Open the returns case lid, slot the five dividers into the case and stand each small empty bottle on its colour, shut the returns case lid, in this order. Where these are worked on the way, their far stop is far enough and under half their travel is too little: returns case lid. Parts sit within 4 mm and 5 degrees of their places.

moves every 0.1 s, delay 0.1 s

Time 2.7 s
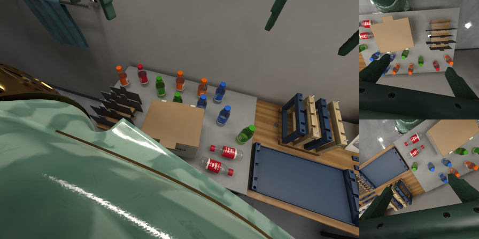C561 R553538313500600499419500558110e591489251 L452540344499600500418500558110e401478293 E535560

hold
B500501504
B501503515
L499500500 B502506530
B502509544
B502511556
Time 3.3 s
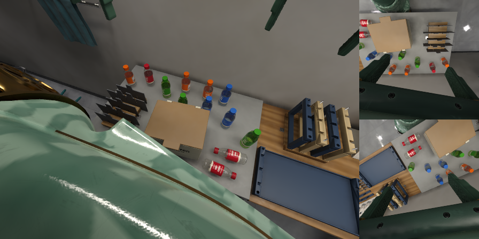C561 R553538314500600499419500558110e591489249 L452540344499600500418499558110e401478295 E535560

B502512564
R499499498 B503514570
R500499498 B503515572
B503514569
B503513566
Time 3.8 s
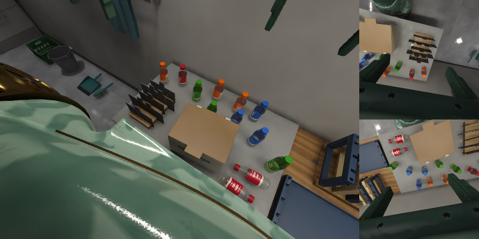C561 R553538313500600499419500558110e592489248 L452540344499600500418500558110e403478295 E535560

B502511557
B502509548
B501507534
B501504519
hold
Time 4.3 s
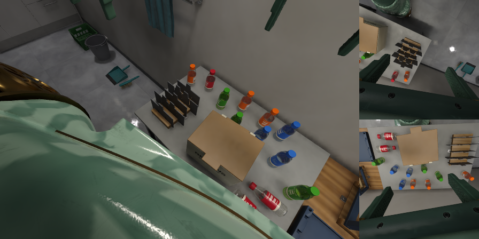C561 R553538313500600499419501558110e591489250 L452540344500600500418500558110e401478294 E535560

hold
hold
hold
hold
hold
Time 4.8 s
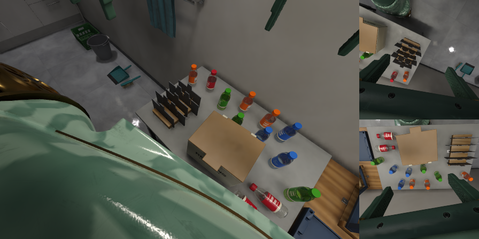C561 R553538313500600499419500558110e591489251 L452540344499600500418500558110e400478293 E535560

hold
hold
R500501499 L500501499
R500505500e500505500 L500505500e502502499
R500511500e500510501 L500511500e504508498
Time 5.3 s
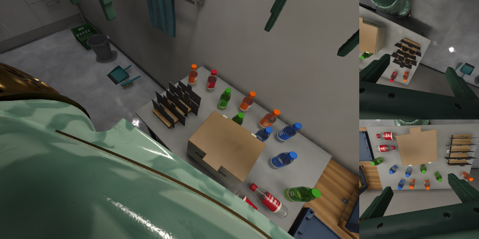C561 R553539313500600499419500558110e591489251 L452540344499600500418500558110e400478293 E535560

R500517500e501517501 L500517500e502517499
R501522500e503521502 L501521500e500523501
R500526500e504523503 L500526500e498526504
R500525500e504522503 L500525500e498525504
R500522500e503520502 L500521500e499524503
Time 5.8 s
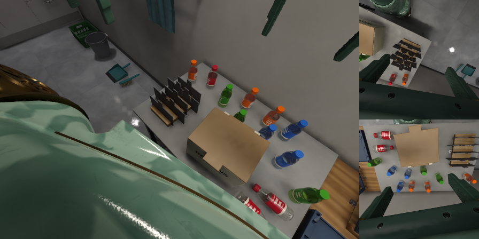C561 R552540312500600499419500558110e591488250 L451542342499600500418500558110e399477292 E535560

R500520499e503520502 L500520500e499524503
R500519499e503520502 L500519500e499524503
R500519500e503520503 L500519500e498525503
R500520500e503520503 L500520499e497527504
R500520500e503520503 L500520499e495530506
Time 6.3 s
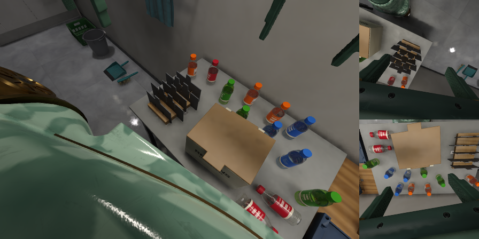C561 R551540310500600499419500558110e591488249 L449542340499600500418500558110e397480291 E535560

R500520500e504520503 L500521499e495532507
R500519500e504519503 L499519500e498525503
R500519499e504519503 L499519500e499524503
R500517499e503518503 L500518500e495531508
R500518499e504519503 L501520501499500501500e496534512
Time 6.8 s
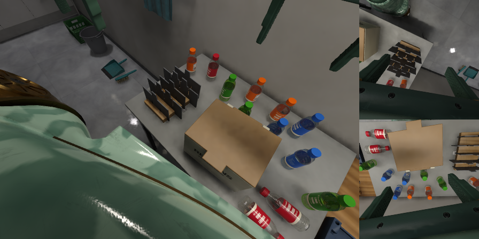C561 R548540307500600499419500558110e591489248 L447542337499600500418500558110e391487291 E535560

R499519500e504519503 L502523504e501528511
R500518499e504519503 L503522504499500501500e505522508
R500512498e503516502 L503516503499500501500e506517504
R499505498 L502508501e504509502
hold
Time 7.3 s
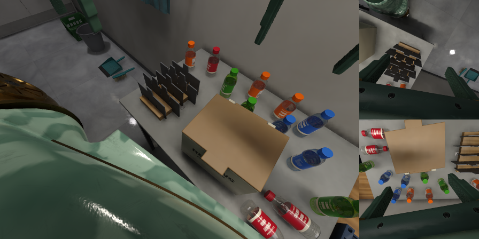C561 R546538303500600499419500558110e591487246 L446542336498600498418499558110e390487291 E535560

L499500499
hold
hold
hold
E491497
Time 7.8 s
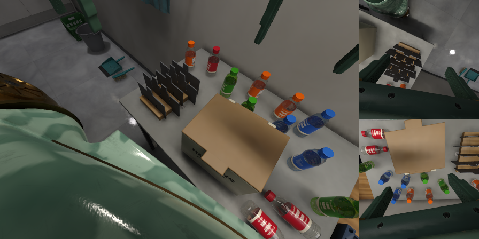C561 R546538303500600499419500558110e591488246 L446542336498600498418499558110e390488291 E535560

E467490
E435481
E406472
E394469
E401471
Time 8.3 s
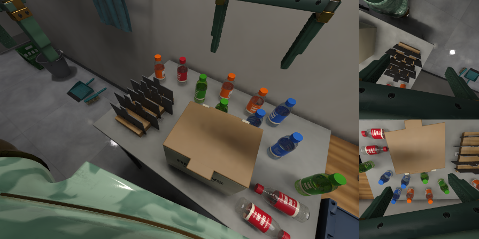C557 R525539311500600499406500533110e584489269 L419543315498600497406499533110e379489257 E519556

E429479
hold
hold
hold
hold
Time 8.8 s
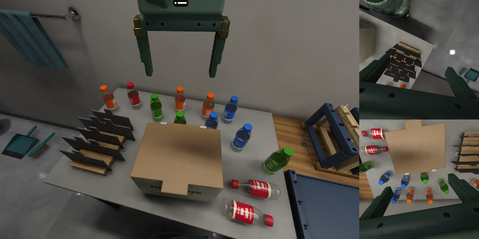C551 R500541314500600499400500503110e569491291 L398545285499600497400499503110e377491218 E502550

hold
hold
L500500500500500500460
L499503500502502498460
L498508501504505497460
L499519506507509495474
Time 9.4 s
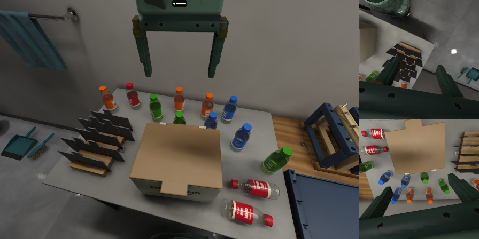C551 R499541314500600499400500503110e569491291 L397547285502600500400502506068e375495216 E502550

L502529513510511493500
L509535522511512493500
L517538530512513493500e481545520
L524535535511511494500e484543528
L528531538510509495500
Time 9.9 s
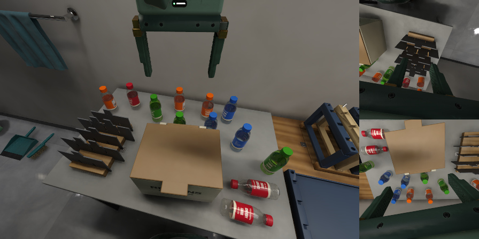C551 R499541314500600499400500503110e569491291 L403563296515598516404511527044e365514220 E502550

L530529539510509496500
L532526540510508497500
L533523540509507497500
L534522540508506497500
L535521541508506497500
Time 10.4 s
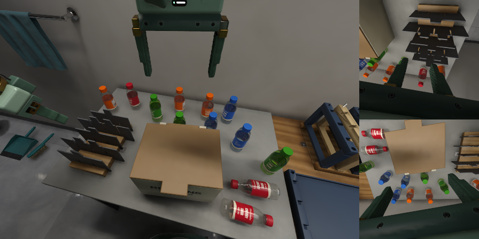C551 R499541313500600499400500503110e569491291 L422579320526592529411511545044e364543248 E502550

L535519540508505498500
L535519540508505498500
L536518541507505498500
L536517541507504498500
L537517541507504498500
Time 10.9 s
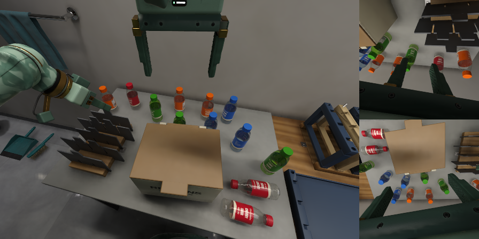C551 R499541313500600499400500503110e569491291 L441589342534586538417508555044e378564269 E502550

L537517540507504498500
L536516539508504499500
L535516539508504499500
L533516537507503498500
L525515528506503498500
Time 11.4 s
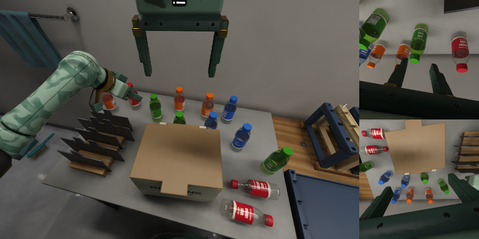C551 R499541313500600499400500503110e569491291 L460597362539581545422503563044e394574281 E502550

L516512519506502499500
L507507509
hold
hold
L498500500500500500500
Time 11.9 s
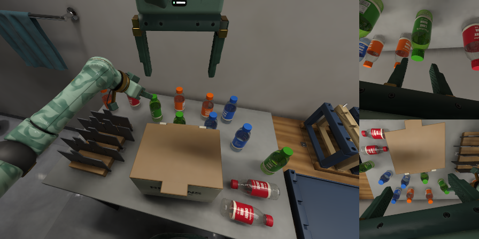C551 R499541313500600499400500503110e569491291 L466601369541577548424500565044e403578285 E502550

L499500500
hold
L501501500
L505507503
L510514507500500500497
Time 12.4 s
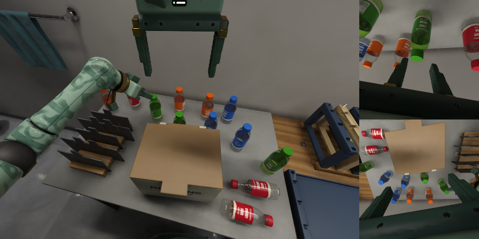C551 R499541313500600499400500503110e569491291 L466602369541577548424500565044e403578285 E502550

L514519510
L513520511500500500497
L510516509
L506510506501500500497
L503504503
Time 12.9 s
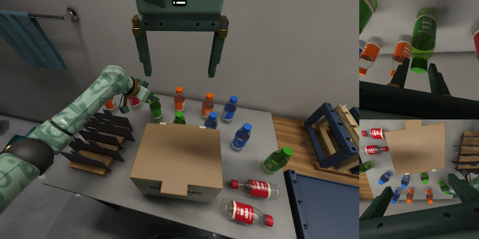C551 R499541313500600499400500503110e569491291 L472611374542577548424500565035e411581288 E502550

L500501501500499500497
hold
L500499499500500500497
hold
L500500499500500500497
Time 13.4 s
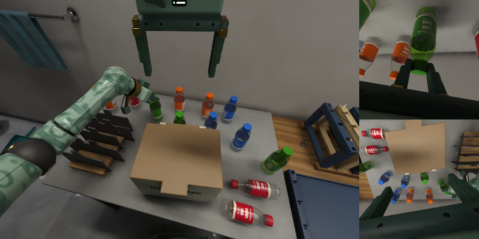C551 R499541313500600499400500503110e569491291 L473612375541577548424500565030e412581288 E502550

L501498500
L504491500
L509483501
L521480503
L529481505
L512494507500498500500
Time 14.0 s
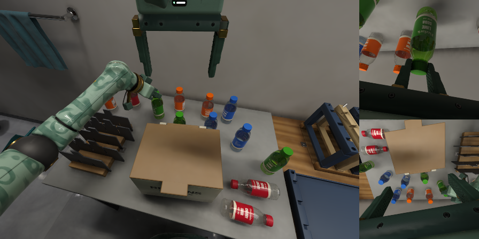C551 R499541313500600499400500503110e569491291 L477607376541577548424500565029e415579291 E502550

L488506509500497500500
L467511509500496500500
L457510506501496500500
L456506502501496500500
L458501498500496500500
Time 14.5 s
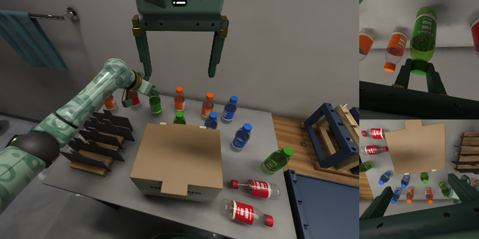C551 R499541313500600499400500503110e569491291 L470608380539577551421500561029e413578290 E502550

L462497496500497500500
L465494494500497500500
L468492492500497500500
L474490491500497500500
L479492491500497500500
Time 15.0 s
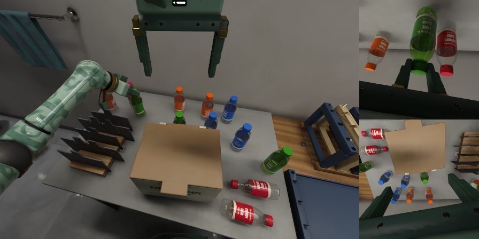C551 R499541313500600499400500503110e569491291 L449607378535577553417500556029e400577284 E502550

L484497492500497500500
L491506495
L497512498
L500514499
L501511500
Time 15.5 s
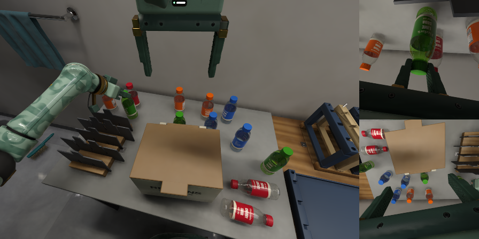C551 R499541314500600499400500503110e569491291 L442608375533577555415500552029e395577279 E502550

L500507500
L500505499
hold
L500501499500500500529
hold
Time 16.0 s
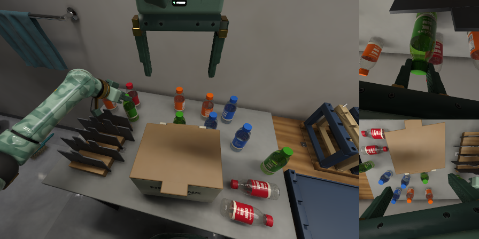C551 R499541313500600499400500503110e569491291 L442612374533577555415500552029e396579279 E502550

L500499500
hold
hold
hold
hold
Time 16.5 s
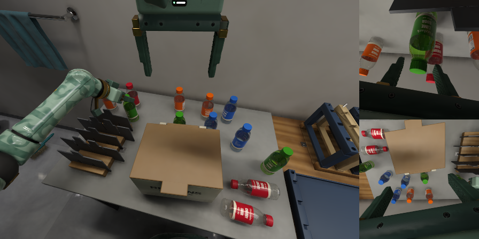C551 R499541313500600499400500503110e569491291 L442612375533577555415500552058e396579279 E502550

hold
L500499499
hold
L500499499
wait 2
R501500499500504500485
R501500499500508500500
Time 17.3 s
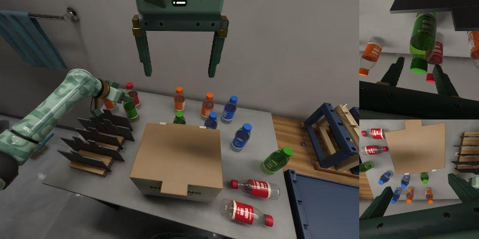C551 R499541313500600499400500503110e569491291 L442612374533577555415500552058e395579279 E502550

R501500499499513500500
R502501498498516500500
R503503497498518500500
R504504497499519500500
R504504496499519500500
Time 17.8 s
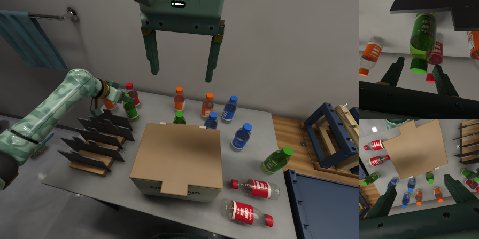C551 R500542313500600497404501527095e570491291 L442612374533577555415500552058e395579279 E502550

R503504496499518500500
R503505496498518499500
R503506495498518499500
R503506495498518499500
R503506495499518499500
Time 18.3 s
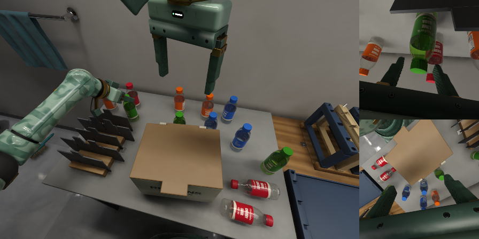C551 R502544311500600494419503559095e572493292 L442612374533577555415500552058e395579279 E502550

R502507495499519499500
R502507494499519500500
R502507494498518499500
R502508494498518499500
R501509493498518499500
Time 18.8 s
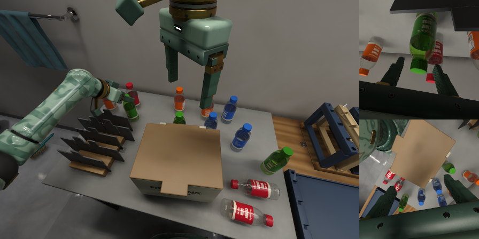C551 R503548308499600492445506583095e574496293 L442612374533577555415500552058e395579279 E502550

R501508493498518499500
R501508493499519498500
R501509493499518498500
R501509492498518499500
R501509492498518499500
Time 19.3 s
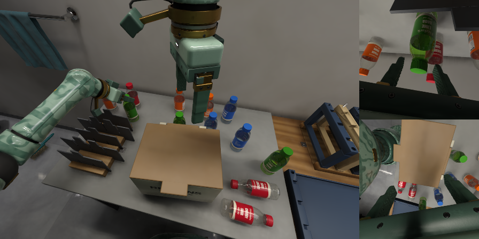C551 R504553305499599489477510597095e576499295 L442612374533577555415500552058e395579279 E502550

R500510492498518498500
R499511492498519498500
R499510492499518498500
R500510491499518498500
R499511491498518498500
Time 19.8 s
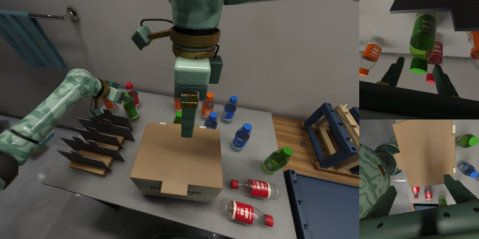C551 R504560300498599487515513598095e577503297 L442612374533577555415500552058e395579278 E502550

R499512491498518497500
R498512491498519497500
R498512491498519498500 L500498499
R498512491498518498500 L500489499
R498512491498518497500 L501479500
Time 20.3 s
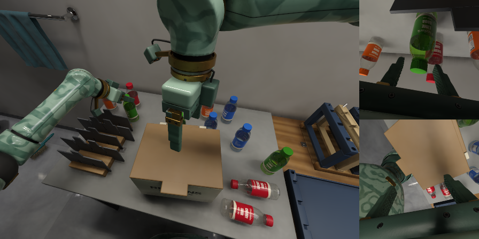C551 R503566296498599483549516586095e577507299 L442611374533577554415500552058e395578279 E502550

R498512490498518497500 L507470499497501503500
R497513490499518497500 L515466496495502505500
R498513490498518497500 L530477489492503507500
R497513489498518497500 L543490481490504509460
R497514490498518497500 L548497476489505510460
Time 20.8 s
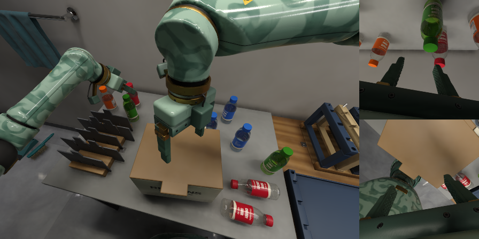C551 R502573290498598481576514564095e575512301 L451598371528584546417498555058e400571288 E502550

R496514490498518497500 L548498473490505509460
R496514489498518497500 L546497470490505508475
R496514489498518496500e495507503 L544495468490504508500
R496515489498519496500 L543493466490504508500
R496515490499518496500 L541491465490504507500
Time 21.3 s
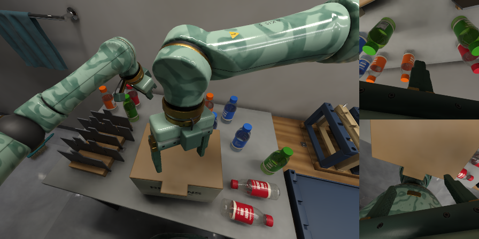C551 R500581285498597478594510534095e573518303 L476596356516595528422495563000e414565299 E502550

R495515490499518496500 L541489463490505506500
R496515490498518496500 L539488463490505506500
R496515491498518497500 L536488461489505507500
R497515492498517497500 L533490462489505507500e532478510
R498511493498513497500 L523497471490504506500e526487506
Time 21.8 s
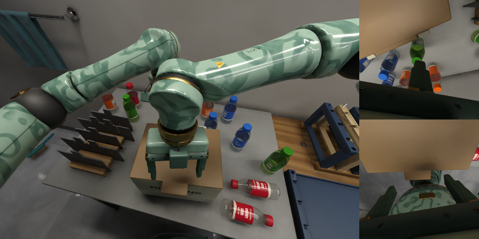C551 R497589280497597476600504503095e570523304 L495591338506599511428497569000e427554306 E502550

R498508496499509498500 L512504482493503504500
R499504498500505499500 L505505491496501502500
R500501499500502499500
hold
hold
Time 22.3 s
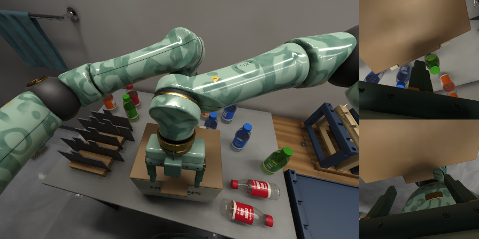C551 R497593278497597475599500488095e569526305 L502591329500600500431499572000e435551307 E502550

hold
hold
R499508497500500500490 L500508499
R499516494 L501516499
R498521493 L501522499
R498521493 L501522499
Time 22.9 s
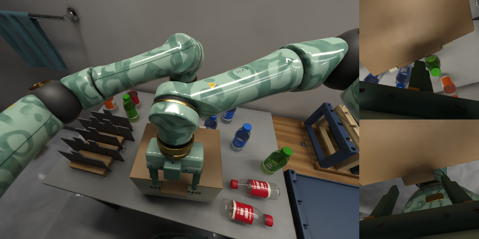C551 R497597277498597475599499488085e568529305 L502595329500600500431500572000e435554307 E502550

R499518494 L501518499
R499511495 L501511499
R500505497 L500510500
R500502500 L500513500
L500513500499500500500
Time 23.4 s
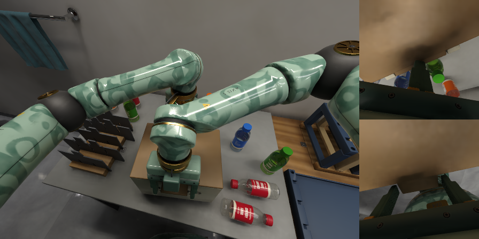C551 R496605275498597475599499488085e566534306 L503602330500600501431499572000e436559306 E502550

hold
R500500501500500501460
R500499501500500501460
R501499501500500500460
hold
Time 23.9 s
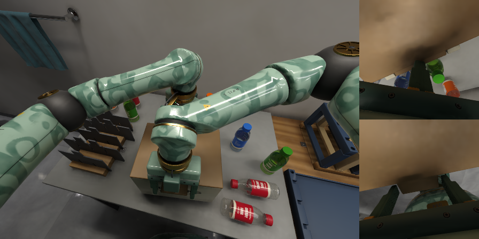C551 R496605275497597475599500488085e567534306 L503601330500600500431500572000e436558306 E502550

hold
R500500502500500500490
R500500502500500500490
R500498502499500500490
R500495502497500500500
R500493502496500501500
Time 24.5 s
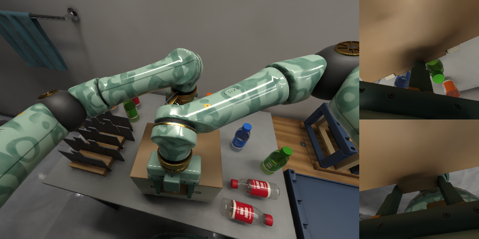C551 R496605275497597474599500488070e567534306 L503601330500600500431500572000e436558306 E502550

R500491501496500501500
R500490500496500501500
R500489499495500501500
R500494502
R500496502499500500500 L500514499
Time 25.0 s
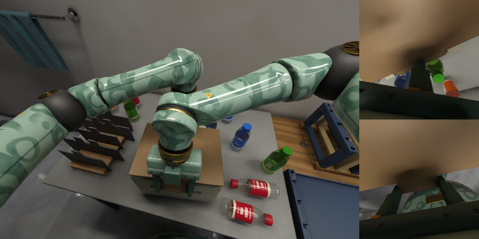C551 R496601275496594467599500488070e569534306 L503601330500600500431500572000e436558306 E502550

R500497502499500500500
hold
hold
R500500502500500500506 L496506500e495508497
R500499502501500500500 L489498502500501499500e490503498
R501493503506500499500 L478491513500506499500e483499498
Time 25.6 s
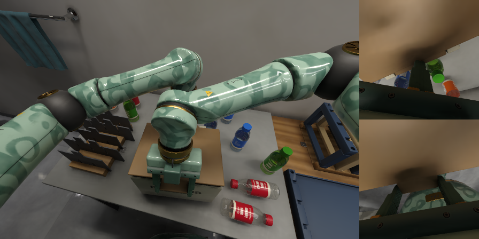C551 R496600274496594466599500488070e568534306 L502601329500600500431500572000e435559306 E502550

R501485505512500499500 L470487523500512498500
R501472509514500499500 L466495527500516497500
R502461513513500499500 L464505527500517497520
R502455519512500499500 L459510522500518497500
R503453525512500499500 L456511513501518497500e473519486
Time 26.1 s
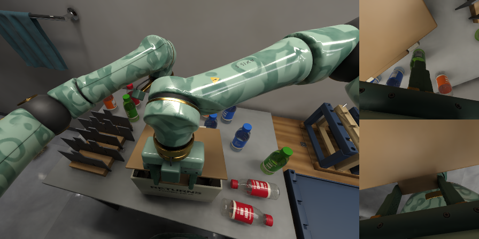C551 R496589277498598482599500488070e567522304 L487599340504600499448503586000e425561304 E502550

R503455530513500499500 L454510504501518497500
R504458534513500499500 L452509497501518497500
R504462539513500499500 L450506490501517497500
R505466542513501499500 L450503485501516497500
R505470546513501499500 L450501481501515497500e460507471
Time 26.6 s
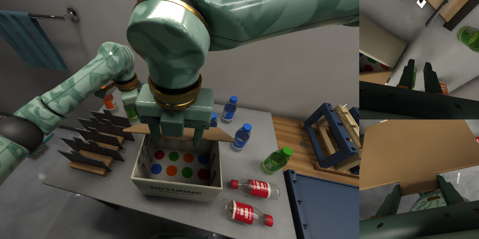C551 R498564296501600505599500489070e571499296 L458604341510599498483504598020e402569290 E502550

R506474548512501499500 L452501477501514497500e462506468
R506479552513500499500 L453500474501513498500e463502466
R506483553513500499500 L455499473500513498500
R506489553513500499500 L457501471500513498500
R506494551513500499500 L460502471501512497500
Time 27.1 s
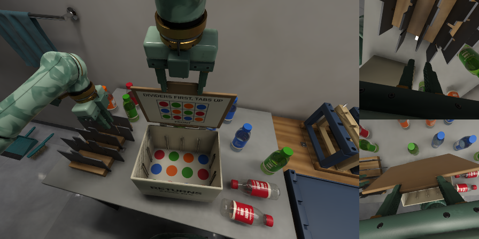C551 R501553320503597524599500489070e571494293 L435604329515599497506502600020e385570275 E502550

R505499545512500499500 L472506477501511498500
R504502536510500500500 L485508486500508499500
R504503529507501500500 L493506494500504499500
R503503521505501500500
R502501511504500500500
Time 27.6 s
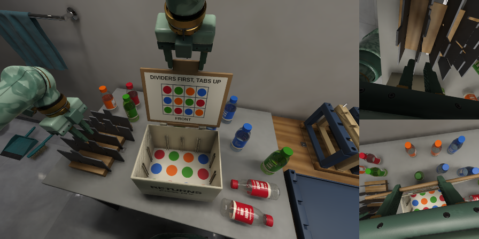C551 R504554344505591540599500488070e569497295 L421607319518598496523500597020e376569261 E502550

R501501503502500500525
L501500499
hold
hold
R500499499
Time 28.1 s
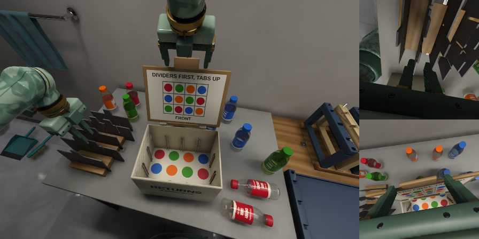C551 R504554345505590542599500489095e569497295 L422607319518598496523500597020e376569261 E502550

R499492496
R500482493
R505474488499499500500
R513472483497497499500
R528485479495495498500
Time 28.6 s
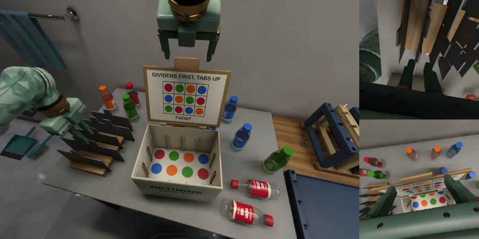C551 R507544341505591541600499491095e572491291 L422607319518598496523500597020e376569261 E502550

R541503478493494498500
R546513480493494498500
R547515481494494498500
R548516480494494498500
R548516480494495499500
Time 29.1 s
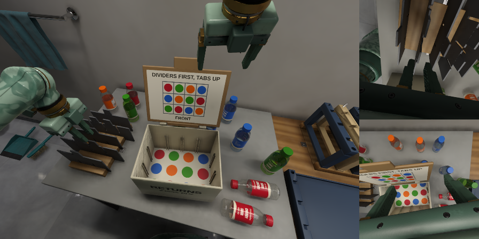C551 R528548331503595532600496501095e591493286 L422607319518598496523500597020e376569261 E502550

R547516481494495499500
R547516481494495499500
R548515481494495498500
R549515481494494498500e535514470
R548514482494494499500e532515468
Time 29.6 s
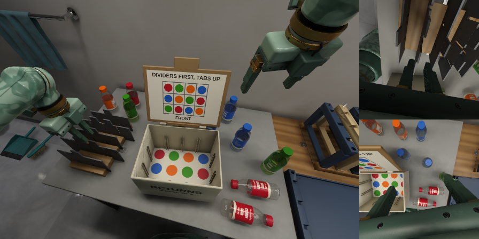C551 R556557321502598522599495513095e617502270 L422607319518598496523500597020e376569261 E502550

R548513481494495499500
R548513482494495499500
R549512482494494499500
R549511481494494499500
R548511481493494499500
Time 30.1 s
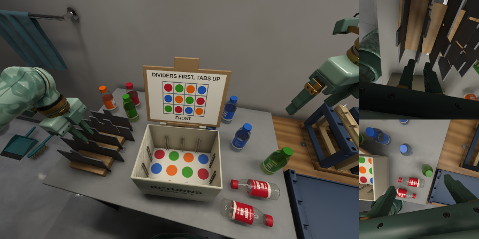C551 R580563312501599512597496523095e630512255 L422607319518598496523500597020e376569261 E502550

R548513482493493499500e515530472
R545514484493493499500e511529477
R533515487494494499500
R519513492495496500500
R508508496
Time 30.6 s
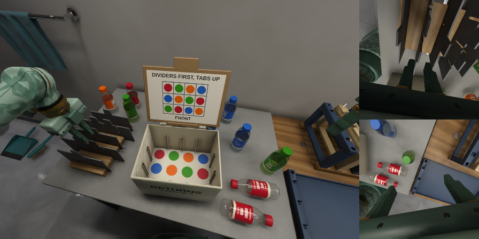C551 R601570304500600501594500535095e637526241 L422607319518598496523500597020e376569261 E502550

R503503499
R501500500500500499500
R500500500
L500501500
L500509499
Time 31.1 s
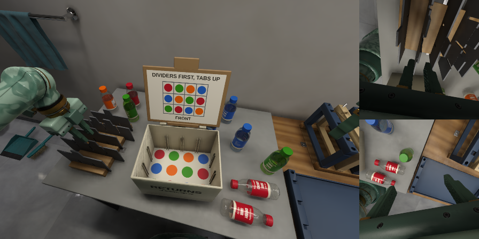C551 R602572303500600500593500536095e637527240 L422607319517598496523500597020e376569261 E502550

L500517499500500500494e506514496
L500522499
L500523499500500500494
L500519499
L500512500
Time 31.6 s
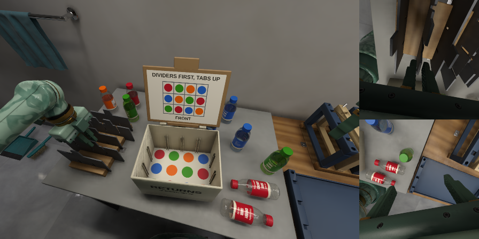C551 R602572303500600500593500536095e637527240 L422618319518598495523501597012e379576258 E502550

L500506500
hold
hold
L500499499500500500496
hold
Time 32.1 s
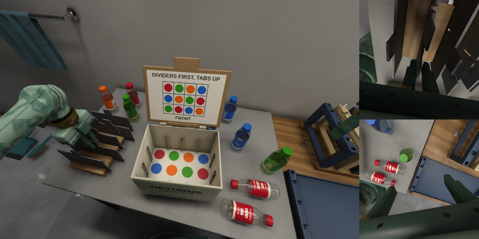C551 R602572303500600500593500536095e637527240 L422619319518598495523500597012e379577258 E502550

L500500500500500500497
hold
hold
hold
L500490499
L500479499
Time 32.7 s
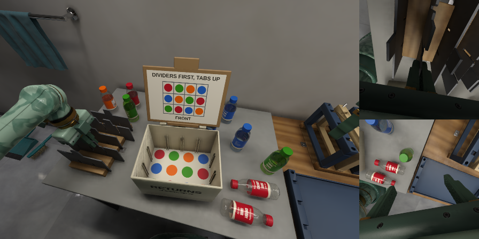C551 R602572303500600500593500536095e637527240 L422619319518598495523501597004e379577258 E502550

R500499499 L500467500
L501458500
L502454501500501500500e494475513
L505453503e497476517
L514453507500501500500e503476525
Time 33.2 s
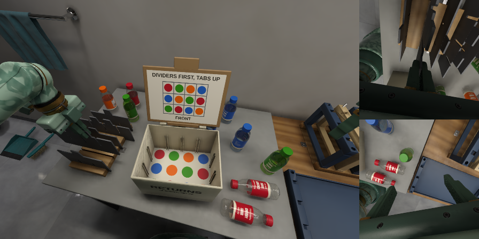C551 R602572303500600500593500536095e637527240 L422602319517598496523500597004e375566263 E502550

L525457511500502500500
L535462511500503500500
L541467508e518476534
L546473504500502499500e521478532
L549478501500502499500e525484531
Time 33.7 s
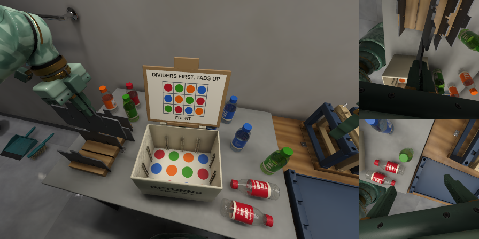C551 R602572303500600500593500536095e637527240 L437580324516598495527501596004e381553279 E502550

L551483498500502500500
L551487495501502500500
L552490492501502499500
L553492489500502499500e535496524
L552495488e538498522
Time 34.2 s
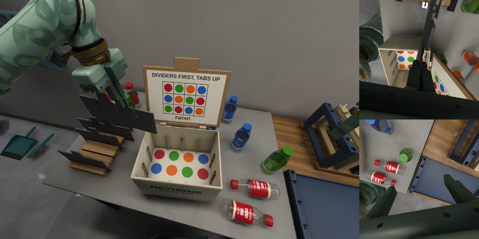C551 R602572303500600500593500536095e637527240 L464571323516599495530500595004e396546295 E502550

L552498487500501499500
L552499484500502499500
L550501483
L548504482500502499500e541503511
L545506482e540507508
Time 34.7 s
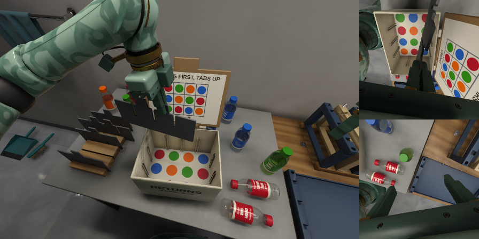C551 R602572303500600500593500536095e637527240 L492570315516598494533501594004e418544305 E502550

L534507486
L522507490500501500500
L510504495
L502501499
hold
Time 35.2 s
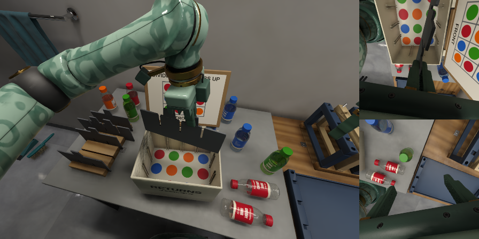C551 R602572303500600500593500536095e637527240 L508574309516598493535501594004e432546308 E502550

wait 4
L499500500
hold
hold
hold
L500506499
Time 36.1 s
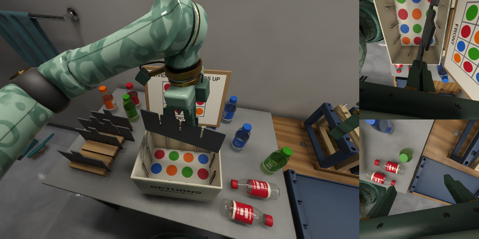C551 R602572303500600500593500536095e637527240 L508574309516598493535501594004e432546308 E502550

L501513500501499500500
L501518501501496500500
L500519502500493500500
L500520503500489500500e498518496
L501519503500486500500
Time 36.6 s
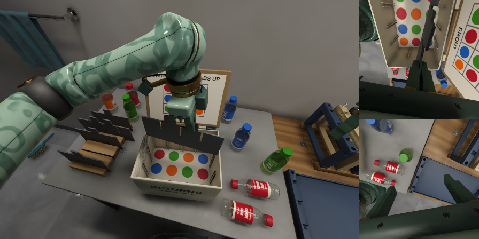C551 R602572303500600500593500536095e637527240 L508581310517598495529500596004e431552307 E502550

L501515502500488500500
L500510502500492500500
L500505501500495500500
hold
hold
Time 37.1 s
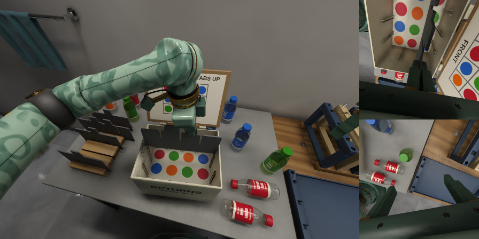C551 R602572303500600500593500536095e637527240 L509589311518598498511500599004e431557305 E502550

hold
hold
L500505499
L500511499
L499517500
L499523500501501500500
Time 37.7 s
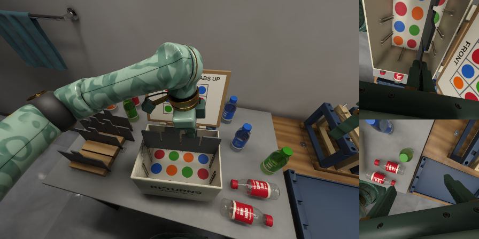C551 R602572303500600500593500536095e637527240 L509591311518598498511500599004e431559305 E502550

L500530500e500528489
L500535500500500500500e501532486
L500535499
L499533499
L499527499
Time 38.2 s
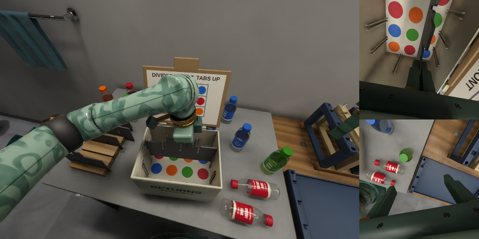C551 R602572303500600500593500536095e637527240 L509607311518598498512500599004e431573299 E502550

L500521500
L500516500
L500511499500500500512
hold
hold
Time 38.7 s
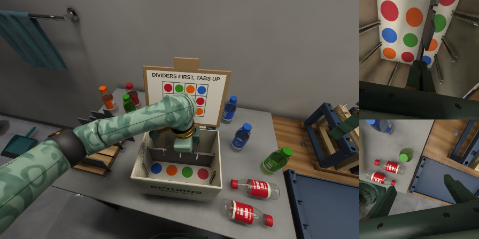C551 R602572303500600500593500536095e637527240 L509619311518598498512500599009e431580294 E502550

L499500500
hold
hold
hold
L500489499
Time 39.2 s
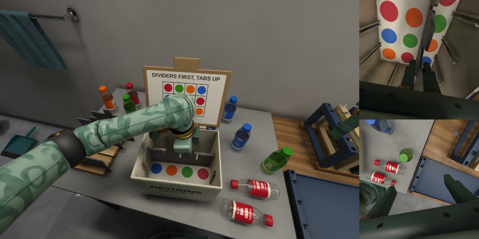C551 R602572303500600500593500536095e637527240 L509619311518598498512500599016e430580294 E502550

L500477500
L500465500e501479513
L498460500e500474515
L491460502e492472513
L479466505500501500500
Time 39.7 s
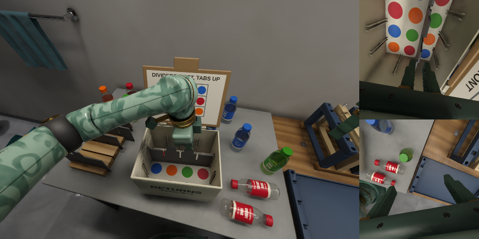C551 R602572303500600500593500536095e637527240 L508603311518598498512500599016e430572300 E502550

L465480508500502499500
L453493511500502499505
L448501513499502500500e457503485
L448504514e460505482
L449505515500502500500e462504480
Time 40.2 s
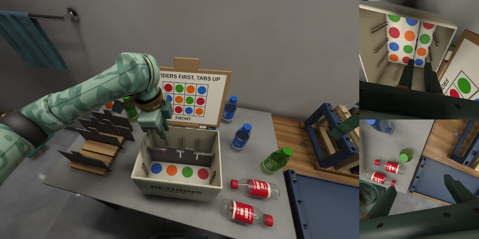C551 R602572303500600500593500536095e637527240 L486597317519598497515500599021e413565298 E502550

L450505516e466503479
L450505517500501500500e470502479
L449505518499502500500e473501480
L450505519
L452505520500501500500
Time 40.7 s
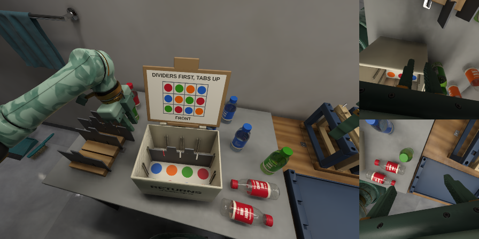C551 R602572303500600500593500536095e637527240 L458600326520598496518501598021e395567286 E502550

L453504522500502499500
L453504524500502499500
L456506526501502500500
L460508526501502500500
L473511519500502500500e506507502
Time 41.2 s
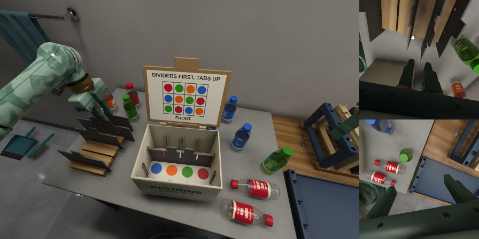C551 R602572303500600500593500536095e637527240 L433603339521598495522500598021e387566280 E502550

L487513512
L496510506
L500503501501501500500
hold
hold
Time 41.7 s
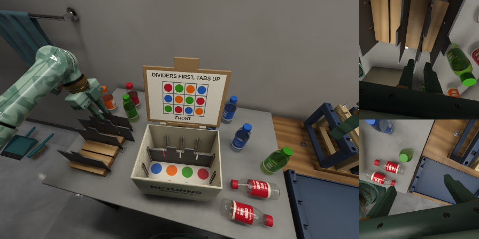C551 R602572303500600500593500536095e637527240 L427607344522597494524500597021e390568281 E502550

hold
L500500500
L500505500
L500513499
L501520499500499500494
L500524499
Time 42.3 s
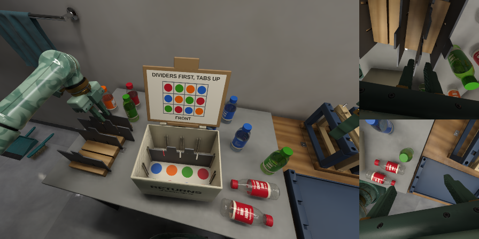C551 R602572303500600500593500536095e637527240 L427612344522597495523500597015e390571280 E502550

L500521500
L500515500
L500509499
hold
L500500500500500501497
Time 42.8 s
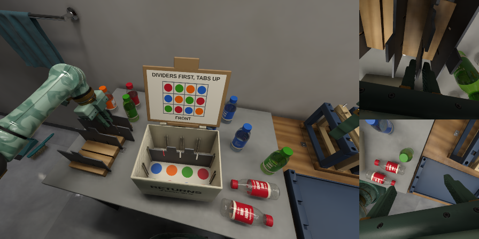C551 R602572303500600500593500536095e637527240 L428620343522597495523500597015e392575279 E502550

L500499500500500501497
L500499500500500500496
hold
L500500499500500500497
hold
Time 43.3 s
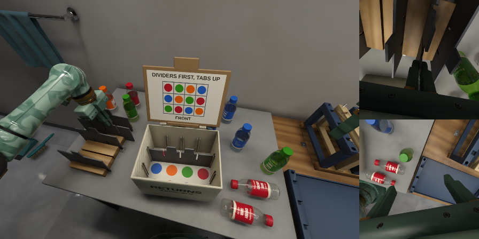C551 R602572303500600500593500536095e637527240 L428619344521598494523501597004e392575279 E502550

hold
hold
L500489500
L500477500500500500504
L500465500
L500457499
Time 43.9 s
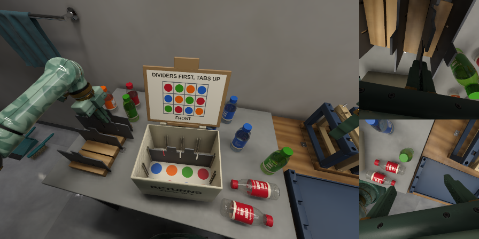C551 R602572303500600500593500536095e637527240 L428613343521598494523501597004e391572280 E502550

L501451499
L504448499500501500500
L512449496500502500500
L522451492
L532460485500502500500
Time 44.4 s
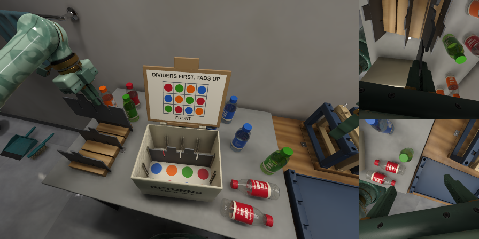C551 R602572303500600500593500536095e637527240 L431587342521598495524500597004e387557284 E502550

L541470480500503500500e508485511
L546479476e511491512
L548485474499502499500
L548490472499502499500
L549493470500502499500
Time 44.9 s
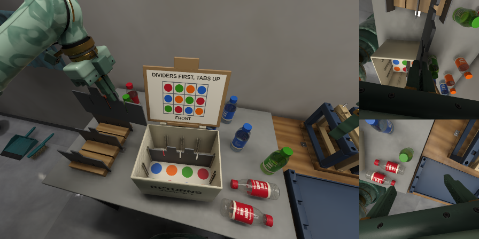C551 R602572303500600500593500536095e637527240 L454574331520598494528500596004e391549290 E502550

L548495469500502499500
L548496468499502499500e525498516
L547498468499502500500e528499517
L547498468500502500500e531497517
L546499467500502499500e533497516
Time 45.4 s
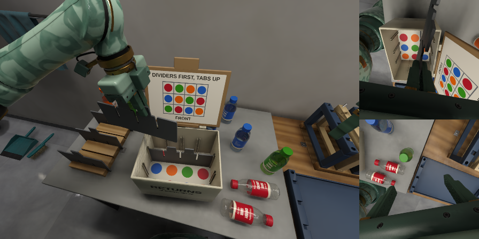C551 R602572303500600500593500536095e637527240 L480572314520598493531500595004e403546299 E502550

L546499466500502499500e537497515
L545501466
L541502468500502499500
L532503475
L520504484
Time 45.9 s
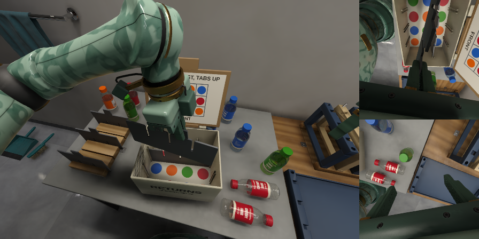C551 R602572303500600500593500536095e637527240 L503573297520598493534500594004e422544307 E502550

L510503492
L503501497500501500500
hold
L500499500
L500500500
L500507500
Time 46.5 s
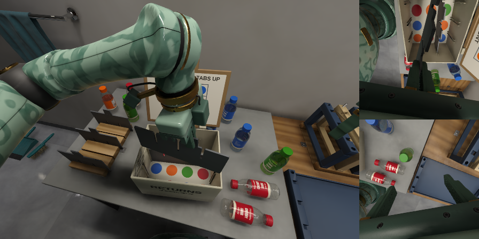C551 R602572303500600500593500536095e637527240 L507574294520598492535500594004e428544308 E502550

L499515500500499500500e499517498
L499519501500495500500
L500520502500490500500
L501520503500486500500
L501519504500485500500
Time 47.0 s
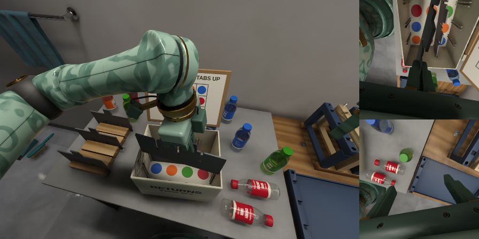C551 R602572303500600500593500536095e637527240 L507583295521598494525500597004e427552306 E502550

L500516503500489500500
L500514501500494500500
L500516500e500517495
L500521500
L500527499
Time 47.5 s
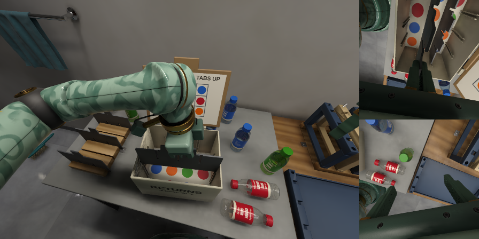C551 R602572303500600500593500536095e637527240 L507591296522598497511500599004e426558305 E502550

L500533500
L500537500
L499538500e497532484
L499532500e498528484
L500526500e498520487
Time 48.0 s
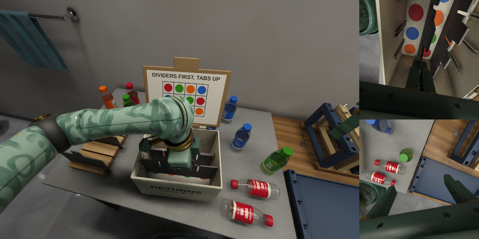C551 R602572303500600500593500536095e637527240 L507609296522598497512500599004e425573298 E502550

L500519500
L499513500500500500512
L499506500
hold
hold
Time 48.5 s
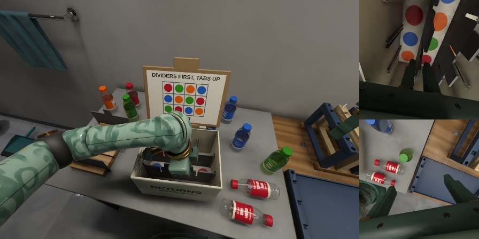C551 R602572303500600500593500536095e637527240 L507619296522598497512500599016e424580293 E502550

hold
hold
hold
hold
hold
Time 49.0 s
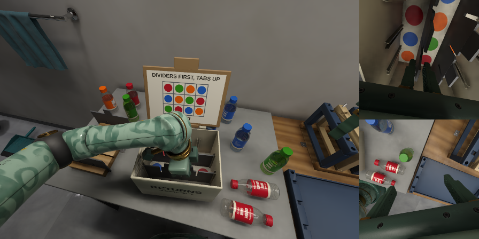C551 R602572303500600500593500536095e637527240 L507619296522598497512500599016e424580293 E502550

hold
hold
L500490500
L500478500
L500467499
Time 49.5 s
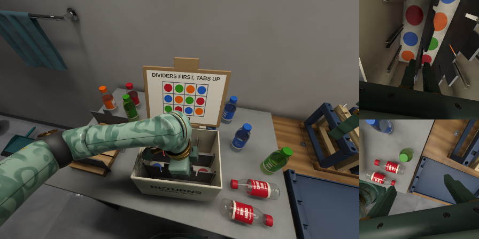C551 R602572303500600500593500536095e637527240 L507617296522598497512500599016e424579294 E502550

L499460499
L492459500500500501500e497469515
L481464501501501502500e488471510
L466477505501502503500e472478502
L454490509500502503504e460487492
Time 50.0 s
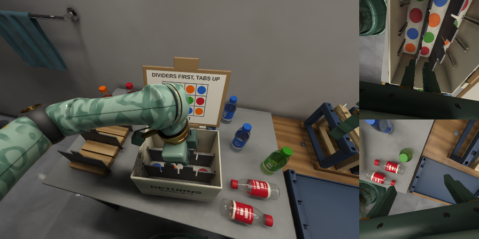C551 R602572303500600500593500536095e637527240 L503598296521598498512499599016e422563302 E502550

L448498512500502503500e454494484
L448502514500502503500e455497480
L448504515500502504500e457499477
L449505517500502504500
L450505519501502503500
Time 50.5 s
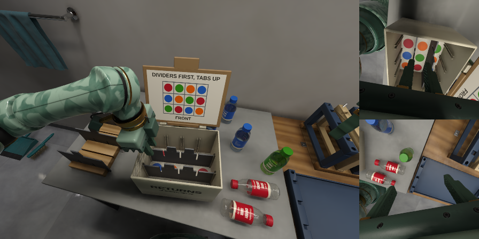C551 R602572303500600500593500536095e637527240 L477596303515599498516499599020e399560293 E502550

L450505520501501503500
L451505521500501503500
L451505523500502503500
L452505524501502503500
L453505524501501503500e486500482
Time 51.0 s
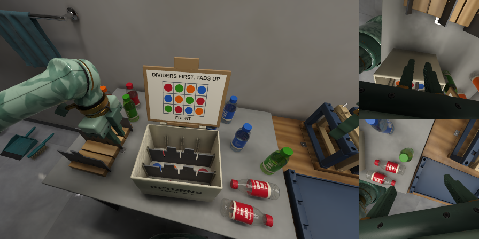C551 R602572303500600500593500536095e637527240 L448599315510599498519500598020e381557278 E502550

L454505525501501503500e490501486
L454506526501501503500e493501490
L456508526501501503500
L460510525501502503500
L471512519500502503500
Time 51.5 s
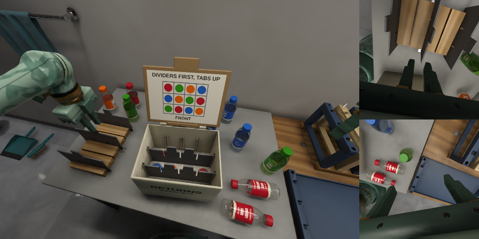C551 R602572303500600500593500536095e637527240 L423602329506600499522500598020e377558272 E502550

L483512511
L493508505501500502500
hold
hold
hold
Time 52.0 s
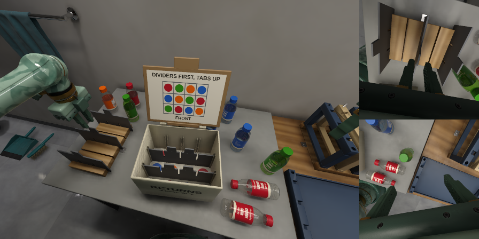C551 R602572303500600500593500536095e637527240 L416607333503600499523501597020e378560272 E502550

hold
hold
L501500500
hold
L501499500
hold
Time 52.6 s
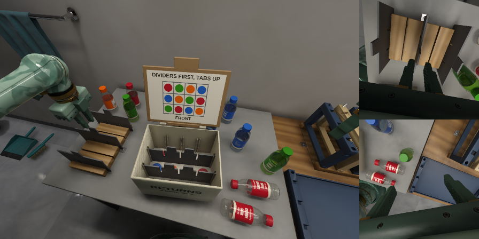C551 R602572303500600500593500536095e637527240 L417607334503600499523500597020e378560273 E502550

hold
hold
L500509499
L500519498500500500494
L500524498
L500523499
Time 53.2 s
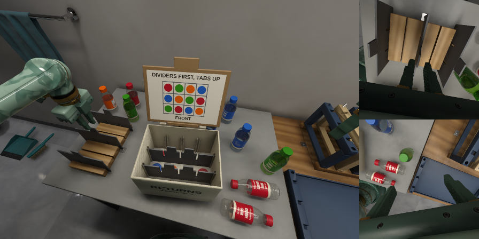C551 R602572303500600500593500536095e637527240 L417611333503600499523501597014e379562272 E502550

L500519499
L500513499
hold
L500501500
hold
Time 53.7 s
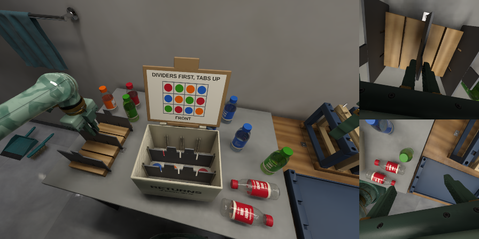C551 R602572303500600500593500536095e637527240 L417620333503600499523501597014e380566271 E502550

L500500500500500499495
hold
L500499499500500500497
hold
L500499500500500500497
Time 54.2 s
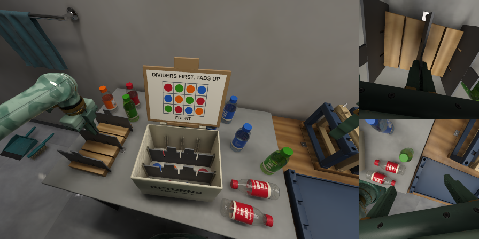C551 R602572303500600500593500536095e637527240 L417620333503600499523501597004e380566271 E502550

hold
hold
L500499499500500500504
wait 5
L500489500
L500477500
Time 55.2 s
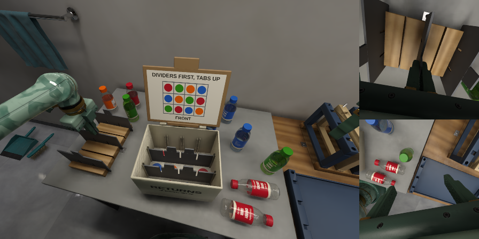C551 R602572303500600500593500536095e637527240 L417619333503600498523501597004e380566271 E502550

L500465499500501500500
L500455499500503500500
L503449496500508500500
L508448493500514500500
L514454489500517500500
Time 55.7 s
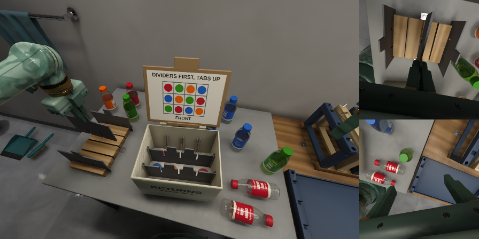C551 R602572303500600500593500536095e637527240 L418597332503600499531500595004e377556273 E502550

L520462486499518500500
L526470484499520500500
L532476483500520500500
L536481482500519500500
L539484482500519500500
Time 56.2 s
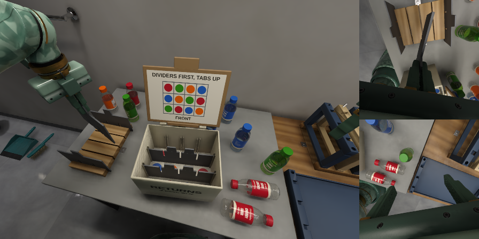C551 R602572303500600500593500536095e637527240 L431579325502600499562500578004e378546278 E502550

L543487482499520500500
L546490481499520500500e521486523
L548492482500519499500e525484524
L550492482500519499500e530489526
L552494482500518499500
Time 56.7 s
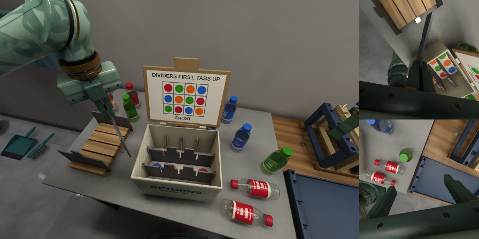C551 R602572303500600500593500536095e637527240 L456574315501600497586501551004e389540290 E502550

L553496483500518499500
L551499484500519500500
L545500487500518500500
L532502491500514499500
L517503495500509499500
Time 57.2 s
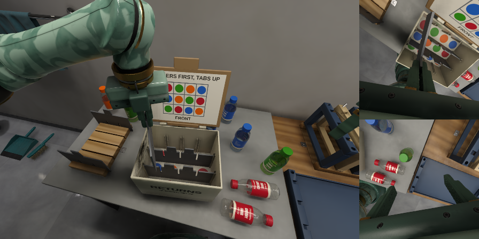C551 R602572303500600500593500536095e637527240 L482573307499600497598501519004e411537303 E502550

L505502498500505499500
hold
L500500500
hold
L500501500
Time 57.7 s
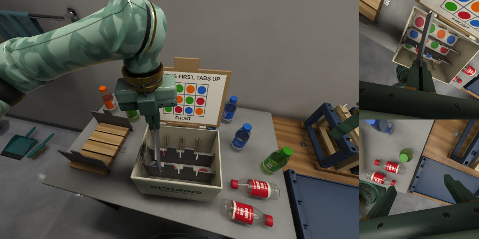C551 R602572303500600500593500536095e637527240 L484574306500600497599500512004e415538305 E502550

L500508500
L500515500
L500519500500504500500
L500520499500509500500
L500520499500514500500
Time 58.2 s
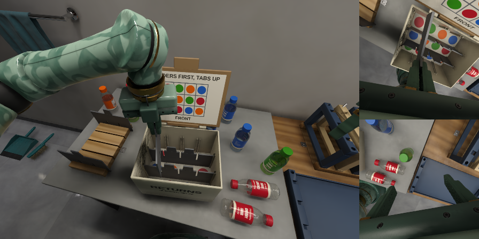C551 R602572303500600500593500536095e637527240 L485580306500600497600500508004e415544304 E502550

L499519500500515500500
L499516500500511500500
L500514500500506500500
L500516500
L500521500e501523494
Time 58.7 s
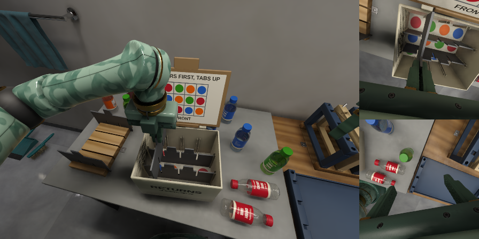C551 R602572303500600500593500536095e637527240 L485591306499600496599500489004e415556302 E502550

L500527500
L500532500
L500536500
L499538500
L499534500e502533481
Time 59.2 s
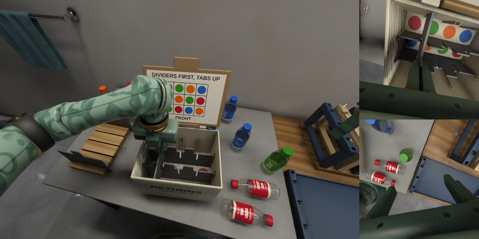C551 R602572303500600500593500536095e637527240 L485607306499600496599500489004e416568298 E502550

L500527500
L500519500
L500513500500500500512
L500507500
hold
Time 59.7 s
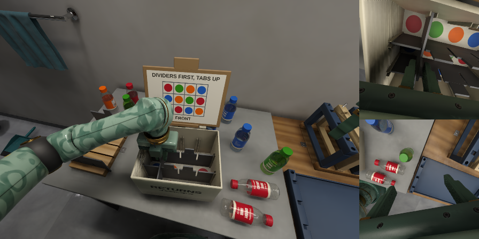C551 R602572303500600500593500536095e637527240 L484619306499600496599500489016e417581290 E502550

hold
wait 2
L500488500
L500476500
L500465500
L499458499500499500500e497465520
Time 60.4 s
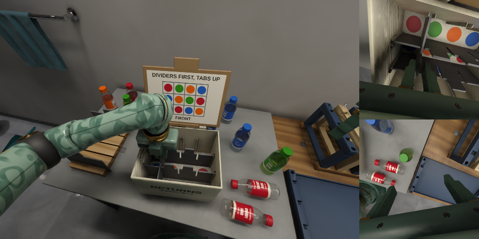C551 R602572303500600500593500536095e637527240 L485614306499600497599500489016e416577293 E502550

L496454498500495500500e494460518
L491455497500489500500e490457514
L483457494500485500500e481456507
L476461491500482500504e474459500
L470466490500481500500e470464494
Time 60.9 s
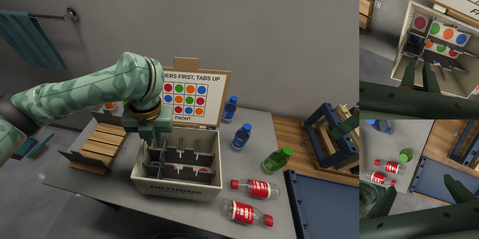C551 R602572303500600500593500536095e637527240 L480591305500600498600500503016e411555301 E502550

L467472491499481501500
L464478492499481501500
L462483494500480500500
L461488495500480500500
L460494497499481500500
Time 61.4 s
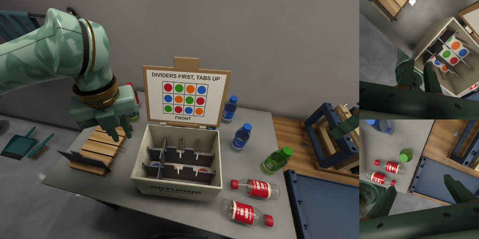C551 R602572303500600500593500536095e637527240 L462577301501600498592500538020e392539293 E502550

L459499499499481501500
L460504501500481501500
L460510503500481501500
L460515504500481500500
L459520507500481500500
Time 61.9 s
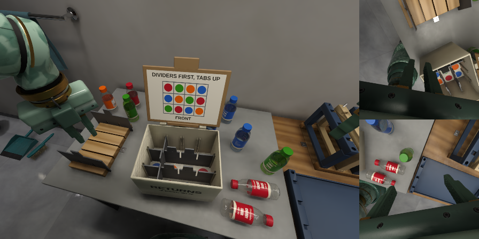C551 R602572303500600500593500536095e637527240 L441577301501600498573501568020e375538275 E502550

L460524508500482500500
L461530510500481501500
L464534511501481501500
L467538512501481500500
L471539512500482500500
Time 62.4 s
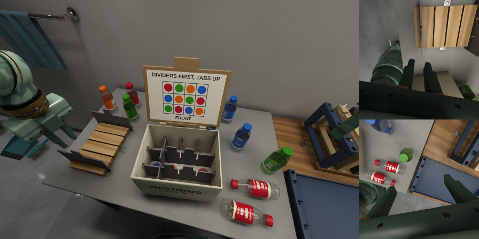C551 R602572303500600500593500536095e637527240 L420592305502600498544501590020e366542257 E502550

L481532508500486500500
L491522505501491500500
L498510502501495501500
L500503500
hold
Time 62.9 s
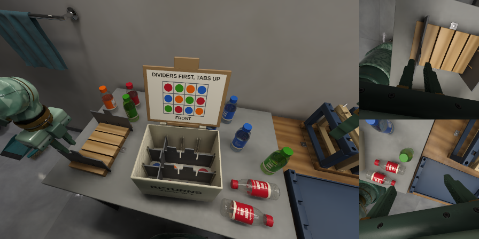C551 R602572303500600500593500536095e637527240 L411607309502600499523501597020e365544253 E502550

hold
L501509500
L501518499500500499493
L501524499
L501524499
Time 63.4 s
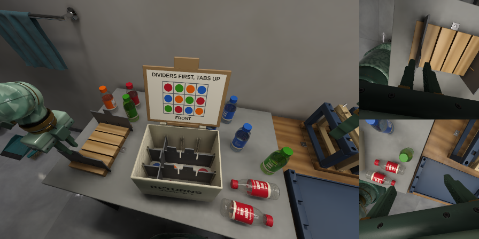C551 R602572303500600500593500536095e637527240 L411611309502600499523501597013e365545253 E502550

L500519499
L500512500
L500506500
hold
hold
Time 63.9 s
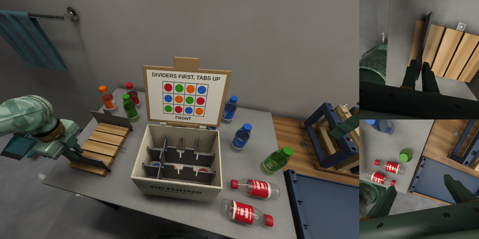C551 R602572303500600500593500536095e637527240 L411620309502600499523501597013e366548254 E502550

L500499500500500500496
hold
L500499500500500500497
hold
L500499499500500500497
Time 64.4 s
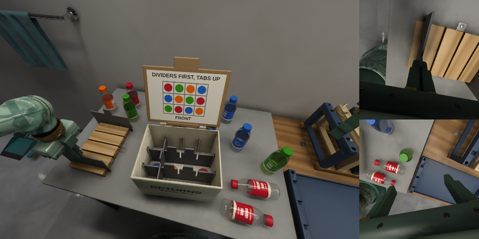C551 R602572303500600500593500536095e637527240 L411620309502600499523501597004e366548254 E502550

hold
hold
L500500500500500500504
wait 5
L500490500
L500479500
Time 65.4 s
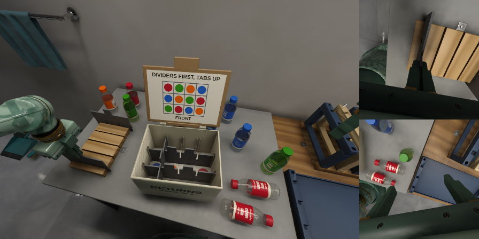C551 R602572303500600500593500536095e637527240 L411618309502600499523501597004e366548254 E502550

L500467499
L501458499500501500500
L504452499500505500500
L509450499500509500500
L520453498500514500500
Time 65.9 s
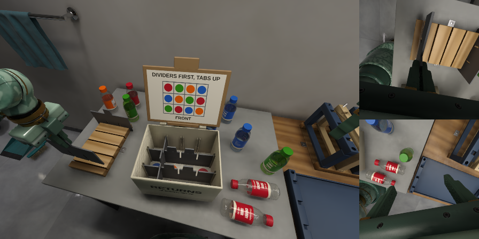C551 R602572303500600500593500536095e637527240 L412598309502600499528500596004e365543253 E502550

L530457497500516500500
L539464497500518500500
L545471497499519500500
L549478497499519500500
L552483496500518500500
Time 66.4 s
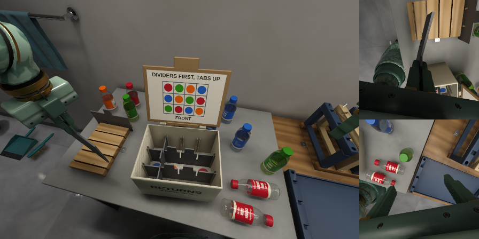C551 R602572303500600500593500536095e637527240 L431579307502600498556500583004e370540267 E502550

L552487496500518500500
L553489496500518499500
L553492497500517499500
L554494497500517499500
L554494497500517499500
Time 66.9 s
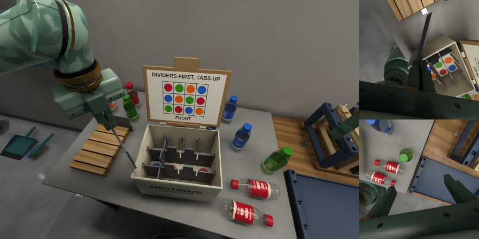C551 R602572303500600500593500536095e637527240 L463572306501600498582501557004e394536294 E502550

L554496497500517499500e552502530
L554498498501517499500
L553500498500518499500
L550501498500518499500
L543502498501517499500
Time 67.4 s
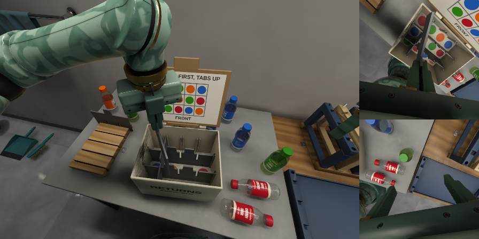C551 R602572303500600500593500536095e637527240 L491572304500600497596501527004e422536307 E502550

L529503499501513499500
L515504500500509499500
hold
L500501500
hold
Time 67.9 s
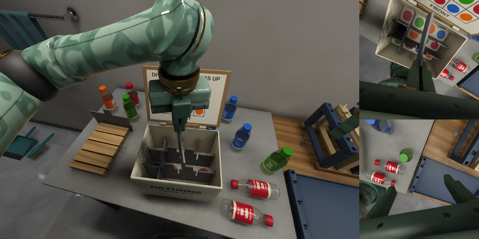C551 R602572303500600500593500536095e637527240 L500573304500600498599500513004e430538308 E502550

hold
L500508500e501511499
L500516500500501500500e502519499
L500520499500505500500e501521498
L500520499500510500500e500517498
L500519500500514500500e499514498
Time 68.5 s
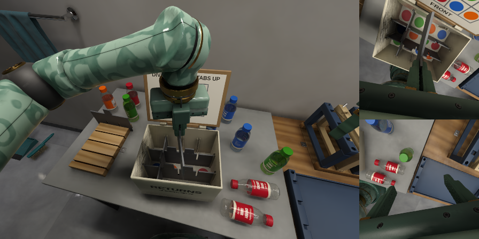C551 R602572303500600500593500536095e637527240 L500579304500600498600500510004e431545308 E502550

L500519500500515500500
L500516500501511500500
L499514500501505500500
L499516500
L500521500
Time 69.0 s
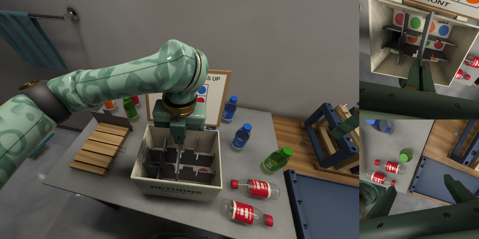C551 R602572303500600500593500536095e637527240 L500589304499600498599500489004e430553306 E502550

L500528500500500500500
L500533500e500533488
L500537500e500537484
L500537500e500535483
L499533500e500530484
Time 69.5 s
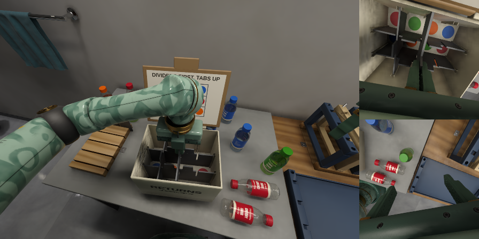C551 R602572303500600500593500536095e637527240 L500605304499600498599500489004e430569301 E502550

L500527500
L500519500
L500513500500500500513
L500506500
hold
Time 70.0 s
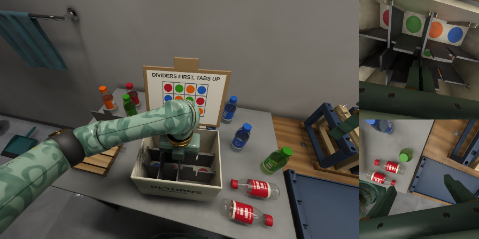C551 R602572303500600500593500536095e637527240 L500619304499600498599500489005e431580295 E502550

hold
hold
hold
L500489500
L500476500
L500464500
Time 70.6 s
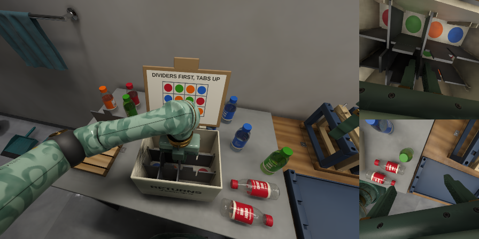C551 R602572303500600500593500536095e637527240 L500617304499600497599500489017e431579295 E502550

L498458499500499500500e498466518
L491459498500495500500
L482466497500489500500
L469476496500485500500
L457484496500482500504
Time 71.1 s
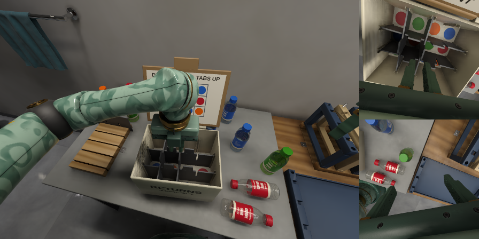C551 R602572303500600500593500536095e637527240 L496597304500600498600500497017e426561303 E502550

L451491498499481500500e451489487
L449495502499481500500e450494481
L449498507500481500500e451495477
L449499511500481501500e454495474
L451501515499481501500
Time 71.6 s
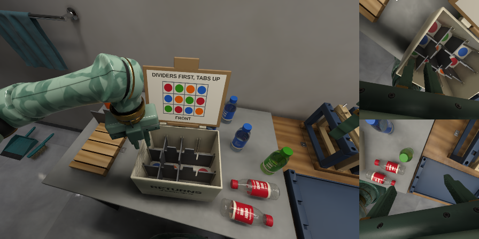C551 R602572303500600500593500536095e637527240 L471592304501600499595499531021e401554296 E502550

L453503519499480500500
L455504525500480500500
L458504529500481500500
L462505533500482501500
L463507537500481501500
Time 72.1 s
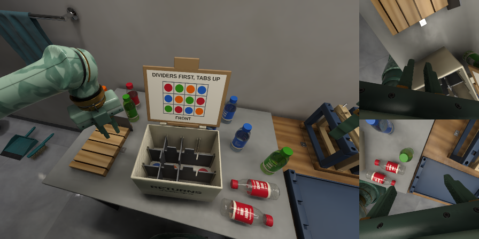C551 R602572303500600500593500536095e638527240 L446594316502600498578499563021e383553282 E502550

L467508541500481500500
L470508545501481500500
L474510547501481500500e513508511
L478512548500481500500e519509516
L483515547500482501500
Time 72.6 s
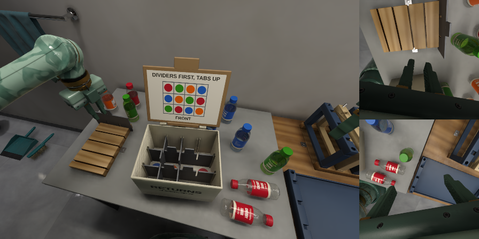C551 R602572303500600500593500536095e637527240 L429598339503600498551500586021e384555282 E502550

L488515543501483501500
L493515530501486500500
L497512516501490500500
L500507507
L502502502501499501500
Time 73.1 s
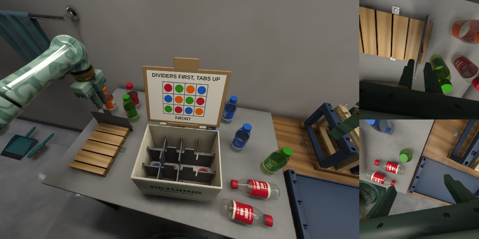C551 R602572303500600500593500536095e637527240 L422607358504600498524501597021e395558291 E502550

L501500500
hold
L500501500
L501509499
L501518499500500500494
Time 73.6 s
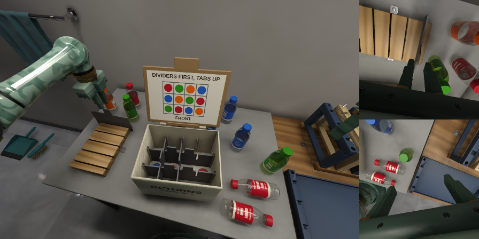C551 R602572303500600500593500536095e637527240 L422607358503600499523501597021e395558291 E502550

L501524499
L500524499501500500494
L500520499
L500513500
L500506500
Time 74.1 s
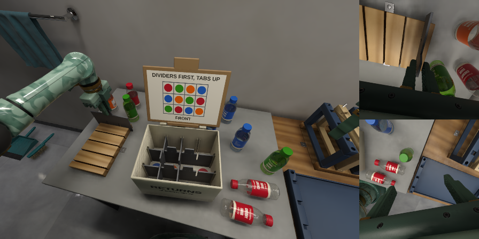C551 R602572303500600500593500536095e637527240 L423619357503600499523500597013e397564290 E502550

hold
hold
L500499499500500500496
hold
L500499500500500500496
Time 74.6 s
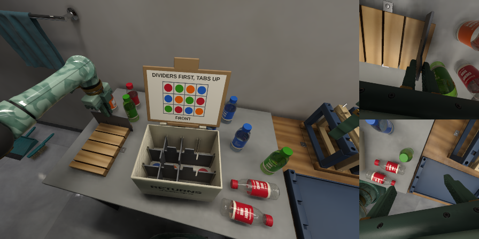C551 R602572303500600500593500536095e637527240 L423620357503600499523500597007e397565290 E502550

L500499500500500500497
hold
hold
hold
L500500500500500500497
hold
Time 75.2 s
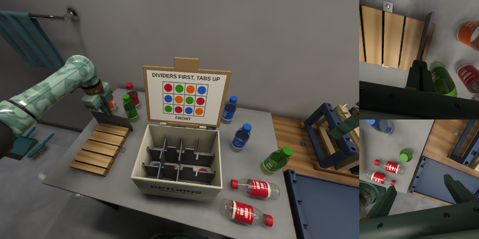C551 R602572303500600500593500536095e637527240 L423620358503600499523500597004e397565290 E502550

hold
L500490499500500500504
L500478499
L500465499500501500500
L501455497500503500500
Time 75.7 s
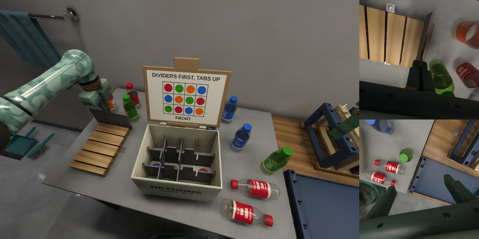C551 R602572303500600500593500536095e637527240 L423614357503600499523500597004e396563290 E502550

L505451489500508500500
L509452480500512500500
L515456472500515500500
L522462466499516500500
L528468464499516500500
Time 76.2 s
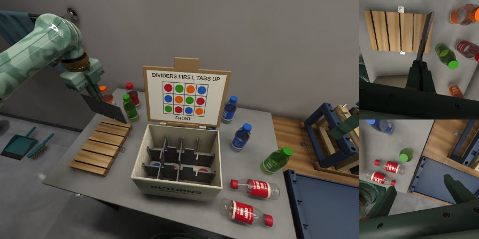C551 R602572303500600500593500536095e637527240 L428590348502600500542499591004e390551289 E502550

L532472463499516499500
L536477464499516499500
L540480465499516500500
L543483467499516500500
L546485468499516500500
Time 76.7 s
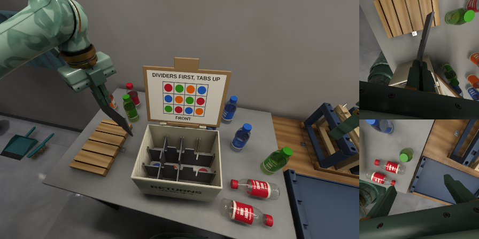C551 R602572303500600500593500536095e637527240 L449575328502600499569500572004e390541291 E502550

L547488470499515500500e524492519
L549491472499515499500
L550493475499514499500
L552494476500514500500
L552496478500514500500
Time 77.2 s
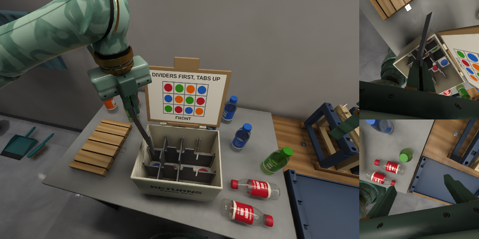C551 R602572303500600500593500536095e637527240 L473571315501600497585500553004e402537299 E502550

L553498480500514499500e547500517
L553500483500514499500e550504514
L553502485500514499500e553505511
L553504486500514499500e554507507
L550505489500514499500e551509503
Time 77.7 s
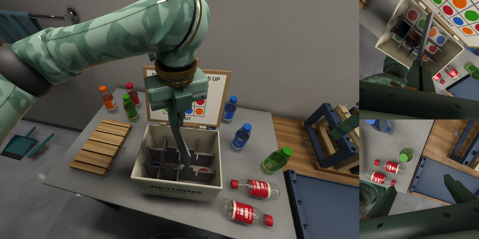C551 R602572303500600500593500536095e637527240 L501571305500600497596501529004e429535308 E502550

L537506493500513499500
L521506496500509499500
L509503499500505499500
hold
hold
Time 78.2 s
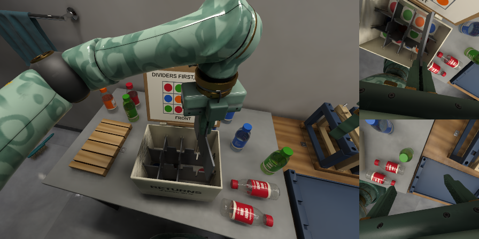C551 R602572303500600500593500536095e637527240 L515573303500600497599500512004e446539309 E502550

hold
L499508500
L499516500
L500520499500505500500
L500520499500510500500
L500520500500513500500
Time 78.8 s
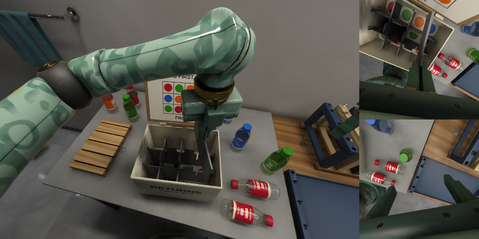C551 R602572303500600500593500536095e637527240 L515579303500600497600500509004e446544308 E502550

L500519500500515500500e500516497
L500516499501511500500
L499513500501505500500
L499516500500502500500
L500521500
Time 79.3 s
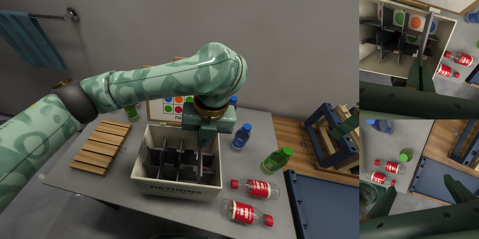C551 R602572303500600500593500536095e637527240 L515589302499600497599500489004e446553307 E502550

L500528500
L500533500
L499536500e499535486
L499537500e500536483
L500533500
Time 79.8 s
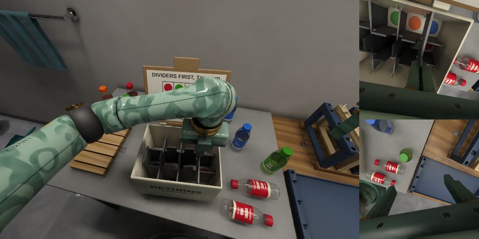C551 R602572303500600500593500536095e637527240 L515605303499600497599500489004e445568302 E502550

L500527500
L500519500
L500513500500500500513
L500506500
hold
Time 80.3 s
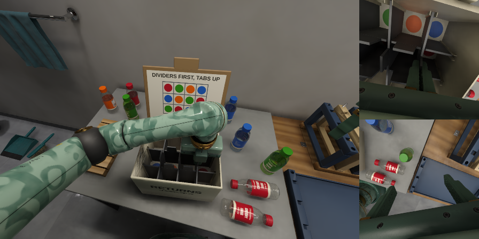C551 R602572303500600500593500536095e637527240 L515619302499600497599500489004e445579296 E502550

hold
hold
hold
L500489500
L500478500
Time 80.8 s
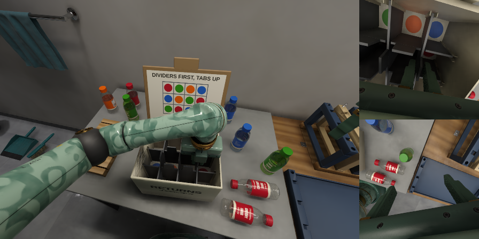C551 R602572303500600500593500536095e637527240 L515617303499600497599500489017e445578296 E502550

L500467500
L498461500e499470516
L490461503501498500500e492469515
L480466507501496501500e482470513
L465477509502495501500
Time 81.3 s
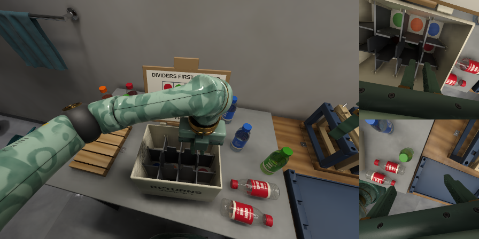C551 R602572303500600500593500536095e637527240 L512600304499600498600500491017e444566303 E502550

L454489511502495501528
L448496512502495501500
L448499514502495501500e452500491
L448500516502495501500e453503487
L450501518502494501500e457503485
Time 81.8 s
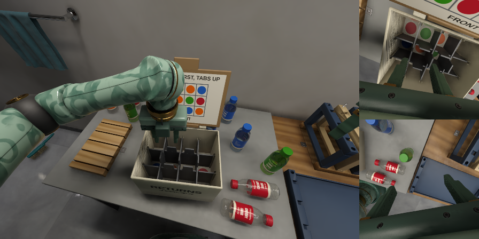C551 R602572303500600500593500536095e637527240 L487595310498600502600502500045e421559303 E502550

L450502521503494502500e460502483
L452502523503494502500e464503482
L454501527503494501500e470504482
L457500530503494501500e476504483
L460500534503494501500e484504487
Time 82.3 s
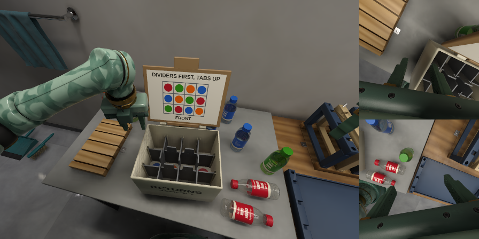C551 R602572303500600500593500536095e637527240 L462596323497600507599503511045e401561294 E502550

L463500538504493501500e491505491
L468499543504493501500e499506497
L474498546504493501500
L482498550504493500500
L489499551505493500500
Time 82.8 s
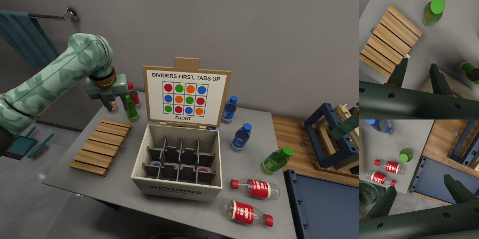C551 R602572303500600500593500536095e637527240 L444596346494599512597503524045e397563290 E502550

L496501552505492500500
L501502548505493501500
L504506537505494501500
L504508523504496500500
L503505511503498500500
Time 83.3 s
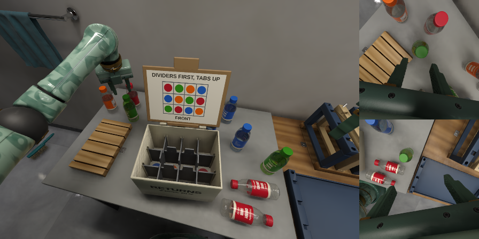C551 R602572303500600500593500536095e637527240 L442598369492598517593501536045e412564298 E502550

hold
L502500500
hold
hold
hold
L498508501
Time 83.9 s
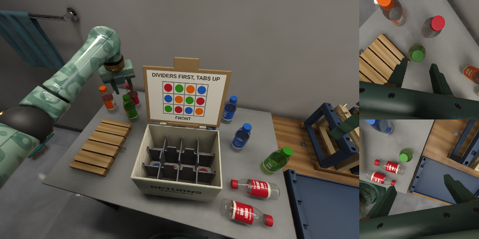C551 R602572303500600500593500536095e637527240 L443599371492598519593501537045e414564299 E502550

L496518503500500500497
L495524505
L496524505500500500497
L498519503
L499512502501500500497
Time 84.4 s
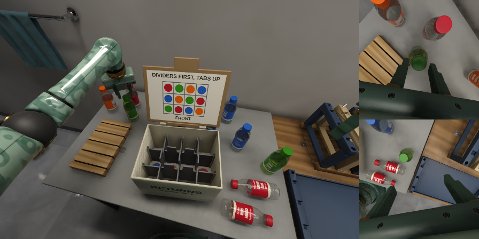C551 R602572303500600500593500536095e637527240 L441608373492598519593501537039e416567298 E502550

L499506501
L500502500500500500497
hold
L500499499500500500497
hold
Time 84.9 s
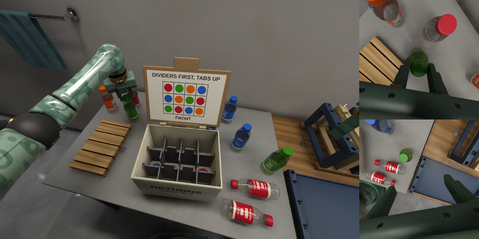C551 R602572303500600500593500536095e637527240 L441612374492598519593501537033e416568298 E502550

L499499499500500500497
L500497500
L500490500
L500480500
L500468499
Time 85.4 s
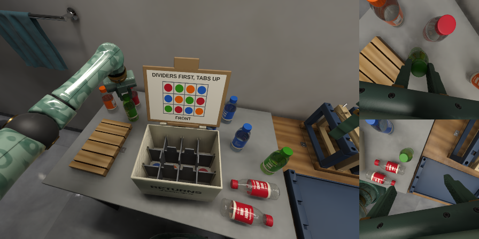C551 R602572303500600500593500536095e637527240 L441610374492598519593501537029e416568298 E502550

L500459499
L500456499
L500456496
L500458484
L501459472500501500500
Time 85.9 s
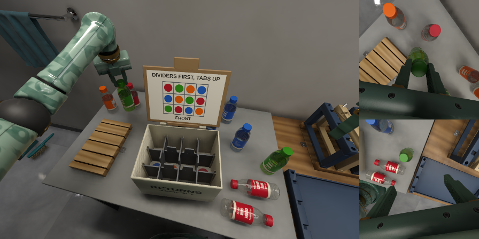C551 R602572303500600500593500536095e637527240 L441590373492598519593500537029e415559301 E502550

L503462463500502500500e468474493
L507466459500502500500e466465491
L510470457e470462490
L514472456498501499500
L519476456498502499500
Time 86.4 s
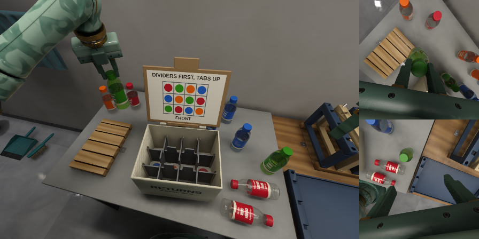C551 R602572303500600500593500536095e637527240 L444570354492597521594500535029e399544297 E502550

L524478458499502500500
L530481459499502500500e502466500
L535486462e509468503
L541491466498502500500e519476509
L546495471
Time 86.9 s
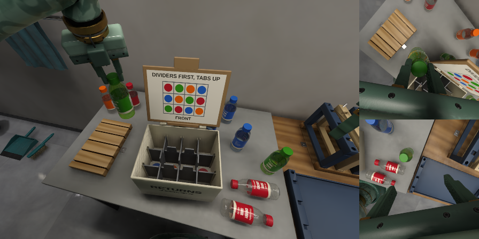C551 R602572303500600500593500536095e637527240 L458559333493598521595500532029e397527296 E502550

L548501478499502499500
L550506483500502499500
L549511488500502499500
L547514493500502499500
L535514497499502499500
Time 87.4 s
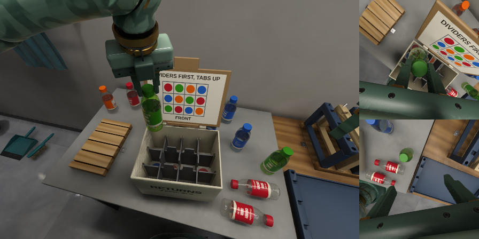C551 R602572303500600500593500536095e637527240 L483560322493598521596500528029e416521304 E502550

L521512499e520511506
L510508500e509509503
Le503504501
hold
hold
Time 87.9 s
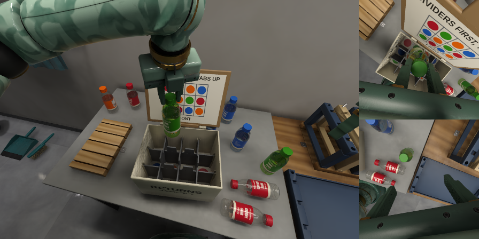C551 R602572303500600500593500536095e637527240 L494565321494598520596500527029e426525307 E502550

L500507500501501500500
L499517500
L499530500
L500539500e500534502
L500543499e500539500
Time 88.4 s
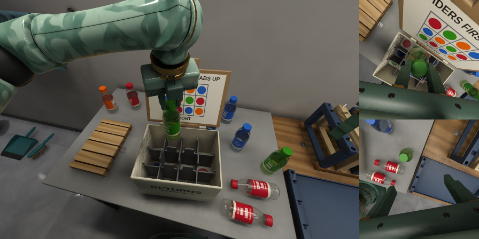C551 R602572303500600500593500536095e637527240 L494573322495598520597500526029e425531307 E502550

L500543499e500538498
L499542499e500536496
L499541499e500536494
L500535500500500500500
L500531500
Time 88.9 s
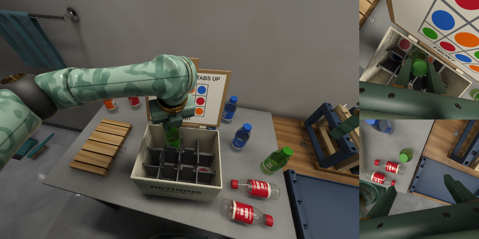C551 R602572303500600500593500536095e637527240 L494598321495598520597500526029e425554305 E502550

L500525500
L500519500
L500514499
L500510499500500500507
hold
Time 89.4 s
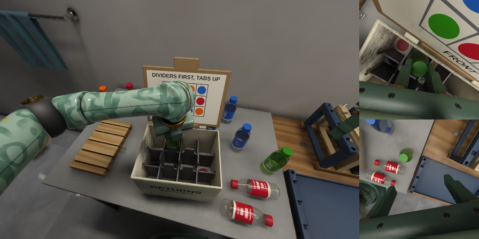C551 R602572303500600500593500536095e637527240 L494609321494598520597500526029e425561303 E502550

L499501499
hold
hold
hold
L500489500
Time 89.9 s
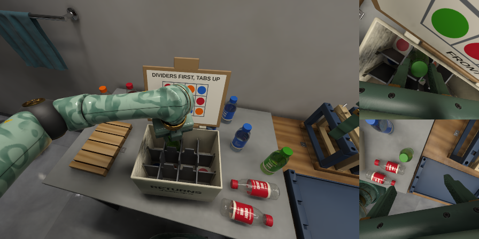C551 R602572303500600500593500536095e637527240 L494610321494598520597500526036e425562303 E502550

L499478499
L492470496501500500500
L481468492502501500500
L465476494504501501500e466485495
L452489499504501501508
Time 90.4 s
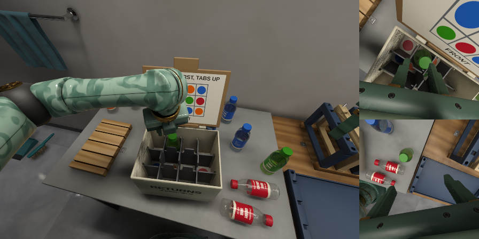C551 R602572303500600500593500536095e637527240 L488597319495597523597499525036e420553305 E502550

L445497507504502501500
L446500514504502501500
L449502521505502502500
L452503527505502502500
L456502535505502501500
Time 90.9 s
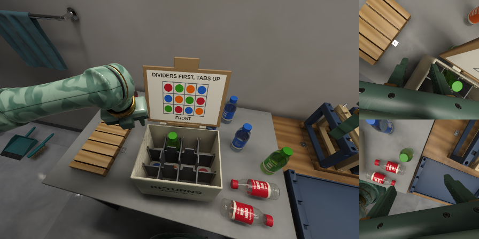C551 R602572303500600500593500536095e637527240 L460596326494595531598499521044e396554293 E502550

L461502540506502501500
L469501545506501502500
L475500549506501502500e502510498
L481500552506502501500
L487500554505502501500
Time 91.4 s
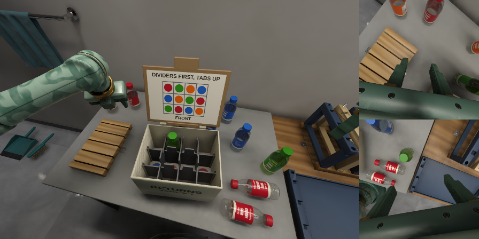C551 R602572303500600500593500536095e637527240 L442597350493591540598500518044e388559285 E502550

L493499555505502501500
L498499556506502501500
L503500556506501501500
L506502551506501501500
L506504539505501501500
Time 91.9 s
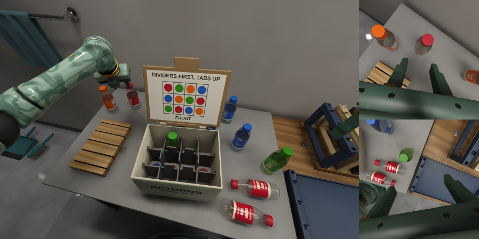C551 R602572303500600500593500536095e637527240 L439598380493588547599500515044e401561294 E502550

L505506526504501501500
L504504513
hold
L502499500
hold
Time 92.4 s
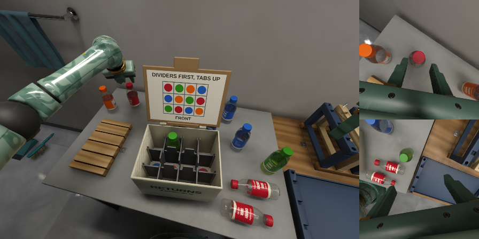C551 R602572303500600500593500536095e637527240 L441600390492586551599501514044e410560299 E502550

L500501500
L500508504
L499515507501500499497
L498519510
L498520511500500500497
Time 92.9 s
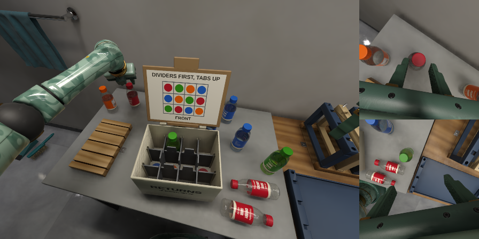C551 R602572303500600500593500536095e637527240 L440605392493586551599500514041e411561299 E502550

L499516509
L500510506501500500497
L499504503
L500501500500500500497
hold
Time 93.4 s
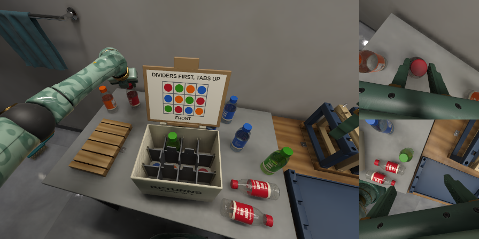C551 R602572303500600500593500536095e637527240 L440611396493585551599500514032e416563300 E502550

L500499500500500500497
hold
L500499499500500500497
hold
L500498500
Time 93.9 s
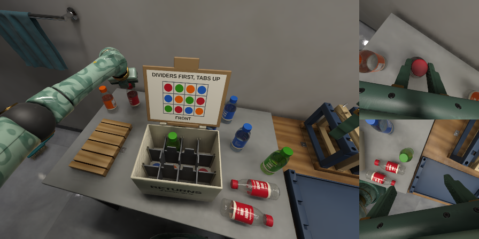C551 R602572303500600500593500536095e637527240 L440611396492586551599500514029e417563300 E502550

L500490500
L500479499
L500466495
L502457489500498500500
L505457476500497500500
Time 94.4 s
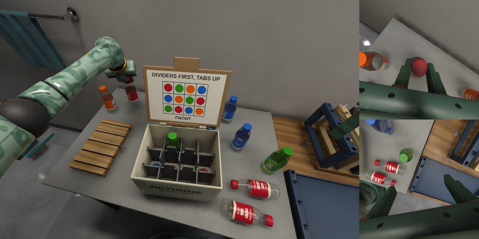C551 R602572303500600500593500536095e637527240 L440601394492585551599500514029e415560301 E502550

L509461464500496500500
L510468457500496500500
L511473454499496500500
L513477451499495500500
L514479451499495500500e485486495
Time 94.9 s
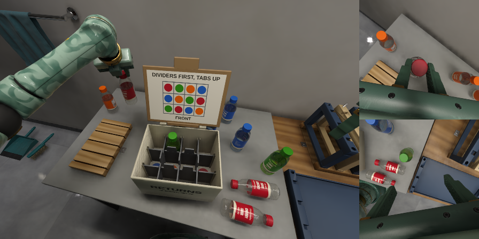C551 R602572303500600500593500536095e637527240 L445582374489585551598500522029e403556297 E502550

L515480450499495500500
L515481450499495500500
L517483449499495500500
L519484449499495500500
L520484450498494500500
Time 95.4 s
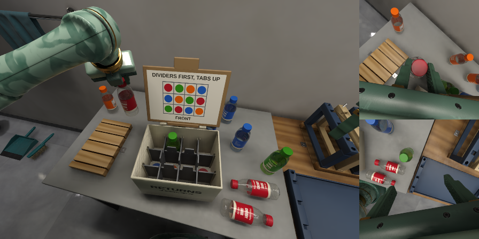C551 R602572303500600500593500536095e637527240 L454572347484585551595500530029e397547295 E502550

L522484450498493500500
L525486453499492500500
L528487456499490500500
L534490469499487500500
L537494484499486500500
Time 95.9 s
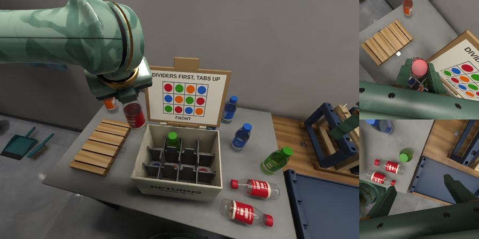C551 R602572303500600500593500536095e637527240 L467564323477585548590499544029e405522300 E502550

L528501499499488500500e539485509
L515505508499491500500
L505505507
L501501503500499499500
hold
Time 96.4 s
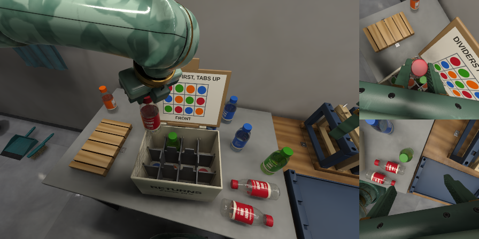C551 R602572303500600500593500536095e637527240 L478565323469585542581500558029e423513303 E502550

hold
L500508499
L500518499
L501531500
L500540500
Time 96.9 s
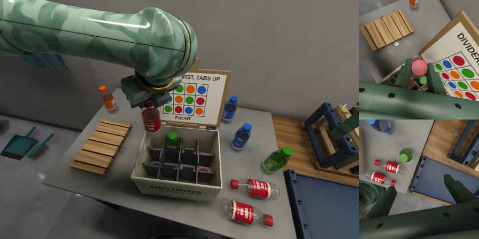C551 R602572303500600500593500536095e637527240 L478570324470585543581500558029e422516304 E502550

L500543500e501536506
L500543499e501539505
L500542499e501539503
L499539500500500500500e500535500
L500535500e500531498
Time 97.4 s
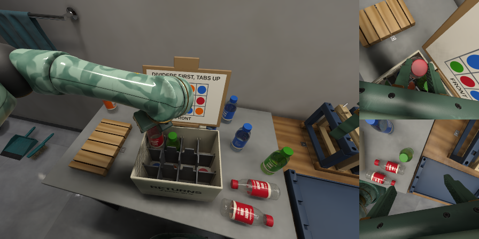C551 R602571303500600500593500536095e637527240 L478593323470585542581500558029e423534307 E502550

L500530499e500527498
L500525499
L500520500
L500514499
L500509499500500500507
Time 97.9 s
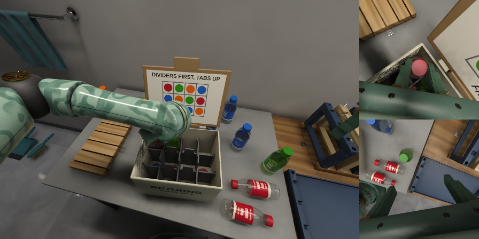C551 R602572303500600500593500536095e637527240 L478608323470585542581500558029e423549306 E502550

L500504499
hold
hold
hold
hold
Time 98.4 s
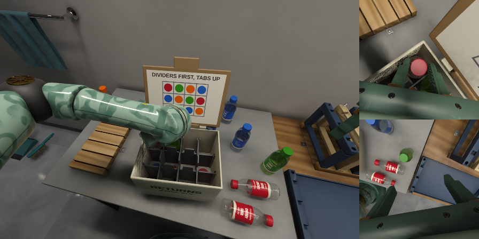C551 R602572303500600500593500536095e637527240 L478609323470585542581500558036e424550306 E502550

L500490500
L499479500
L497469500501497497500
L493463501502494495500e487472500
L484461506503491492500e476476495
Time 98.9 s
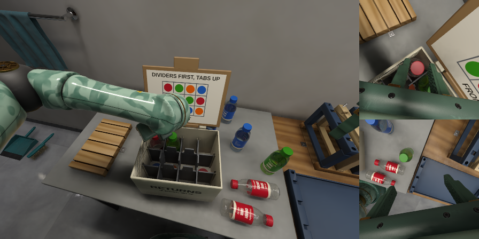C551 R602572303500600500593500536095e637527240 L477597324471586542579496562036e421540306 E502550

L476462512503488489508
L470464516503486488500
L468467519503486488500
L467468521503486488500
L466471522503486489500
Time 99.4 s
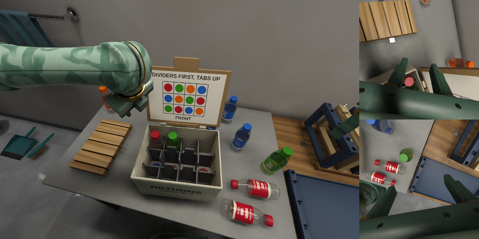C551 R602572303500600500593500536095e637527240 L463580331479589541561478577044e404533300 E502550

L466475523502486489500
L467478522502486489500
L468481523502486488500
L468484523502486488500
L468487523502485489500
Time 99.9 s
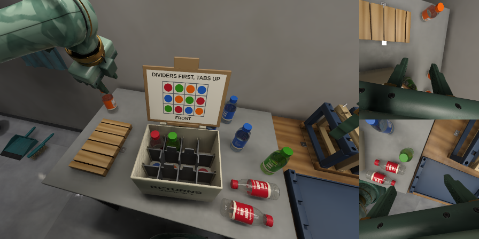C551 R602572303500600500593500536095e637527240 L445568344489591540532465588044e389531290 E502550

L470490523501485489500
L472494523501486489500
L473497522501486488500
L473500522500486488500
L474503521500486489500
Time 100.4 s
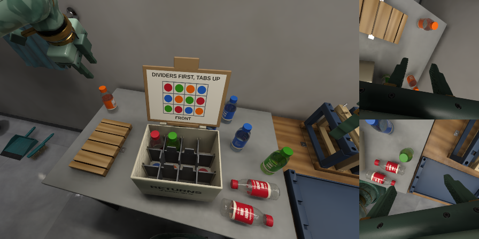C551 R602572303500600500593500536095e637527240 L429564357498592539499461592044e383533285 E502550

L477506521500485489500
L478510521500485489500
L480512520499486489500
L481516519499486489500
L483519518499486489500
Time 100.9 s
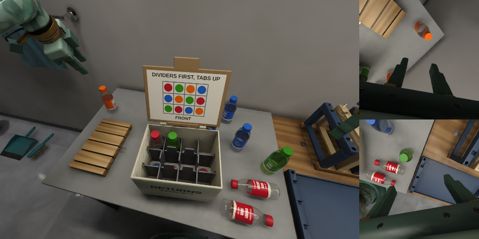C551 R602572303500600500593500536095e637527240 L417569368507592538466467588044e382537284 E502550

L484522518498485489500
L486524517498485489500
L489527517498486488500
L491531516497486488500
L493533515497486489500
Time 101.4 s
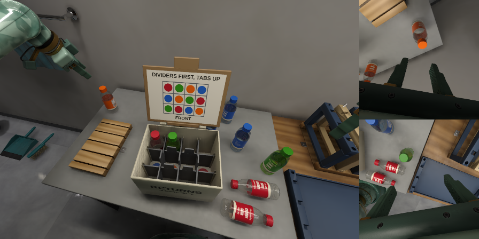C551 R602572303500600500593500536095e637527240 L409583378517591537437481575044e385543287 E502550

L496533514497486489500
L499532512496486490500
L501525508497489492500
L503516505498493494500
L502507502499496497500
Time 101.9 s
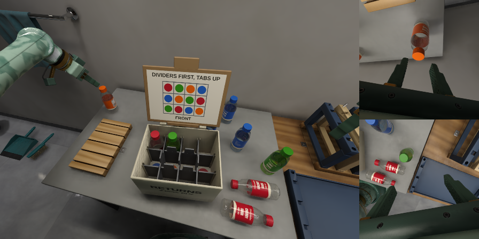C551 R602572303500600500593500536095e637527240 L407599384524590536419498559044e392550291 E502550

hold
hold
L502508503
L505517506500500500497
L508522508
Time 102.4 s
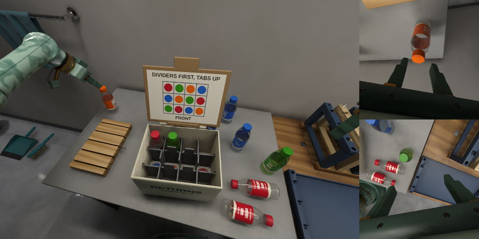C551 R602572303500600500593500536095e637527240 L408603385525590536418500557044e395551293 E502550

L507523508500500501497
L505518506
L503511504501500500497
L502505502
L500501500500500500497
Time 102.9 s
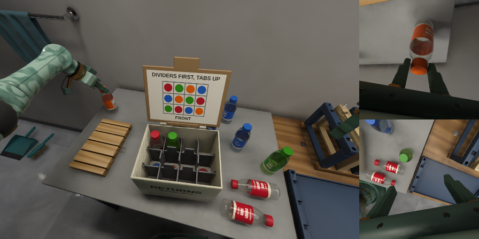C551 R602572303500600500593500536095e637527240 L411612389525590536418500557035e403555297 E502550

hold
L500499500500500500497
hold
L500500500500500500497
hold
hold
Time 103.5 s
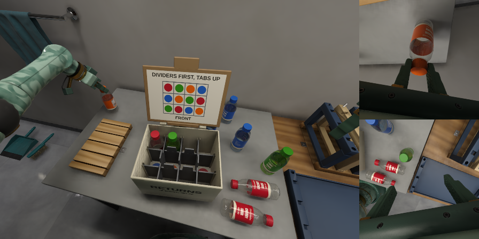C551 R602572303500600500593500536095e637527240 L411612389525590536418500557029e404555297 E502550

L500490499
L500479498
L503465491
L506456482
L509454474500499500500
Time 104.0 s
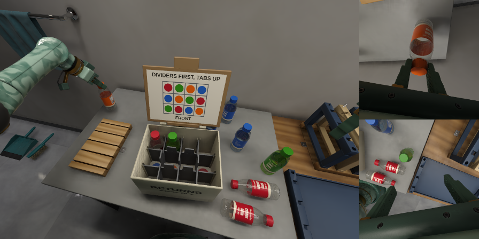C551 R602572303500600500593500536095e637527240 L412604387525590536418499557029e399552295 E502550

L513456468e468483477
L518459464
L521463462499499499500
L523466461
L526468461
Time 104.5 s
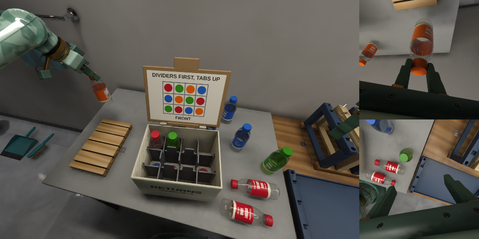C551 R602572303500600500593500536095e637527240 L419582371524590537417499555029e382544283 E502550

L529471461499500500500
L532473462
L535475463500499500500
L538478464
L540481465499499499500
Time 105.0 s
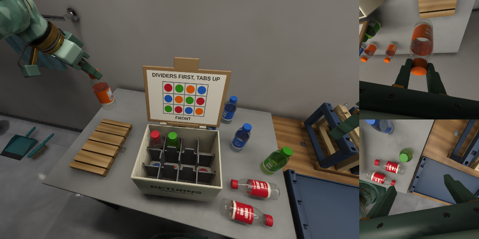C551 R602572303500600500593500536095e637527240 L437565349523590538416498554029e377536278 E502550

L543484467
L546487468
L548490470499499500500
L549492473
L550495476
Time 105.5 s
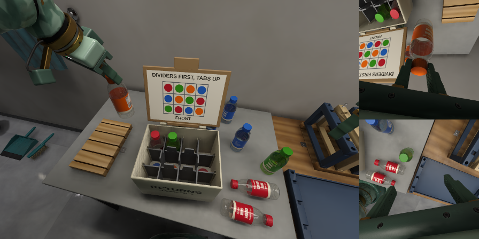C551 R602572303500600500593500536095e637527240 L459558333522590538415499552029e383530284 E502550

L552499478
L553502481500499499500
L553505484
L553508487500499500500
L552511491500499500500
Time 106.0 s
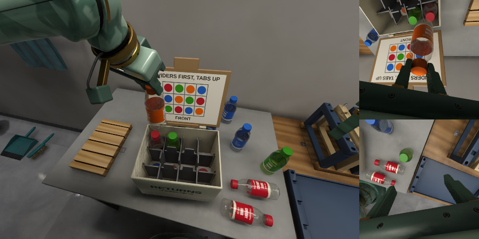C551 R602572303500600500593500536095e637527240 L487558323522590538414499551029e403521298 E502550

L549513494500499499500
L536512496
L523511498
L510506500
L503502500500500500500
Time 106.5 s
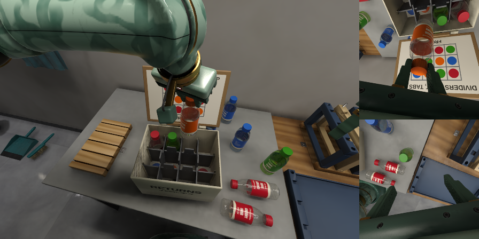C551 R602572303500600500593500536095e637527240 L509565320521590539413499549029e425519306 E502550

hold
L500499500
L500500500
L500508500e500510502
L500517500
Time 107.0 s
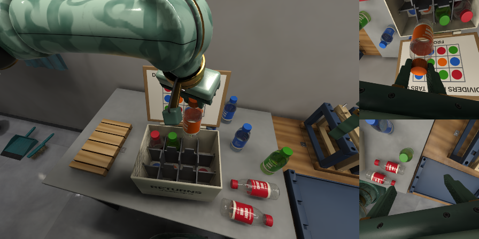C551 R602572303500600500593500536095e637527240 L510566320521590539413499549029e426520306 E502550

L500529500
L499539500
L499543500
L499544500
L500542499
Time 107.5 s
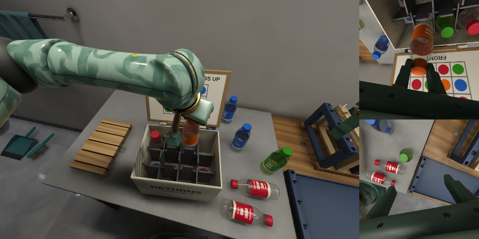C551 R602572303500600500593500536095e637527240 L510587320521590538413499550029e426536308 E502550

L500540499e500534498
L500535499e500530497
L499530499
L500524500
L500519500
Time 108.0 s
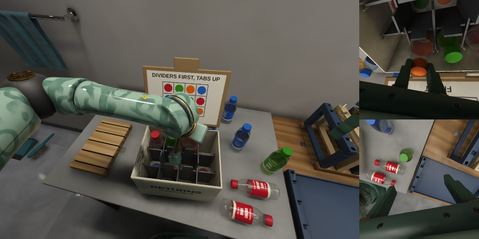C551 R602572303500600500593500536095e637527240 L510605320521590538413499550029e426548307 E502550

L500514499499499500500
L499509499500499500507
L500505500500500500500
L500501500
hold
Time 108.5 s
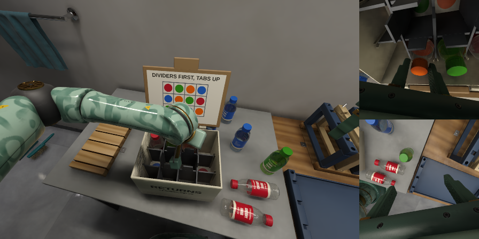C551 R602572303500600500593500536095e637527240 L510610320521590538413500549036e427553306 E502550

hold
hold
L500489500
L498478500
L491469501501501499500
L482464504501502498500
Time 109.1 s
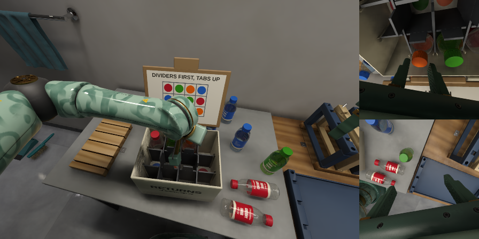C551 R602572303500600500593500536095e637527240 L508602320522590538413500550036e424548306 E502550

L469467508501504498500
L459473511501505498508
L453478514501505498500
L452480517502504498500
L454483519502505498500
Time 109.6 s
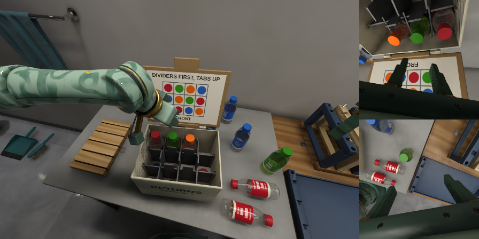C551 R602572303500600500593500536095e637527240 L487588327529588539417502556044e399541297 E502550

L454484522502505498500
L455486526502506497500
L459489531503507497500
L466494538504508497500
L476499544505509496500
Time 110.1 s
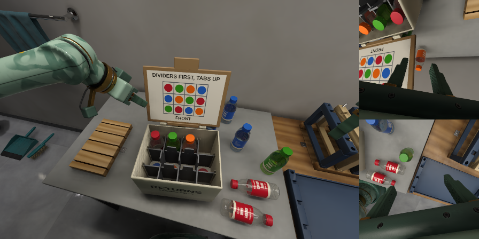C551 R602572303500600500593500536095e638527240 L466582340537585538424504565044e383541285 E502550

L493507548505509496500
L510513548506508496500
L524517545506507496500
L533520539505506497500
L538521534505506497500
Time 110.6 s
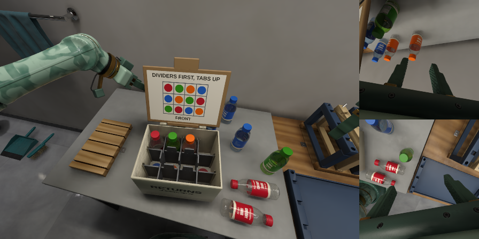C551 R602572303500600500593500536095e637527240 L468588365549578539435503576044e390549289 E502550

L541522530504505498500
L543522527504504498500
L542522523504504498500
L534518517504504498500
L523513510503503499500
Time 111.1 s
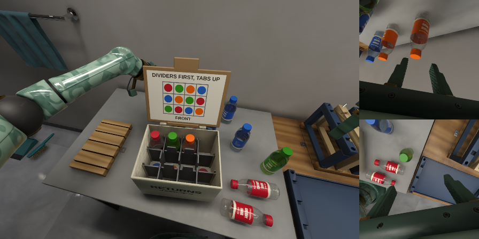C551 R602572303500600500593500536095e637527240 L489600380556573539443501582044e412558300 E502550

L513507504
L506502500
hold
hold
hold
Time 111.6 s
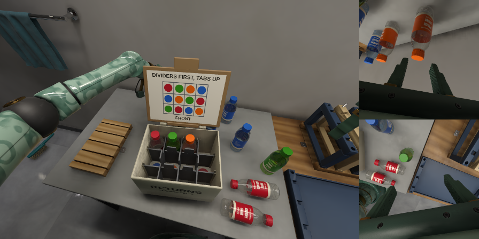C551 R602572303500600500593500536095e637527240 L493602383558572539444500583044e419560302 E502550

hold
L506507502
L512515505500500499497
L516519508
L515518509501500500497
L512514507
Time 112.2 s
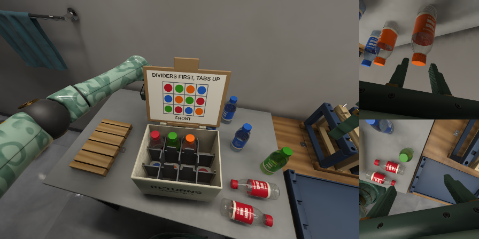C551 R602572303500600500593500536095e637527240 L498609385558571539444500583038e429563303 E502550

L508509504500499500497
L504504502
L501501501500500500497
hold
L499499500500500500497
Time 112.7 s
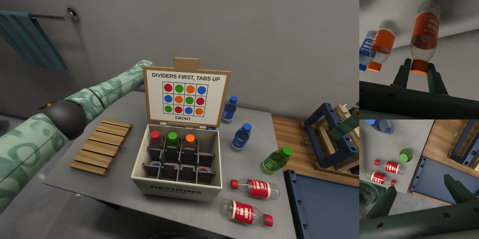C551 R602572303500600500593500536095e637527240 L501612387558571539444500583032e433564303 E502550

hold
L500499499500500500497
hold
L499498500
L496490500
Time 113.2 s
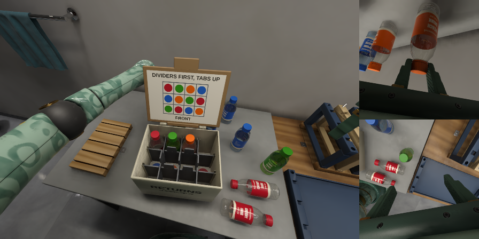C551 R602572303500600500593500536095e637527240 L501612387558571539444500583029e433564303 E502550

L492480500
L484472501e480486503
L477466502
L471465503
L469465502
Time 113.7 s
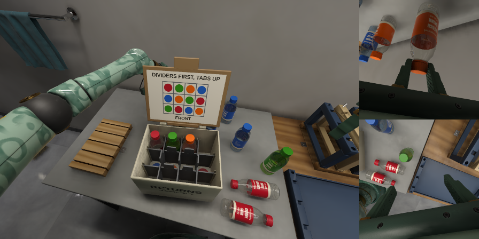C551 R602572303500600500593500536095e637527240 L495601388558572539444500583029e425558304 E502550

L466465498500504500500
L465465494500507500500
L465464487500510500500
L466464478500512500500
L469464471500514500500
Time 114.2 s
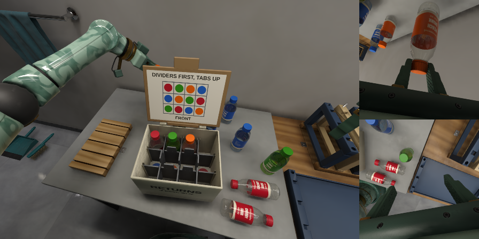C551 R602572303500600500593500536095e637527240 L477582385561572534452500587029e412551302 E502550

L472465465500515500500
L476468460500516500500e470486485
L481470457500516500500
L487472452499518500500
L493475448499519500500
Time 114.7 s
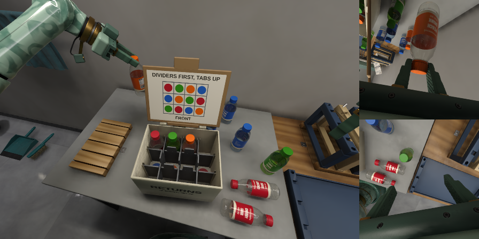C551 R602572303500600500593500536095e637527240 L462562364568571515479499598029e393543293 E502550

L500481446499520500500
L508485444499520500500
L516491445500520500500
L522496447500519500500
L528501449499519500500
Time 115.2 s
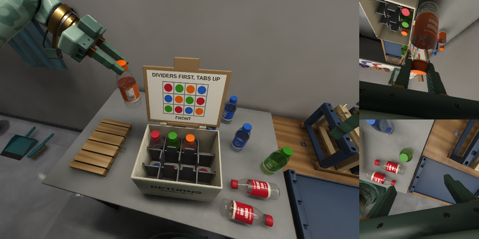C551 R602572303500600500593500536095e637527240 L464554338569572493511499599029e386542288 E502550

L532506452499519500500
L536510456499518500500
L538513459499517500500
L539516464499517500500e522509516
L537517469499516499500
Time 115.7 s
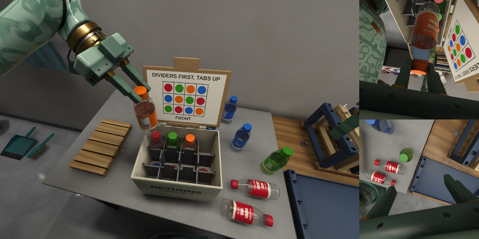C551 R602572303500600500593500536095e637527240 L481558314563572471543500591029e391545292 E502550

L527515479500513499500
L516510488500509500500
L506505495500504500500
hold
hold
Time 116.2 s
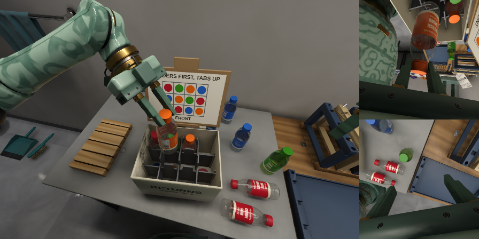C551 R602572303500600500593500536095e637527240 L494565304556572458560500580029e401549297 E502550

hold
L501508500
L501518500
L501529500
L500538500
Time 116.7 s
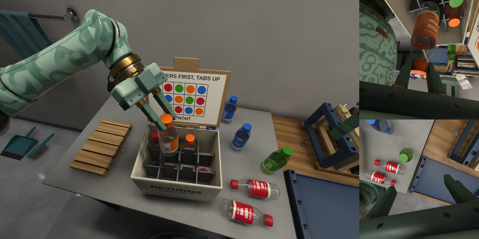C551 R602572303500600500593500536095e637527240 L494570304556571458560500580029e401551297 E502550

L500544500
L500545500
L500544499
L499540499500500501500
L499535500
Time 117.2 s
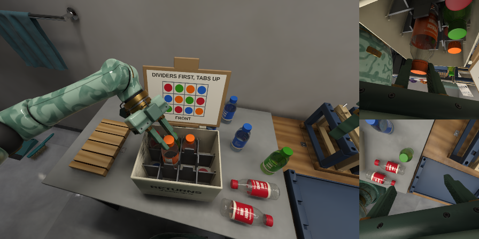C551 R602572303500600500593500536095e637527240 L494594304556571458560500580029e401565292 E502550

L500531500
L500525500
L500521500
L500514500
L499509499500500500507
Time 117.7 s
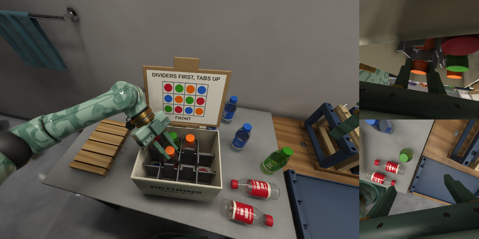C551 R602572303500600500593500536095e637527240 L494609304555572458560501580029e403574288 E502550

L499505499
hold
hold
hold
hold
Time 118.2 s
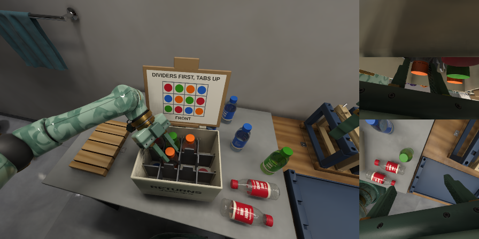C551 R602572303500600500593500536095e637527240 L494610304556571457560501580036e403574288 E502550

hold
L500500500500500500497
L500500499500500500496
hold
L500500499500500500497
hold
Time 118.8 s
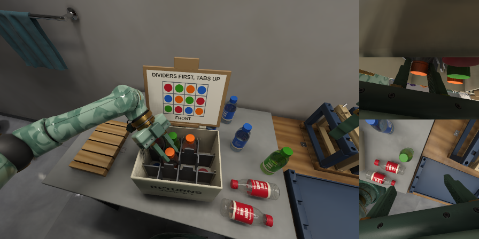C551 R602572303500600500593500536095e637527240 L494610304555571457560501580030e403574288 E502550

L500499500500500500497
L499498499
L498498498
L498499498
L498501498
L498501499
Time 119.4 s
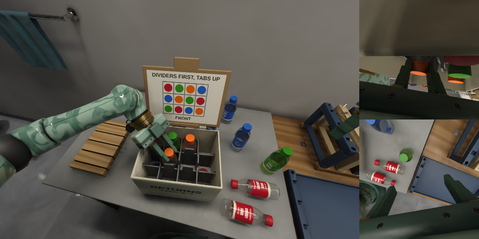C551 R602572303500600500593500536095e637527240 L493610303555571457560501580029e402574287 E502550

L499500500500500500507
hold
hold
hold
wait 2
R494504505500500500497 L500490499
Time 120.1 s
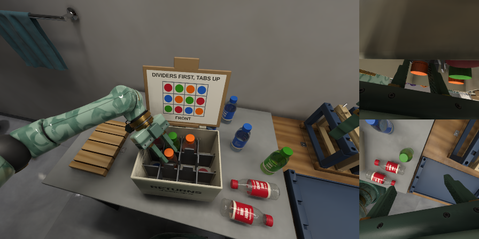C551 R602572303500600500593500536095e637527240 L493610303556571457560501580036e402574287 E502550

R487510511 L499478499501500500500
R477517520500500500497 L492468500503501502500
R468522527 L483463499506502505500
R463524531500501500497 L467469498508503508500
R461525531 L453480497510504509524
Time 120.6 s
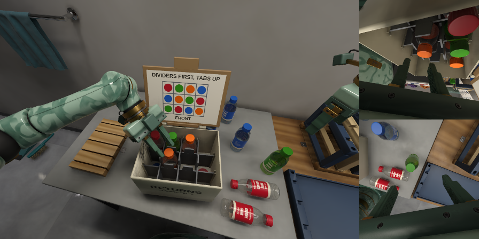C551 R593579311501600499593500536089e634522251 L489598303552575461561499579036e398566289 E502550

R459524531501501501497 L445485498510504510500
R458522530 L444486499510504510500
R458521530502501500497 L444486500509504509500
R460521526 L444486501508504509500
R471520516501501501497e479507525 L445484502508504509500
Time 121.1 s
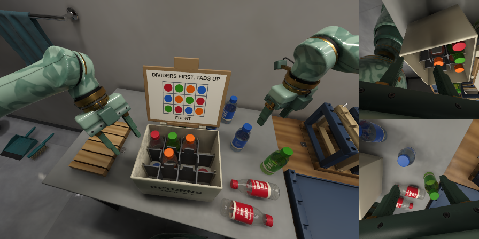C551 R571592328501600499594500534080e620522277 L461589303536589473567495574060e381552280 E502550

R485518507e488505513 L445482502508504509500
R495510502501501501497e497505504 L446481503507503509500
L445480504507503509500
R500500500501500500497 L445480505507504509500
L446479505507504509500
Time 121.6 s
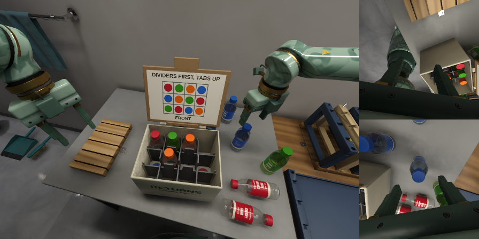C551 R563600332500600500595500533074e614524284 L432579304520597485572496570060e369541264 E502550

R500499499500500500497 L446480505507504510500
L449484506507504510500
R500500500500500500497 L462493506506504509500
L476501504505503507500
R501500500500500500497 L488503502
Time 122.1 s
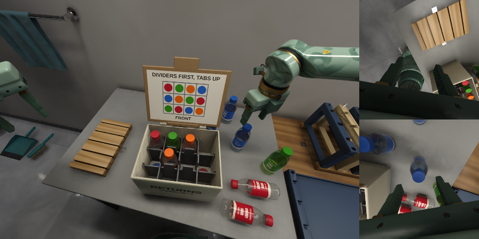C551 R563600332500600500595500533065e614524284 L406570307503600497577499564060e364536252 E502550

hold
R500499500500500500497
hold
R500499499500500500497
hold
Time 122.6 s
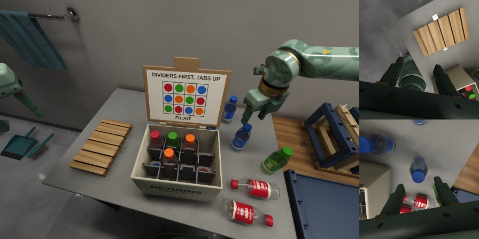C551 R563600332500600500595500533059e614524284 L403571308500600499578500563060e364536250 E502550

R500500499500500500497
R500505500
R499514500500500500497
R499522499
R499526498500500500497
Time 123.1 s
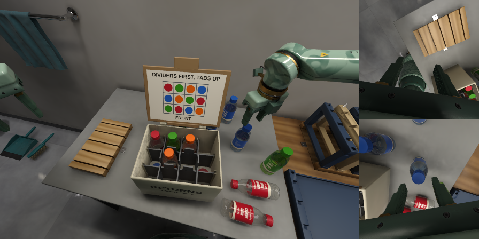C551 R562604332500600500594500533050e613527285 L403571308500600499578500563060e364536250 E502550

R499523499
R500517500500500500497
R500510500
R500503499501500500497
R500500499
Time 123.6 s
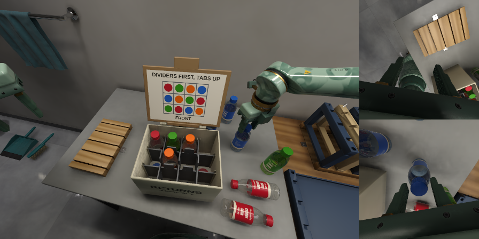C551 R562613332500600499594500533044e613531286 L403571308500600499578500563060e364536250 E502550

R500499500500500500497
hold
R500500500500500500497
hold
R500499499500500500497
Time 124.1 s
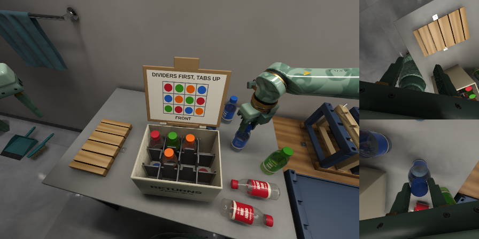C551 R562613332500600500595500533035e613531286 L403571308500600499578500563060e364536250 E502550

hold
R500499500500500500497
hold
R500500499500500500497
hold
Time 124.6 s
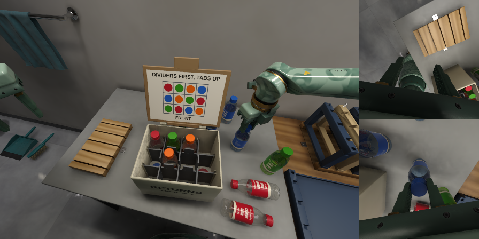C551 R562613332500600500595500533030e613531286 L403571308500600499578500563060e364536250 E502550

hold
hold
R500490500
R500478500
R500464499
R499455496500502500500 L500499499
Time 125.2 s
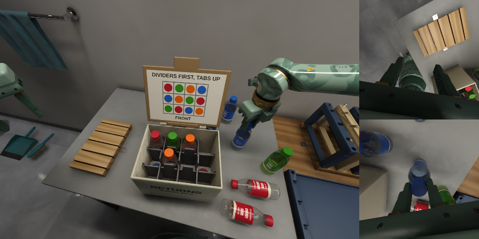C551 R562609332500600500594500533029e613529285 L403571308500600499578501563060e364536250 E502550

R494451489500504500500
R489451481500506500500
R484455473500507500500e501476491
R479461467499508500500e499478493
R474467463499508500500
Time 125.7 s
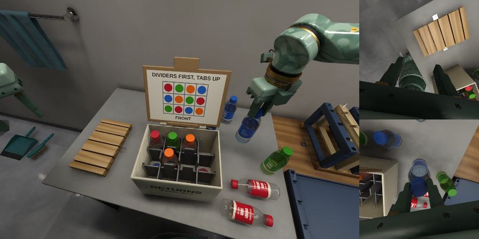C551 R558584325500600501597500525029e615517280 L403571308500600499578501563060e364536250 E502550

R470471462499509500500
R466476463499509500500
R462479463500509500500
R459483465500510500500
R456487467499510500500
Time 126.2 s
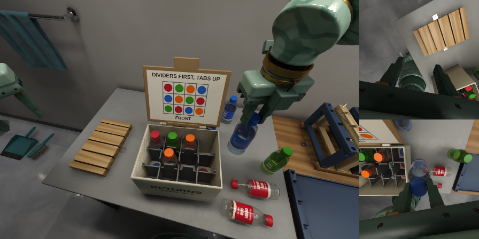C551 R541569305500600501600500509029e610508282 L403571308500600499578501563060e364536250 E502550

R453490469499511500500
R451493473499511501500
R449497477499511501500e451492521
R451501482499511501500
R462504488500510501500
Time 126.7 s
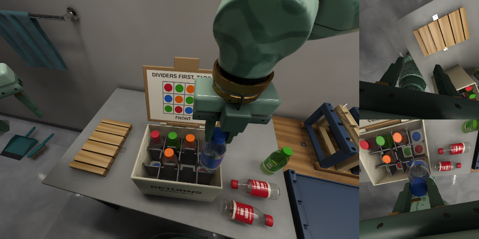C551 R516564290501600500599499489029e588502293 L403571308500600499578501563060e364536250 E502550

R475506494500508501500
R488505498
R496502499
hold
hold
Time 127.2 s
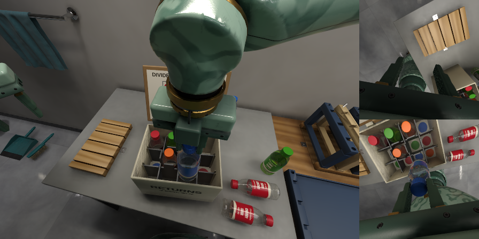C551 R504566287501600500598499478029e576503297 L403571308500600499578500563060e364536250 E502550

hold
R502507502
R504516504
R503528503
R501538501
R500543500
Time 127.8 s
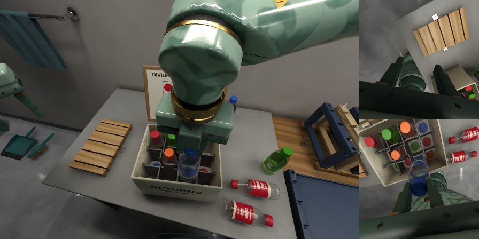C551 R505573288501600500598499478029e577507299 L403571308500600499578500563060e364536250 E502550

R500544500
R500544499
R500540499
R500535499
R500530500
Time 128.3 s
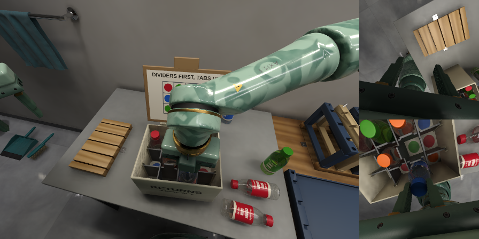C551 R505599287501600500598499478029e573523304 L403571308500600499578500563060e364536250 E502550

R500525500
R501520499
R500514499
R500509500500500500507
R500505500
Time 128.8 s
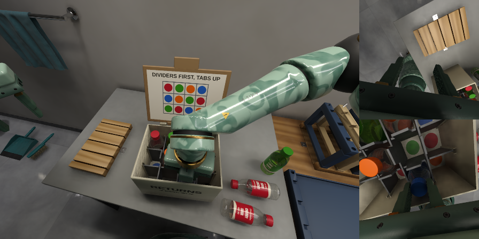C551 R505610287501600500598499478029e571529305 L403571308500600499578500563060e364536250 E502550

hold
hold
hold
hold
R501490500
R502479499500501500500
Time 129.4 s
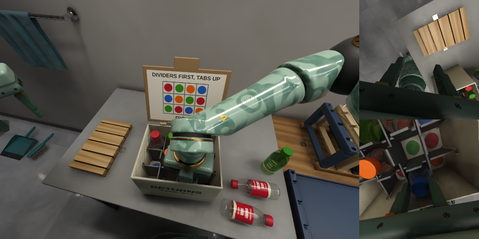C551 R505611287501600500598499478036e571530305 L403571308500600499578500563060e364536250 E502550

R506468498500503501500
R513464499499504501500
R529472503499507501500
R544486507499508500508e550489483
R553493510499509500500e556492476
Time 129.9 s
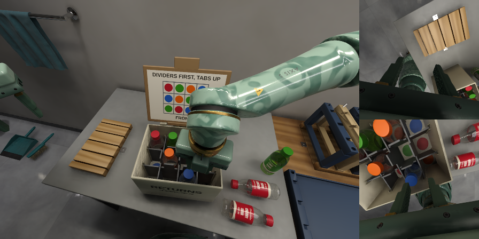C551 R515596288499600499595501470037e582522302 L403571308500600499578500563060e364536250 E502550

R554497512498508500500e556496471
R552499512498508500500
R552500513499508500500
R553500514499507500500
R554500514499508500500
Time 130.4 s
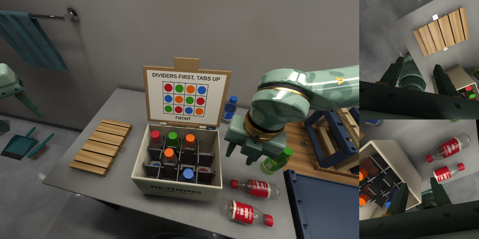C551 R546595296497600497589501455044e616521281 L403571308500600499578500563060e364536250 E502550

R553500513499508500500
R552500513499508500500
R552500514499508499500
R552501514498509499500e518504469
R552503514498510500500e515506472
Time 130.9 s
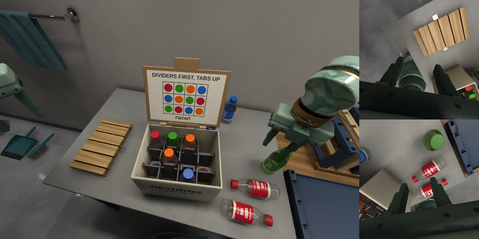C551 R574595304496600495581500442044e631525261 L403572308500600499578500563060e364536250 E502550

R549506513499510500500e512508477
R536511508499508499500e506507487
R521513505499506499500
R510509502
hold
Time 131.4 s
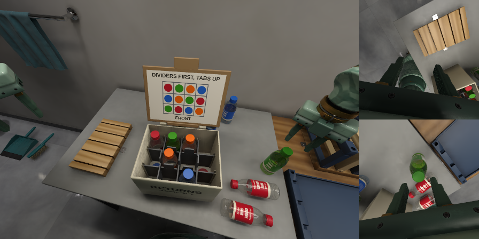C551 R589599308494600493573500432044e634527254 L403571308500600499578500563060e364536250 E502550

R501500500500501499500
hold
R500499500500500500500
hold
hold
R497510499
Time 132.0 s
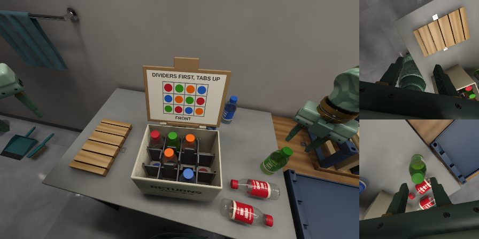C551 R590599308495600493573499431044e634528254 L403571308500600499578500563060e364536250 E502550

R495519499500500500497
R496524499
R497525499500500500497
R498520498
R499513499501500500497
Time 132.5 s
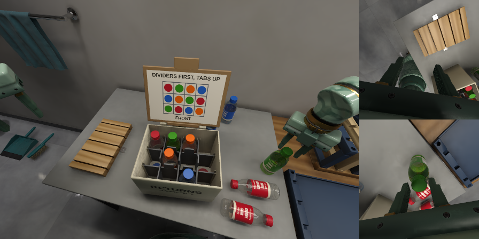C551 R588610308495600493573498431038e633530257 L403571308500600499578500563060e364536250 E502550

R499506499
R500502499500500500497
hold
R500499500500500500497
hold
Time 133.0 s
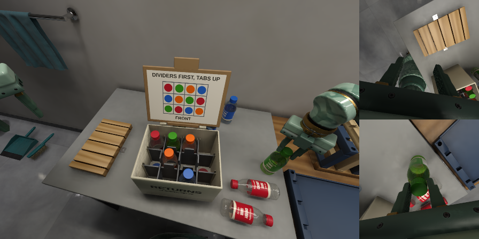C551 R588613307495600493573499431030e633532257 L403571308500600499578500563060e364536250 E502550

R500499500500500500497
R500498500
R500489500
R500478499
R500466499
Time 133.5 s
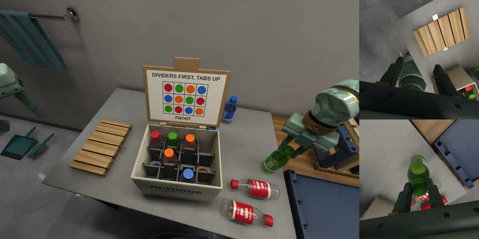C551 R588609308495600493573499431029e633531257 L403571308500600499578501563060e364536250 E502550

R498457499
R489452499500501500500e499483498
R478452498e495479505
R467457497500501500500
R459465495499502500500
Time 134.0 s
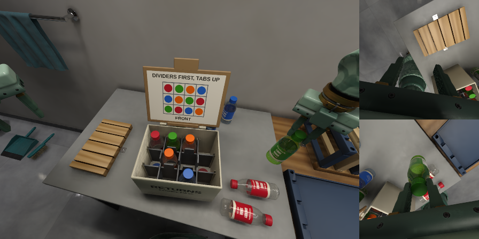C551 R581586307495600494572499430029e633524256 L403572308500600499578501563060e364536250 E502550

R454470495499502500500
R451475494500502500500
R448478494500502501500
R446480494e471481532
R447484493499502501500e467481531
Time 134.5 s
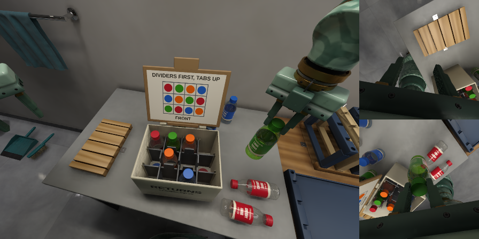C551 R555571304495600494569499428029e623513270 L403571308500600499578501563060e364536250 E502550

R446486493
R445488493500502501500
R444490493500502501500
R443491492500502501500
R444493491500502501500
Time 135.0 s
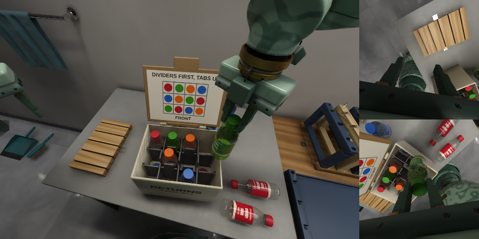C551 R525564300495600494567499426029e602504286 L403571308500600499578501563060e364536250 E502550

R444495492500502501500
R444496491500502501500
R443498491500502501500
R443500491500502501500
R445504490500502501500
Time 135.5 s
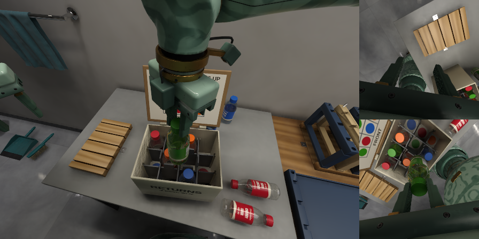C551 R496562295495600494564498423029e574501296 L403571308500600499578501563060e364536250 E502550

R448506490500503501500
R460508493500503502500
R475508496
R488506498500501501500
hold
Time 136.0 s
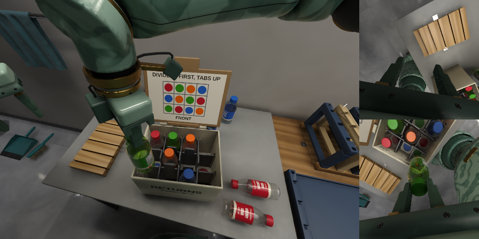C551 R475565291494600494561499421029e552503298 L403571308500600499578501563060e364536250 E502550

hold
hold
R500508500
R500518501
R500530501
R500538500
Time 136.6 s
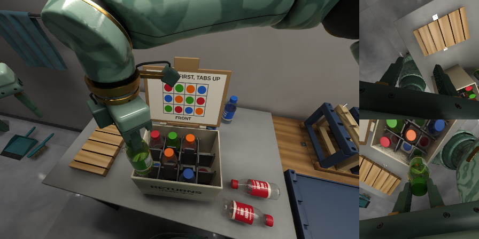C551 R474569291494600494561499421029e550506299 L403571308500600499578500563060e364536250 E502550

R500542499
R500544499
R500542499
R500540499
R500535500
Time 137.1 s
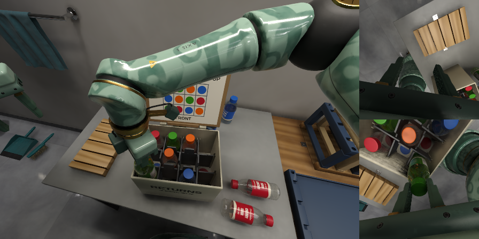C551 R474594291494600494561499421029e547521303 L403571308500600499578500563060e364536250 E502550

R501530500
R501525500
R500519500
R500514499
R500510499501500501507
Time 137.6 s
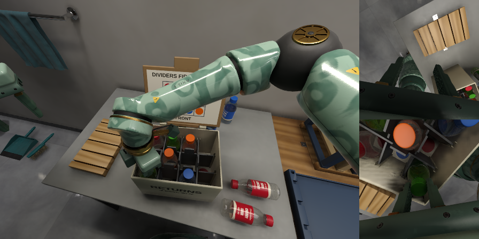C551 R474608291494600494561499421029e546528304 L403571308500600499578500563060e364536250 E502550

hold
R500501500500500500500
hold
hold
hold
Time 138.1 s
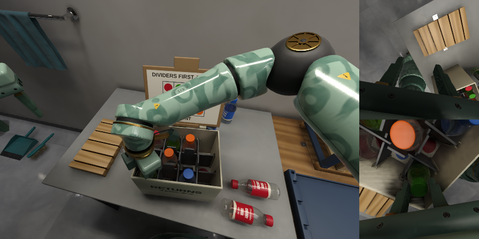C551 R474611291494600495561500421036e546530304 L403571308500600499578500563060e364536250 E502550

R501489500e500490499
R502478500
R507467500501498500500
R514461502501495500500
R526462506501493500500
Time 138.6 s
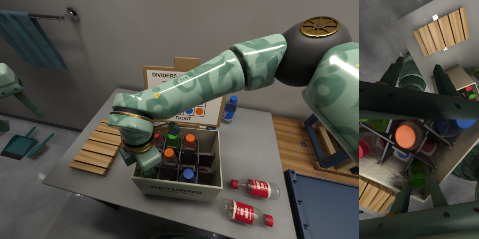C551 R476602291494600495562500421036e548524304 L403571308500600499578500563060e364536250 E502550

R538465509501492499508
R544469512501492499500
R545472514501493500500
R546475515501493499500
R547476517501492499500
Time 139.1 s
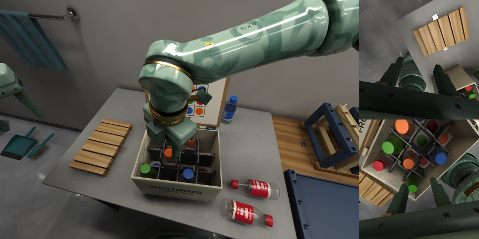C551 R495584297494600497572502430044e569511301 L403571308500600499578500563060e364536250 E502550

R548477518501492499500
R548479520501492499500
R548481522501491499500
R547484524502491499500
R547486526502491499500
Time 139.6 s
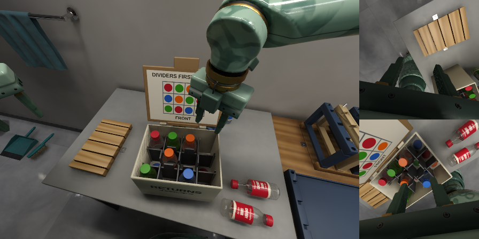C551 R520572308494600498582503442044e593504292 L403571308500600499578500563060e364536250 E502550

R546488528502491498500
R545491531502490498500
R544494534502489499500
R542499537502488499500
R539504539502488498500
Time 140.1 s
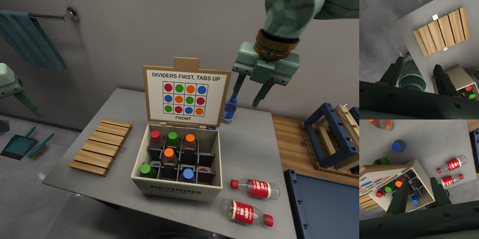C551 R546566326495600501592505461044e608505282 L403571308500600499578500563060e364536250 E502550

R534510542502488498500e497504505
R529516544502487498500
R522523546503487498500
R515529545503487498500
R507534544503487498500
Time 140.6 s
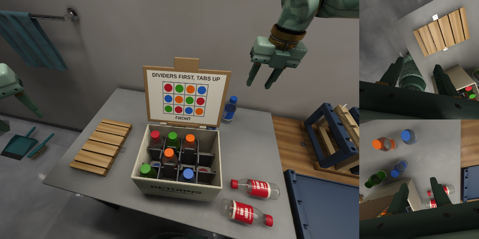C551 R561573347497600503598504481044e605509286 L403571308500600499578500563060e364536250 E502550

R501538541503487498500
R495540536503488498500
R492541532503489498500
R492534522502491498500
R494525512502493499500
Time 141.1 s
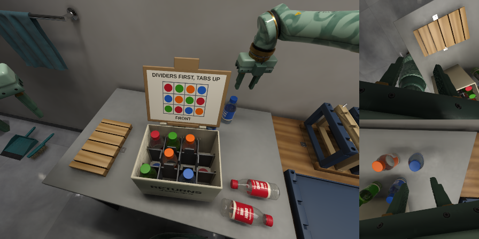C551 R560592367498600506600501504044e591523299 L403571308500600499578501563060e364536250 E502550

R497514505
hold
hold
R500500500
hold
R500501500
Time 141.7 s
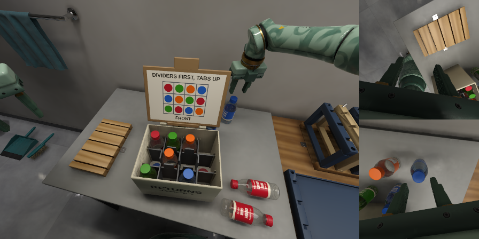C551 R559599370499600507599500511044e587527301 L403571308500600499578500563060e364536250 E502550

R499509500
R499519500500499500497
R499525501
R499526501500500500497
R499520501
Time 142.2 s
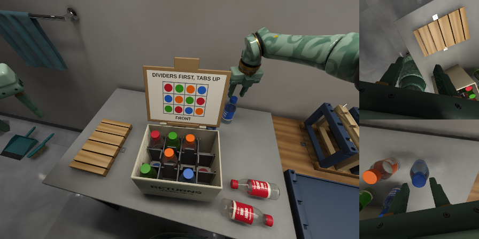C551 R558606371499600507599500512041e586532302 L403571308500600499578500563060e364536250 E502550

R499513500501500500497
R500506500
R501502499500500500497
hold
R500499500500500500497
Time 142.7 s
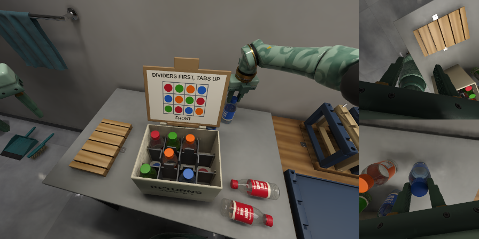C551 R558613371499600507599500511032e584536302 L403571308500600499578500563060e364536250 E502550

hold
R500499499500500500497
hold
R500498500
R500489500
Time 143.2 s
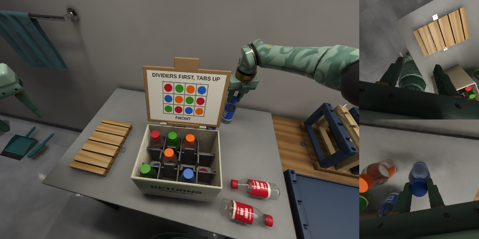C551 R558613371499600507599500511029e584536302 L403571308500600499578500563060e364536250 E502550

R500479500
R500467499
R500457498
R502452494500503500500
R504453487500506500500
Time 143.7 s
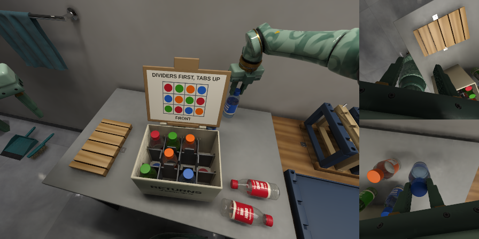C551 R558600371499600508599500511029e586528301 L403571308500600499578500563060e364536250 E502550

R507457475500509500500
R509464463499512500500
R508470455499513500500
R505474450499514500500
R500478448499515500500e527479471
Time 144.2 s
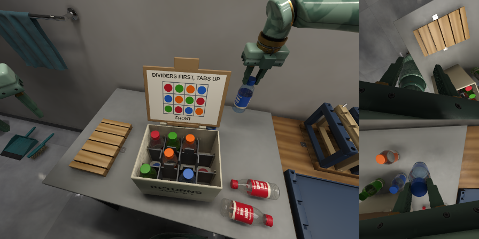C551 R562577354501600508600500491029e604510288 L403571308500600499578500563060e364536250 E502550

R495481448499516500500
R489483449499517500500
R482485451499518500500 L500499500501500501500
R473488458499519500500
R465490465499520500500 L500500500500500500500
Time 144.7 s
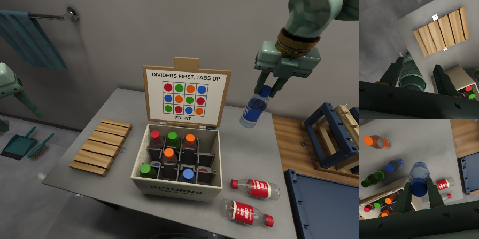C551 R558567329503600508593500464029e611503278 L403571308500600500578501563060e364536250 E502550

R458493475499519500500
R453496483499519500500
R449498491499519501500
R451500497499518501500
R464503501500514501500
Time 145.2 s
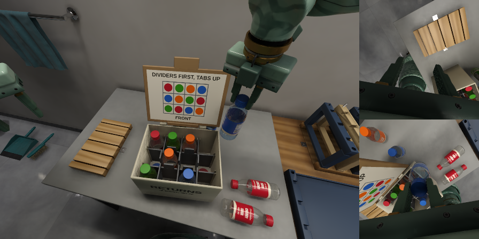C551 R532564317506600505572499431029e594498288 L403571308499600500578501563060e364536250 E502550

R479505502500509501500
R492503501500505501500
R498501500
hold
hold
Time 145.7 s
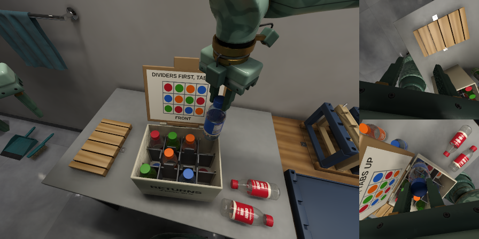C551 R524565317506600504563500422029e589499291 L403571308500600500578501563060e364536250 E502550

R500508500
R501517500
R501529500e497511507
R500538500e498516509
R500544499
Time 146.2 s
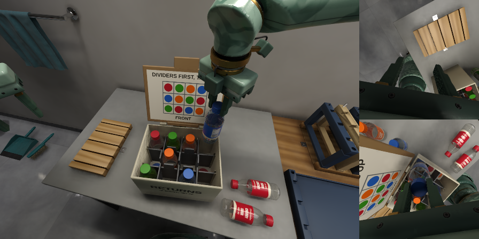C551 R525573318506600504563500422029e589502292 L403571308500600500578501563060e364536250 E502550

R500544499
R500542499
R500540499
R500536500
R500531500
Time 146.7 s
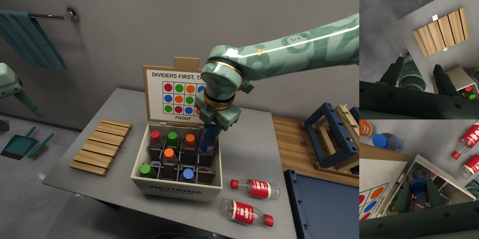C551 R524596317506600504563499422029e588515298 L403571308500600500578501563060e364536250 E502550

R500525499
R500520499
R500513500
R501509500500500499507
R501505500
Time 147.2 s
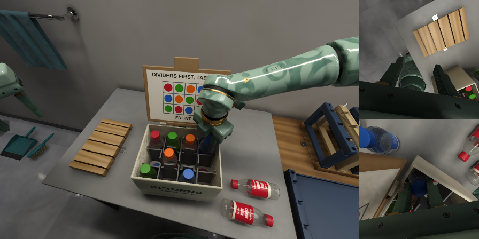C551 R524610317506600504563499422029e586524301 L403571308500600500578501563060e364536250 E502550

hold
R500500499
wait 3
R500500499500500500497
R501500499
hold
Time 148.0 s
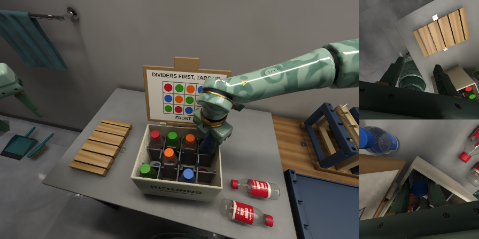C551 R525611317507600505563499422036e585524301 L403571308500600500578501563060e364536250 E502550

hold
hold
R500499500500500500497
R499499500
R498498500500500500497
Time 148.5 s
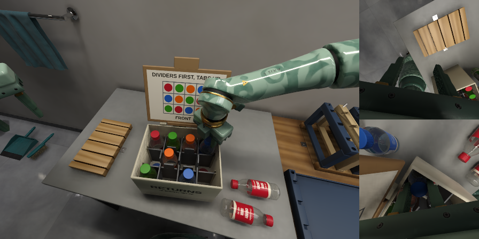C551 R525611317507600504563499422030e586524301 L403571308500600500578501563060e364536250 E502550

R497499500
R497501500
hold
R500500500501500501506
hold
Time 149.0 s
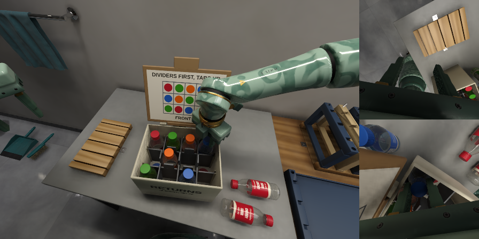C551 R524611317507600505563500422035e585524301 L403571308500600500578501563060e364536250 E502550

R500500500500500500500
hold
hold
hold
hold
R500491499
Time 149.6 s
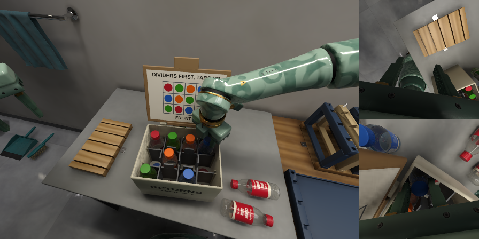C551 R524611317507600505563500422035e585524301 L403571308500600500578501563060e364536250 E502550

R501482499
R504473496499501501500
R510469492499503504500
R525475491498506507500
R537485494496508510509e552498472
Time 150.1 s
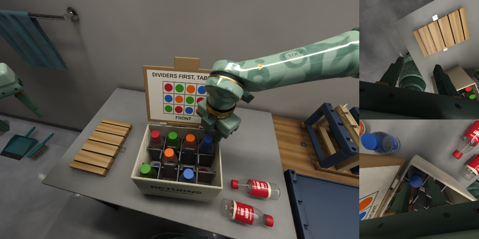C551 R527599315503600504561501420035e590519298 L403571308500600500578500563060e364536250 E502550

R540492504495510512500
R535496515495511512500
R525499526494510511500
R515501535494510511500
R504502542494510511500
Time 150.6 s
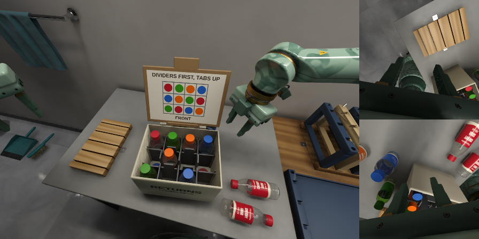C551 R544596323481598495544504410044e612523285 L403571308500600500578501563060e364536250 E502550

R495503545494510511500
R487504544494509510500
R482506539494508509500
R483507527496506507500
R487507515497504504500
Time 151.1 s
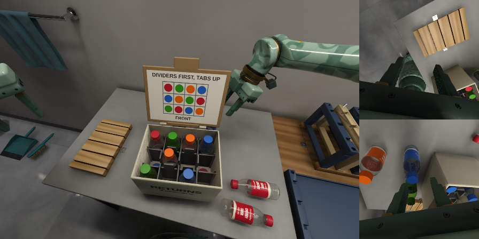C551 R539599345462592488528500404044e604531293 L403571308499600500578501563060e364536250 E502550

R493504506499502502500
hold
hold
R500500499
hold
hold
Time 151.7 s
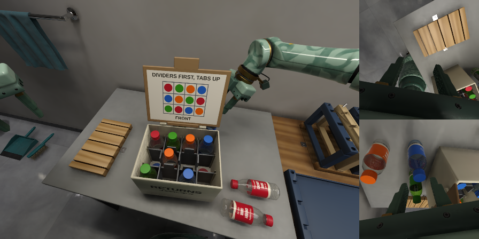C551 R537601348459590488525499403044e599534296 L403571308500600500578501563060e364536250 E502550

hold
R500499499
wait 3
R498508499
R496516498500500500497
R494520498
R492519498500501500497
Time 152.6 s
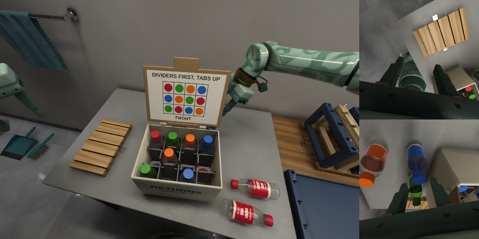C551 R536605347459590488525499403041e598538296 L403571308500600500578501563060e364536250 E502550

R493516498
R495510498500500500497
R498505499
R500501499501500500497
hold
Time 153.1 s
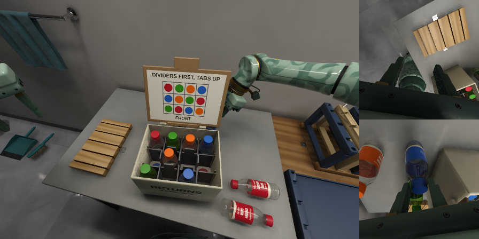C551 R533611347459590488525498403035e597540297 L403571308500600500578501563060e364536250 E502550

R500499500500500500497
hold
R500500500500500500497
R501498499
R504491496
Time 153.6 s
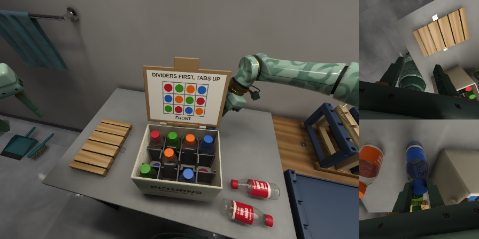C551 R533611347459590488525499403029e597541297 L403571308500600500578501563060e364536250 E502550

R508482493
R514474486 L500499499
R520470481
R524468477
R525469476
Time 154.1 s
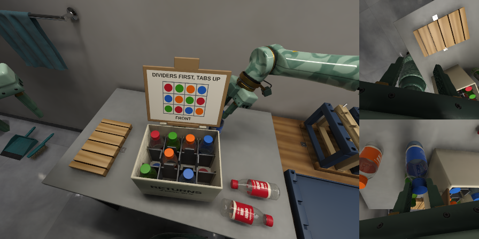C551 R539601342459591489525499403029e605534292 L403571308500600500578501563060e364536250 E502550

R526470475
R526471475e525482473
R526472475e522485474
R524471475499499500500e520488474
R513470477499497500500
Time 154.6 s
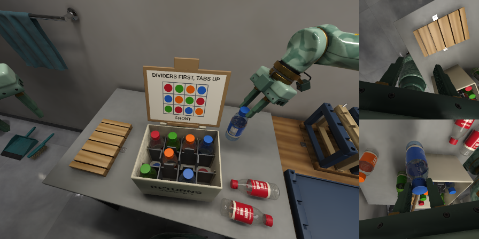C551 R554584328459590489525499403029e622525275 L403571308500600500578501563060e364536250 E502550

R498468479500494500500
R477470483499492500500
R460473488499492500500
R452476491500492500500
R451480491500493500500
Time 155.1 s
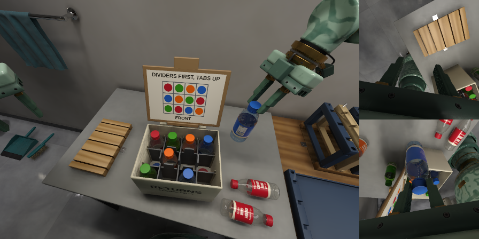C551 R547569320460590484534499406029e620519276 L403571308500600500578501563060e364536250 E502550

R450483490500493500500
R449486491500493500500
R447488491500493501500e464489524
R447491491500493501500e461491523
R448494491500493501500e459492521
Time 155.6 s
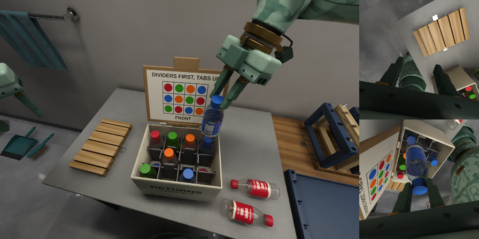C551 R519561314463591479547499412029e603512289 L403571308499600500578501563060e364536250 E502550

R448497491500493501500
R447500491500493501500
R447504490500493500500
R449508491500493500500
R453510492500493501500
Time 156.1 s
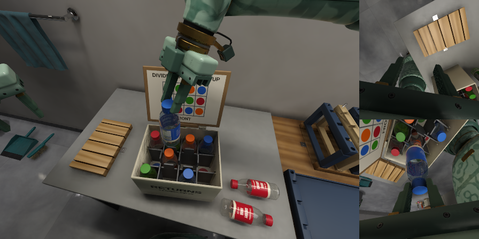C551 R491561309467591474559498419029e578510300 L403572308499600500578501563060e364536250 E502550

R465512493501493501500
R480511496501495501500
R492506499
R498502500500499501500
hold
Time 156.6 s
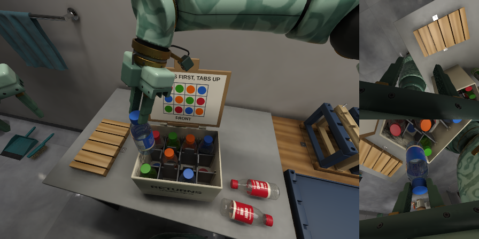C551 R475566306469591471567498425029e562513303 L403572308500600500578501563060e364536250 E502550

hold
R502507500
R503517500
R502529500
R501539500
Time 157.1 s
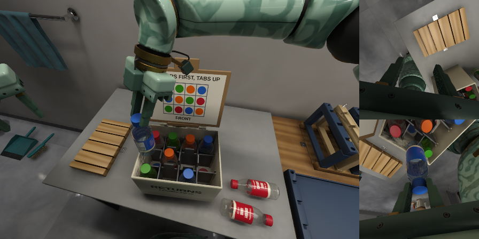C551 R475569306469590470567499426029e563516303 L403572308500600500578501563060e364536250 E502550

R500544500
R500544500
R500542499
R500540499
R500535500
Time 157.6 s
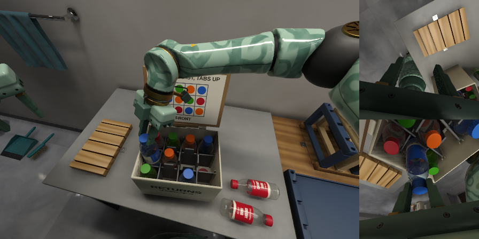C551 R475595306469590470567499426029e562531306 L403572308500600500578501563060e364536250 E502550

R500530500
R500525500
R500521499
R500514500
R500509500500500500506
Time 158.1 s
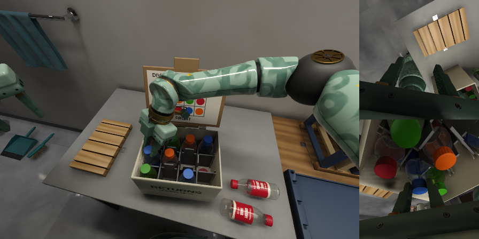C551 R475609306469590470567499426029e560539306 L403572308500600500578501563060e364536250 E502550

R500505500
hold
hold
hold
hold
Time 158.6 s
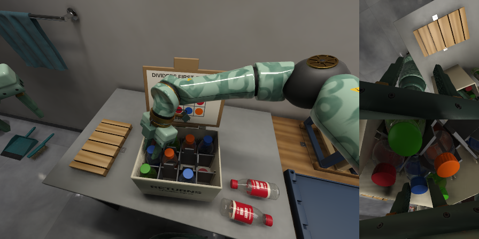C551 R475611306469590470567499426035e560539306 L403572308500600500578501563060e364536250 E502550

R498491499
R499480499
R502470500502497502500
R508466500504494505500
R518472500506490507500
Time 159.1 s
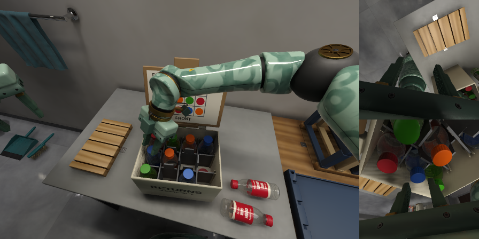C551 R476602306468590471569501428035e562535306 L403572308500600500578501563060e364536250 E502550

R526481500507488508509
R531487499508486509500
R534491498509486509500
R535494496509486508500
R536496495509486508500
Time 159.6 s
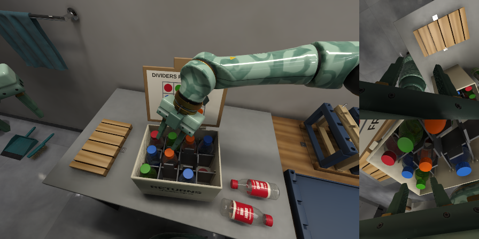C551 R493594306459588477583525450044e586530302 L403572308500600500578500563060e364536250 E502550

R536499494509486508500
R536501493509487508500
R536503491510487507500
R537504490510487507500
R537505489510487507500
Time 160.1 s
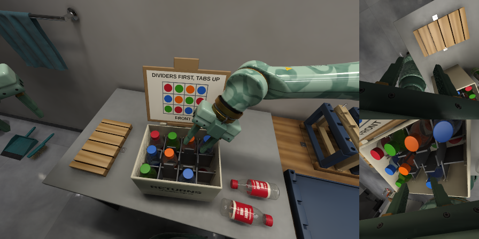C551 R511594302452586481587543476044e604532293 L403572308500600500578500563060e364536250 E502550

R537507489510487507500
R536509488511487507500
R536510486511487506500
R536511485511487506500
R536512484512487506500
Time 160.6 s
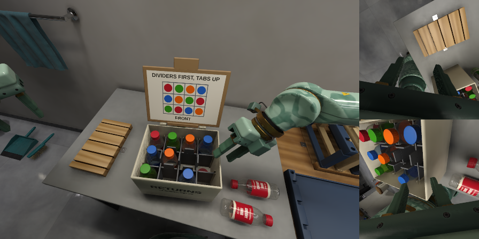C551 R534599295444581486581558510044e627538269 L403572308500600500578500563060e364536250 E502550

R535513484512488506500
R535515483512488506500
R534516481512487506500
R534517481513487506500
R532517481513488506500
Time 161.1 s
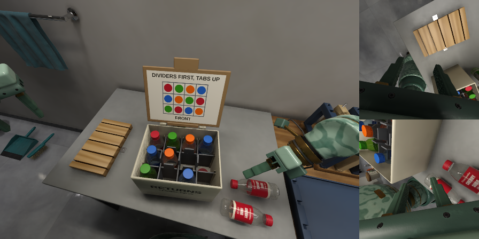C551 R553607286436577491568561541044e637540243 L403572308500600500578501563060e364536250 E502550

R532519480513488506500
R530520479513488505500
R529520479514489505500
R527521478514489505500e499498472
R526522478514489505500e498499477
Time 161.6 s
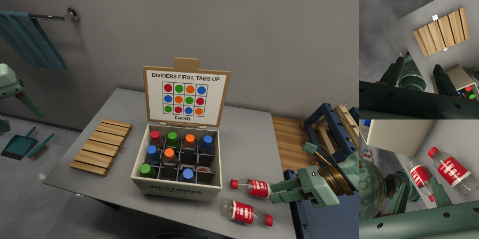C551 R569618274429571496550553568044e639538224 L403571308500600500578501563060e364536250 E502550

R523522480515489505500e498499484
R519522480515489504500
R515523481515489504500
R510521485514490504500e502500505
R504515490511492503500e501501509
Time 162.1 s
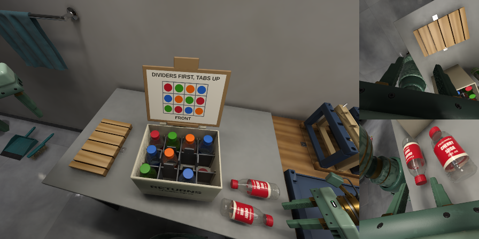C551 R578629265424565500532537587044e639538220 L403571308500600500578501563060e364536250 E502550

R499510495508495502500e501501509
R498505498505497501500
hold
hold
hold
hold
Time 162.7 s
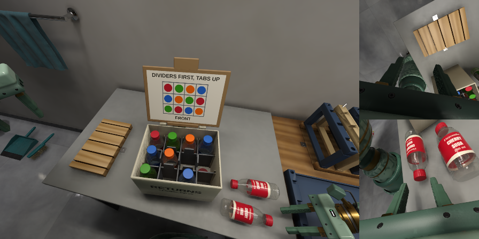C551 R578633263422563501525529592044e639539223 L403572308500600500578501563060e364536250 E502550

hold
R499499500
hold
R500499500
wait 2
R493507500
R485514501500500500497
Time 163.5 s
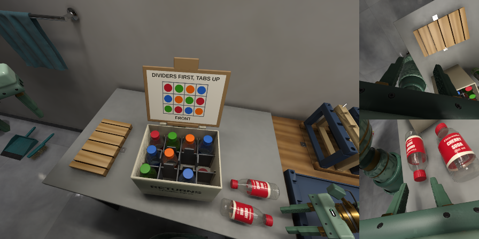C551 R578633263422563501525529592044e639539223 L403571308500600500578501563060e364536250 E502550

R481517502
R481517501500501500497
R484514500
R489508499500500500497
R494504500
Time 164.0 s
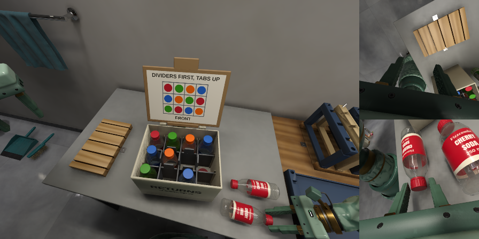C551 R569641263422563502525529592038e638545234 L403571308500600500578501563060e364536250 E502550

R498501500500500500497
hold
R500499500500500500497
hold
R500500499500500500497
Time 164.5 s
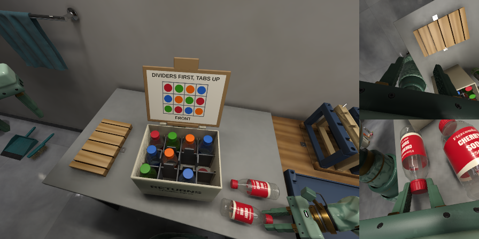C551 R568642263422563501525529592030e638546235 L403571308500600500578501563060e364536250 E502550

hold
R500498500
R500489500
R501479500500500499500
R502466501499500498500
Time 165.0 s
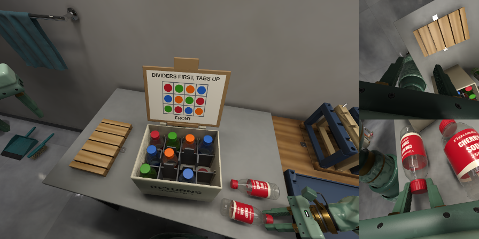C551 R568640263422563501525529592029e638545234 L403571308500600500578501563060e364536250 E502550

R503456503499500496500
R508453507498499492500
R513452513497499488500
R517453518497500486500
R517453521497500485500
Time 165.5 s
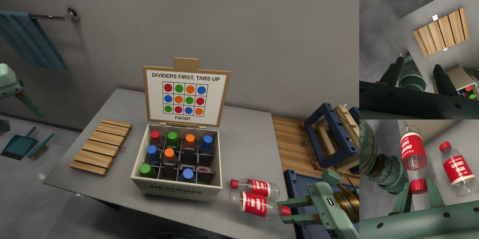C551 R572615268432574499529528591029e638534214 L403572308500600500578501563060e364536250 E502550

R516454523496500485500
R514455525495500484500
R509456527495500483500
R505457528496499482500
R499460526496499482500
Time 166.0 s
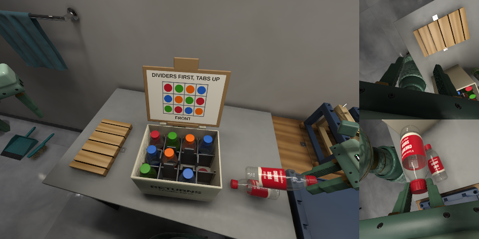C551 R579593280455589494537525590029e638533220 L403571308499600500578501563060e364536250 E502550

R493463525495500482500
R487467523495499482500
R481471521495499482500
R475474519495499482500e475489571
R470477517496499482500e467479567
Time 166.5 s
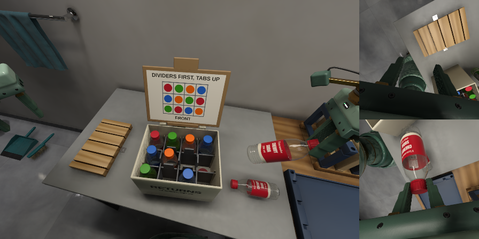C551 R575574293488598486543518588029e635536253 L403571308499600500578501563060e364536250 E502550

R465480514496499482500
R460484511495499482500
R455488509495499482500e442463552
R452491508495499482500e436460543
R450494505495499483500e429466535
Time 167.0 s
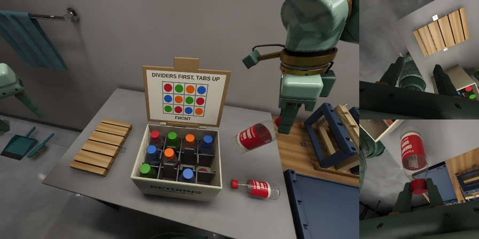C551 R552564301526594476547509588029e602516291 L403571308499600500578501563060e364536250 E502550

R450497502496498484500e427471526
R450501500496498484500e423477519
R453504499495499485500e424481510
R468505498496500488500
R483505498498499492500
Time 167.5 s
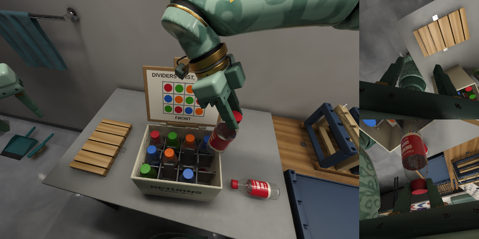C551 R529564302552580471547502588029e569505299 L403571308499600500578501563060e364536250 E502550

R494503499499499497500
hold
hold
hold
hold
hold
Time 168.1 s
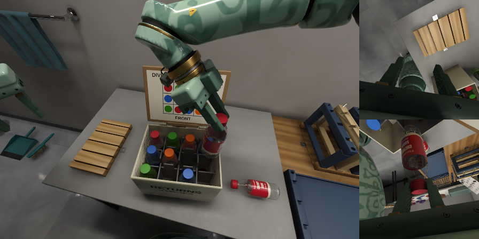C551 R524565302558575470546500589029e560504299 L403571308500600500578501563060e364536250 E502550

R501500499
hold
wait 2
R500508499
R500518498499500499500
R501529499
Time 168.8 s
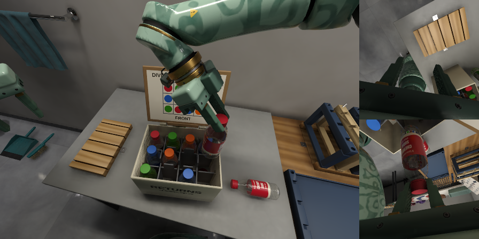C551 R524568302558575469547500589029e560507301 L403571308500600500578501563060e364536250 E502550

R500538500500500500500
R500544499
R500545499
R500544499
R500540499
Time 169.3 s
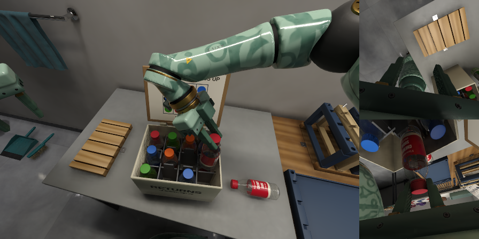C551 R524587301559574469546500589029e559521304 L403571308500600500578501563060e364536250 E502550

R500536499
R500530500e499526502
R500525500
R500521499
R500514499
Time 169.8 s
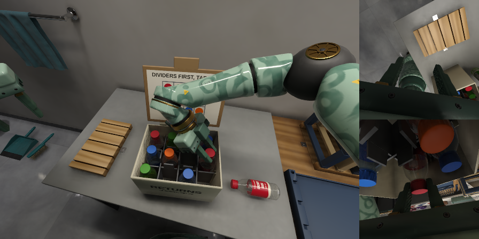C551 R524606301559575469546500589029e558535306 L403571308500600500578501563060e364536250 E502550

R500510500500500501507
R500505500
hold
hold
hold
hold
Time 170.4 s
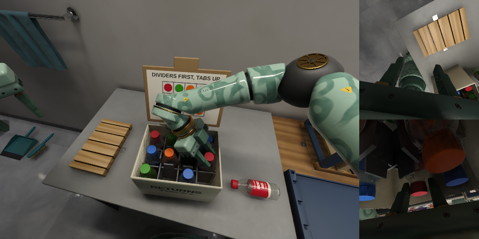C551 R524611301558575469546501589036e558539306 L403571308500600500578501563060e364536250 E502550

R501489500
R501478499501500500500
R506467498502501501500
R513460498503501503500
R523459502505502505500
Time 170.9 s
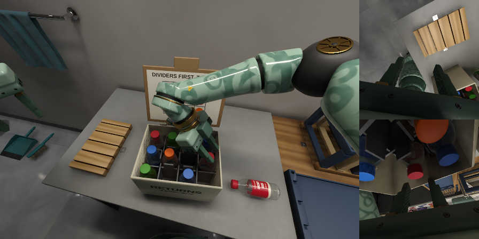C551 R527597300556577471547499588036e564529305 L403571308500600500578501563060e364536250 E502550

R531462508506503506508
R535464514506503507500
R536466519507503508500
R535468525507503508500e544480480
R533472531507504508500
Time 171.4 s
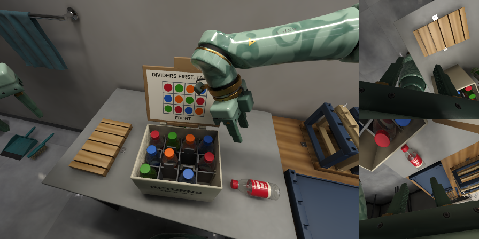C551 R543580308544587478552496585044e584516300 L403571308500600500578500563060e364536250 E502550

R529477538508504509500
R525482544509504510500
R517490549510505511500
R509498553510505512500
R499508554509505512500
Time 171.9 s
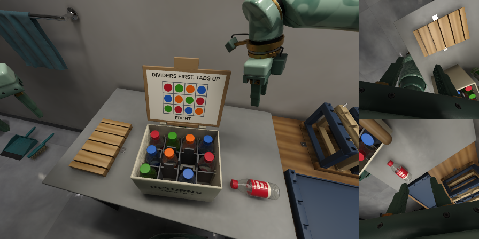C551 R556571331524596489560494580044e599512292 L403571308500600500578501563060e364536250 E502550

R491515553509505511500
R484522549508504511500
R478527546508504510500
R475530543507504509500
R472533540507504510500
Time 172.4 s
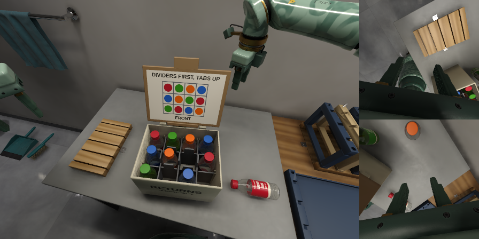C551 R547583361502600502569497573044e589526300 L403571308499600500578501563060e364536250 E502550

R470536534506503509500
R470536530506503509500
R476531521505503507500
R484523512504502506500
R492513505
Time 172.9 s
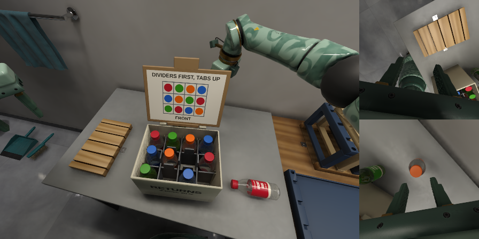C551 R536598374490599510572501569044e577537304 L403571308500600500578501563060e364536250 E502550

hold
hold
hold
hold
hold
R497509500
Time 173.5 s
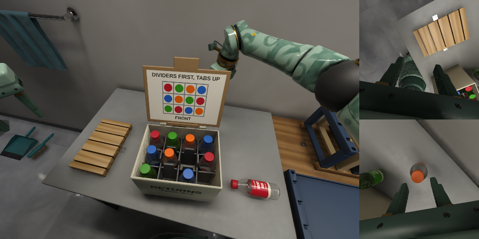C551 R535600374487599512573501569044e576540304 L403571308500600500578501563060e364536250 E502550

R495519500500501500497
R495525501
R496525501501500500497
R498519502
R498512501500500500497
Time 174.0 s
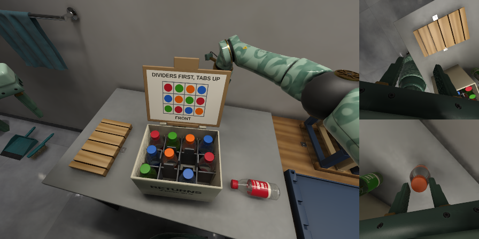C551 R533612375488598512573501568038e572547304 L403571308500600500578501563060e364536250 E502550

R499506500
R500502500500500500497
hold
R500499499500500500497
hold
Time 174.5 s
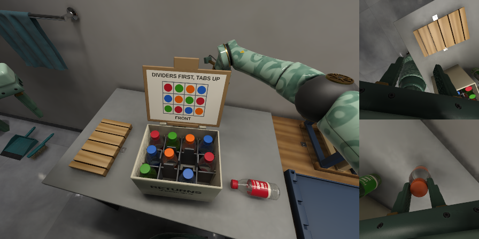C551 R532614375487599512573501568030e571548304 L403571308500600500578501563060e364536250 E502550

R500499500500500500497
hold
hold
R508495498
R518491497
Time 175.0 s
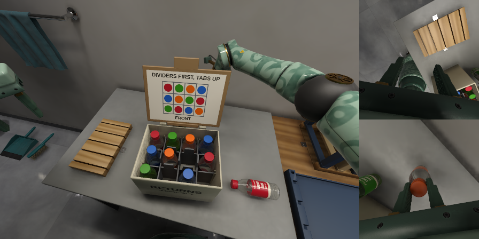C551 R533613375488599512573501568029e572547304 L403571308500600500578501563060e364536250 E502550

R532491496
R541493495
R545494495
R545494493500501500500
R543488488500506500500
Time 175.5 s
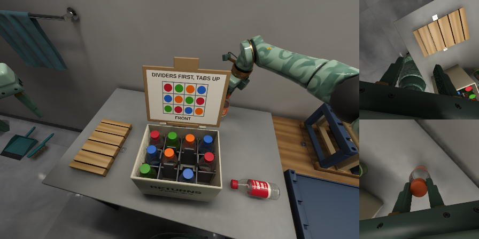C551 R552610373488599512573501568029e586545301 L403571308500600500578501563060e364536250 E502550

R539479481500513500500e542493480
R526469472500517500500
R512462466500518500500
R499460462500518500500
R492462460499518500500
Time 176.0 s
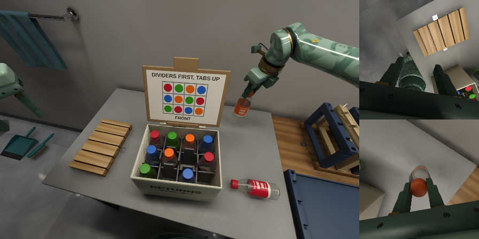C551 R566595360491598516588500547029e607539290 L403571308500600500578501563060e364536250 E502550

R487464459499518500500
R483467459499518500500
R479469458499518500500
R477471456499517500500
R475475456499517500500
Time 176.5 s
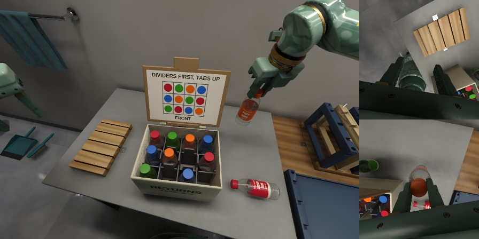C551 R558577338497598518599500515029e616531283 L403571308500600500578501563060e364536250 E502550

R473477456499517500500
R471480457499517500500
R468483456499517500500
R467487456499517500500
R466489456499517500500
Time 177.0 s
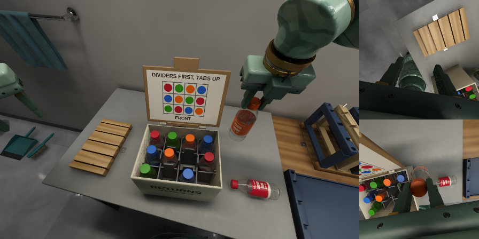C551 R543566315503598518599500483029e612524285 L403571308500600500578501563060e364536250 E502550

R465492457499518501500
R465496457499518501500
R466501459499518500500
R468505464499518500500
R477506475499515500500
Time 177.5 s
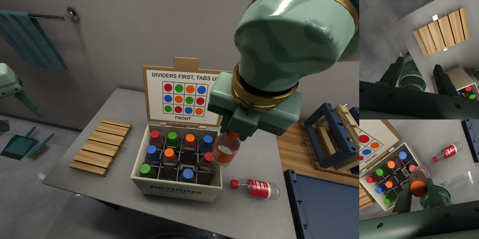C551 R526563292509598516588500452029e593522297 L403571308499600500578501563060e364536250 E502550

R488505486499510501500
R496503494499505501500
R499501498
hold
hold
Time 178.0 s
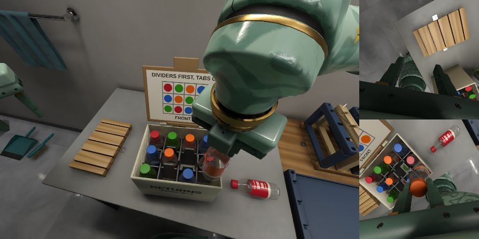C551 R521565287511599514581500441029e583524302 L403571308500600500578501563060e364536250 E502550

R499508499
R499518499499499501500
R500529499
R500538499499500501500
R500543499
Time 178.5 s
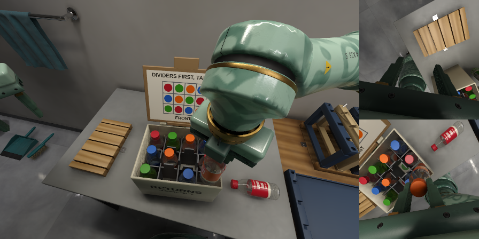C551 R521575287510599512581500441029e584530302 L403571308500600500578501563060e364536250 E502550

R500545499500500500500
R500543499
R500540499
R500535499e502516497
R500530499e501511498
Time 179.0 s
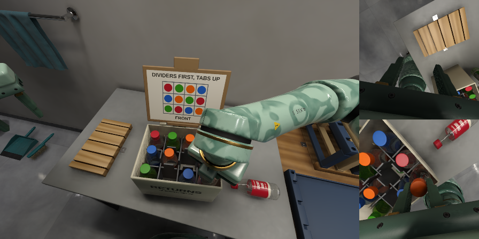C551 R521601286510599512581499441029e585547301 L403571308500600500578501563060e364536250 E502550

R500525500e500507499
R500520500e500504500
R500513500e500502500
R500509499500500500507
R500505499
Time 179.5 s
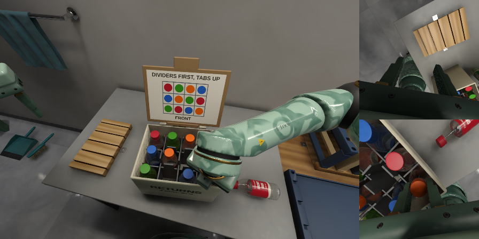C551 R521610286510599512581499441036e585549301 L403571308500600500578501563060e364536250 E502550

hold
hold
hold
hold
hold
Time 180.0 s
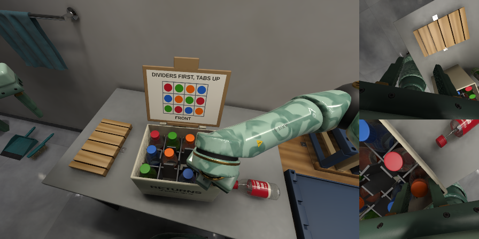C551 R521611286510599512581499441036e585549301 L403571308500600500578501563060e364536250 E502550

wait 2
R500490499
R500479500500501501500
R503469505499504501500
R508466511498509501500
R518473524497514502500
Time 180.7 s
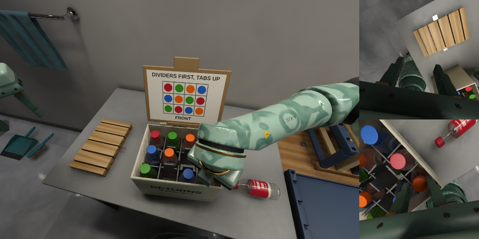C551 R521603287509599511580499439036e586545301 L403571308500600500578501563060e364536250 E502550

R525483535496517503508
R529491539496518502500
R529498536496518501500
R527504529496519501500
R526509522496519501500
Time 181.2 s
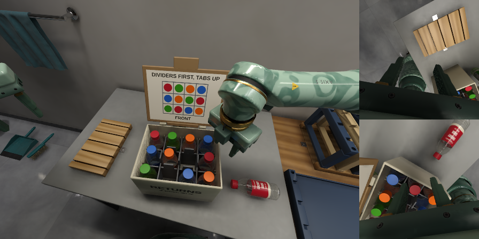C551 R533595304508600501558497418044e602541294 L403571308500600500578501563060e364536250 E502550

R523515514496518500500
R519520506496518500500
R516525497496519500500
R513528490496519499500
R510533481496518498500
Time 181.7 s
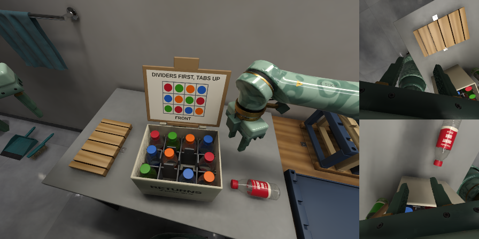C551 R545604310505599490526489404044e610547287 L403571308500600500578501563060e364536250 E502550

R507536474496518498500
R504538468495518498500
R500538466495517499500
R499529474497513499500
R499520484498509499500
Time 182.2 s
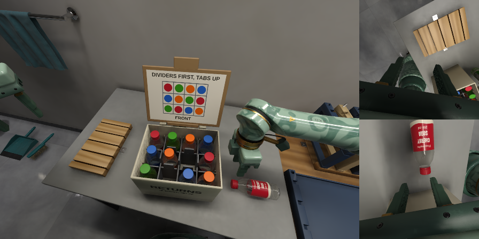C551 R548623296504598480492480402044e613561280 L403571308500600500578501563060e364536250 E502550

R499510492498505499500
hold
hold
hold
R501509499
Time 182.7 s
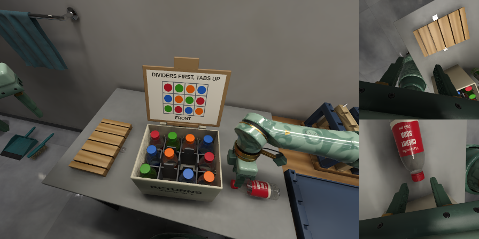C551 R548629292503597477483478404044e613565277 L403571308500600500578501563060e364536250 E502550

R501520498500500500497
R501525496
R501525495501500500497
R501521495
R500513496500500500497
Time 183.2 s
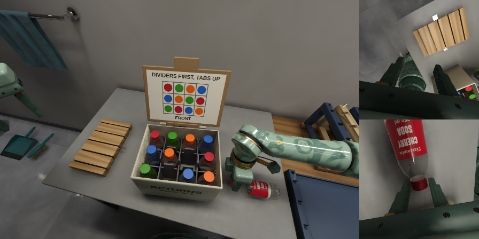C551 R548640290503597477483478404038e612570275 L403571308500600500578501563060e364536250 E502550

R500506498
R500502500500500500497
R500500500
R500499499500500500497
hold
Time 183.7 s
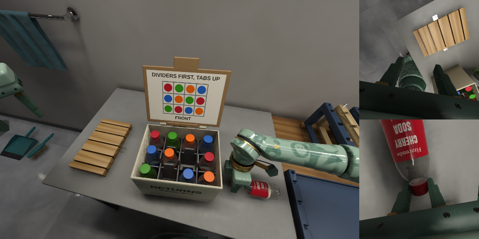C551 R548643290503597477483478404030e612572274 L403571308500600500578501563060e364536250 E502550

R500499500501500500497
hold
hold
R500491499499500501500
R501480500499500503500
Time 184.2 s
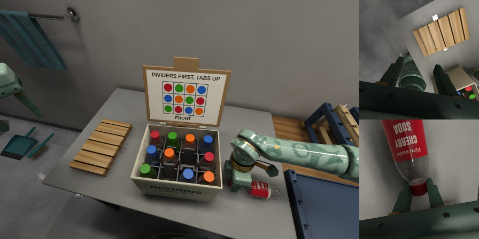C551 R548641289503597477483478404029e613571274 L403571308500600500578501563060e364536250 E502550

R507469501498500508500
R512462502496499514500
R517461503494498517500
R520463504494498518500
R521466504494498518500
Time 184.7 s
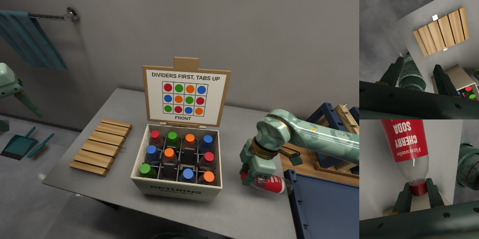C551 R554624291483594471490469406029e622563268 L403571308500600500578501563060e364536250 E502550

R519470504495498518500
R518473505495497518500
R517475505495496518500
R514478504495496518500
R512481504496496517500
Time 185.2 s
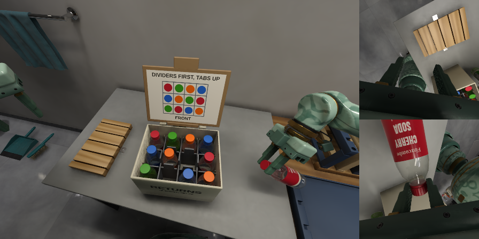C551 R564609294454580461507459409029e631554257 L403571308500600500578501563060e364536250 E502550

R510483504496495517500
R508485504496494517500
R505487504496494518500
R503489504497494518500
R501491504498493517500
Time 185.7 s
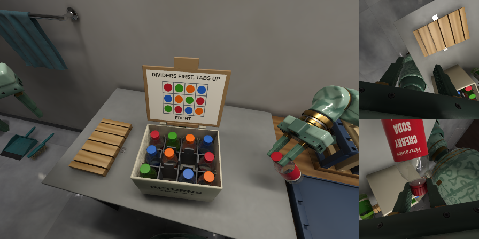C551 R568601296435558450529459414029e631554257 L403571308500600500578501563060e364536250 E502550

R498493504498493517500
R495495503498493517500
R494497503499493517500
R492500502500492516500
R491501502500493515500
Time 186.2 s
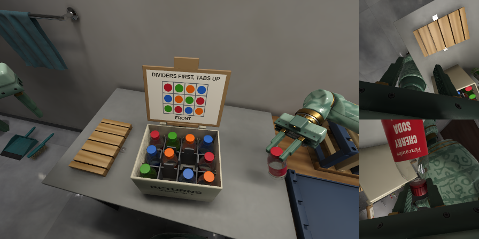C551 R567598299428534440552470420029e626559263 L403571308500600500578501563060e364536250 E502550

R490502502500493515500
R489504502500493514500
R489505501501494512500
R490505501502494511500
R491506500501495510500
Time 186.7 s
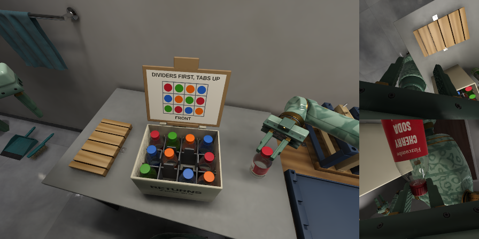C551 R561600300429516431567486428029e619564271 L403571308500600500578501563060e364536250 E502550

R492506500501495509500
R495506500501496508500
R497506500501497507500
R498510499501498504500
R499514499
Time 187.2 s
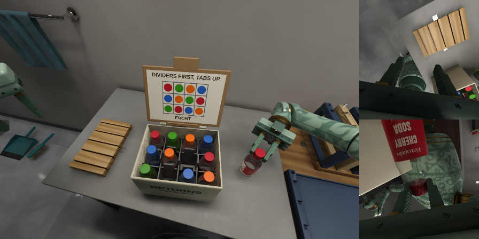C551 R558604300433506426574498433029e612567277 L403571308500600500578501563060e364536250 E502550

R500515499
R501512500
R500508500
R500505500
hold
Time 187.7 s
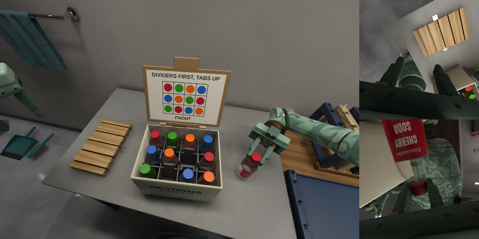C551 R558610300433506426574499433029e609570279 L403571308500600500578501563060e364536250 E502550

R500502499500500500529
hold
hold
hold
hold
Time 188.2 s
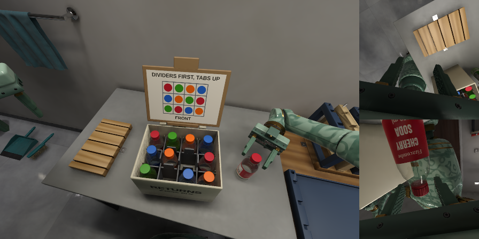C551 R558611300433506426574499433058e608570279 L403571308500600500578501563060e364536250 E502550

hold
hold
hold
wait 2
R500489500
R501479500501500500500
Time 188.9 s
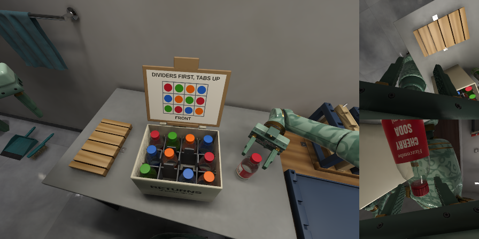C551 R558610300433506426574499433058e609569279 L403571308500600500578501563060e364536250 E502550

R504472501503500497500
R508468503506500494500
R515467507510500492500
R521468510512500489497
R521472511513500487500
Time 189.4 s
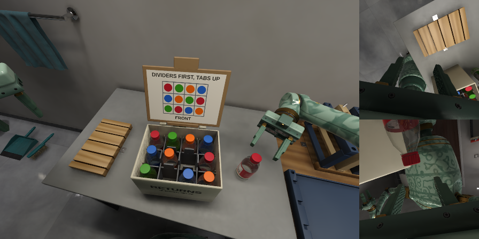C551 R562596302434518427574499433058e617562276 L403571308500600500578501563060e364536250 E502550

R518477510513500487500
R514484508514500488497
R510491506514500488500
R505499505514500488497
R500506503514500487500
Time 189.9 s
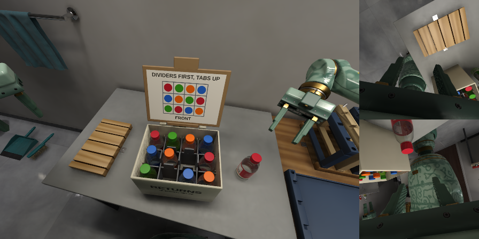C551 R571585307443554437574499432049e624549272 L403571308500600500578501563060e364536250 E502550

R494513500513500487497
R490520498513500488500
R487526497514500488500
R486527496513500489500
R489521496510501491500
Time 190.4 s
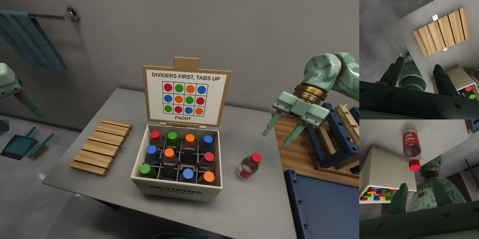C551 R567594307458577453574499432046e625550269 L403571308500600500578501563060e364536250 E502550

R493514497507501494500
R497506499504500497497
R499502499501500499497
hold
R500499499500500500500
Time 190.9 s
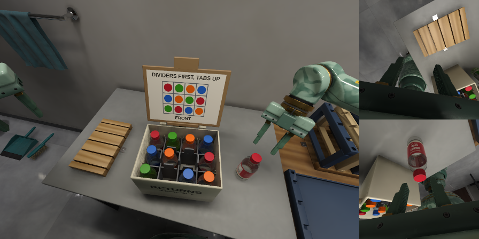C551 R563601306466586462573499432043e626552268 L403571308500600500578501563060e364536250 E502550

hold
hold
hold
R497508496
R494517493500500500497
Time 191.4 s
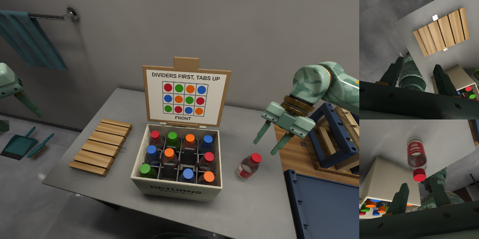C551 R563602305466586462573499432043e626553267 L403571308500600500578501563060e364536250 E502550

R492521491
R492521490500500500497
R493517491
R495511494500500500497
R497505497
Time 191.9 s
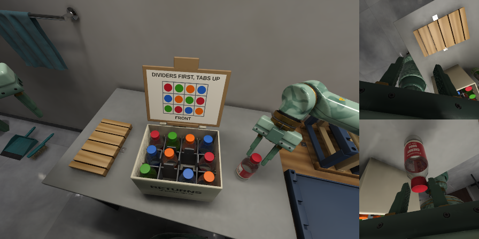C551 R559611301466586462573499432034e625557266 L403571308500600500578501563060e364536250 E502550

R499501499500500500497
R500500500
R501500500500500500497
hold
hold
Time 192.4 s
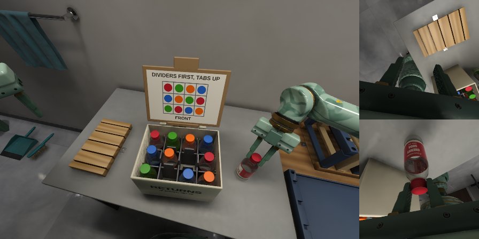C551 R559612301466586462573499432030e625558266 L403571308500600500578501563060e364536250 E502550

R500490499
R500478499500500500497
R499464500500500500496
R498455500500499500508
R492449499500498500500
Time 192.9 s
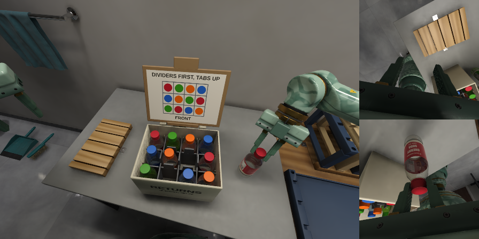C551 R559601301466586462573499432029e626555267 L403571308500600500578501563060e364536250 E502550

R485448497500498500500
R477451496500497500500
R469454494
R462460494499497500500
R457466493499496501500
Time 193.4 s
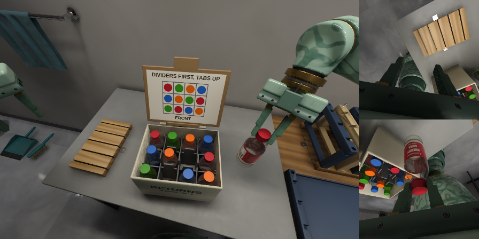C551 R547574299468586461576499435029e622546275 L403571308499600500578501563060e364536250 E502550

R453472492500496501500
R451477491500497501500
R449482491500497501500
R447487491500496501500
R446493491500496500500
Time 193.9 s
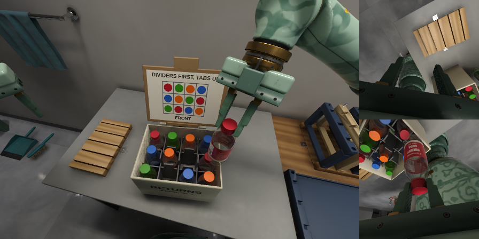C551 R518561294471586458581499442029e597543296 L403571308499600500578501563060e364536250 E502550

R445498490500497500500
R446504490500497501500
R451508491500496501500
R464511493500497501500
R477511496501498501500
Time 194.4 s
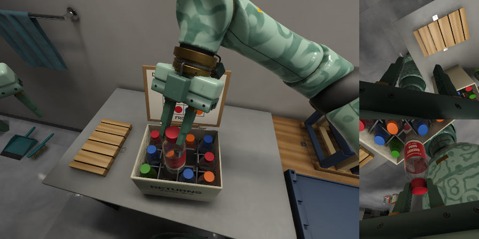C551 R493562289475586456585498448029e576543304 L403571308499600500578501563060e364536250 E502550

R490507499
R497502500
hold
hold
R500508499499500501500
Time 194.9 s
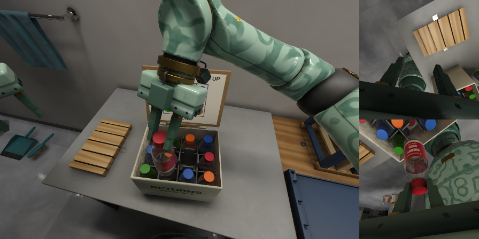C551 R489565288474586456586499448029e570544305 L403571308500600500578501563060e364536250 E502550

R500518499
R500530499
R500539499
R500543500500500500500
R500544500
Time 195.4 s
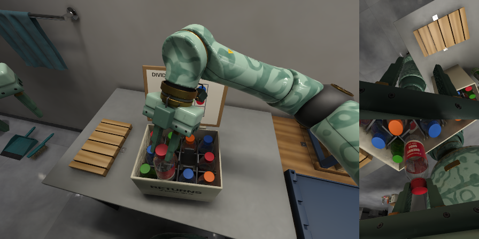C551 R489579288474585455586499448029e572552303 L403571308500600500578501563060e364536250 E502550

R500542499
R500540499e503524491
R501537500
R501531500
R500524500
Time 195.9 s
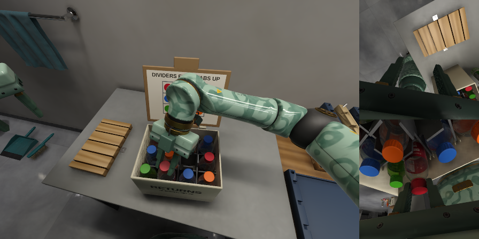C551 R489602288474585455586499448029e574565299 L403571308500600500578501563060e364536250 E502550

R500520500
R500515499
R500509499500500500510
R500504500500500500507
R500501500
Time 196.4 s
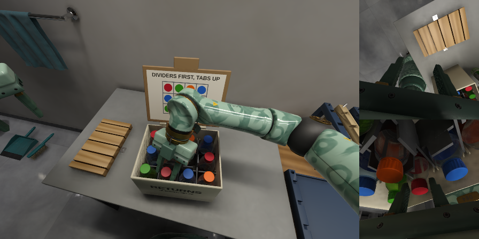C551 R489610288474585455586499448038e574570297 L403571308500600500578501563060e364536250 E502550

hold
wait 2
R500500499500500500497
R500500499500500500496
R500500499500500500497
hold
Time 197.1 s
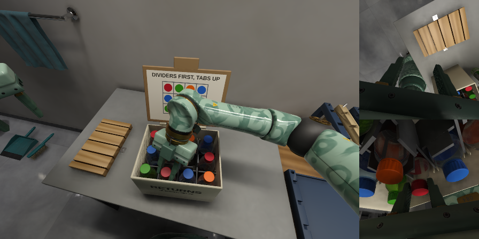C551 R489611288474585455586499448030e574570297 L403571308500600500578501563060e364536250 E502550

R500499500500500500497
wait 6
R501499500
R502499501
R502500502
hold
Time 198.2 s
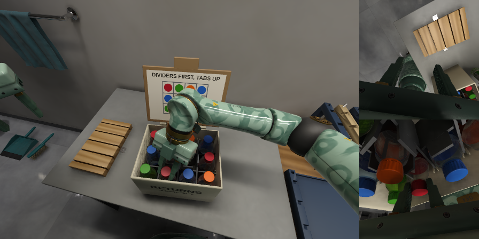C551 R489610288474585455586499448029e574570297 L403571308500600500578501563060e364536250 E502550

hold
R500500499500500500507
hold
hold
hold
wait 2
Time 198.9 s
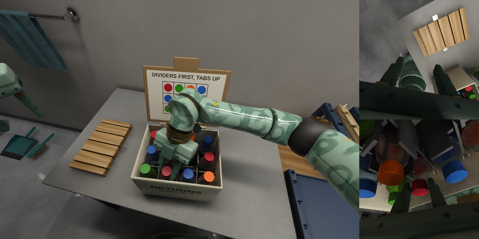C551 R489611288474585455586499448036e575570297 L403571308500600500578501563060e364536250 E502550

hold
hold
R500489500 L501502504499499498497
R501478500 L504505510497497495496
R508469502502501499500 L511511522494496492497
R518465504503501497500 L518517534493495490500
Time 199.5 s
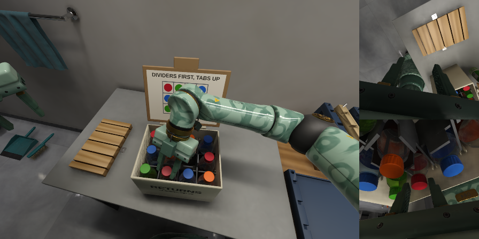C551 R489606288474585455586499448036e575568298 L404572310503600498576499565056e365536252 E502550

R535472505504502495500 L526519539493495490497
R548482505506503495524 L532518537493495490500
R555487505506503495500 L538516534493495491497
R555489505505502495500 L541515531494495492500
R554490505505502495500 L543515528495496493497
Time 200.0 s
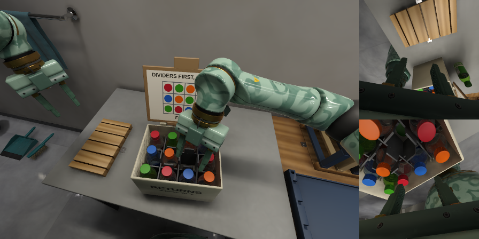C551 R509593291478591464583498444060e591556297 L418582329522596484570496572048e375543274 E502550

R555490505505502495500 L546514526495496493500
R556489505505502495500 L548512523495496493500
R556488505505502495500 L550512521495496493500
R554488505504503496500 L550511518495496494500
R554487505504503496500 L550510517495497494500
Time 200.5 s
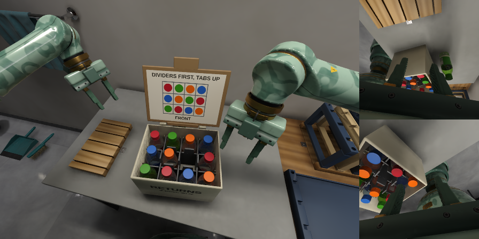C551 R538587295485595475580497441060e614545284 L442590343536590476564496577045e392550291 E502550

R554486505505502495500 L551509515495497494500
R554485505505502495500 L553509513495497494500
R554484505505502496500 L553510510495497494500
R554484506505502496500 L553510508495497494500
R554484506505503496500 L552510506495497494500
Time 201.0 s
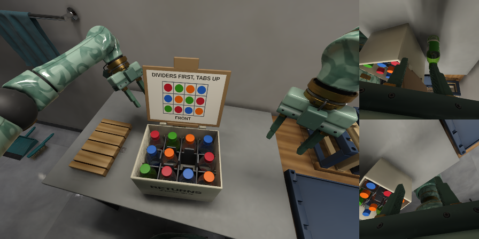C551 R567579298490598484577497436060e630536263 L470596350547583468559498581045e414554302 E502550

R554484506505503496500 L549510503495497495500
R554485506505503495500 L538510500496497496500
R551487506506502495500 L525508498497498496500
R538495505505502496500 L512505498
R525502504504502496500
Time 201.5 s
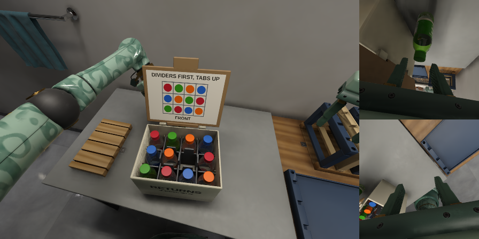C551 R598571302497600496573499432060e637533243 L493601351555575463555500583045e433558305 E502550

R513503502
R504501500501500499500
hold
hold
L506506496
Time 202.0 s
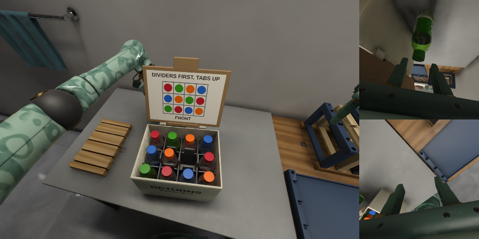C551 R602572303499600498573499431060e638533242 L493602351556575464555500584045e433558305 E502550

L512514491499499500497
L516519489
L515519489500500500497
L512515491
L507510495500500500497
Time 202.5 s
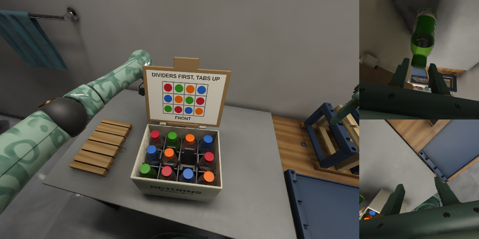C551 R602572303499600498573499431060e638533242 L499609347556574463554501584039e434563304 E502550

L504504498
L501501499500500500497
hold
L499500499501500500497
hold
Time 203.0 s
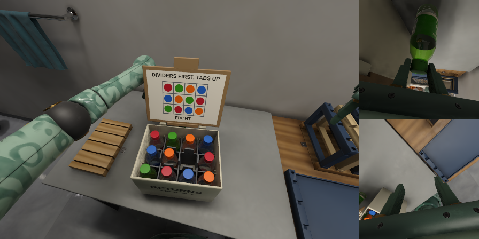C551 R602572303499600498573499431060e638533242 L501612346556574463555501584033e436564303 E502550

L500499500500500500497
hold
hold
L496490501e495493502
L490481504e491488504
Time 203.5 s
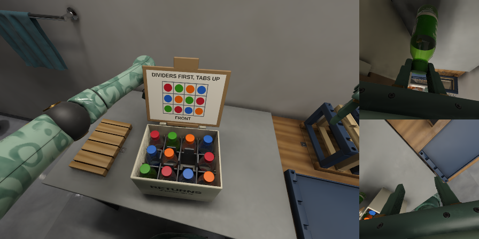C551 R602572303499600498573499431060e638533242 L501612346556575463555500584029e435565303 E502550

L478479510500499500500
L466480515500498500500
R500499500 L456477513500496500500
L453474506500494500500
L452470498500493500500
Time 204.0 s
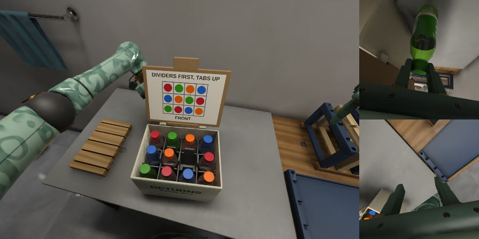C551 R603572303499600498573499431060e637533241 L485600352557575466550500586029e421557303 E502550

L455468492500493499500
L460466485499491499500
L465464480499490500500
L475462473500489500500e453484475
L486461466500488500500
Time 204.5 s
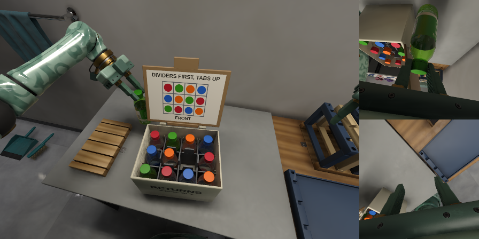C551 R603572303499600498573499431060e638533241 L464584347562575476537500593029e399553295 E502550

L501464461499487500500
L515469460499488499500
L528475461499489499500
L537481463499489499500
L544487466499490499500
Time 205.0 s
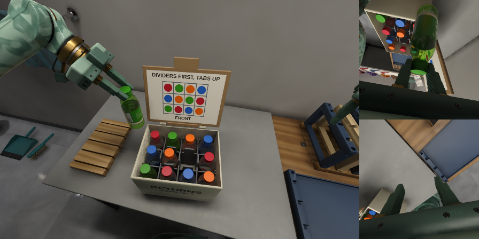C551 R603572303499600498573499431060e638533242 L467566327566575491514500599029e383547283 E502550

L547491469500491499500
R500500500 L550495471500491499500
L551498474500492500500
L551501477500492500500
L549503479500492499500
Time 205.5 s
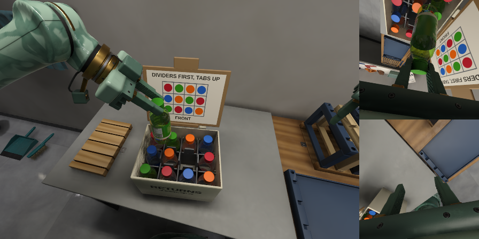C551 R603572303500600498573499431060e638533242 L492562311566575503496499600029e390544290 E502550

L538504484500494499500
L526505489500495499500
L513503495
hold
hold
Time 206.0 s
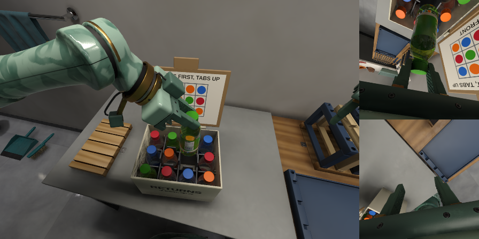C551 R603572303500600498573499431060e637533242 L509564304566574510485500599029e403542299 E502550

L501508499
L502518498
L501530499
L500539500
L499543500
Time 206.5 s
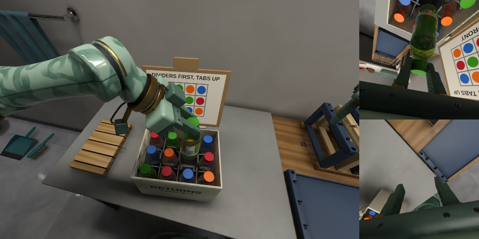C551 R603572303499600498573499431060e638533242 L510572304566574510485500599029e403548299 E502550

L500544499500499500500
L500543499
L499542499
L499536500
L500531500
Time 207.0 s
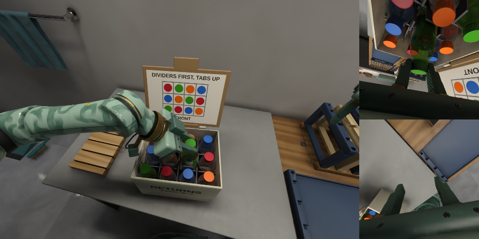C551 R603572303499600498573499431060e638533242 L510596304566574510485500599029e402564293 E502550

L500525499
L500520499
L499515500
L499510500500500500507
hold
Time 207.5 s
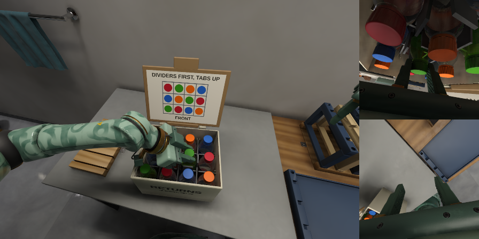C551 R603572303499600498573499431060e638533242 L510609304566574510485500599029e402572288 E502550

L500501499
hold
hold
hold
hold
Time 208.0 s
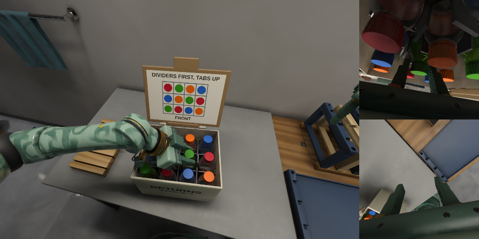C551 R603572303499600498573499431060e638533242 L510610303566574510485500599036e401573288 E502550

hold
L500489500
L500478500
L500470501502503502500
L501465502505506504500
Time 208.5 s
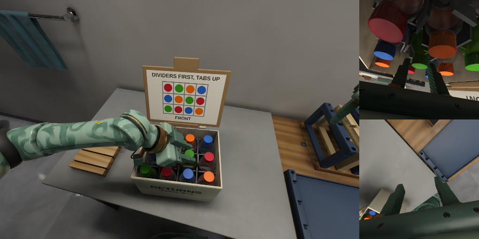C551 R603572303499600498573499431060e638533242 L509604304566574510485499599036e402568291 E502550

L502465505508509506500
L502468508510512508540
L503469511510514509540
L503470513510514509540
L502470514509514508523
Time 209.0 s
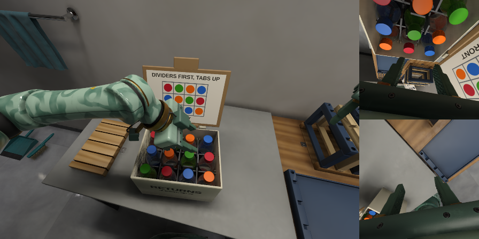C551 R603572303500600498573499431060e638533242 L510588307559580510504485599072e406554299 E502550

L502472514509514508500
L502472515509514509500
L501473515508514509500
L501473515508515508500
L500474515508515508500
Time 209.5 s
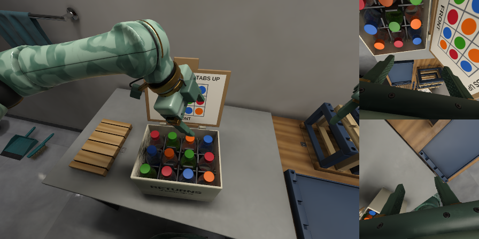C551 R603572303500600498573499431060e637533242 L511571317546588510537471588095e416536305 E502550

L499475515508515508500
L499476516507515508500
L499476516507515509500
L499477516507515509500
L498478516506516508500
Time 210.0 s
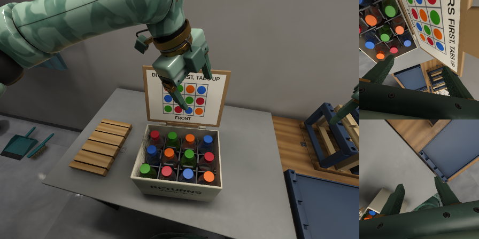C551 R603572303500600498573499431060e638533242 L511559324536593510562468572095e422526306 E502550

L497480516505516508500
L496481515505515508500
L496481515505516509500
L496483515505516509500
L496484515504516508500
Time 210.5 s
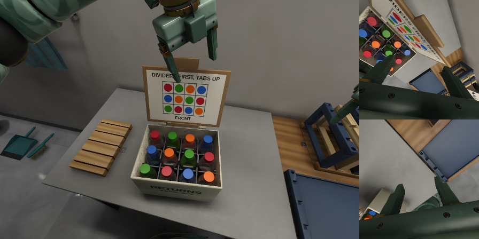C551 R603572303500600498573499431060e638533242 L509548333524597510585475546095e431518306 E502550

L495486514503516508500
L495487513503516508500
L495490513503516508500
L494493513503517509500
L494497511502516508500
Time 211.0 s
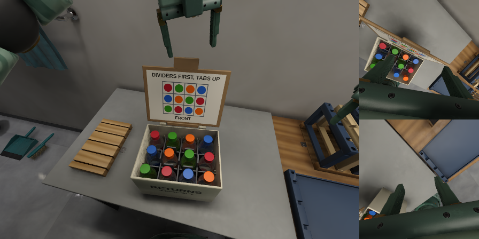C551 R603572303500600498573499431060e638533242 L507541341511599509598487516095e440513306 E502550

L495500509501515508500
L496504506501512506500
L498506503501509504500
L499504501501505502500
hold
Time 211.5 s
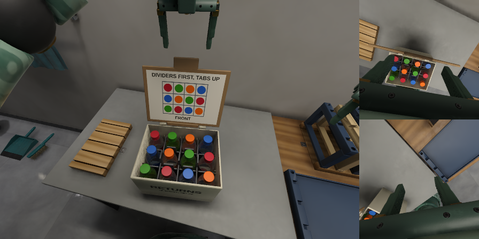C551 R603572303499600498573499431060e637533242 L505542346501600510600500490095e446513305 E502550

hold
L499508501500500500487
L499517502
L500522502
L500523502
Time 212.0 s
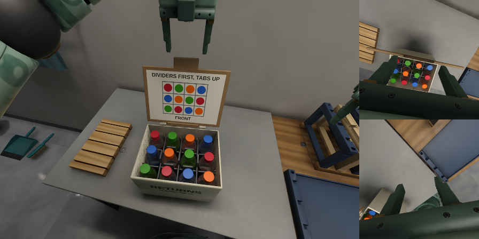C551 R603572303499600498573499431060e638533242 L504546346501599510599500489082e445516306 E502550

L499518502
L499513501
L500506500
L500501500
hold
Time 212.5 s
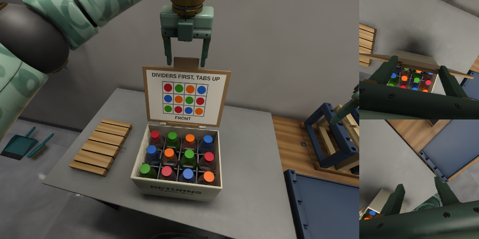C551 R603572303499600498573499431060e638533242 L504555347501599510599500489082e444522308 E502550

L500500499500500501460
L500500499500500501460
L500499500500500500460
L500499499500500500490
L499499497500500500490
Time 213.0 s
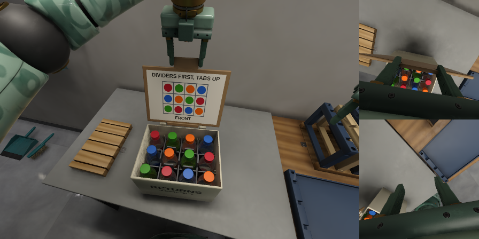C551 R603572303499600498573499431060e638533242 L504555347500600510599501489070e444522308 E502550

L498496487500500500490
L497493474499500500500
L495493461497500500500e484491499
L494495452496501501500
L494499448496500501500
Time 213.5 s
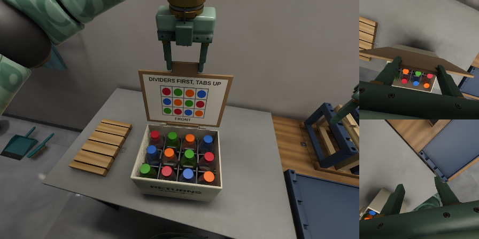C551 R603572303499600498573499431060e638533242 L503552335501599511599500489070e438520307 E502550

L494504447496500501500
L494510448496500501500
L494515449496500501500
L494520452496500501500
L494525455496500501500e495510502
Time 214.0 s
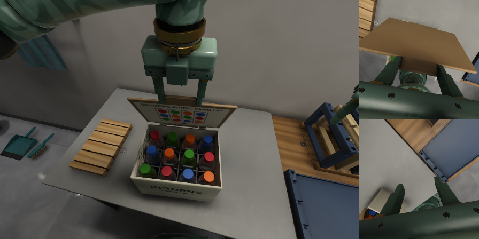C551 R603572303499600498573499431060e638533242 L500558305501600508599500489070e428516306 E502550

L495530457496500501500e500517504
L495534461496501501500
L495539464
L496542469496500501500
L496545474
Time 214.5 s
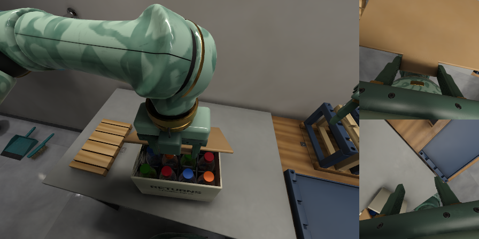C551 R603572303499600498573499431060e637533242 L497575286500600505599500489070e429524308 E502550

L497545479497500501500
L498543485497500501500e504540501
L498538490497500501500
L499531494
L499525497498500500500
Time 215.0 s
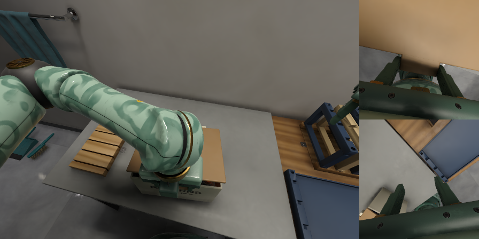C551 R603572303499600498573499431060e637533242 L496597277500600502599500488070e431542308 E502550

L499518499
L499512500
L500507500
hold
hold
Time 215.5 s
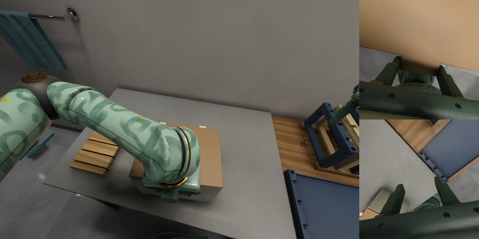C551 R603572303499600498573499431060e638533242 L496604276500600501599500488070e431550307 E502550

hold
L500506501
L500509501
L500510501
L500509501
L500510501
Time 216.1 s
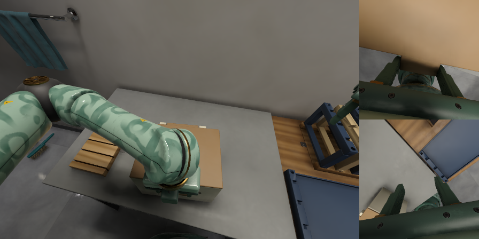C551 R603572303499600498573499431060e638533242 L496605276500600501599500488070e431551307 E502550

hold
hold
L499505500
L499502499499500501530
L499501499
hold
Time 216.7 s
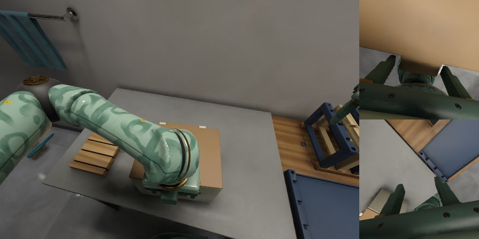C551 R603572303499600498573499431060e637533242 L496605275500600500599500488100e431551307 E502550

hold
L501497501
L501490501
L500480500e501485503
L497468498e500475503
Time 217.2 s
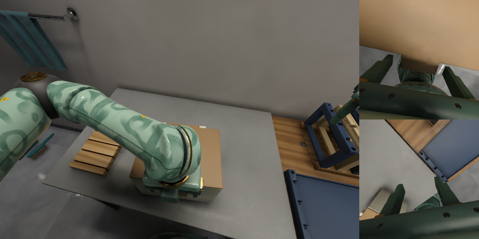C551 R603572303499600498573499431060e638533242 L496602276500600500599500488100e431549307 E502550

L495459498
L489456496
L483457493
L476460491500500500500
L472465490
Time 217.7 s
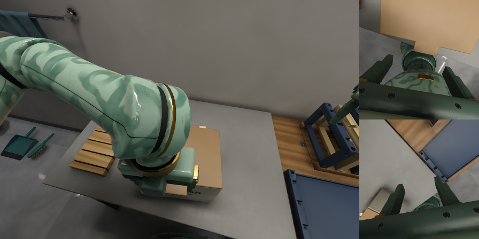C551 R603572303499600498573499431060e638533242 L490580274500600500599500488100e428530308 E502550

L475474491e475479491
L481483493
L490492496
L496497498
hold
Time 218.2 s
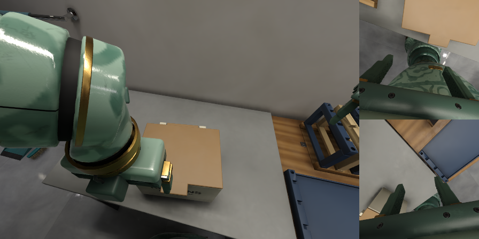C551 R603572303499600498573499431060e638533242 L481570270500600500599500488100e417519304 E502550

L500500500
hold
hold
hold
hold
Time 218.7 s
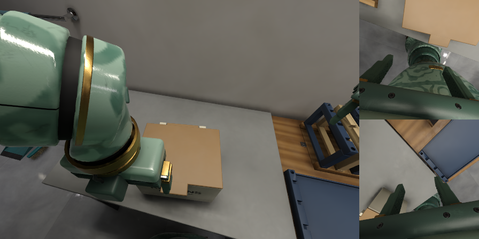C551 R603572303499600498573499431060e638533242 L481570270500600500599500489100e417519304 E502550

hold
hold
hold
hold
hold
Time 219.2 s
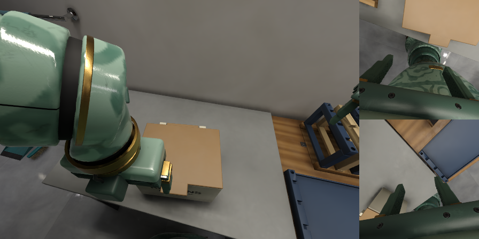C551 R603572303499600498573499431060e638533242 L481570271500600500599500489100e417519304 E502550

done
